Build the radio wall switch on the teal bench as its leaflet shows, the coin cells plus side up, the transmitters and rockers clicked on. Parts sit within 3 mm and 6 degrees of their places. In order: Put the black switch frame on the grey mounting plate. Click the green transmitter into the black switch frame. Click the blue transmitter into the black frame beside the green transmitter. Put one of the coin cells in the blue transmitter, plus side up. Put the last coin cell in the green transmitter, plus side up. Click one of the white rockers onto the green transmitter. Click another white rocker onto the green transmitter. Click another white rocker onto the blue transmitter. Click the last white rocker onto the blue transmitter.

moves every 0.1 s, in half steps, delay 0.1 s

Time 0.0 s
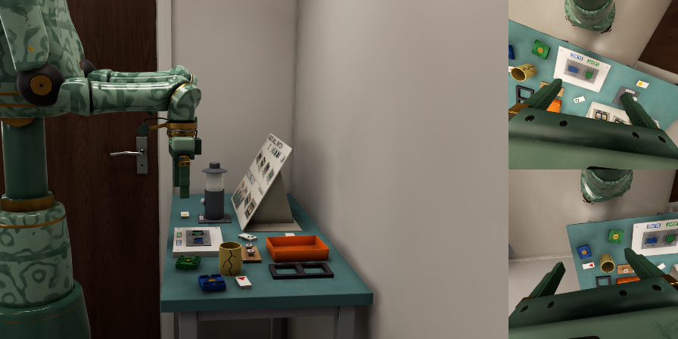C511 R457569542500600500477500597110e390508517 L448562617500600500477500597110e375504625

hold
B501501502
B504503506
B509506512
B513509519
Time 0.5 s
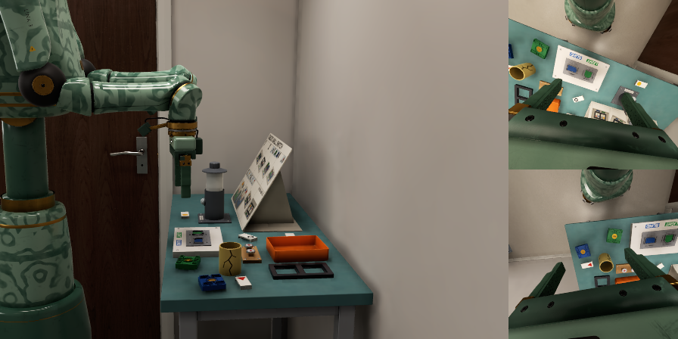C511 R458569544500600500476500597110e391508518 L448562619501600500476500597110e376504626

B517511525
B520514530
B523516535
B525518538
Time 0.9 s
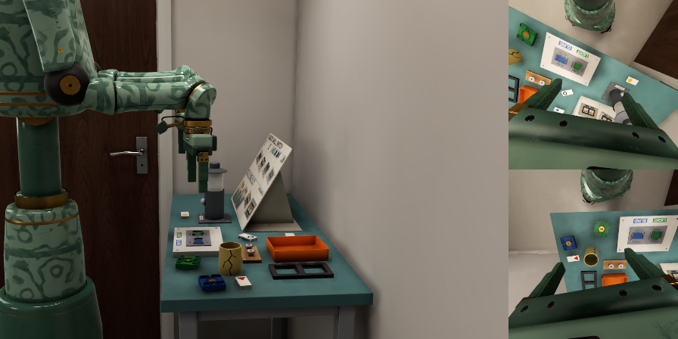C511 R466569559500600500468500595110e400508527 L451562633500600500468500595110e377504633

B527520541
L500500502 B529521543
B530521544
B530521545
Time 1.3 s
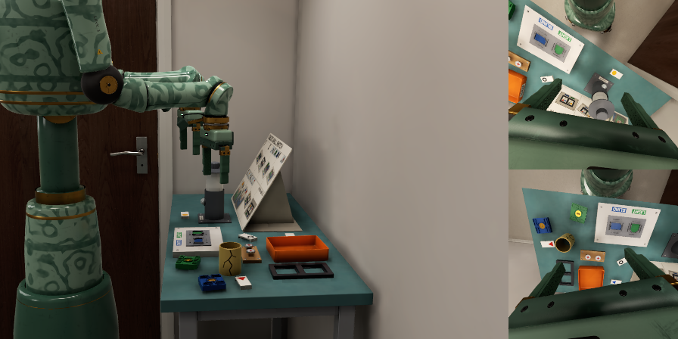C511 R476569585500600500456500590110e413508543 L451562656500600500457500590110e378504646

B529521544
B528520542
B526519539
B523517536
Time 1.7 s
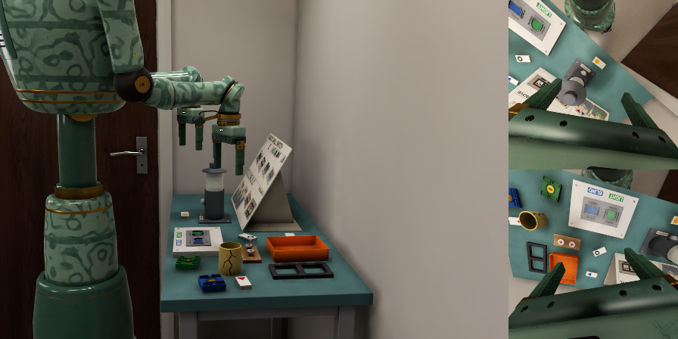C511 R483569612500600500445500584110e426508563 L448562679500600500445500584110e377504660

R498498498 B521515531
B518513526
B514510521
B510507515
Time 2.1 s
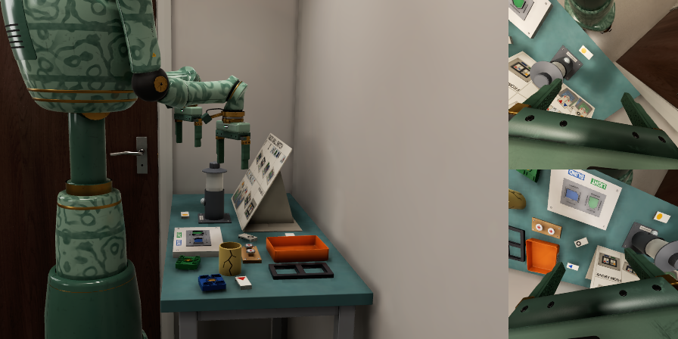C511 R485569631500600500438500578110e433508578 L445562695500600500438500579110e375504671

B506504509
hold
hold
hold
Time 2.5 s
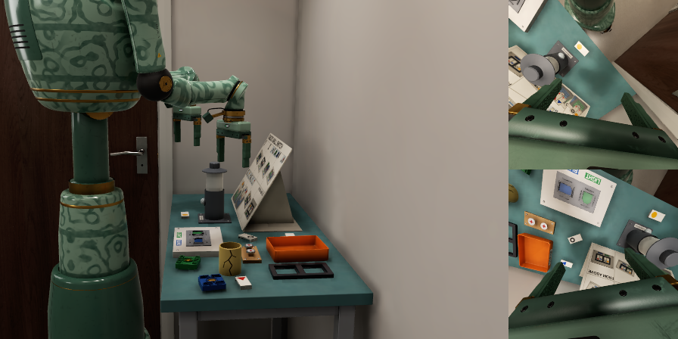C511 R485569636500600500436500577110e435508583 L443562699500600500436500577110e375504674

hold
hold
R520492468500506500479 L487490539
R539484433500514500500 L474482578
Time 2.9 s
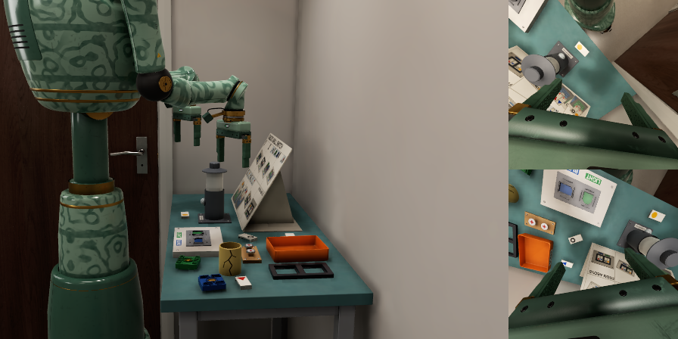C511 R485569635500600500436500577107e435508583 L443562700500600500436500577110e375504674

R553480407500520500500 L466480603
R562478393500524500500 L463486611
R569476386500524500500 L468506601
R569478384500524500500 L476522580
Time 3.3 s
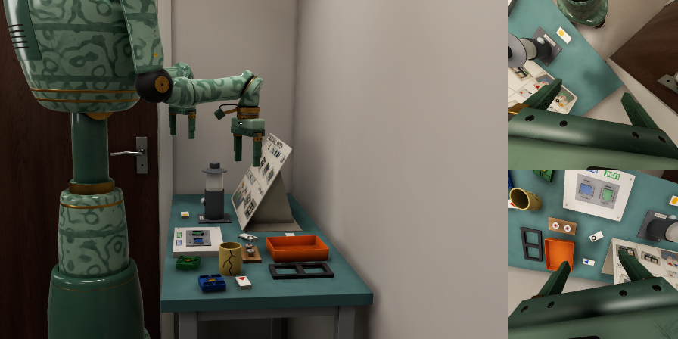C511 R497564614500600500449500586089e436509575 L436559722501600500436501577110e373503684

R571478382500526500500 L485518543
R571478380498526498500e538490453 L495506512
R571480380498524498500
R569484380500524500500
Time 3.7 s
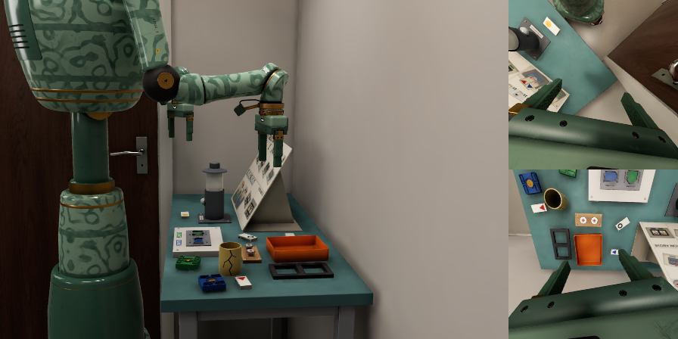C511 R512560589501600500466500594089e443507565 L434562730500600500436500577110e372501691

R567486386500524500500
R564492393498524500500
R555504409498520498500
R542514428500516498500
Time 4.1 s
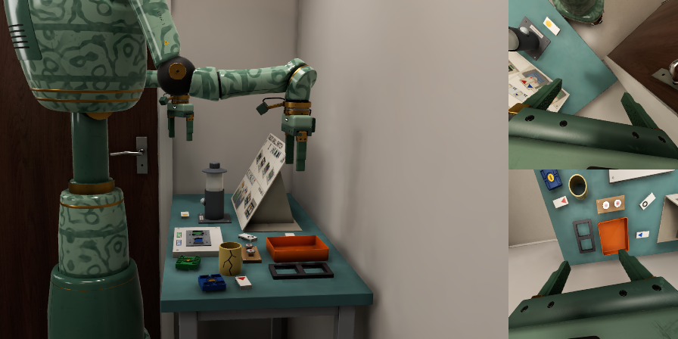C511 R527558564500600500484500599089e453503556 L434562730500600500436500577110e372501691

R521512458
R507504485
hold
hold
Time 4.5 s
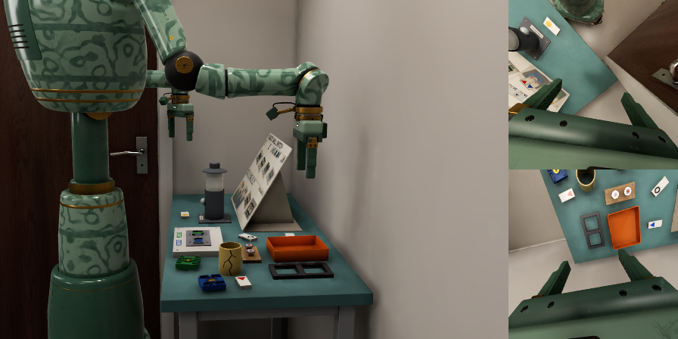C511 R531560557501600500489500599089e458500552 L434562730500600500436500577110e372501691

hold
hold
hold
L500498498
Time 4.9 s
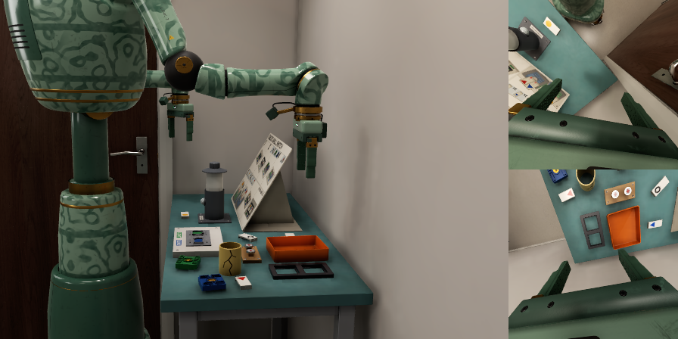C511 R531560557501600500489500599089e458500552 L434562730500600500436500577110e372501691

hold
hold
hold
R498502500 L500502500
R498508500e500510500 L498510500e500510500
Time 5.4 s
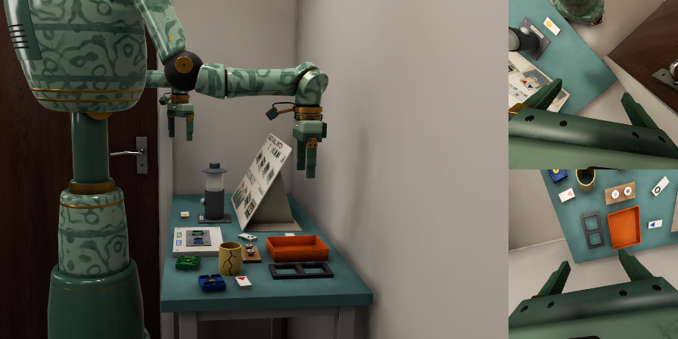C511 R531560557501600500489500599089e458500552 L434562730500600500436500577110e372501691

R500520500e500522500 L498520500e502522496
R500530500e502532500 L498530500e504534494
R500538500e502538498 L500538500e506540494
R500546500e502542498 L500546500e506542494
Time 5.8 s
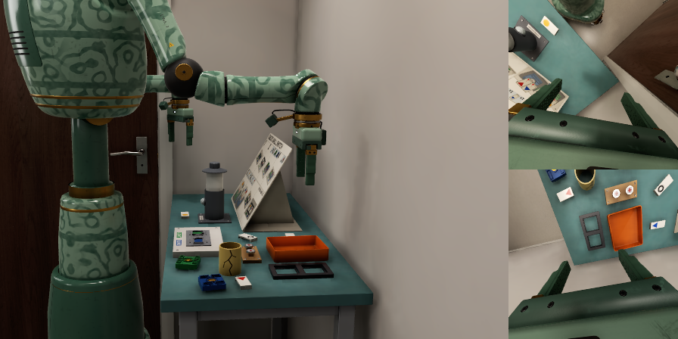C511 R531565557501600500489500599089e458504552 L434568730500600500436500577110e372505690

R500552500e502542500 L500552500e504542496
R500546500e500542500 L500546500e504542496
R500540500e500542500 L500540500e504542496
R498538500e500542500 L500540500e502542496
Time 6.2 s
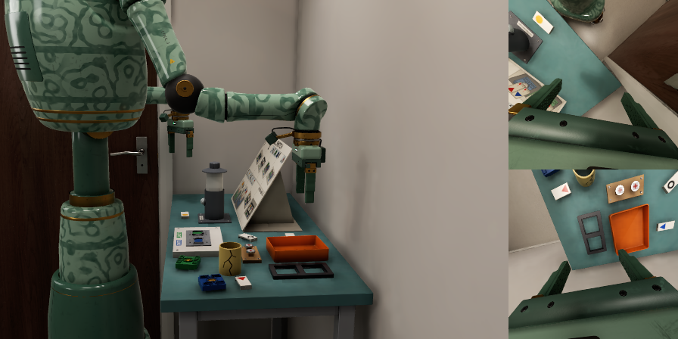C511 R531576557501600500489500599089e458513552 L434578730500600500436500577110e373514689

R498540500e500540500 L500540500e502542496
R500540500e500540498 L498538500e502542496
R500540500e502540498 L498540500e502542496
R500538498e500540500 L500540500e504542496
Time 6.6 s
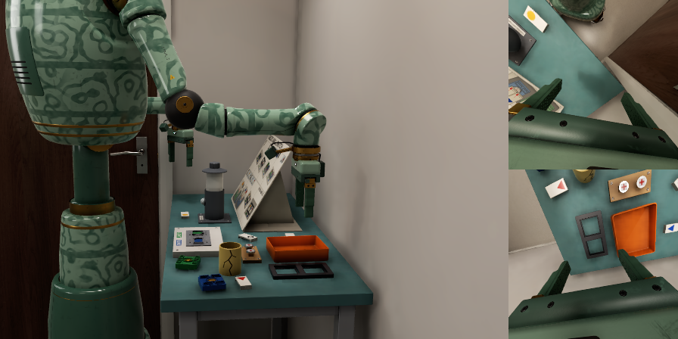C511 R531585557501600500489500599089e458522552 L434587730500600500436500577110e374523688

R500540498e500540500 L500540500e504542496
R498542500e500542500 L500540500e504542496
R498538500e500542500 L500538500e504542496
R500538500e500540500 L500538500e504542496
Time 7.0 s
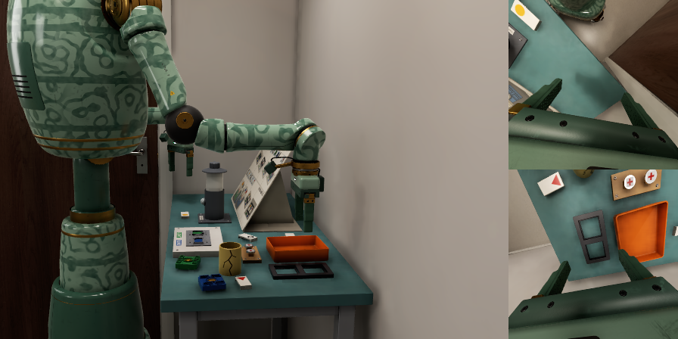C511 R531594557501600500489500599089e458531552 L434596730500600500436500577110e375532687

R500538500e502540500 L498538500e504542496
R500540500e502540500 L498542500e504542496
R500540500e500540498 L500542500e504542496
R498540500e500542498 L500538498e504542494
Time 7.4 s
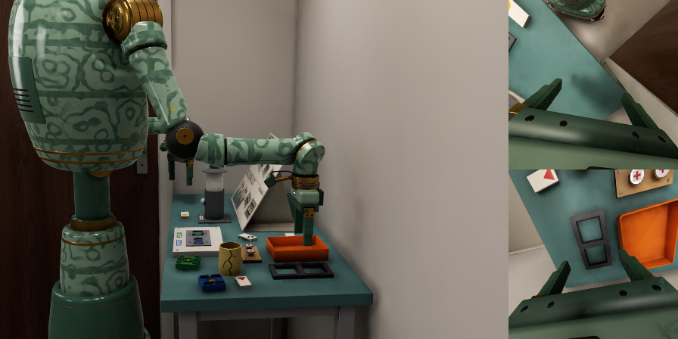C511 R531602557501600500489500599089e458540552 L434605730500600500436500577110e375541686

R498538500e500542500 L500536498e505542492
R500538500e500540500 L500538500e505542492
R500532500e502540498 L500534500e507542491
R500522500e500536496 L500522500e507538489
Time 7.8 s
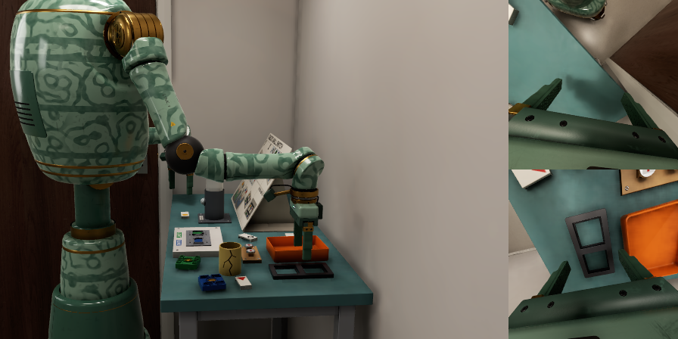C511 R531611557501600500488500599089e458549551 L434613730500600500436500577110e376551685

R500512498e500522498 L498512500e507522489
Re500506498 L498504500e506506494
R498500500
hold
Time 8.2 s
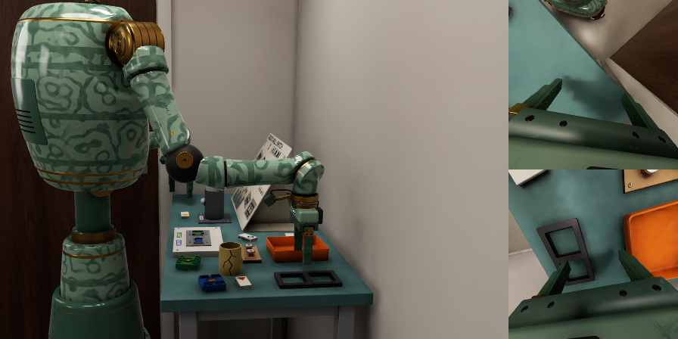C511 R531613557501600500489500599089e458554551 L434615730501600500436500577110e378556683

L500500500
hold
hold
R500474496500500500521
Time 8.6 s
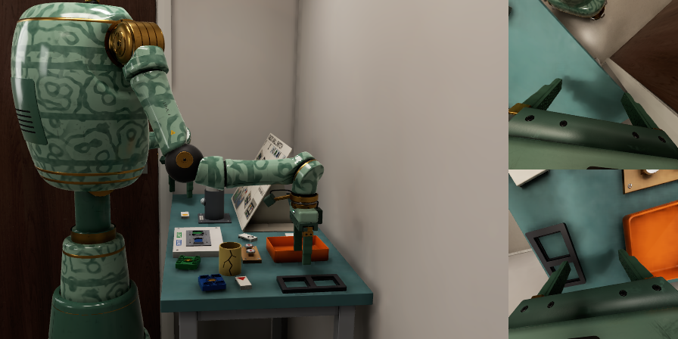C511 R531613557501600500489500599089e458553551 L434615730500600500436500577110e378556683

R503452488
R509462457498500500500
R512488429
R513524431498500502500
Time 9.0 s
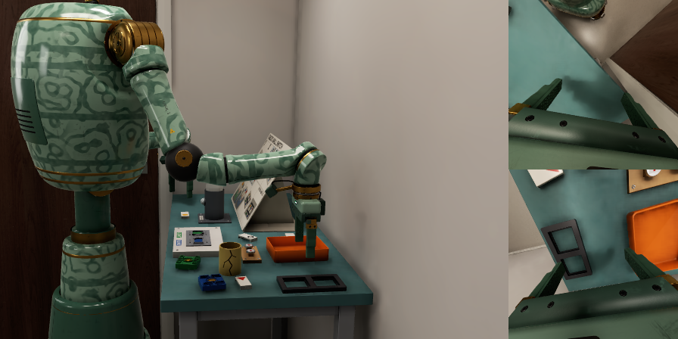C511 R532606551501600499488501599110e459553549 L434616730500600500436500577110e378556683

R508548451
R504538476
hold
hold
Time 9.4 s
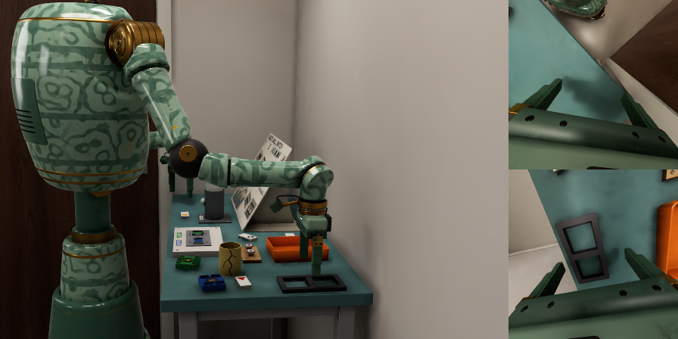C511 R534613542500600499488501599110e462550545 L434616730500600500436500577110e378556683

hold
R503514484
R506530471502498500500
R506536477
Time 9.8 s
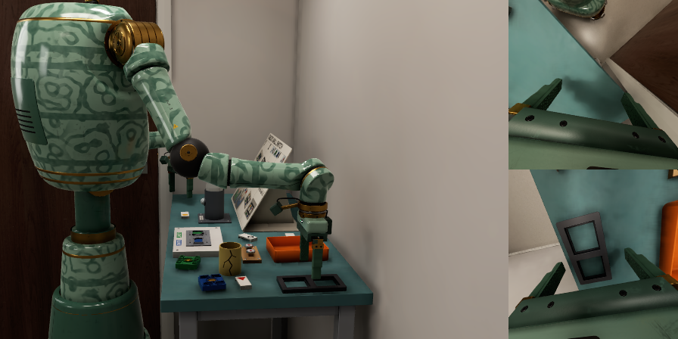C511 R534615540500600499488501599110e462549544 L434616730500600500436500577110e378556683

R503534492
R498528498
R498518500
R500508500
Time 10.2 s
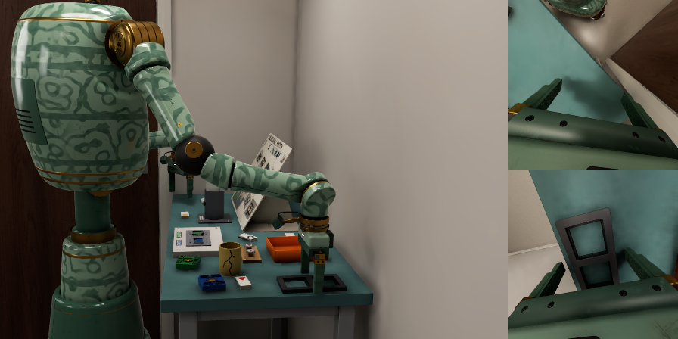C511 R534622538500600500487500599110e465548544 L434616730500600500436500577110e378556683

R500502500
hold
hold
R500500500500500500466
R500500500502500500500
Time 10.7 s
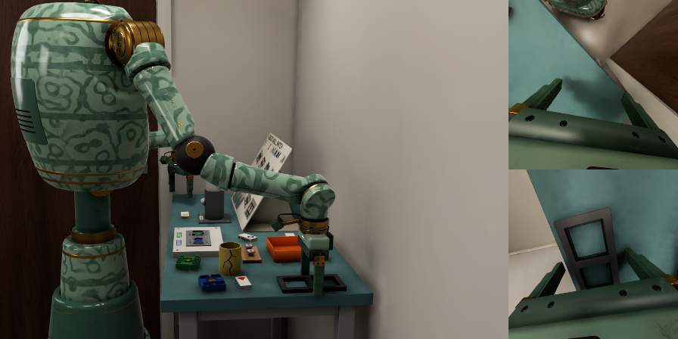C511 R534623538500600500487500599110e465548545 L434616730500600500436500577110e378556683

R500500500
hold
hold
R500500500500500500495
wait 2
R495478510500496500500
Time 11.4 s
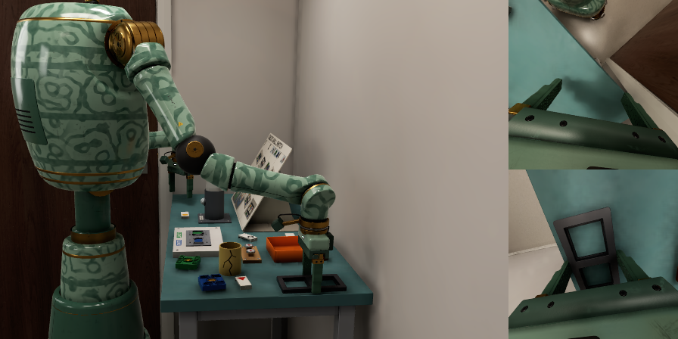C511 R535623538500600500487500599080e465547545 L434616730500600500436500577110e378556683

R490456527500488500500
R480446556500476500500
R469448585500466500500
R456454604500456502500
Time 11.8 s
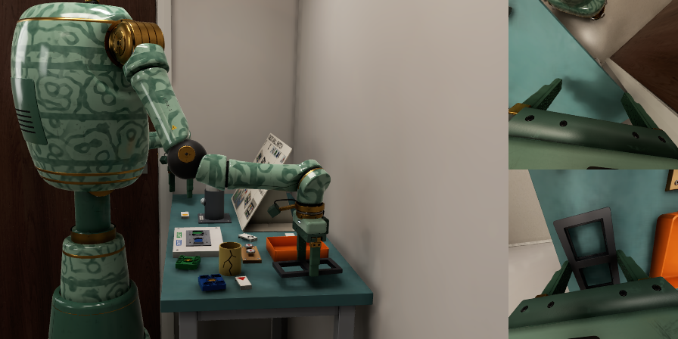C511 R532614546501600500475500597080e460550544 L434616730500600500436500577110e378556683

R447462613500450502500
R435472614502446502500
R427478612502442502500
R416486607500440502500
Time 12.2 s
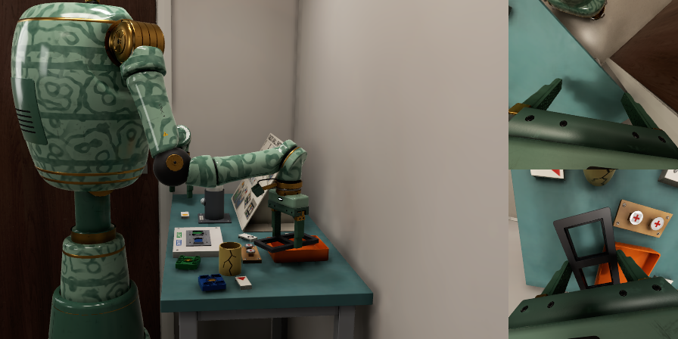C511 R520606570501600500441500581080e451555549 L434616730500600500436500577110e378556683

R408494602500440502500e451518518
R399502594502440502500
R392506585502442502500
R386510575500442500500
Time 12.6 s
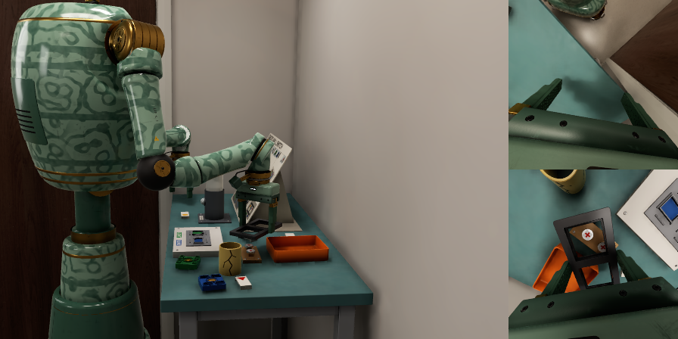C511 R500606591500600500412500548080e441559552 L434616730500600500436500577110e378556683

R383512568500442500500
R382514558500446502500
R385516547502450502500
R402520534502460502500
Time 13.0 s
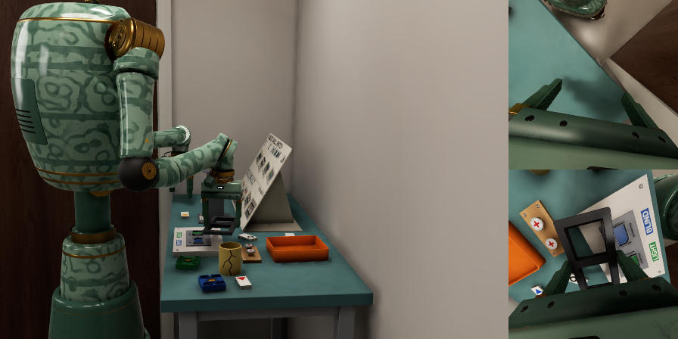C511 R475608605501600499400501509080e431559550 L434616730500600500436500577110e378556683

R424524522500470502500
R457516511500482502500
R484506503
hold
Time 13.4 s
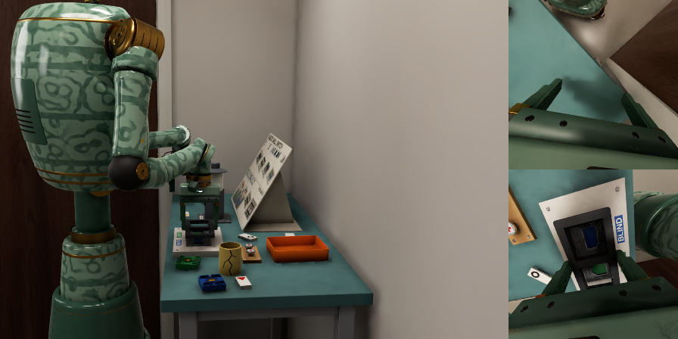C511 R462612609500600500401500489080e426558547 L434616730500600500436500577110e378556683

hold
R498504500
R494508502500500498500
R494512502
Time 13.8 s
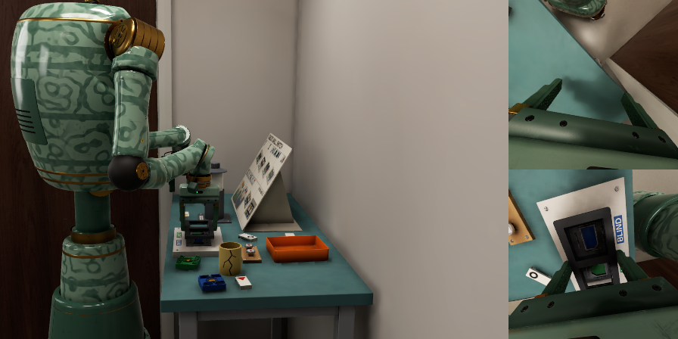C511 R462613609500600500401500490080e426558547 L434616730500600500436500577110e378556683

R496516500
R500516500
R500514500
R500512500
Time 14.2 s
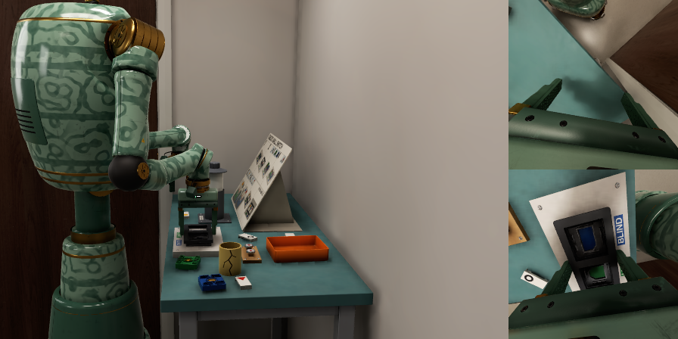C511 R461616610501600500401501489080e426558546 L434616730500600500436500577110e378556683

R500510500
hold
hold
R500500500500500500500
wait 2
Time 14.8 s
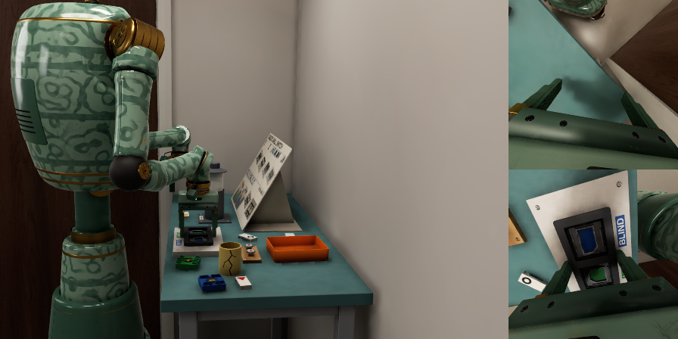C511 R461618609500600500401500489080e427558546 L434616730500600500436500577110e378556683

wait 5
R500500500500500500514
hold
R500502500
hold
hold
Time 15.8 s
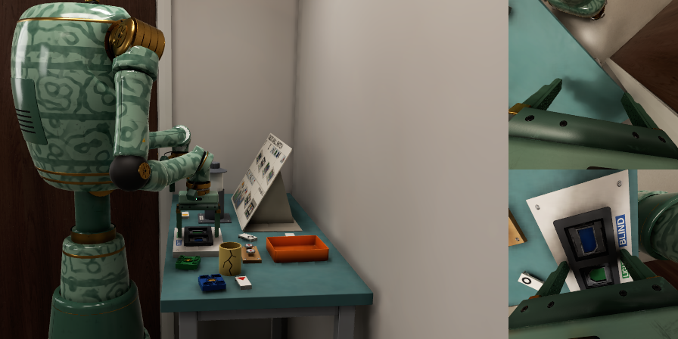C511 R461618609500600500401500489094e427558546 L434616730500600500436500577110e378556683

R498496498
R498476494
R499454482500502498500
R498450450500506500500
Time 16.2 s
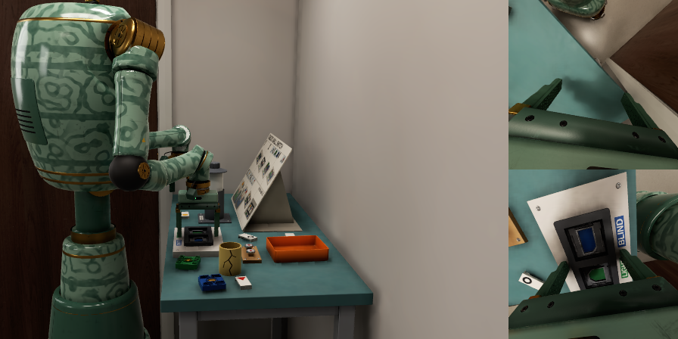C511 R461616609500600500401500489094e426558546 L434616730500600500436500577110e378556683

R497458416500512500500
R495470390500514500500
R494480378500516500500
R494492378500516502500e468424404
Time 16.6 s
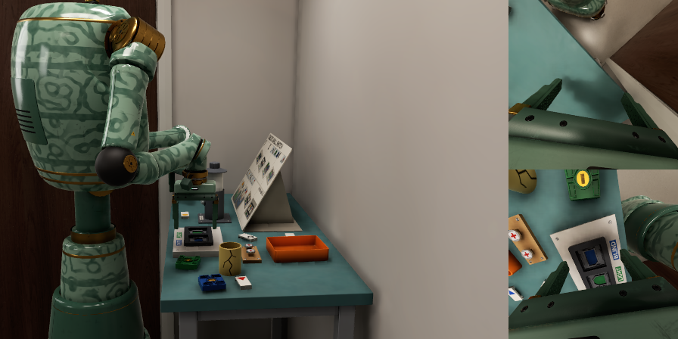C511 R460607593501600500400501497094e421551532 L434616730500600500436500577110e378556683

R495504386500516500500e464424423
R496522406498512500500e470440446
R498532430498508500500
R499522462
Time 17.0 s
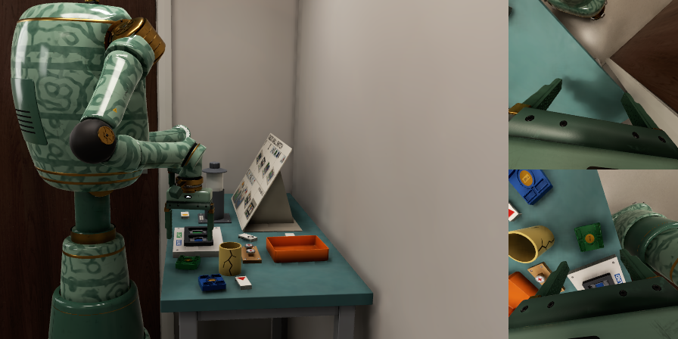C511 R459608569500600500400500507094e415536515 L434615730501600500436500577110e378556683

hold
R500500498
hold
R500504500500500500484
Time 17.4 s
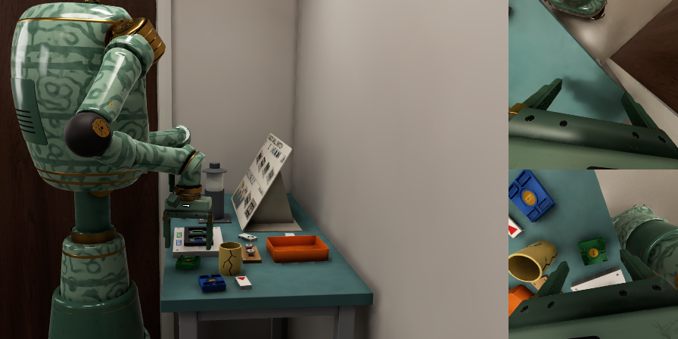C511 R459611564500600500400500509094e413533513 L434616730500600500436500577110e378556683

R500526502
R500548502
R498546502498500500500
R498532502
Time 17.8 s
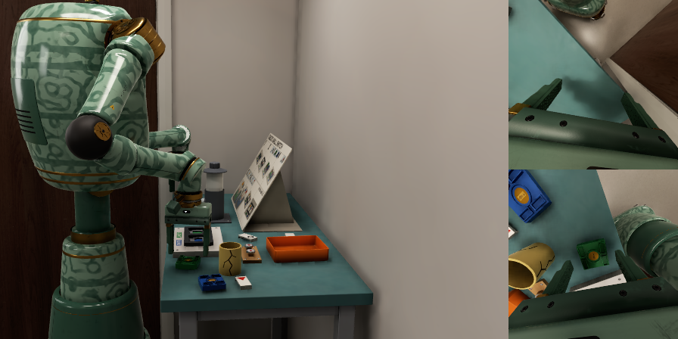C511 R459616564500600500400500509078e414535514 L434616730500600500436500577110e378556683

R500514500
R500504500
hold
hold
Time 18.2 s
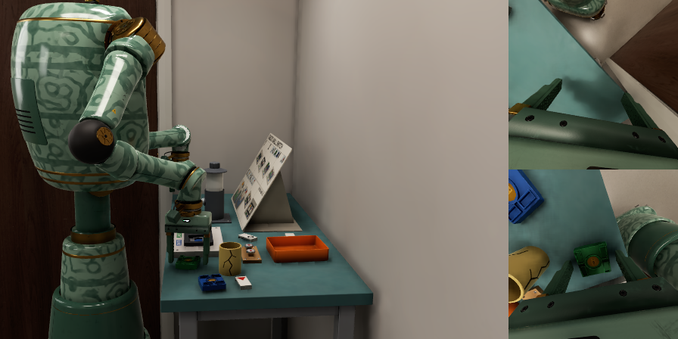C511 R459621565500600499400500509078e414537516 L434616730500600500436500577110e378556683

R500498500502500500468
R500500500
hold
hold
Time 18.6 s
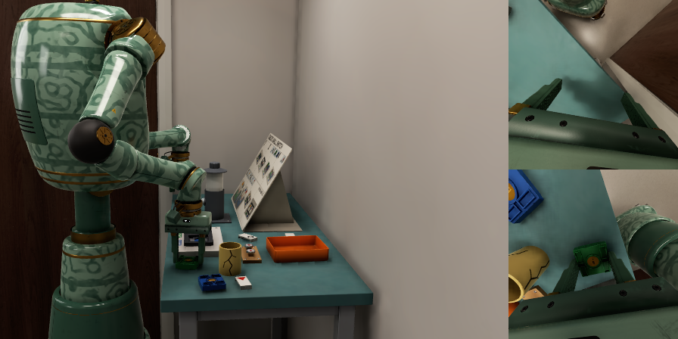C511 R459621565500600500400500509054e414537516 L434616730500600500436500577110e378556683

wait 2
R498482504500490498490
R499464512500478498500
R500462522500460500500
R501472532500444502500e545496490
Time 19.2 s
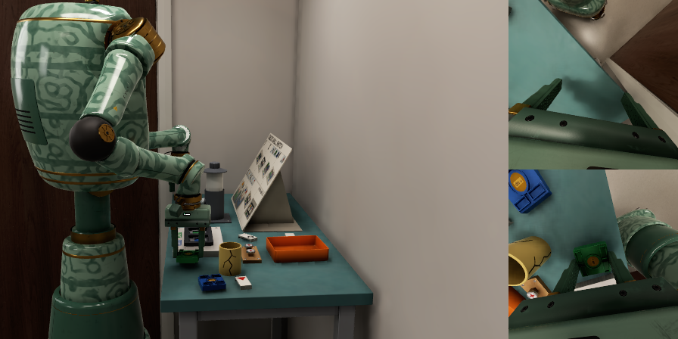C511 R459616566501600500400501498054e415535514 L434616730500600500436500577110e378556683

R501478538500432500500e554502496
R499480540500426500500e560502497
R499482540500424500500e564504503
R501484542500424500500e565504509
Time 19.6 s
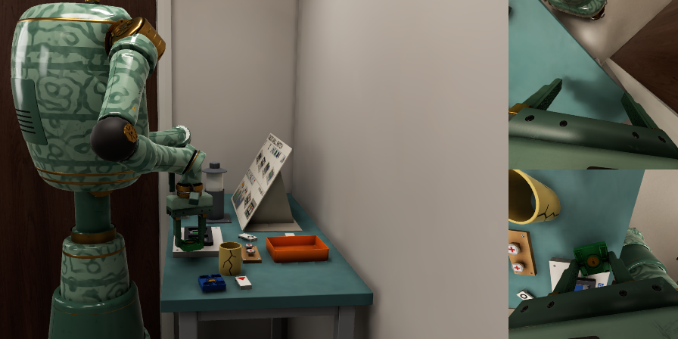C511 R459611575501600499415501448054e427535513 L434616730500600500436500577110e378556683

R501486542500426502500e561508513
R501488542500426502500e558510517
R501490542500424500500e554512522
R499490542502424500500e550510524
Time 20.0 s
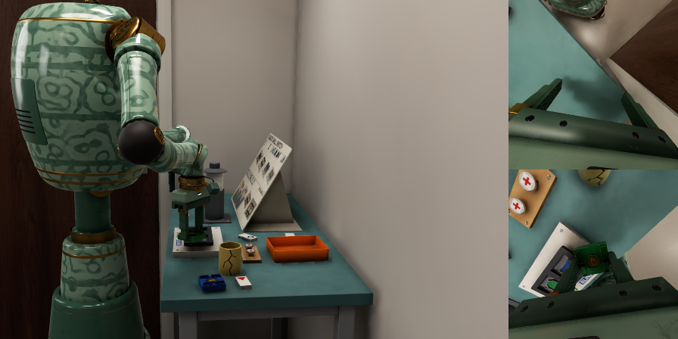C511 R459608584501600499456500410054e440537515 L434616730500600500436500577110e378556683

R499490542502426502500e546512526
R499492542500426502500e543514531
R501492542500424500500e539514533
R501492542500424500500e535514533
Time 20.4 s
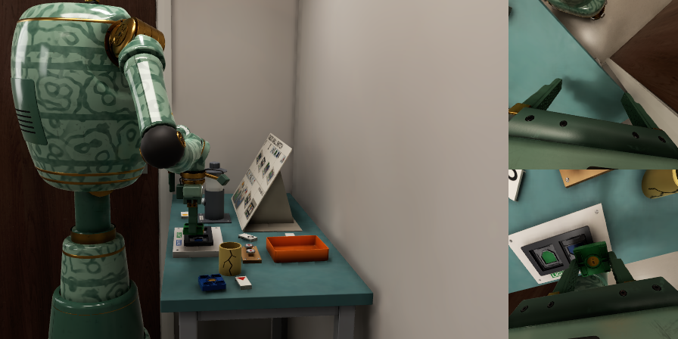C511 R459607593500600499512499401054e450540522 L434616730500600500436500577110e378556683

R499494542500424500500e533514535
R499496542502424500500e531514536
R499496542502424502500e527514538
R501498542500424502500
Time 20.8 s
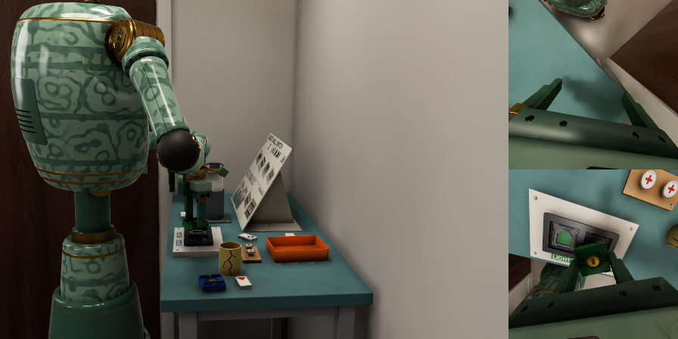C511 R460606602501600500564499423054e457543529 L434616730500600500436500577110e378556683

R501498542500424500500
R499500542500426500500
R499504540500428500500
R501508538502432500500e513510535
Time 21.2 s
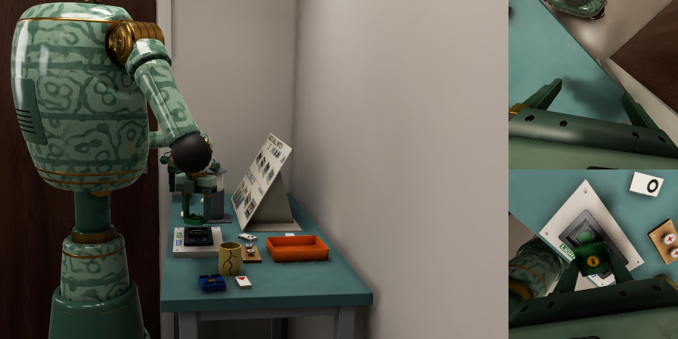C511 R460606612501600499595499470054e463546539 L434616730500600500436500577110e378556683

R501514532502440500500
R500518526500452500500
R501512514500474500500
R498504504
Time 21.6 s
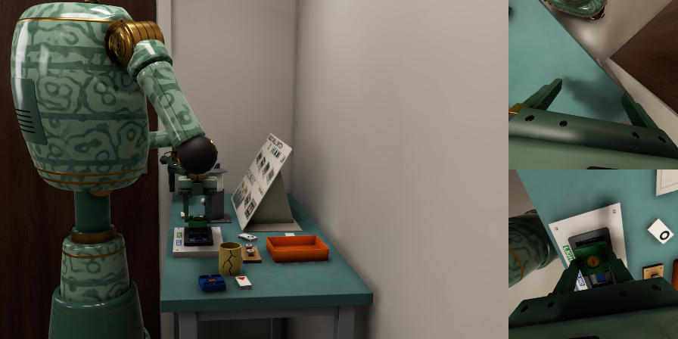C511 R460609618501600499600499510054e466548546 L434616730500600500436500577110e378556683

hold
R500498498500500500500
R500500500
R500510500
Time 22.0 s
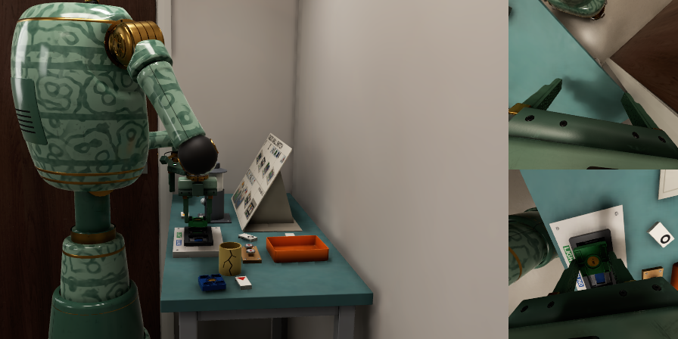C511 R460609618501600500599499511054e466548546 L434616730500600500436500577110e378556683

R500520500
R500522498
R500518500
R498516500
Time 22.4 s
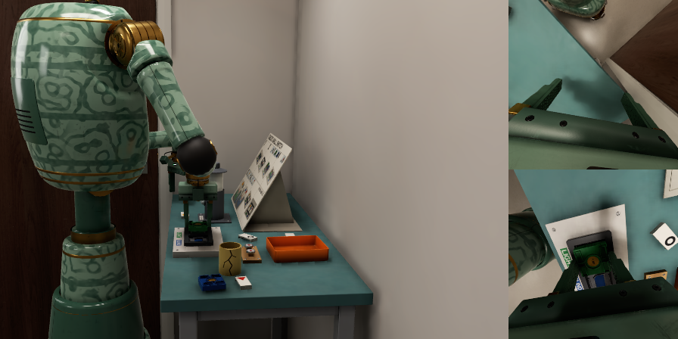C511 R460613618501600500599499511054e466548547 L434616730500600500436500577110e378556683

R500514500
R500516500
R500522498
R500524498
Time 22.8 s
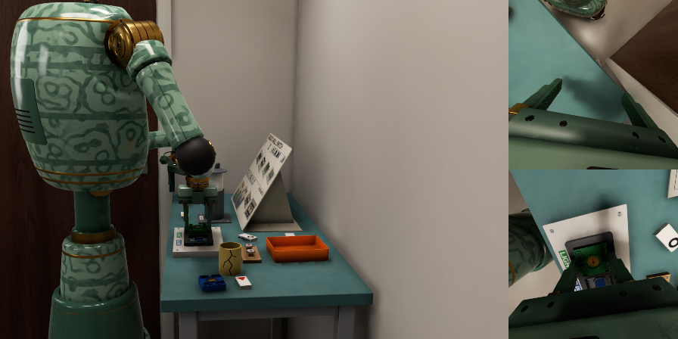C511 R460615618501600500599499511054e465549547 L434615730501600500436500577110e378556683

R500520498500502500500
R500512498
R498506498
R498504500
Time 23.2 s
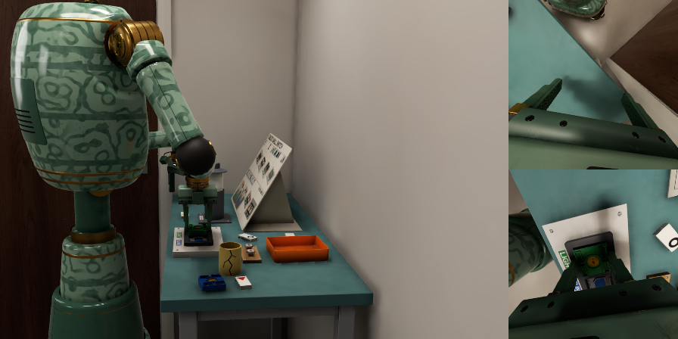C511 R460615618501600500599499511054e465549547 L434616730500600500436500577110e378556683

hold
hold
R500500500500500500500
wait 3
R500500500500500500512
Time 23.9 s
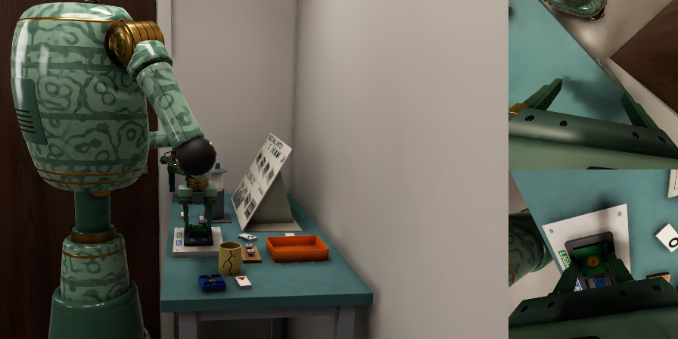C511 R460615618501600500599499511054e465549547 L434616730500600500436500577110e378556683

hold
R498502500
hold
hold
hold
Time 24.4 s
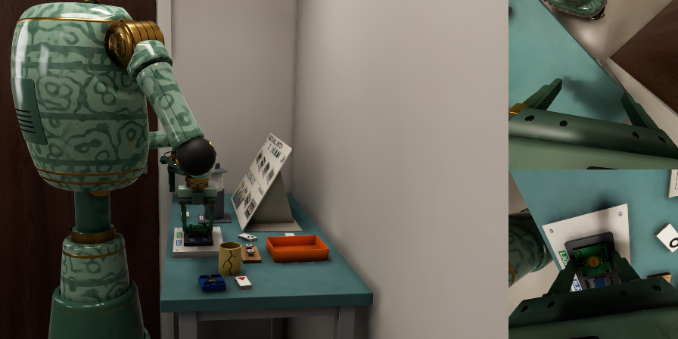C511 R460616618501600500599499511065e465549547 L434616730500600500436500577110e378556683

R499478490500506500512
R500458476500512500500
R502458444500524500500
R501468412500540500500
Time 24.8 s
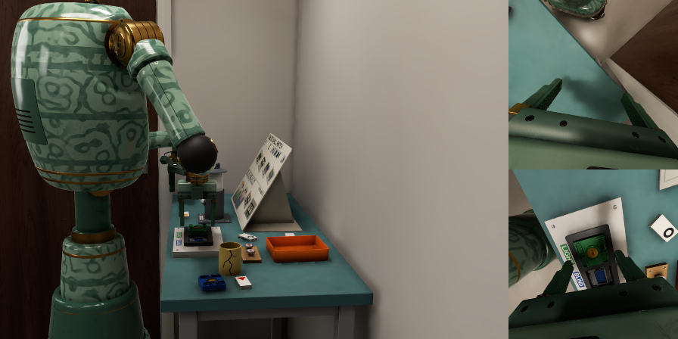C511 R460610614501600500600499504077e466547544 L434616730500600500436500577110e378556683

R505478389500550502500
R508484379500556502500e504410397
R514488374500558500500e508392405
R518492372498560500500e520374422
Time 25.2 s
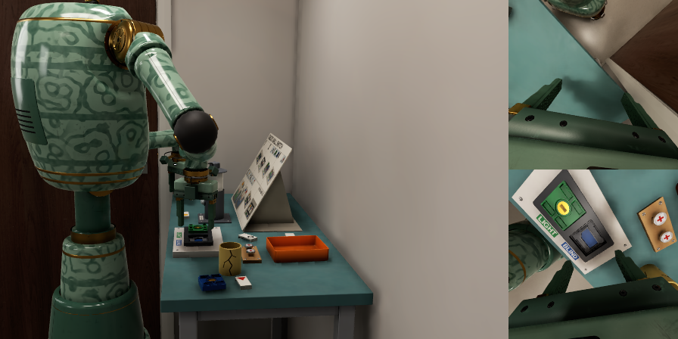C511 R461605590501600501594500467077e467532524 L434616730500600500436500577110e378556683

R522496374498560500500
R526498374500558500500
R528500375500558500500
R530504379500558500500
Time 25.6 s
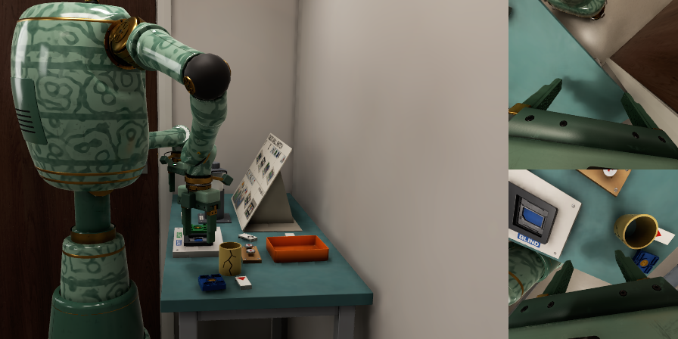C511 R466605563501600500571500429077e474503512 L434616730500600500436500577110e378555683

R533508385498556500500
R534512393498552500500
R531522409500544500500
R523528432500534500500
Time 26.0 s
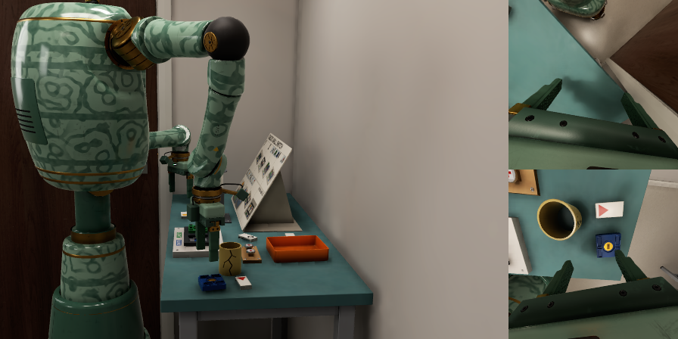C511 R474607539501600500538500407077e483484517 L434616730500600500436500577110e378556683

R511518463500520500500
hold
R500500500
R500500502
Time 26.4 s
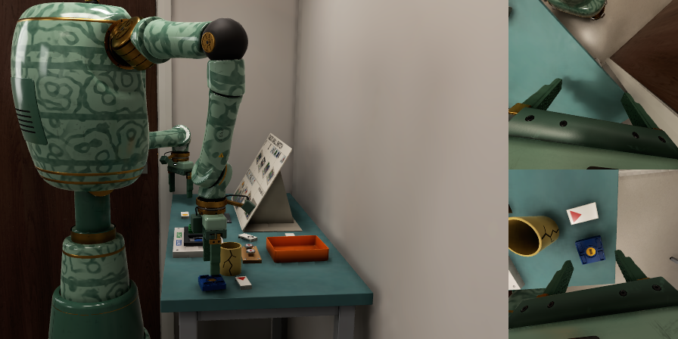C511 R476610532500600500526500403077e483485516 L434616730500600500436500577110e378556683

hold
hold
R500526504500498500500
R501552510
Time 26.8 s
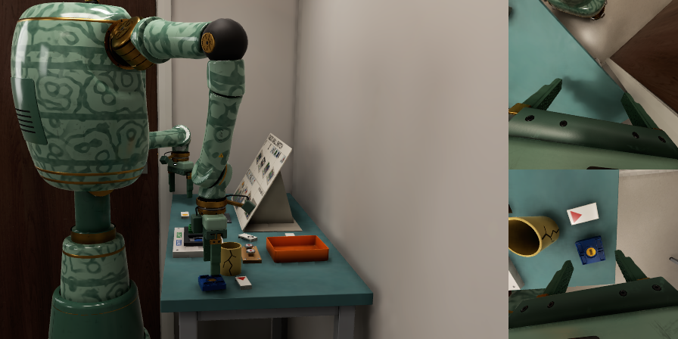C511 R476611532500600500526500404077e482485516 L434616730500600500436500577110e378556683

R500550506
R500532502
R500516502
hold
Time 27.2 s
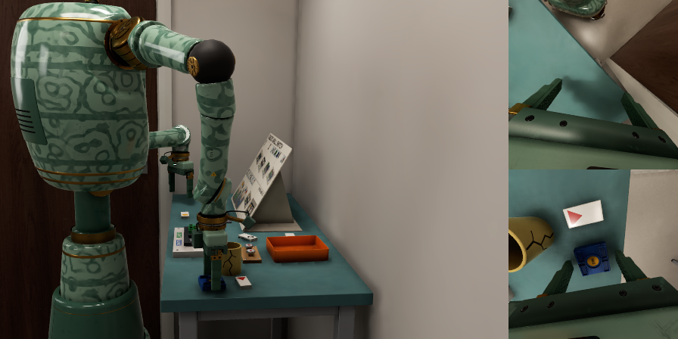C511 R476620533500600500527500404077e476496512 L434615730500600500436500577110e378556683

hold
hold
R500498498500498500469
hold
R500500498500500500500
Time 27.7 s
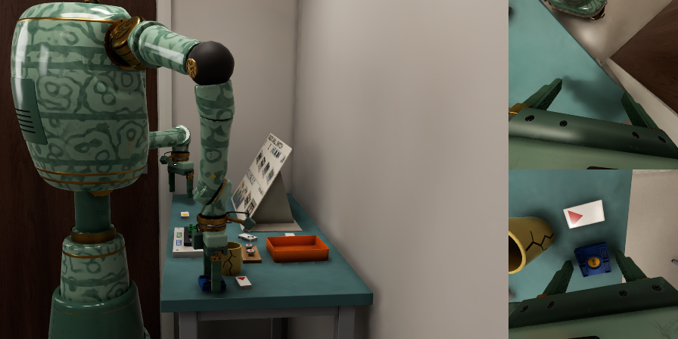C511 R476621533500600500527500404075e476497512 L434616730500600500436500577110e378556683

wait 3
R500500500500500500490
hold
hold
R493480509500506500500
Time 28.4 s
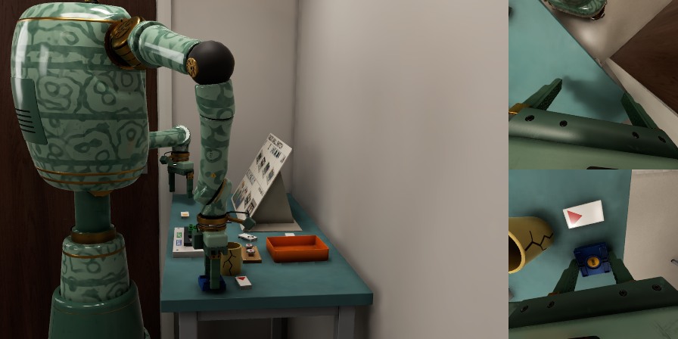C511 R476621533500600500527500404054e476496512 L434616730500600500436500577110e378556683

R483460519500516500500
R471456542500534500500
R461462563500550500500
R458468578500562500500
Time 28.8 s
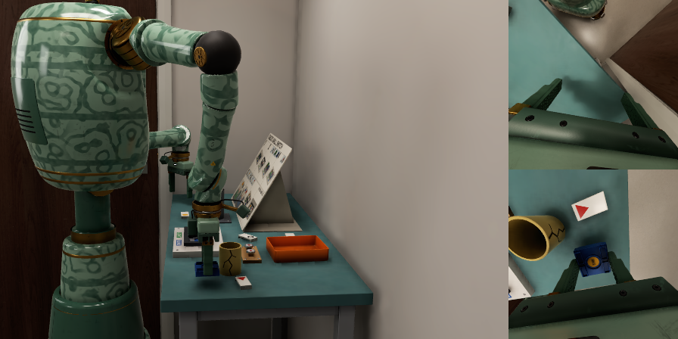C511 R472613540501600500509500400054e479491514 L434616730500600500436500577110e378556683

R461474587500568500500
R465478593502570500500
R473482594502572500500
R480486596500572500500
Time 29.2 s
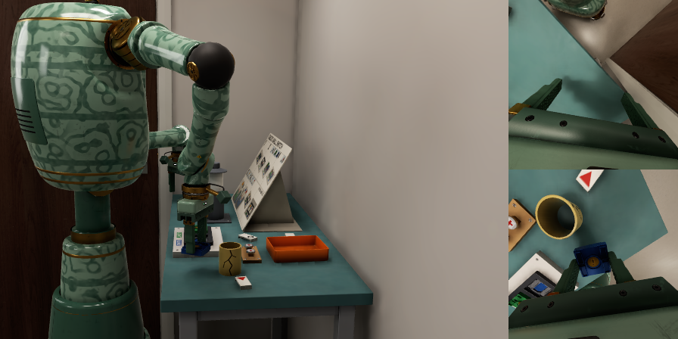C511 R464608559501600500460500408054e476497512 L434616730500600500436500577110e378556683

R486490599500572500500
R492492599500570500500
R494494597502568500500
R498498594502566498500
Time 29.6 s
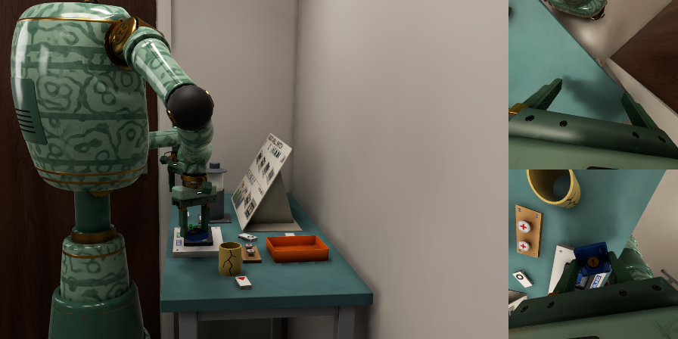C511 R462606580500600500418500442054e466518513 L434616730500600500436500577110e378556683

R501504590500564498500
R502516576500554500500
R501524558500542500500
R501516532500524500500
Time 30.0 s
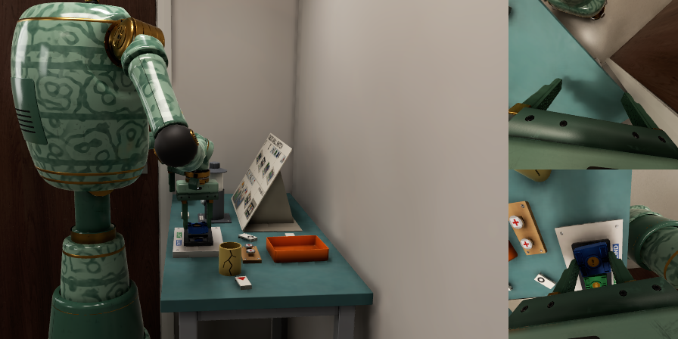C511 R462608598501600500402501482054e457540525 L434616730500600500436500577110e378556683

R499504510
hold
hold
hold
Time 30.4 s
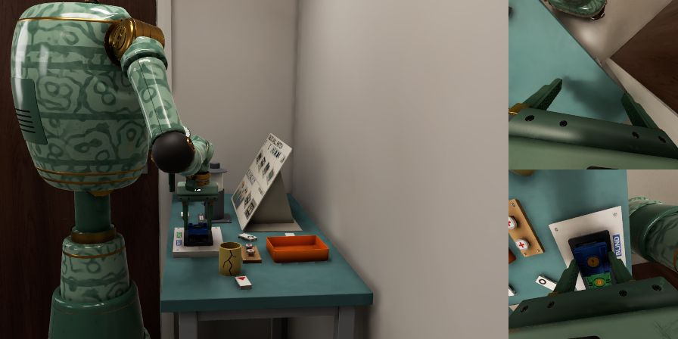C511 R462609600501600500401501489054e455544529 L434616730500600500436500577110e378556683

hold
R502510500
R502520500
R502522500
R502518500
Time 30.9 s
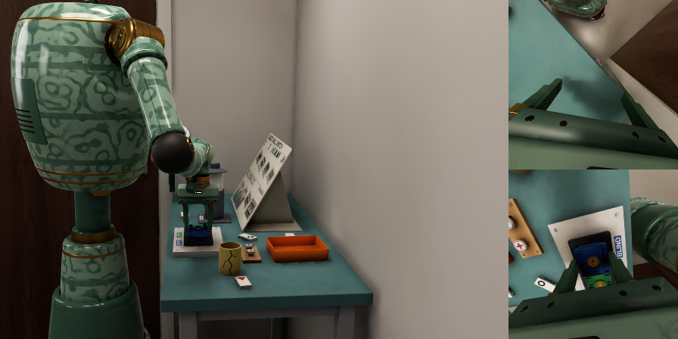C511 R462611601500600500401500489054e454544530 L434616730500600500436500577110e378556683

R500514500
R500514500
R500518500
R500522498
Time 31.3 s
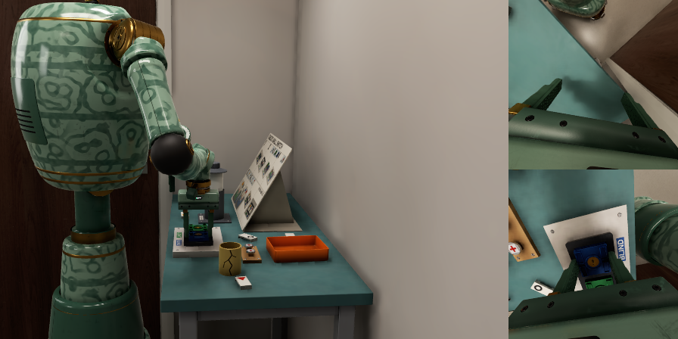C511 R462615601501600500401501489054e454545530 L434616730500600500436500577110e378556683

R500524498
R500520498
R500512498
R500504498
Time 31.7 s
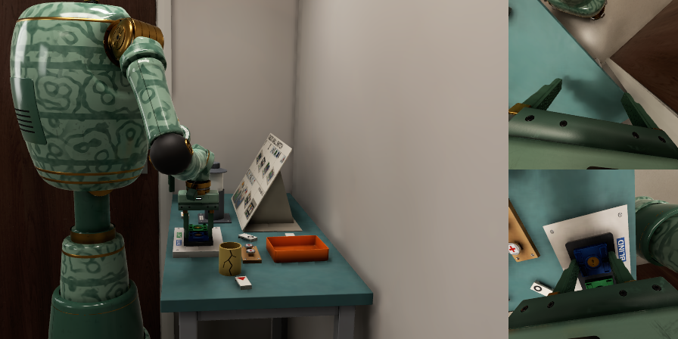C511 R462615601501600500401501489054e454545530 L434616730501600500436500577110e378555683

hold
R500502500
hold
hold
R500502500500498500512
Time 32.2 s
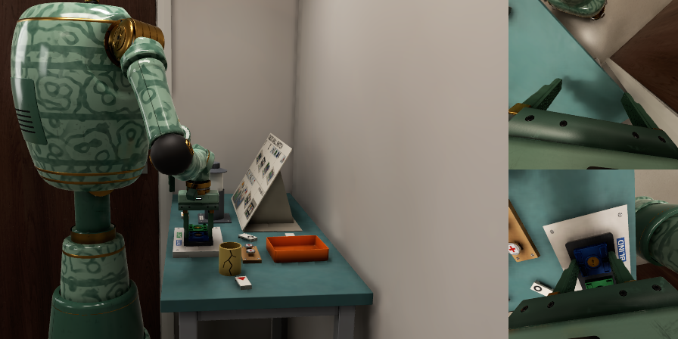C511 R462615601501600500401501489054e454545530 L434616730500600500436500577110e378556683

hold
R500502500500500500500
hold
hold
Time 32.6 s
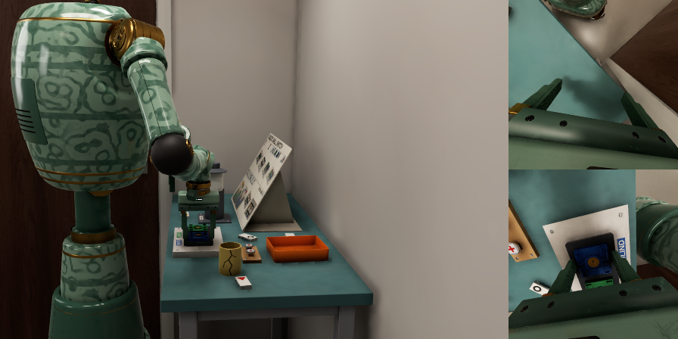C511 R462616601501600500401501489066e454545530 L434616730500600500436500577110e378556683

hold
R508472497
R524446494
R559444485
R595456478
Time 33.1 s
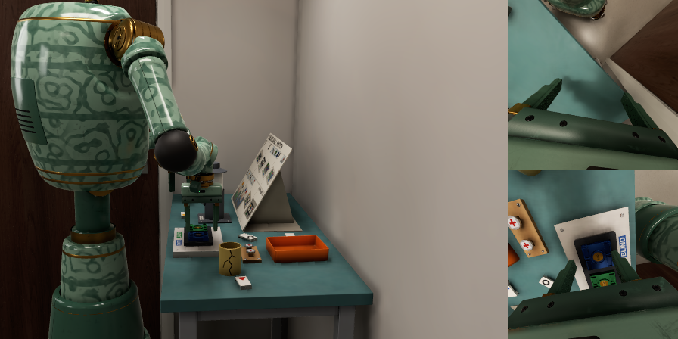C511 R466608600501600500401501489066e456543529 L434616730500600500436500577110e378556683

R618474474e552462492
R624492474500502502500e540472501
R605516478
R577532482
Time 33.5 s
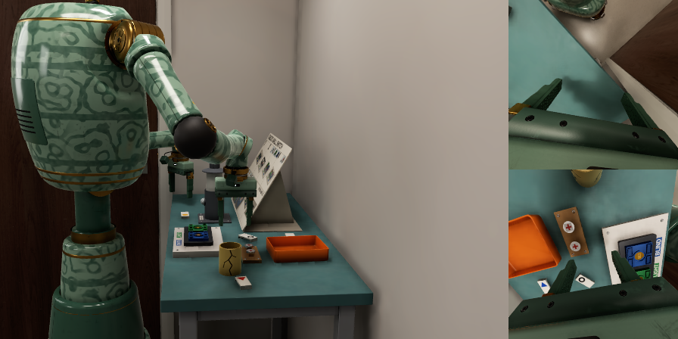C511 R491604594500600500401500489066e467535527 L434616730500600500436500577110e378556683

R539526491
R512510497
hold
hold
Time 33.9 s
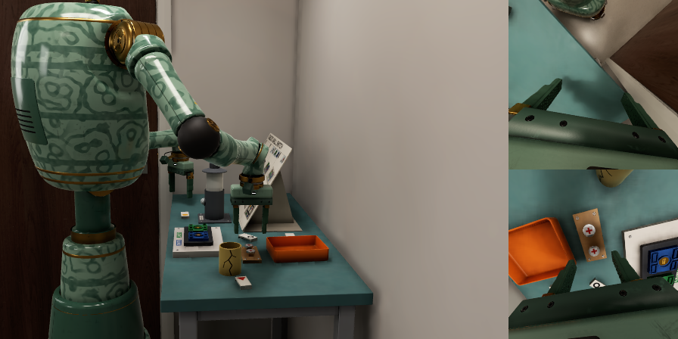C511 R499609592499600500401500489066e468536529 L434616730500600500436500577110e378556683

hold
hold
R498510498500500500472
R496522498
R496532498
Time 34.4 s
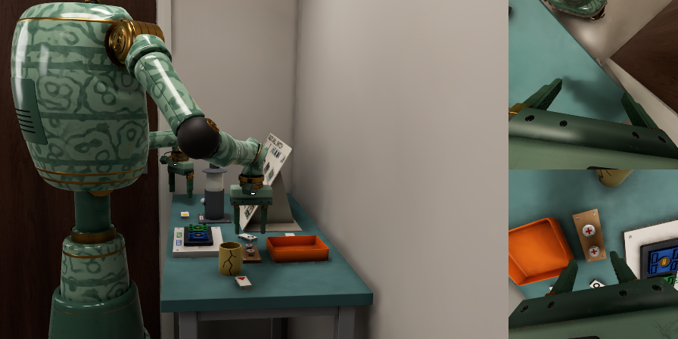C511 R498610592500600500401500489044e468536529 L434616730500600500436500577110e378556683

R498536500
R500532500
R500524500
R498512500500498498500
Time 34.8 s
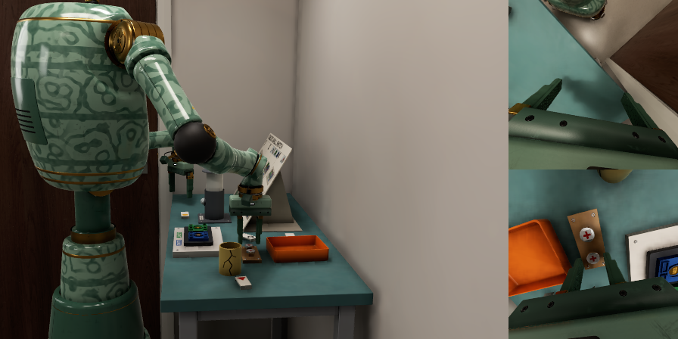C511 R498617592500600500401500489038e466539531 L434616730500600500436500577110e378556683

hold
hold
hold
R500500498500500500484
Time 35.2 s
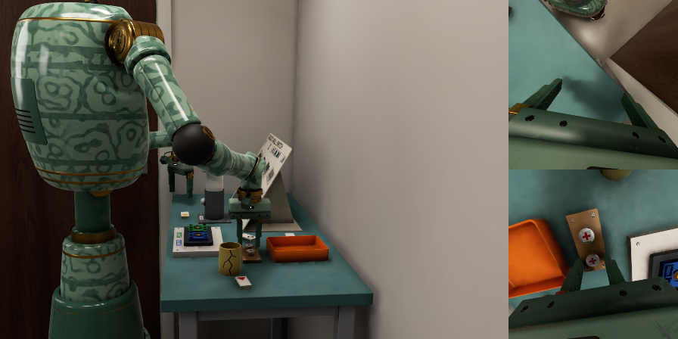C511 R498618592500600500401500488038e465540532 L434616730500600500436500577110e378556683

hold
hold
hold
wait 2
R472484506
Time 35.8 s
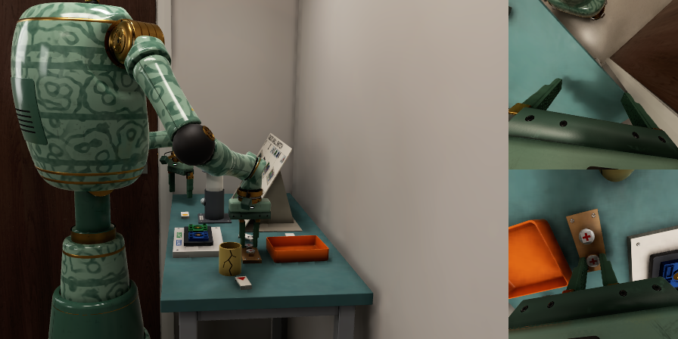C511 R498619592500600500401500488023e465540532 L434616730500600500436500577110e378556683

R441468515
R417458519
R405456522e477506488
R400458524498502500500e471514494
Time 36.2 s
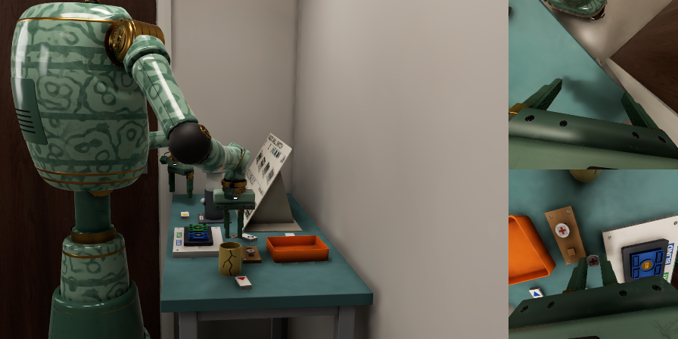C511 R485612595501600500401501488023e464539529 L434616730500600500436500577110e378556683

R402466524e470520502
R415486521500500500500
R433506515
R463510509
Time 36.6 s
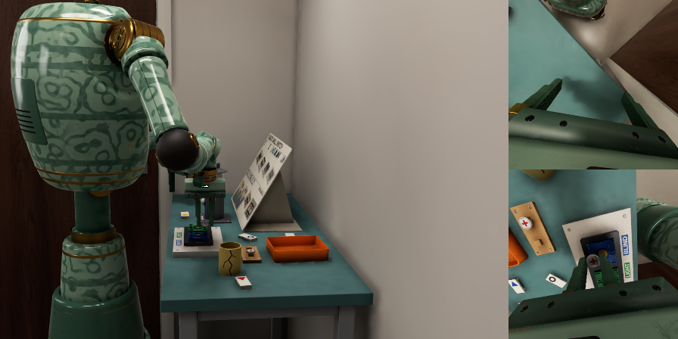C511 R465607600501600500401501489023e457542528 L434616730500600500436500577110e378556683

R488504503
hold
hold
R500516500
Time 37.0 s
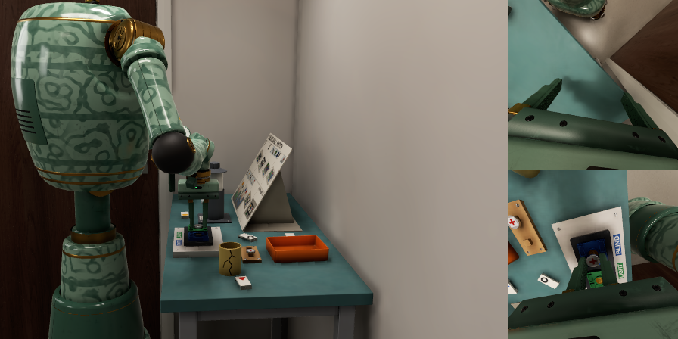C511 R462608600501600500401501489023e455544529 L434616730500600500436500577110e378556683

R500530500
R500526502
R500514500
R500506500
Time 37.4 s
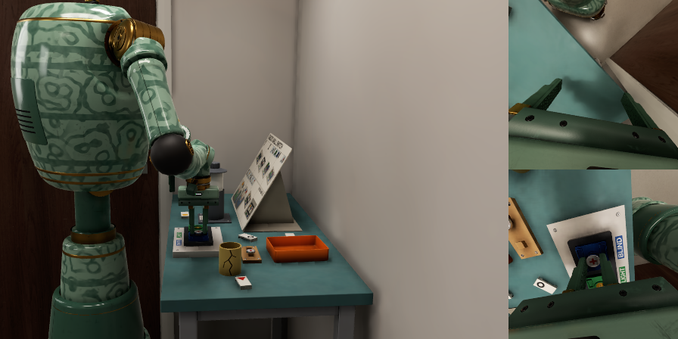C511 R462613601501600500401501489023e454545530 L434616730500600500436500577110e378556683

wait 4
R500500500
hold
hold
hold
R500500500500500500512
hold
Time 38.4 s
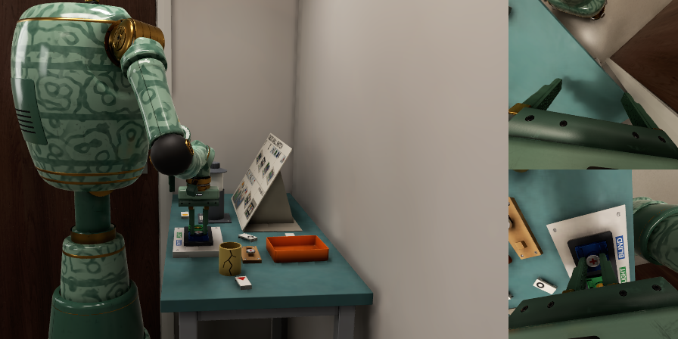C511 R462613601501600500401501489023e454545530 L434616730500600500436500577110e378556683

R498502500
hold
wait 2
R504478496500506500500
R511456493500516500503
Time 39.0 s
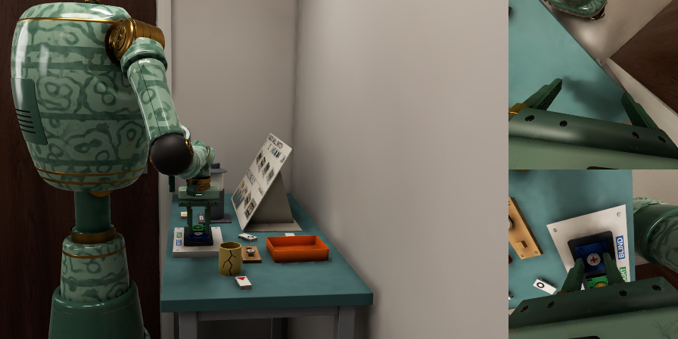C511 R462613601501600500401501489035e454545530 L434616730500600500436500577110e378556683

R529456486500536500500
R544468476500554500500
R554478470500566500500
R560484469500572500500
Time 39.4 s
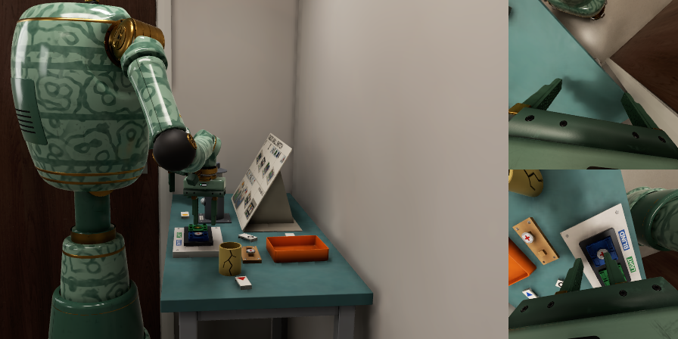C511 R468604598501600500401501514038e456542527 L434616730500600500436500577110e378556683

R562490467500574500500e499488486
R562494469500574500500e495492490
R562500467500574500500e498496494
R564504469500574500500e500498498
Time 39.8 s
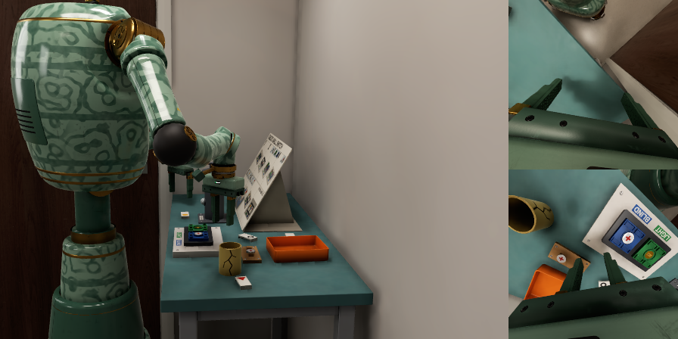C511 R481602591500600500423500564038e456539523 L434616730500600500436500577110e378556683

R560508469500570500500e498504502
R556514471500566500500
R546524476498556500500
R537530481498544498500
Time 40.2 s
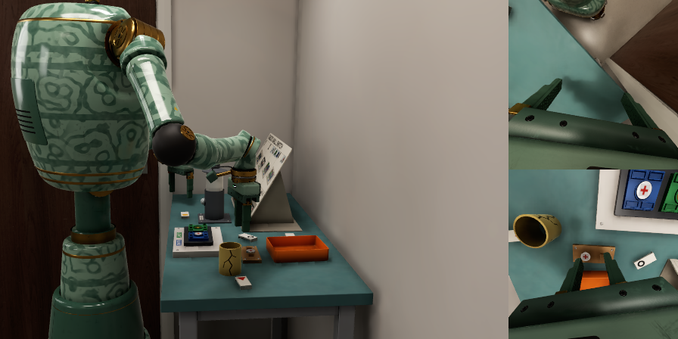C511 R494604584499600500466500594038e456539523 L434616730500600500436500577110e378556683

R521522488500524498500
hold
hold
R498498500500500500500
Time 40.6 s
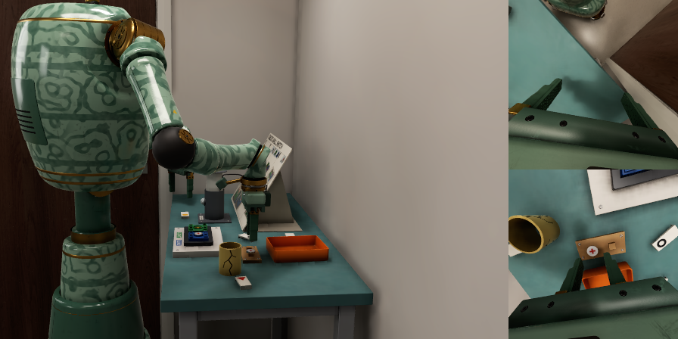C511 R500608581500600500487500599038e455541525 L434616730500600500436500577110e378556683

hold
hold
R498526498500502500500
R496550498500504500500
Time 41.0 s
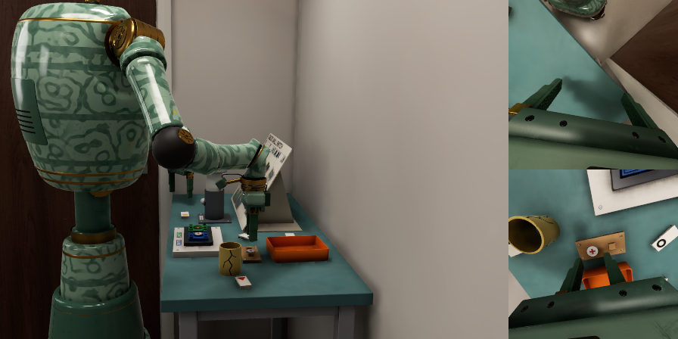C511 R500609581500600500487500599038e455541525 L434616730500600500436500577110e378556683

R496548500500504498500
R500532500
R500516500
R500504500500500500500
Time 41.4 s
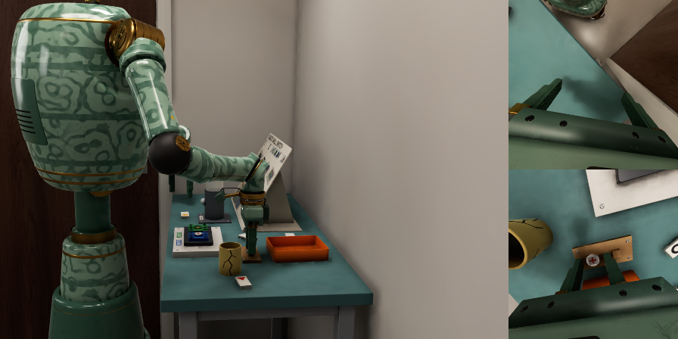C511 R499618581500600500489500599038e453544528 L434616730500600500436500577110e378556683

hold
hold
R500500498500500500483
hold
hold
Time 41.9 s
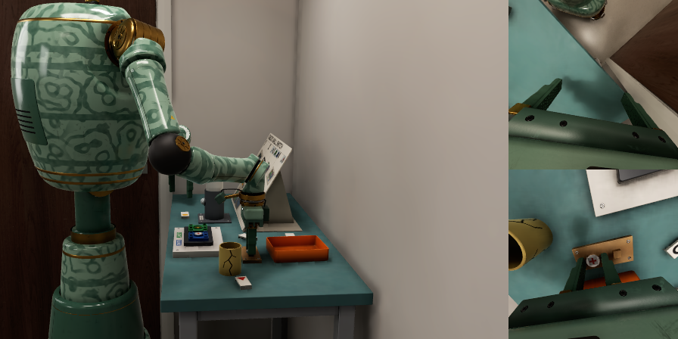C511 R499618581500600500489500599023e453545529 L434616730500600500436500577110e378556683

hold
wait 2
R476488522
R452476546e481514512
R431468566
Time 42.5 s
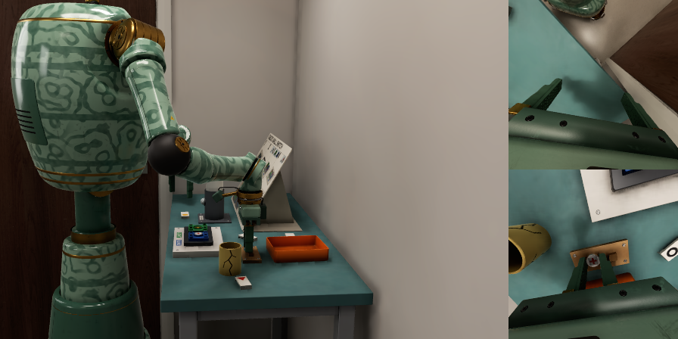C511 R496617584500600500489500599023e452545529 L434616730500600500436500577110e378556683

R420464577
R416464581
R412468583
R412472583
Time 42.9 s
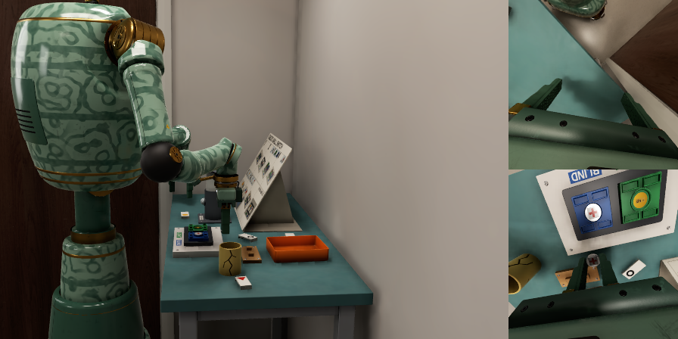C511 R479609600501600500489500599023e447550534 L434616730500600500436500577110e378556683

R418478579500498500500
R431494566
R446510550500500500500
R470512528
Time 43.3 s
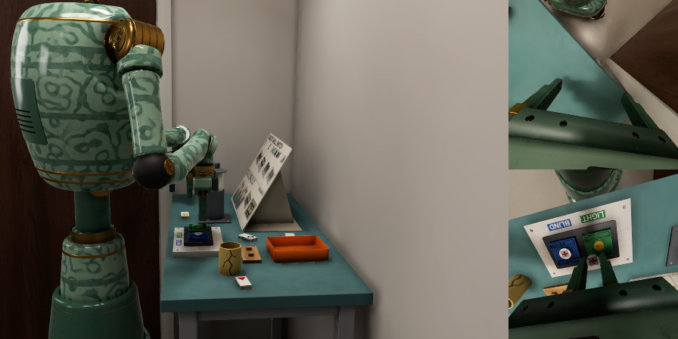C511 R463607616501600499489501599023e440557547 L434616730500600500436500577110e378556683

hold
hold
hold
hold
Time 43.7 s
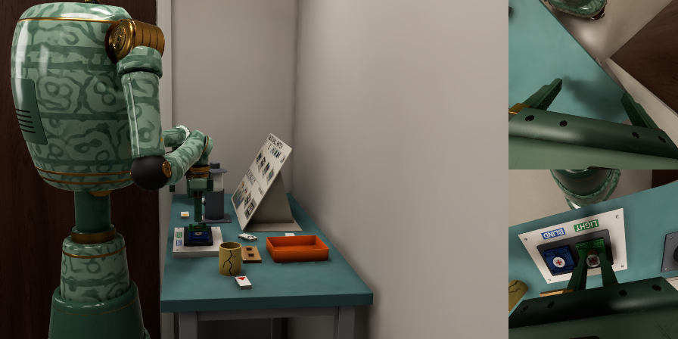C511 R460608618501600500489501599023e438559550 L434616730500600500436500577110e378556683

R500516498
R500530496
R500528496
R500516498
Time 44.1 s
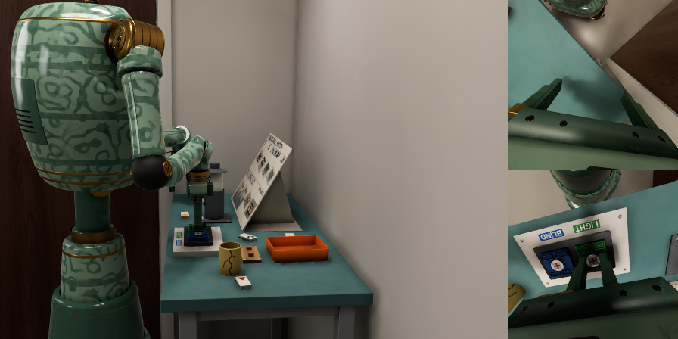C511 R460612618501600499489501599023e439559549 L434616730500600500436500577110e378556683

R500506500
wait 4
R500500500
hold
hold
hold
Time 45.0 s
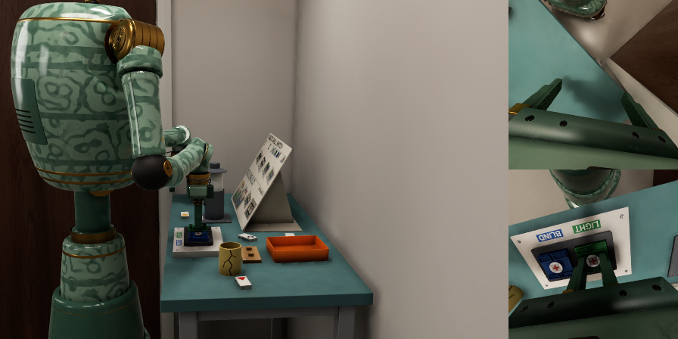C511 R460613618501600500489500599023e439558549 L434616730500600500436500577110e378556683

R500500500500500500512
hold
R500502500
hold
hold
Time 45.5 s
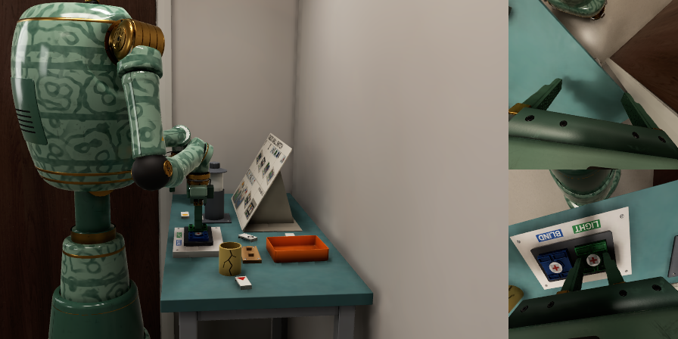C511 R460613618501600500489500599035e439558549 L434616730500600500436500577110e378556683

hold
R497476508500500500539
R492454525502500498500
R481456560502498494500
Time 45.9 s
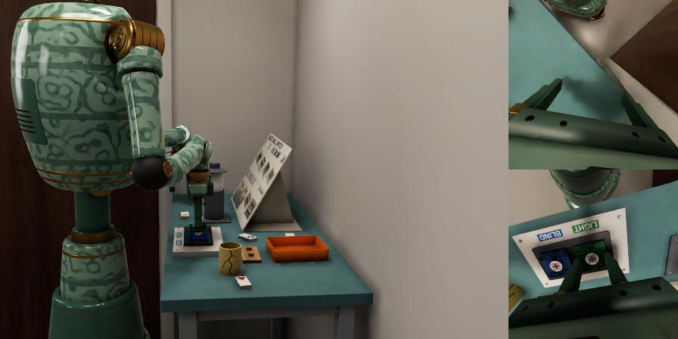C511 R460610619501600500489500599056e439559550 L434616730500600500436500577110e378556683

R471470595501498490500
R465482617501498486500
R462492627503498486500e489508613
R462500629503498486500e499498612
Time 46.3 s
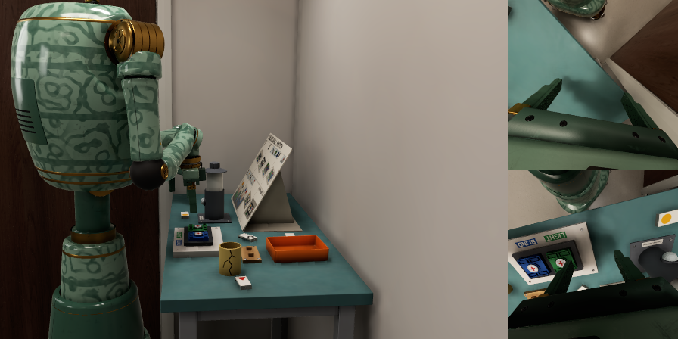C511 R454604640509600501488500599074e434562567 L434616730500600500436500577110e378556683

R462506629503498486500e503488612
R464512627503496486500e515478609
R467518619503496488500e539468605
R476530598503498490500e552462592
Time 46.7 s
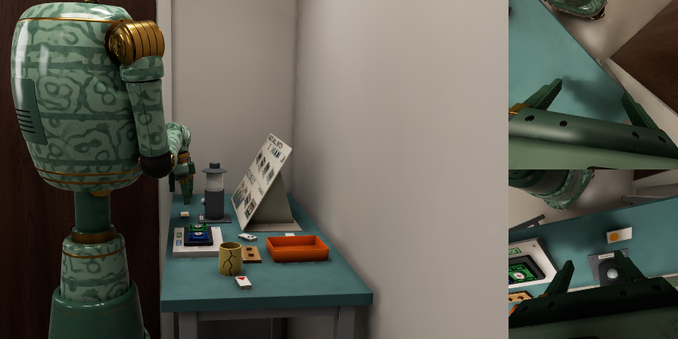C511 R446606668519598502485501599074e435560592 L434616730500600500436500577110e378556683

R488538571503500492500e544462575
R497526536e525476540
hold
R500502500
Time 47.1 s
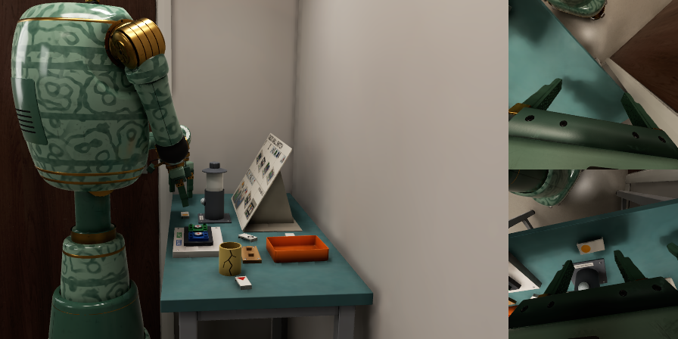C511 R444612681524597503485501599074e442553609 L434616730500600500436500577110e378556683

hold
hold
R498530496
R498556494
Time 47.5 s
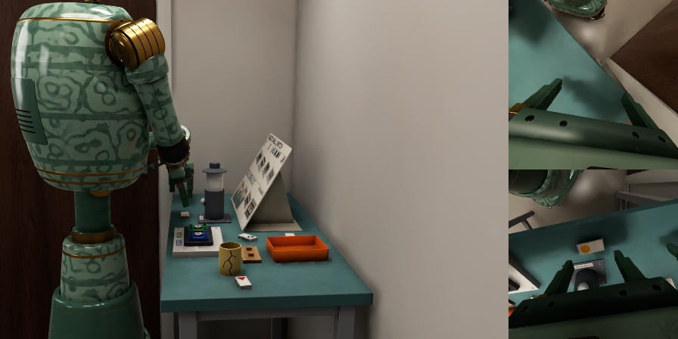C511 R444613681524597504485500599074e443553608 L434616730500600500436500577110e378556683

R498552496e505494508
R500532498e509492509
R500514500e508496503
hold
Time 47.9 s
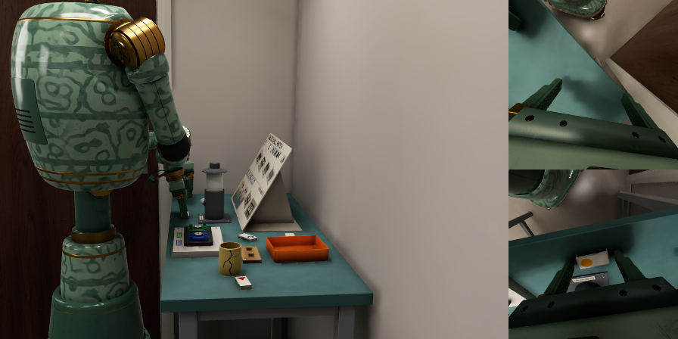C511 R443623681524597503485500599074e443552610 L434616730500600500436500577110e378555683

hold
hold
R500500498500500500473
hold
R498498500
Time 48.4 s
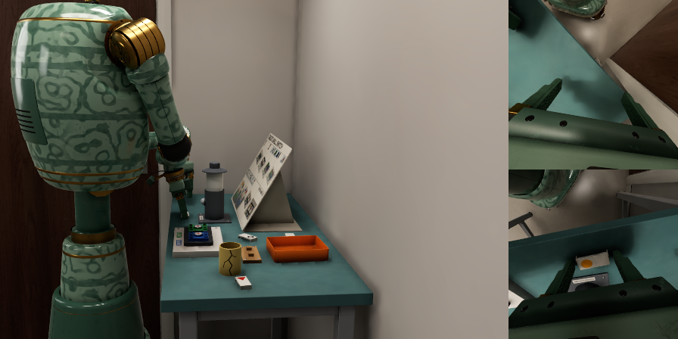C511 R443623681524597503485500599056e444552610 L434616730500600500436500577110e378556683

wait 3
R500500500500500500490
hold
hold
R499476488498492500500
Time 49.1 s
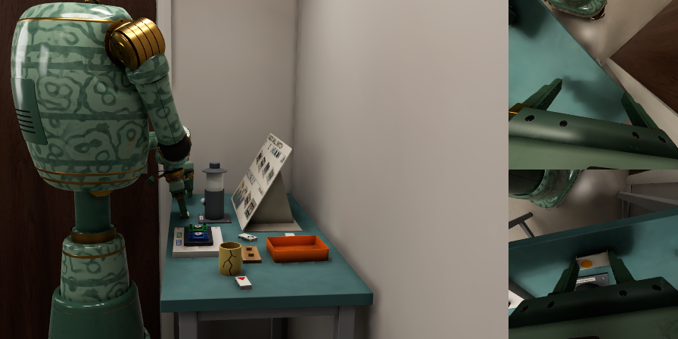C511 R443623681524597503485500599054e444552610 L434616730500600500436500577110e378556683

R498456472498482502500
R506454447496464504500
R518458424496448506500e559516413
R527464408494436506500e576506400
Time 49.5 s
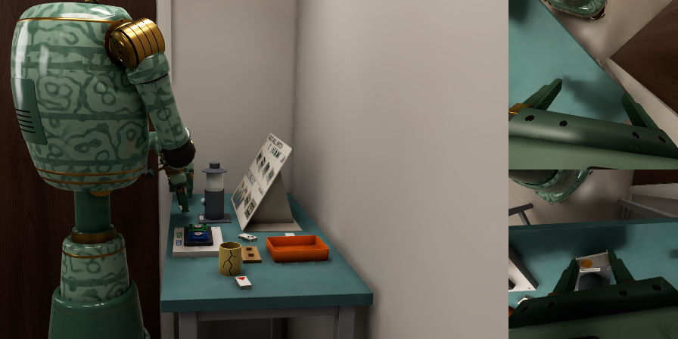C511 R444614673521598507466501594054e448555602 L434616730500600500436500577110e378556683

R530470399494430504500e582492395
R530476397496426504500
R530480397498426504500
R532484397500426504500
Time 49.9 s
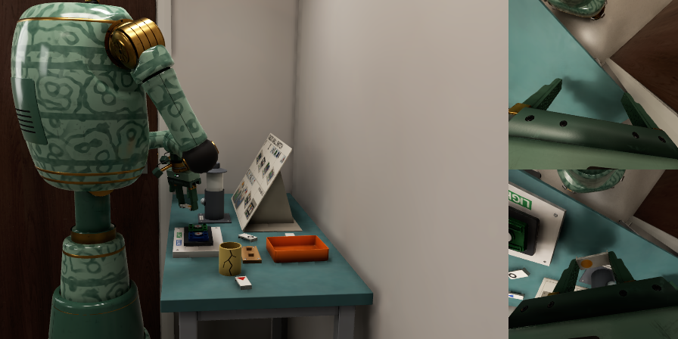C511 R450608652512598514423501564054e465553579 L434616730500600500436500577110e378556683

R532486399502426502500
R530492403504428500500
R529498411506434500500
R526510428508444499500
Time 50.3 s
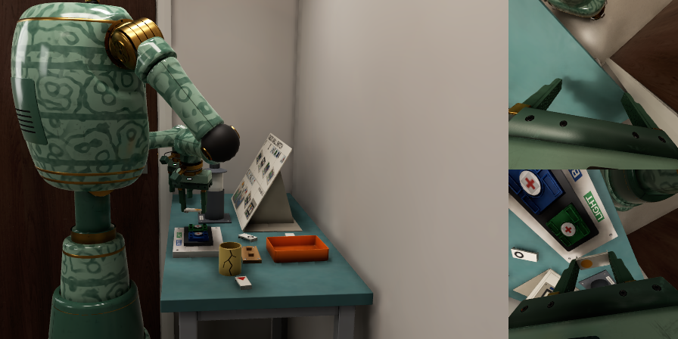C511 R457606631503598520401500516054e479542556 L434616730500600500436500577110e378556683

R520520446506456498500
R512516469504474498500
hold
hold
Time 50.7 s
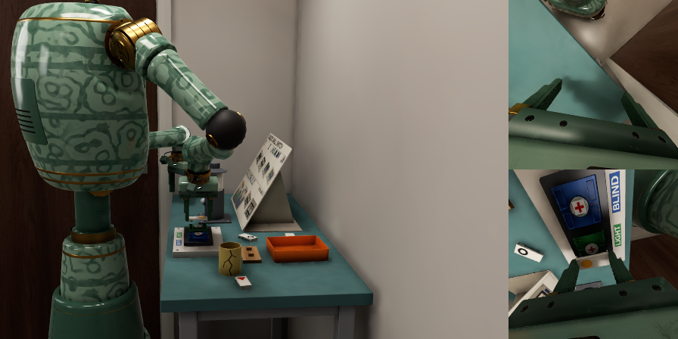C511 R460608621498597524401501489054e482532543 L434616730500600500436500577110e378556683

hold
R498508502500500500500
R498518502500498500500
R498518502
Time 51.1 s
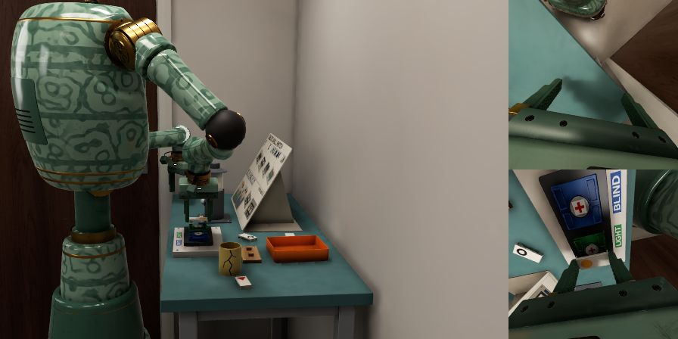C511 R460610622498597524401500489054e482533543 L434616730500600500436500577110e378556683

R500514502
R500514500
R500516500
R502520500
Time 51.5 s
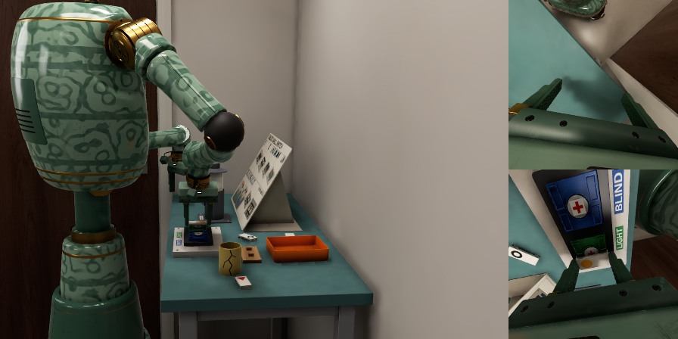C511 R460612622497597524401500488054e482534544 L434616730501600500436500577110e378556683

R502522500
R502524500
R502522500
R502514498
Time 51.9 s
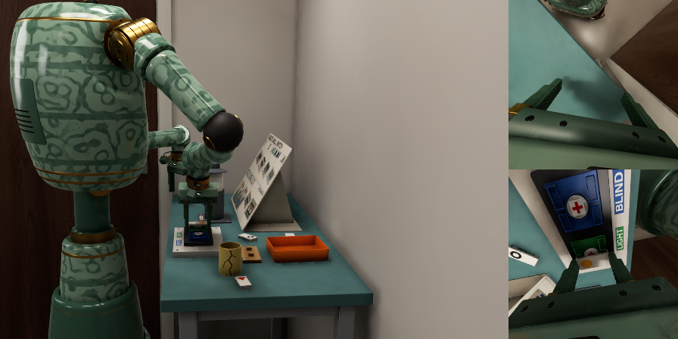C511 R460613622498597525401500488054e481534544 L433615730501600500436500577110e378555683

R502506498
R502504498
R502502498
hold
hold
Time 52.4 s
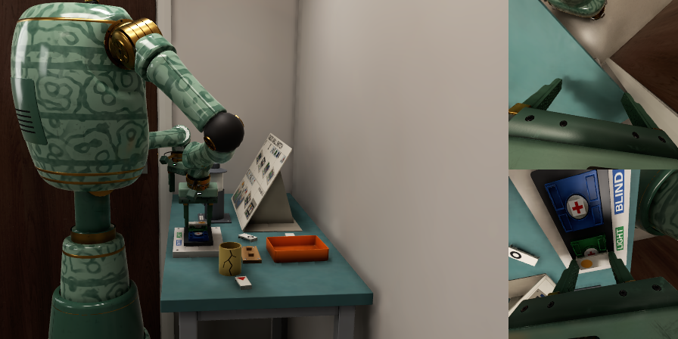C511 R460613622497597524401500488054e481534544 L434616730500600500436500577110e378556683

R502502498500500500512
hold
hold
hold
hold
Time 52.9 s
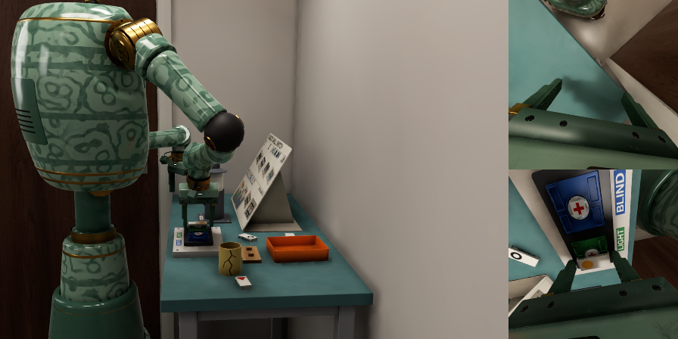C511 R460613622497597524401500488066e481534544 L434616730500600500436500577110e378556683

hold
R506476494498504500508
R519456488496512502500
R546458492492530505500
R572472498487548507500
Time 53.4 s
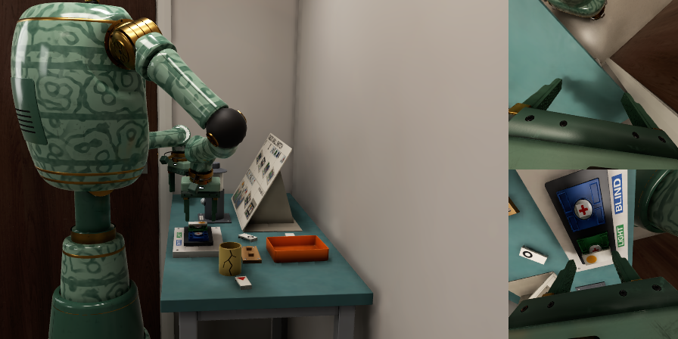C511 R463607620498597523400499495066e483531542 L434616730500600500436500577110e378556683

R590488501481562510500e526480520
R596498502479568510500
R597510504480566506500
R591520505482562501500
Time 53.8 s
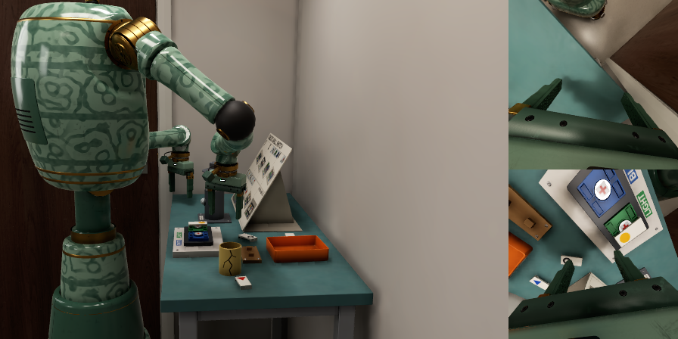C511 R483605620499600510409495541074e488527546 L434616730500600500436500577110e378555683

R575534506486552499500
R554542504490540499500
R530528502494522498500
hold
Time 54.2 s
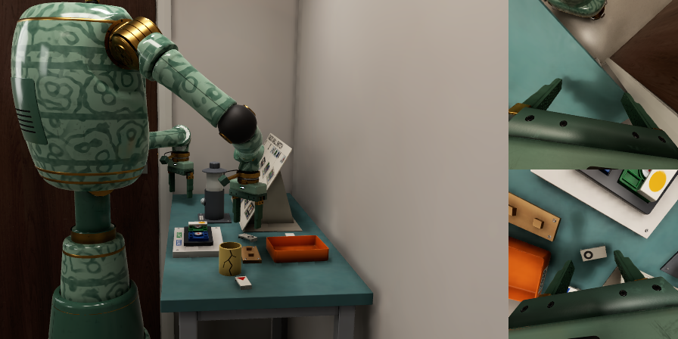C511 R497613621500600500429500570074e489530554 L434616730500600500436500577110e378556683

hold
hold
R498526502
R496548506502498498500
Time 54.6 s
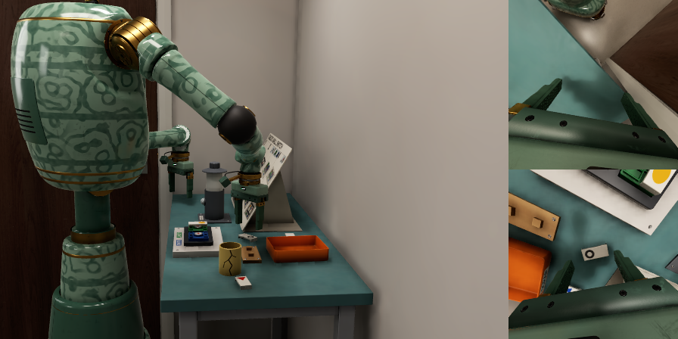C511 R498613621500600500430501571074e489531555 L434616730500600500436500577110e378555683

R494546506
R498530500
R500516498
hold
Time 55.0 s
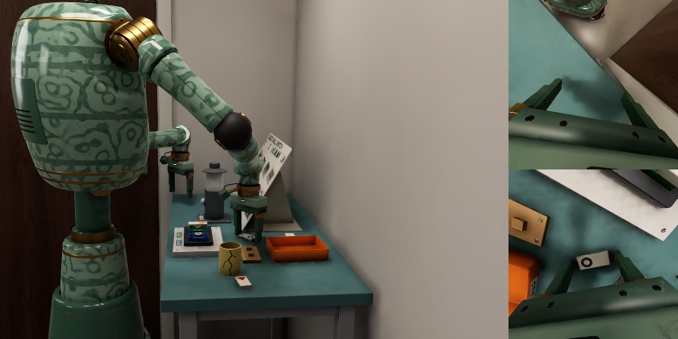C511 R497622622501600500429501570074e486535558 L434616730500600500436500577110e378555683

hold
hold
R500500500500500500474
hold
R498500502
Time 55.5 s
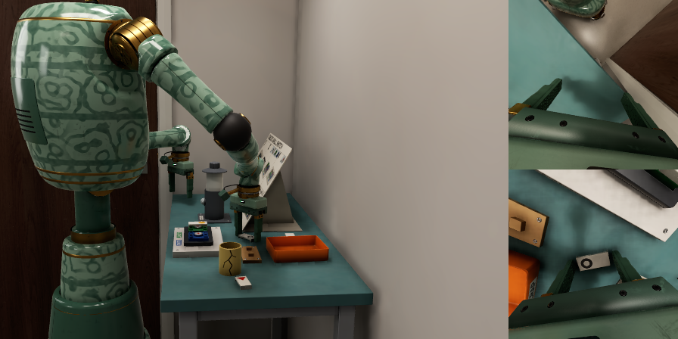C511 R497623622501600500429501570055e486535558 L434616730500600500436500577110e378555683

hold
R500500500
hold
R500500498500500500490
hold
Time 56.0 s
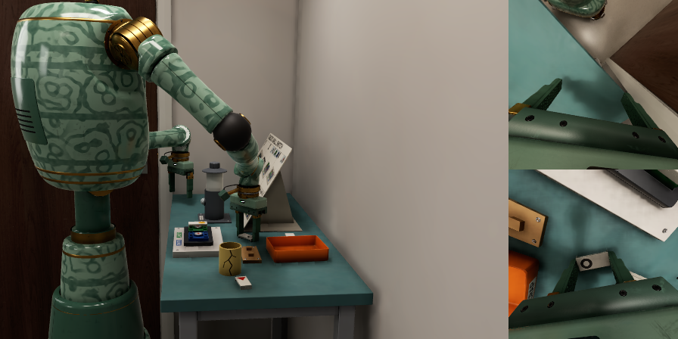C511 R497623622501600500429500570054e486535558 L434616730500600500436500577110e378555683

hold
R492476499500496500500
R482454495500488500500
R457444491500470500500
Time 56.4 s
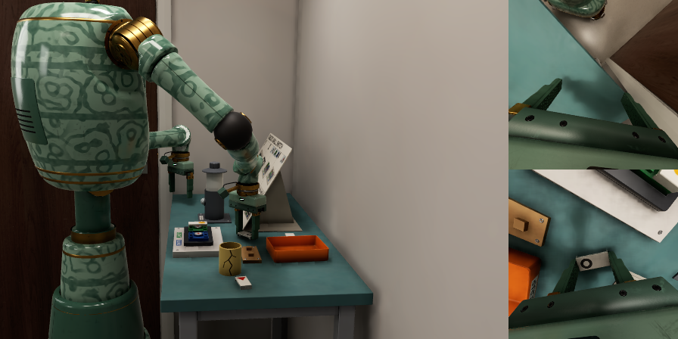C511 R496619622501600501427501569054e486535557 L434616730500600500436500577110e378556683

R431444485500452502500
R412450481498440500500
R406460479498434500500
R404474480498432502500
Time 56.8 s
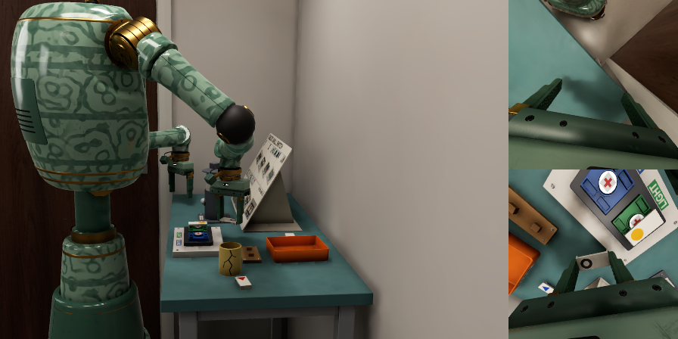C511 R481608619502600501407501538054e488530551 L434616730500600500436500577110e378555683

R408486481498434502500
R422504484498446500500
R443518487500458500500
R467516493500476502500
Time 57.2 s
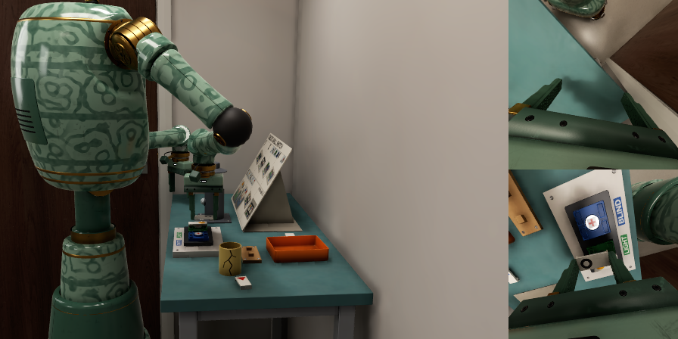C511 R463607615501600500400501494054e486532550 L434616730500600500436500577110e378555683

hold
hold
R500500500
R500502500
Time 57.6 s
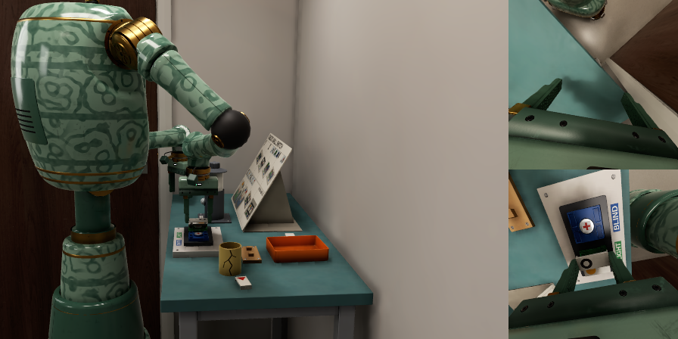C511 R461608615500600500401500488054e485533550 L434616730500600500436500577110e378555683

R498508500500502500500
R498516498
R498516500500502500500
R500514502
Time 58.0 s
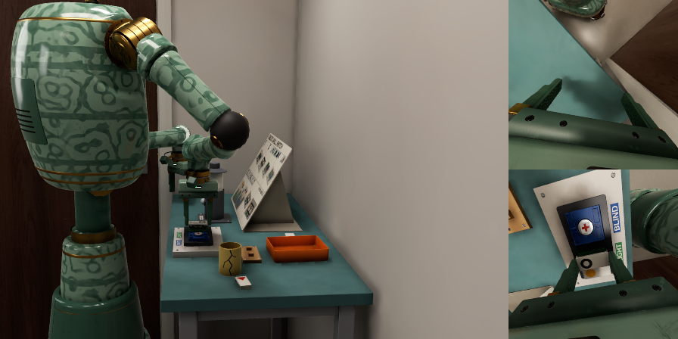C511 R461611615500600500401500488054e484534550 L434616730500600500436500577110e378555683

R500512502
R500514500
R500516500
R500522500
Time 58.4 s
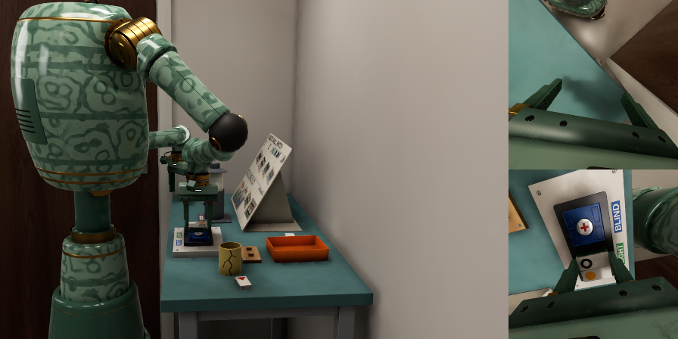C511 R460613615500600500401500489054e484535551 L434615730501600500436500577110e378555683

R500522500
hold
R500512500
R500504500
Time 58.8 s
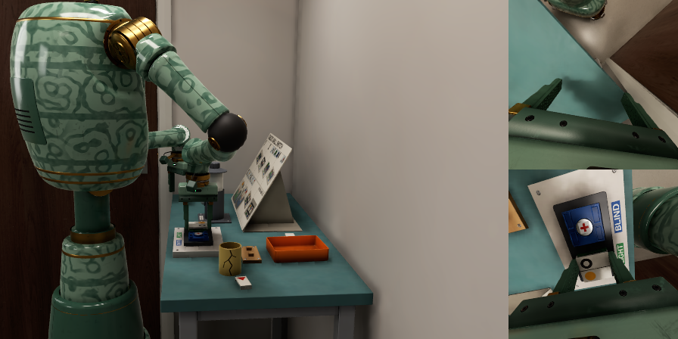C511 R460613615500600501401500489054e484535551 L434616730501600500436500577110e378555683

R500502500
hold
hold
R500502500500500500512
hold
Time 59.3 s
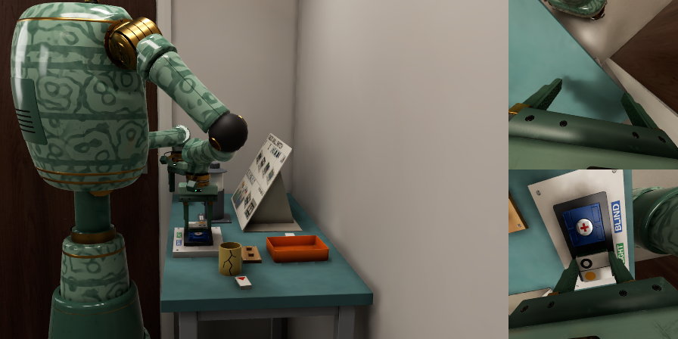C511 R460613615500600500401500489054e484535551 L434616730500600500436500577110e378556683

hold
hold
hold
hold
R502474500
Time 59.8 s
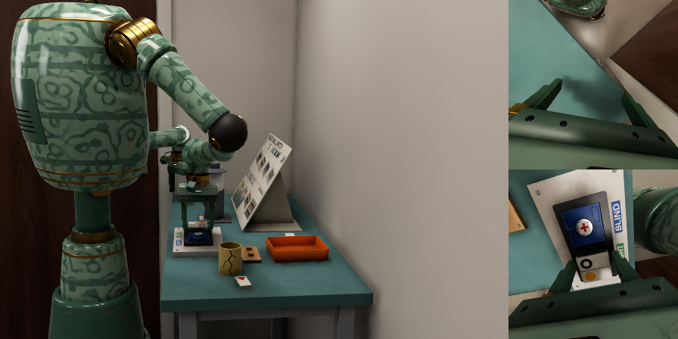C511 R460613615500600500401500489066e483535551 L434616730500600500436500577110e378555683

R510448501
R539438505
R569442509500502500500
R599458514
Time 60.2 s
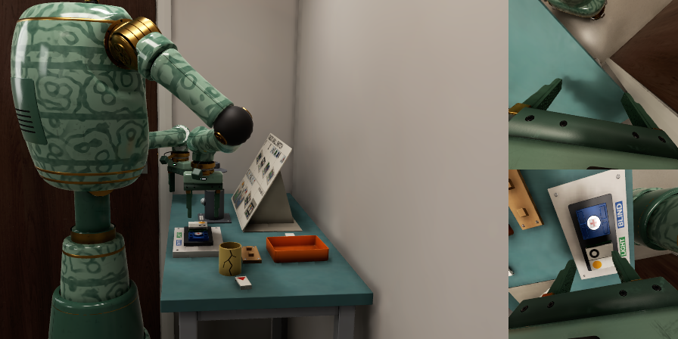C511 R466603616500600501401501489066e487531549 L434616730501600500436500577110e378555683

R618478517498502500500
R626494516
R626506516500502500500
R626516518
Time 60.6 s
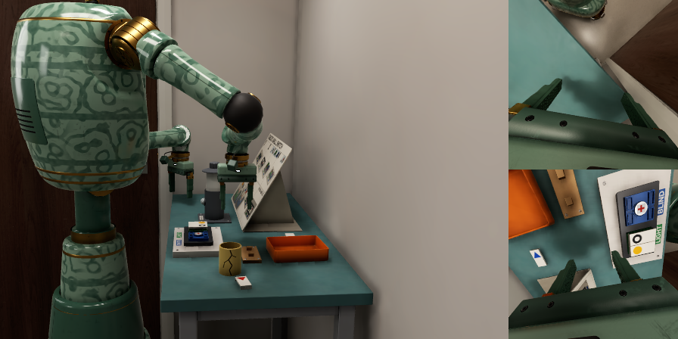C511 R492599619500600500400500491066e492523550 L434616730500600500436500577110e378555683

R624522518500504498500
R618528517
R610534515
R587542511
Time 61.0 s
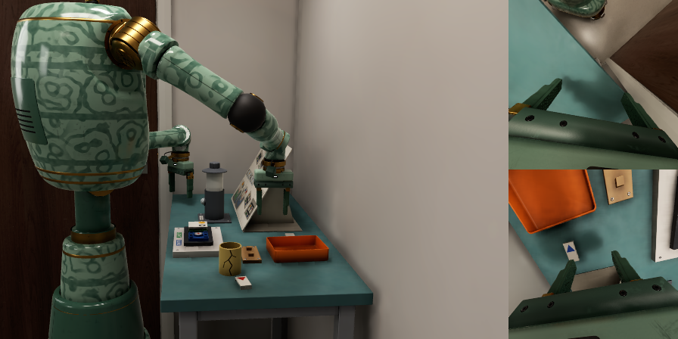C511 R518604623500600500400499493066e494524558 L434616730500600500436500577110e378556683

R563544507500502498500
R534530503
hold
hold
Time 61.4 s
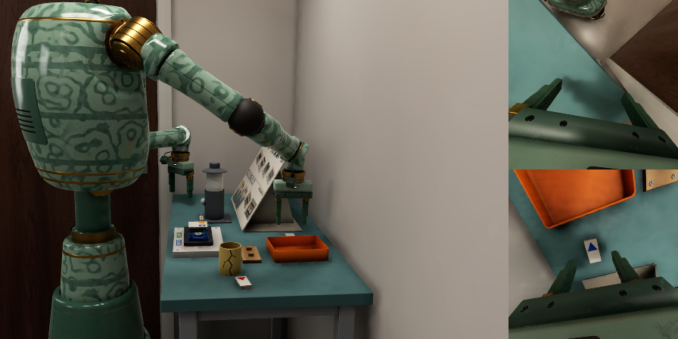C511 R530612624499600500400499494066e493527569 L434616730500600500436500577110e378556683

hold
R498500500
hold
hold
hold
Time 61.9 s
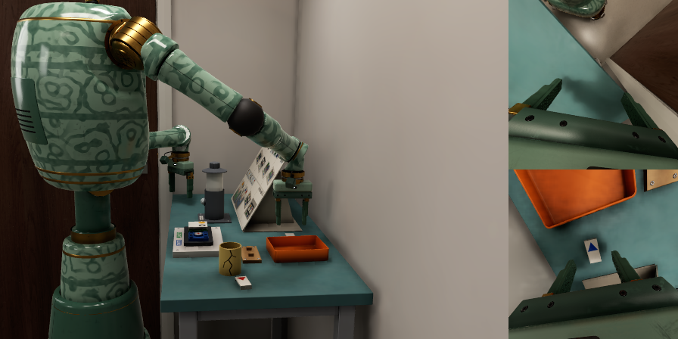C511 R529612624500600500400500494066e493527569 L434616730500600500436500577110e378555683

hold
R498510500498500498480
R498522500496500498500
R500532500
R500536500
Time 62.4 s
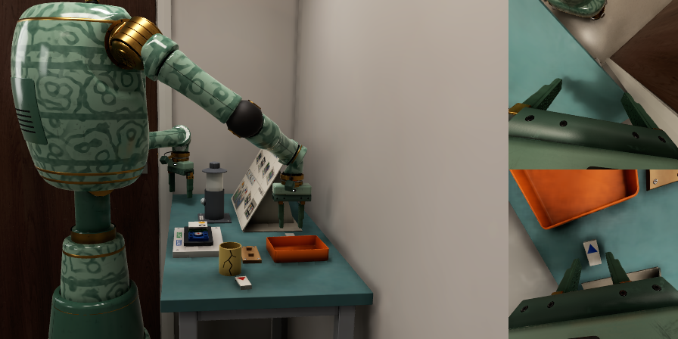C511 R529615624501600498400501494046e493528570 L434616730500600500436500577110e378555683

R500532500
R500524498
R498514500
hold
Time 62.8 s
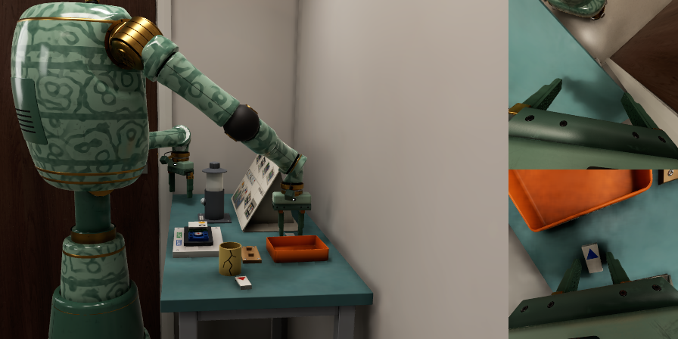C511 R529621624501600498400500494046e491531574 L434616730500600500436500577110e378555683

hold
hold
R500500500500500498474
hold
hold
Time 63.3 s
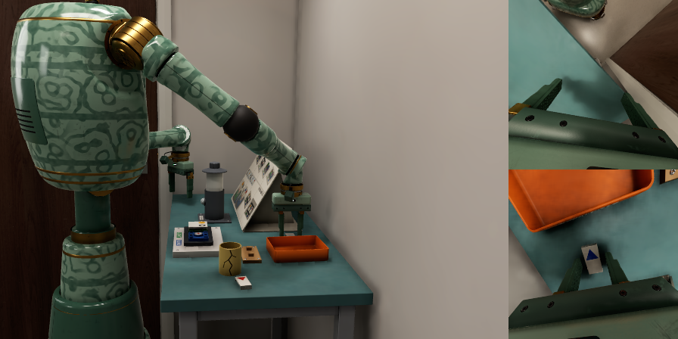C511 R529622624501600498400501494028e490532575 L434616730500600500436500577110e378555683

hold
hold
R500500500500500500491
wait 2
R488478497500492500500
R471456492500480500500
R444450480500462502500
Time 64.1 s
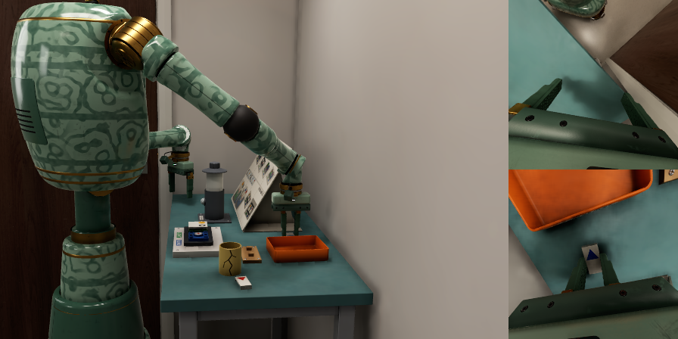C511 R528620624502600498400502491026e491531573 L434616730500600500436500577110e378556683

R416456473500444504500e510472423
R397462468500432504500
R387468465498426504500
R385474465498422504500
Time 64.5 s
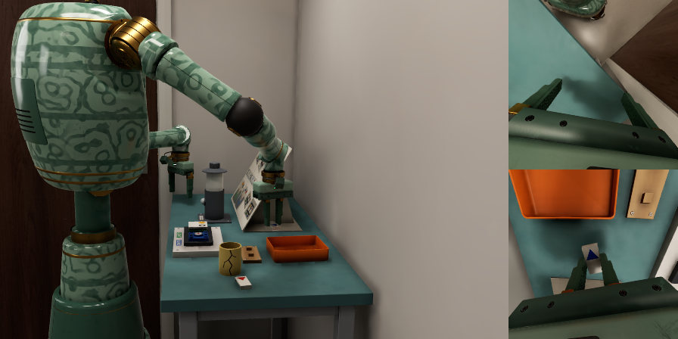C511 R512610619502600499411501455026e493526557 L434616730500600500436500577110e378556683

R385478465500422502500
R385482465500422502500
R385486463500422502500
R389492467500424502500
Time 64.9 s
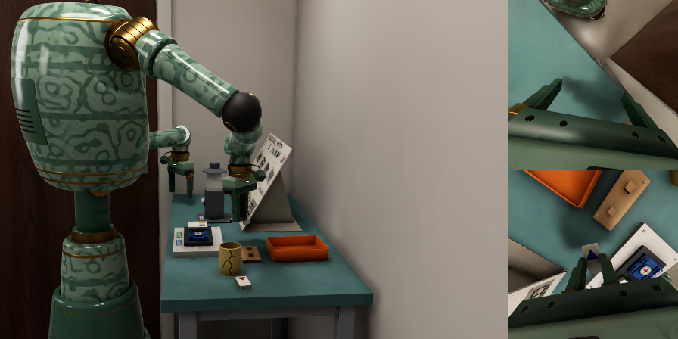C511 R488605612502600500450501414026e491523546 L434616730500600500436500577110e378556683

R397498468500430502500
R414512473498440502500
R432520479500454502500
R461516489500474502500
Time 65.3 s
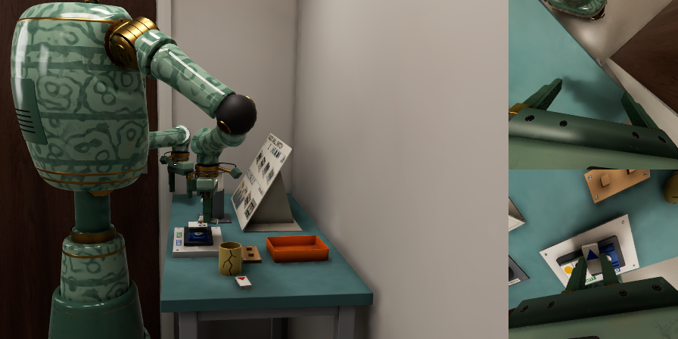C511 R466605606501600500499500400026e488524542 L434616730500600500436500577110e378556683

hold
hold
hold
hold
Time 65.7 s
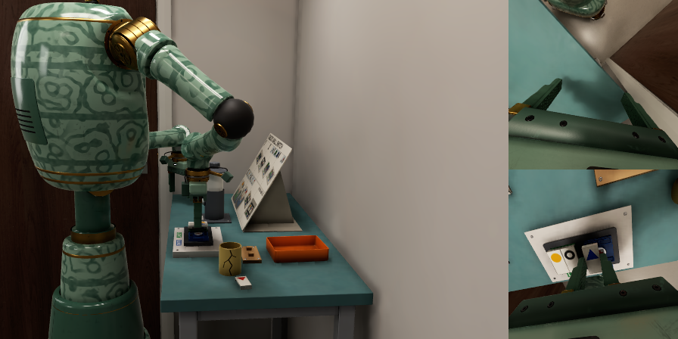C511 R461608604500600500511500401026e487526542 L434616730500600500436500577110e378556683

hold
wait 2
R500508498
R500518498
R500518500
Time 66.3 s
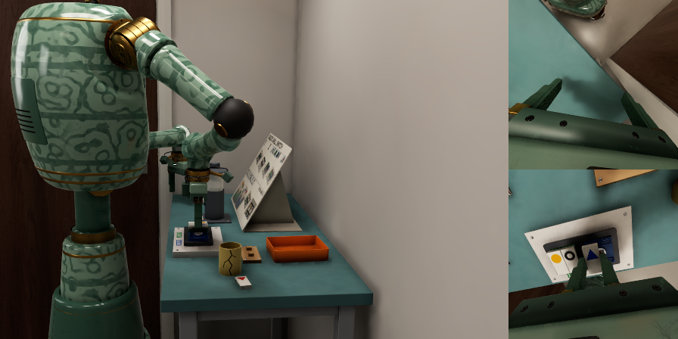C511 R462608604500600500511500401026e487526542 L434616730500600500436500577110e378556683

R500514500
R498514500
R500514500
R500518500
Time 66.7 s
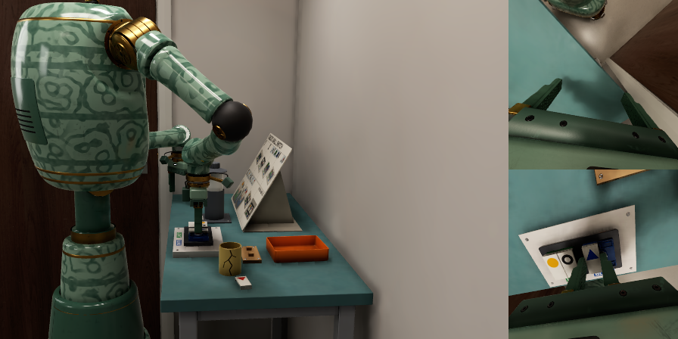C511 R462612604500600500511500401026e486528543 L434616730500600500436500577110e378556683

R500524498
hold
hold
R500512498
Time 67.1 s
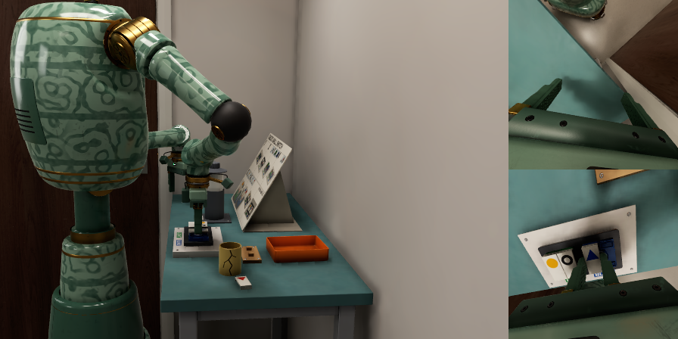C511 R461612604501600500511500401026e486528543 L434616730501600500436500577110e378555683

R500502498
R500500498
hold
hold
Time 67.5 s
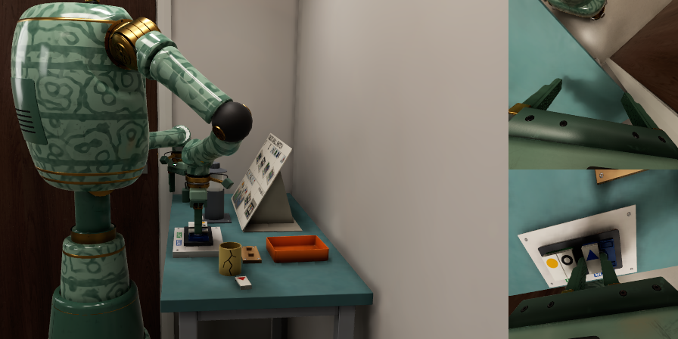C511 R461612604500600500511500401026e486528543 L434616730500600500436500577110e378556683

R500500500500498500510
R500500500500498500507
hold
hold
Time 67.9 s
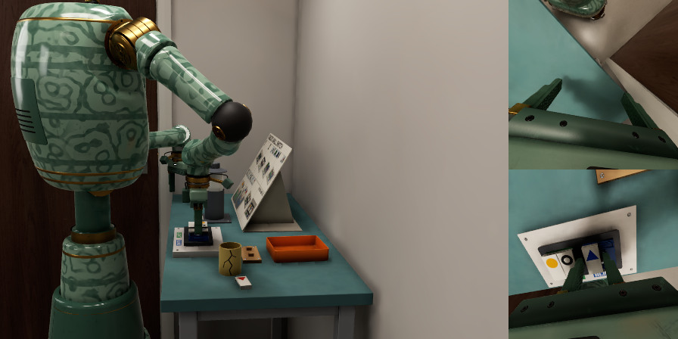C511 R462612604500600500512500401033e486528543 L434616730500600500436500577110e378556683

hold
hold
R503476492
R512456479
R535456457500498500500
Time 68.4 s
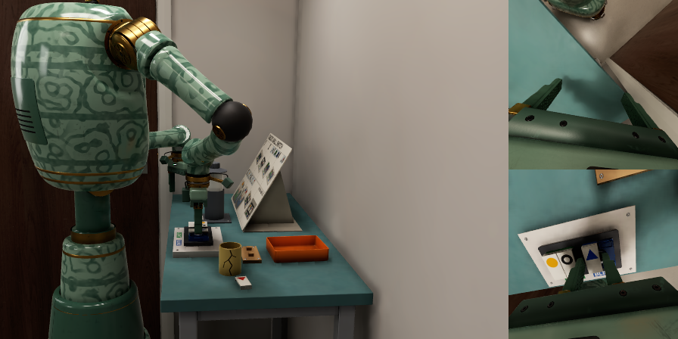C511 R462610604500600500512500401033e486527542 L434616730500600500436500577110e378556683

R559466437500496500500
R582474427500494500500
R596478426500494502500
R604482425500494500500
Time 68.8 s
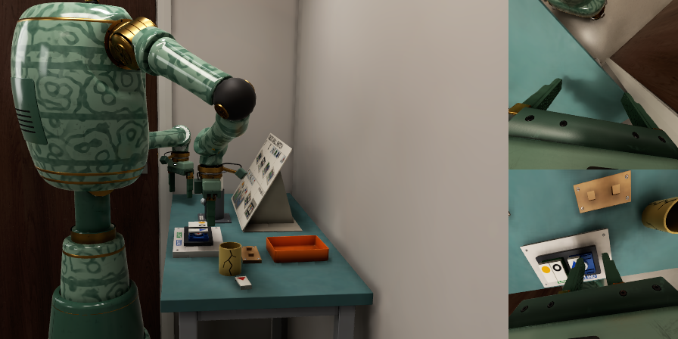C511 R474602592501600500515500401033e488512530 L434616730500600500436500577110e378556683

R604486425500494500500
R593492414500494500500
R581500403500494500500
R550514392500492498500
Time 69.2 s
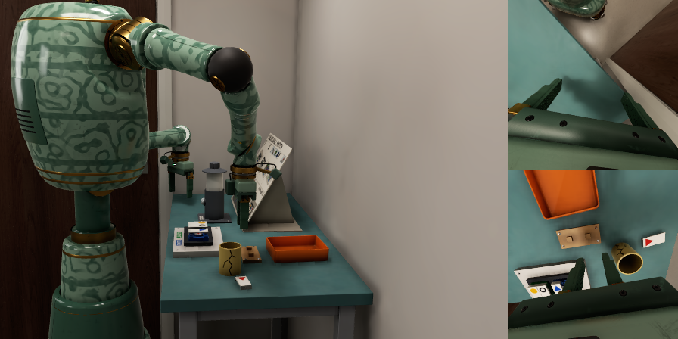C511 R495600574500600501519501402033e485497520 L434616730500600500436500577110e378556683

R517526384500492498500
R487534385
R468538396498496500500
R459540419498496500500
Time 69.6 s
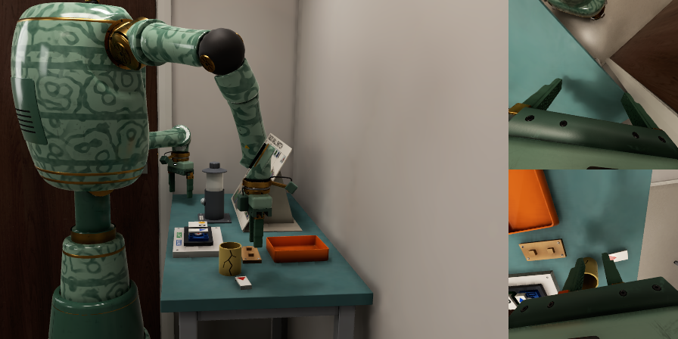C511 R501605550500600501523501403033e481490515 L434616730500600500436500577110e378556683

R463538441
R477524468500498500500
R491508491
hold
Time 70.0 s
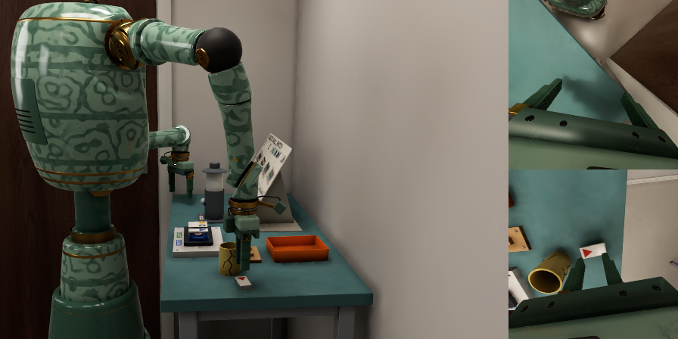C511 R494612537500600500525500403033e480490514 L434616730500600500436500577110e378556683

hold
hold
R500500500
R502506500500500500530
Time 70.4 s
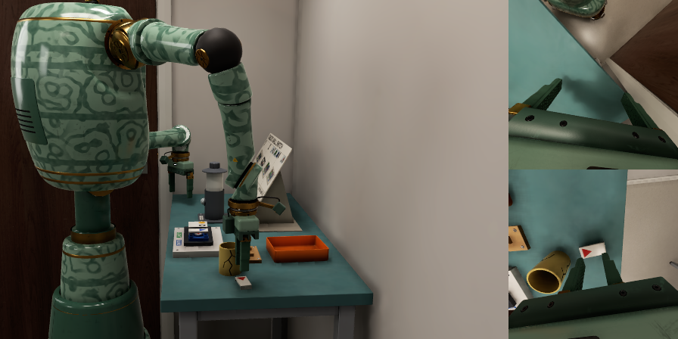C511 R494612537500600500526500403033e480490514 L434616730500600500436500577110e378556683

R506518502
R506528502
R502536502
R500536500
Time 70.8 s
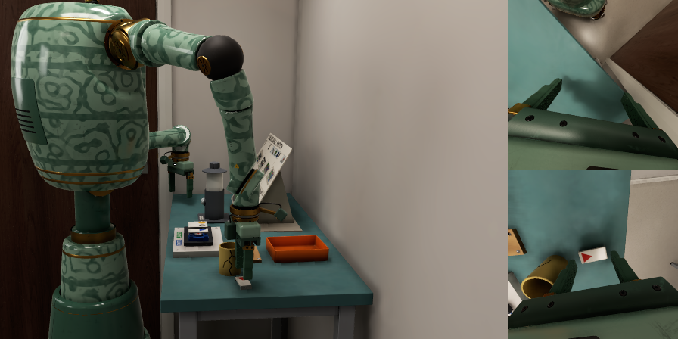C511 R495617537500600500525500403063e481493515 L434616730500600500436500577110e378556683

R498528500
R498518500
hold
hold
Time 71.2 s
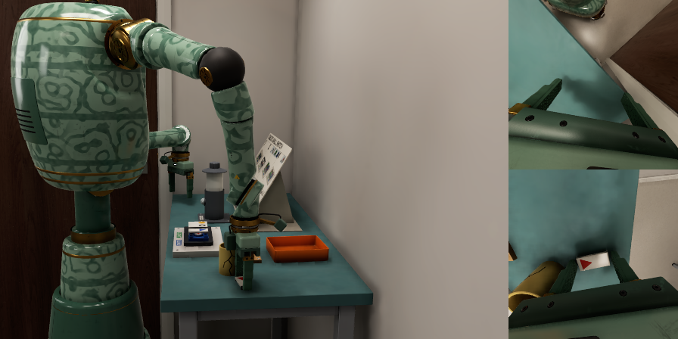C511 R494623537500600500525500403063e481499517 L434616730500600500436500577110e378556683

hold
R500500500500500500485
R500502500
R500502500500498500500
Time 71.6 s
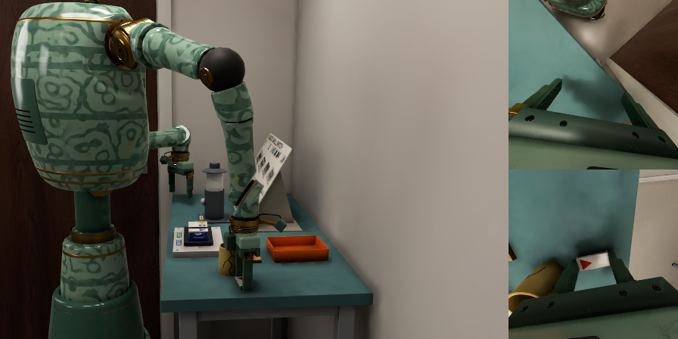C511 R495623537500600500525500403054e481499517 L434616730500600500436500577110e378556683

hold
hold
R498502500500500500490
hold
hold
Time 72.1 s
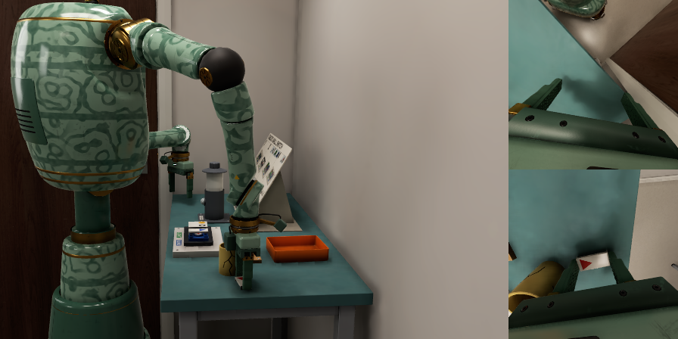C511 R494623537500600500526500403054e481499517 L434616730500600500436500577110e378556683

R485482493500506500500
R467464485500514500500
R438458475500528500500
R412462475500542500500
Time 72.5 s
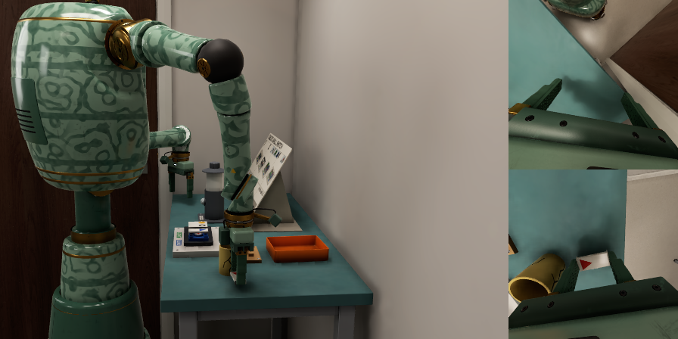C511 R490618535500600500519500402054e480495515 L434616730500600500436500577110e378556683

R403464496500558500500
R410466525500568500500
R431472564500574500500
R454476596500578500500
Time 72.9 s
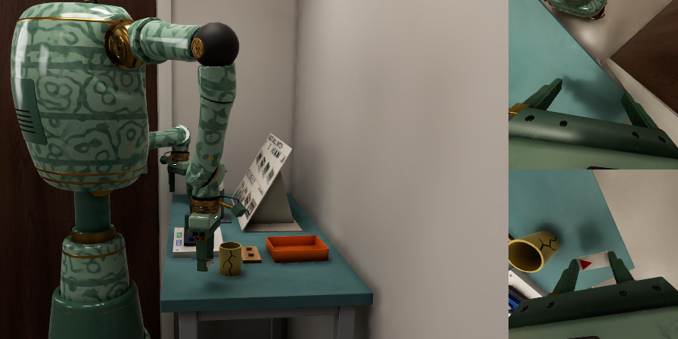C511 R470610537501600500475500403054e478488513 L434616730500600500436500577110e378556683

R473480619500576500500
R488484629500570500500
R497488633500568500500e525570538
R501490632500566500500e530576554
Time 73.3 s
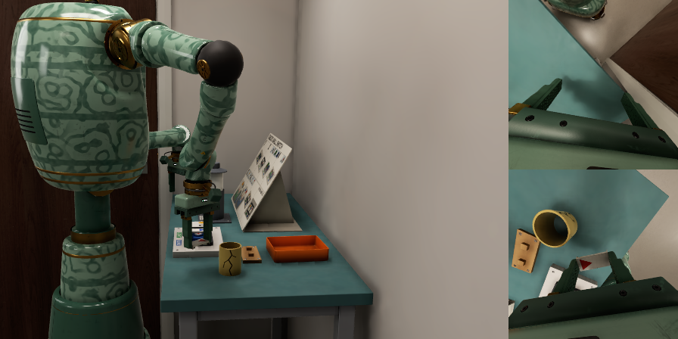C511 R466606563501600500428500430054e481496516 L434616730500600500436500577110e378556683

R498492631502564500500e529578564
R492498623502564500500
R486510599500558500500
R482520574500548500500
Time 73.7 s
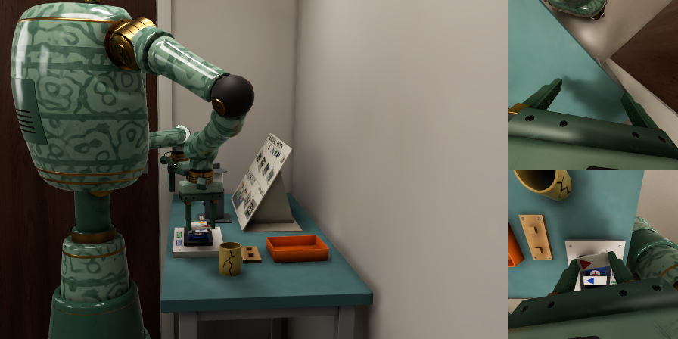C511 R464605590500600500404500471054e486513529 L434616730500600500436500577110e378556683

R487516541502528498500
R495506512500510498500
R500500500500502500500
hold
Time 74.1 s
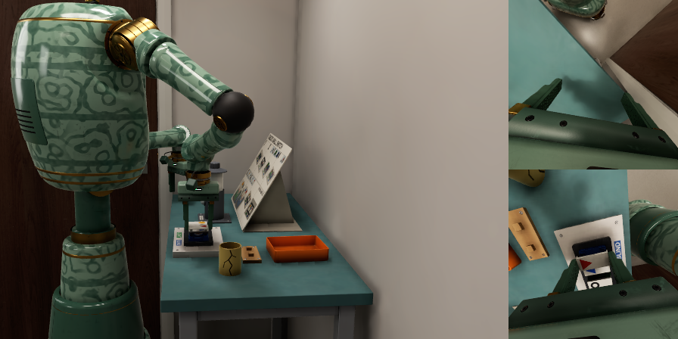C511 R462608597501600500401501489054e487522537 L434616730500600500436500577110e378556683

hold
R500508498
R500518496500502500500
R500518498
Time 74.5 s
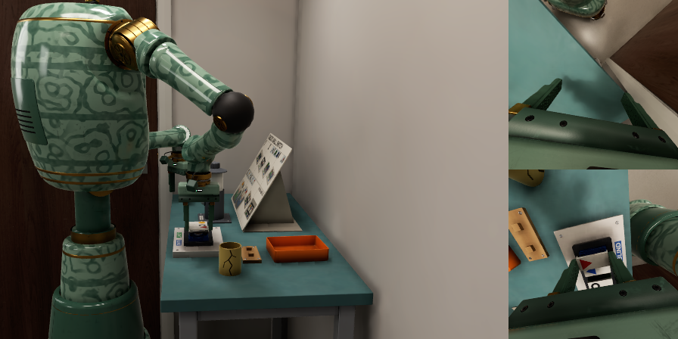C511 R463609597501600500401501489054e487522537 L434616730500600500436500577110e378556683

R500514502
R498512502
R498514500
R500518500
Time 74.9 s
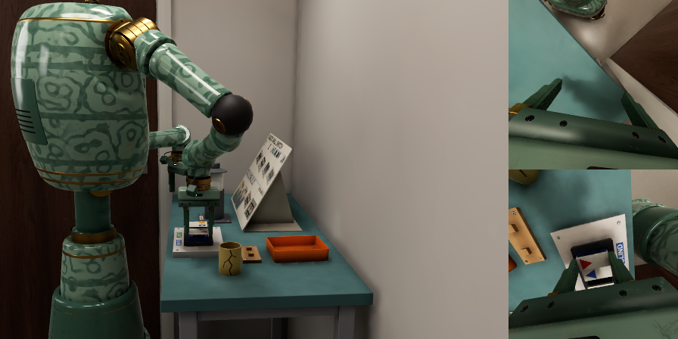C511 R463612597500600500401500490054e486524538 L434616730500600500436500577110e378556683

R500520500
R500522500
R500520500500500500500
R500512500
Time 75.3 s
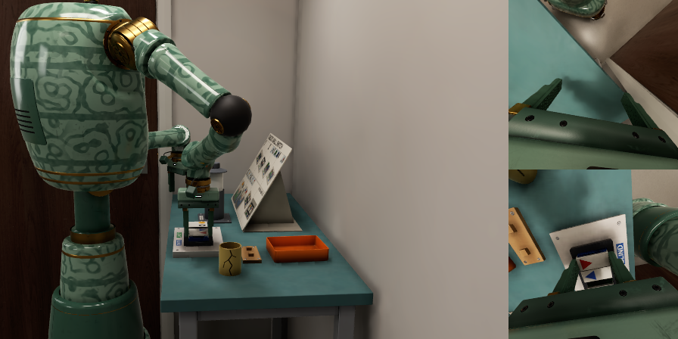C511 R462613597501600500401501490054e486524538 L433616730501600500436500577110e378556683

R500502500
R500500500
hold
hold
R500500500500500500512
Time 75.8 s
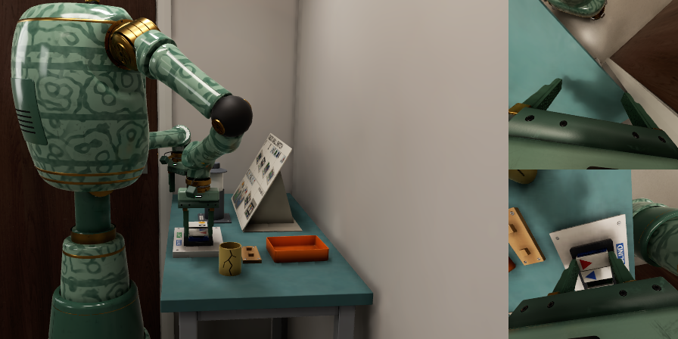C511 R462613597501600500401501490054e486524538 L434616730500600500436500577110e378556683

hold
hold
hold
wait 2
R502470498
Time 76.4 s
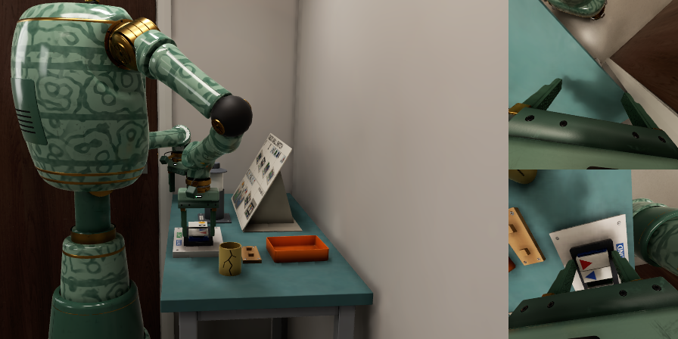C511 R462613597501600500401501490066e486524538 L434616730500600500436500577110e378556683

R506436496
R515412489
R526404480
R536426475
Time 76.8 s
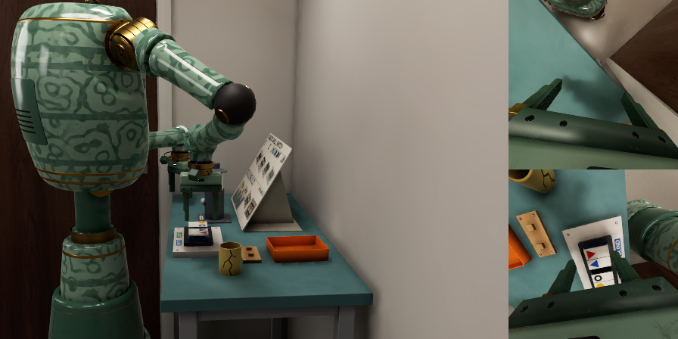C511 R465598596501600501401501490066e488517534 L434616730500600500436500577110e378556683

R536458473
R523482482
hold
hold
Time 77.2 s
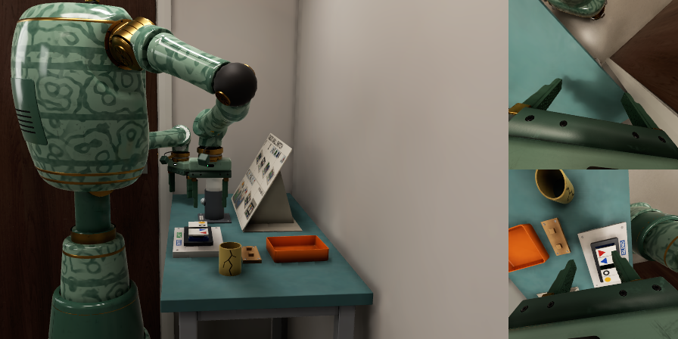C511 R471590591501600501401501489066e488507527 L434616730500600500436500577110e378556683

hold
hold
hold
hold
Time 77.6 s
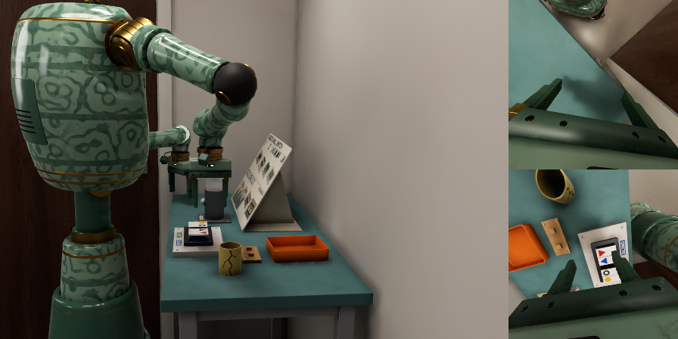C511 R471590591501600500401501490066e488506527 L434616730500600500436500577110e378556683

hold
hold
hold
hold
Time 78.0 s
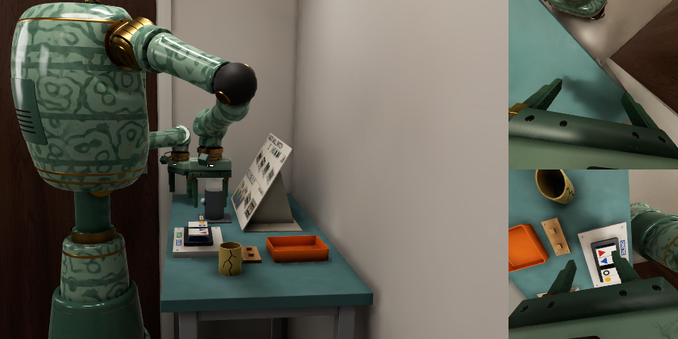C511 R471590591501600500401501490066e488507527 L434616730500600500436500577110e378556683

done
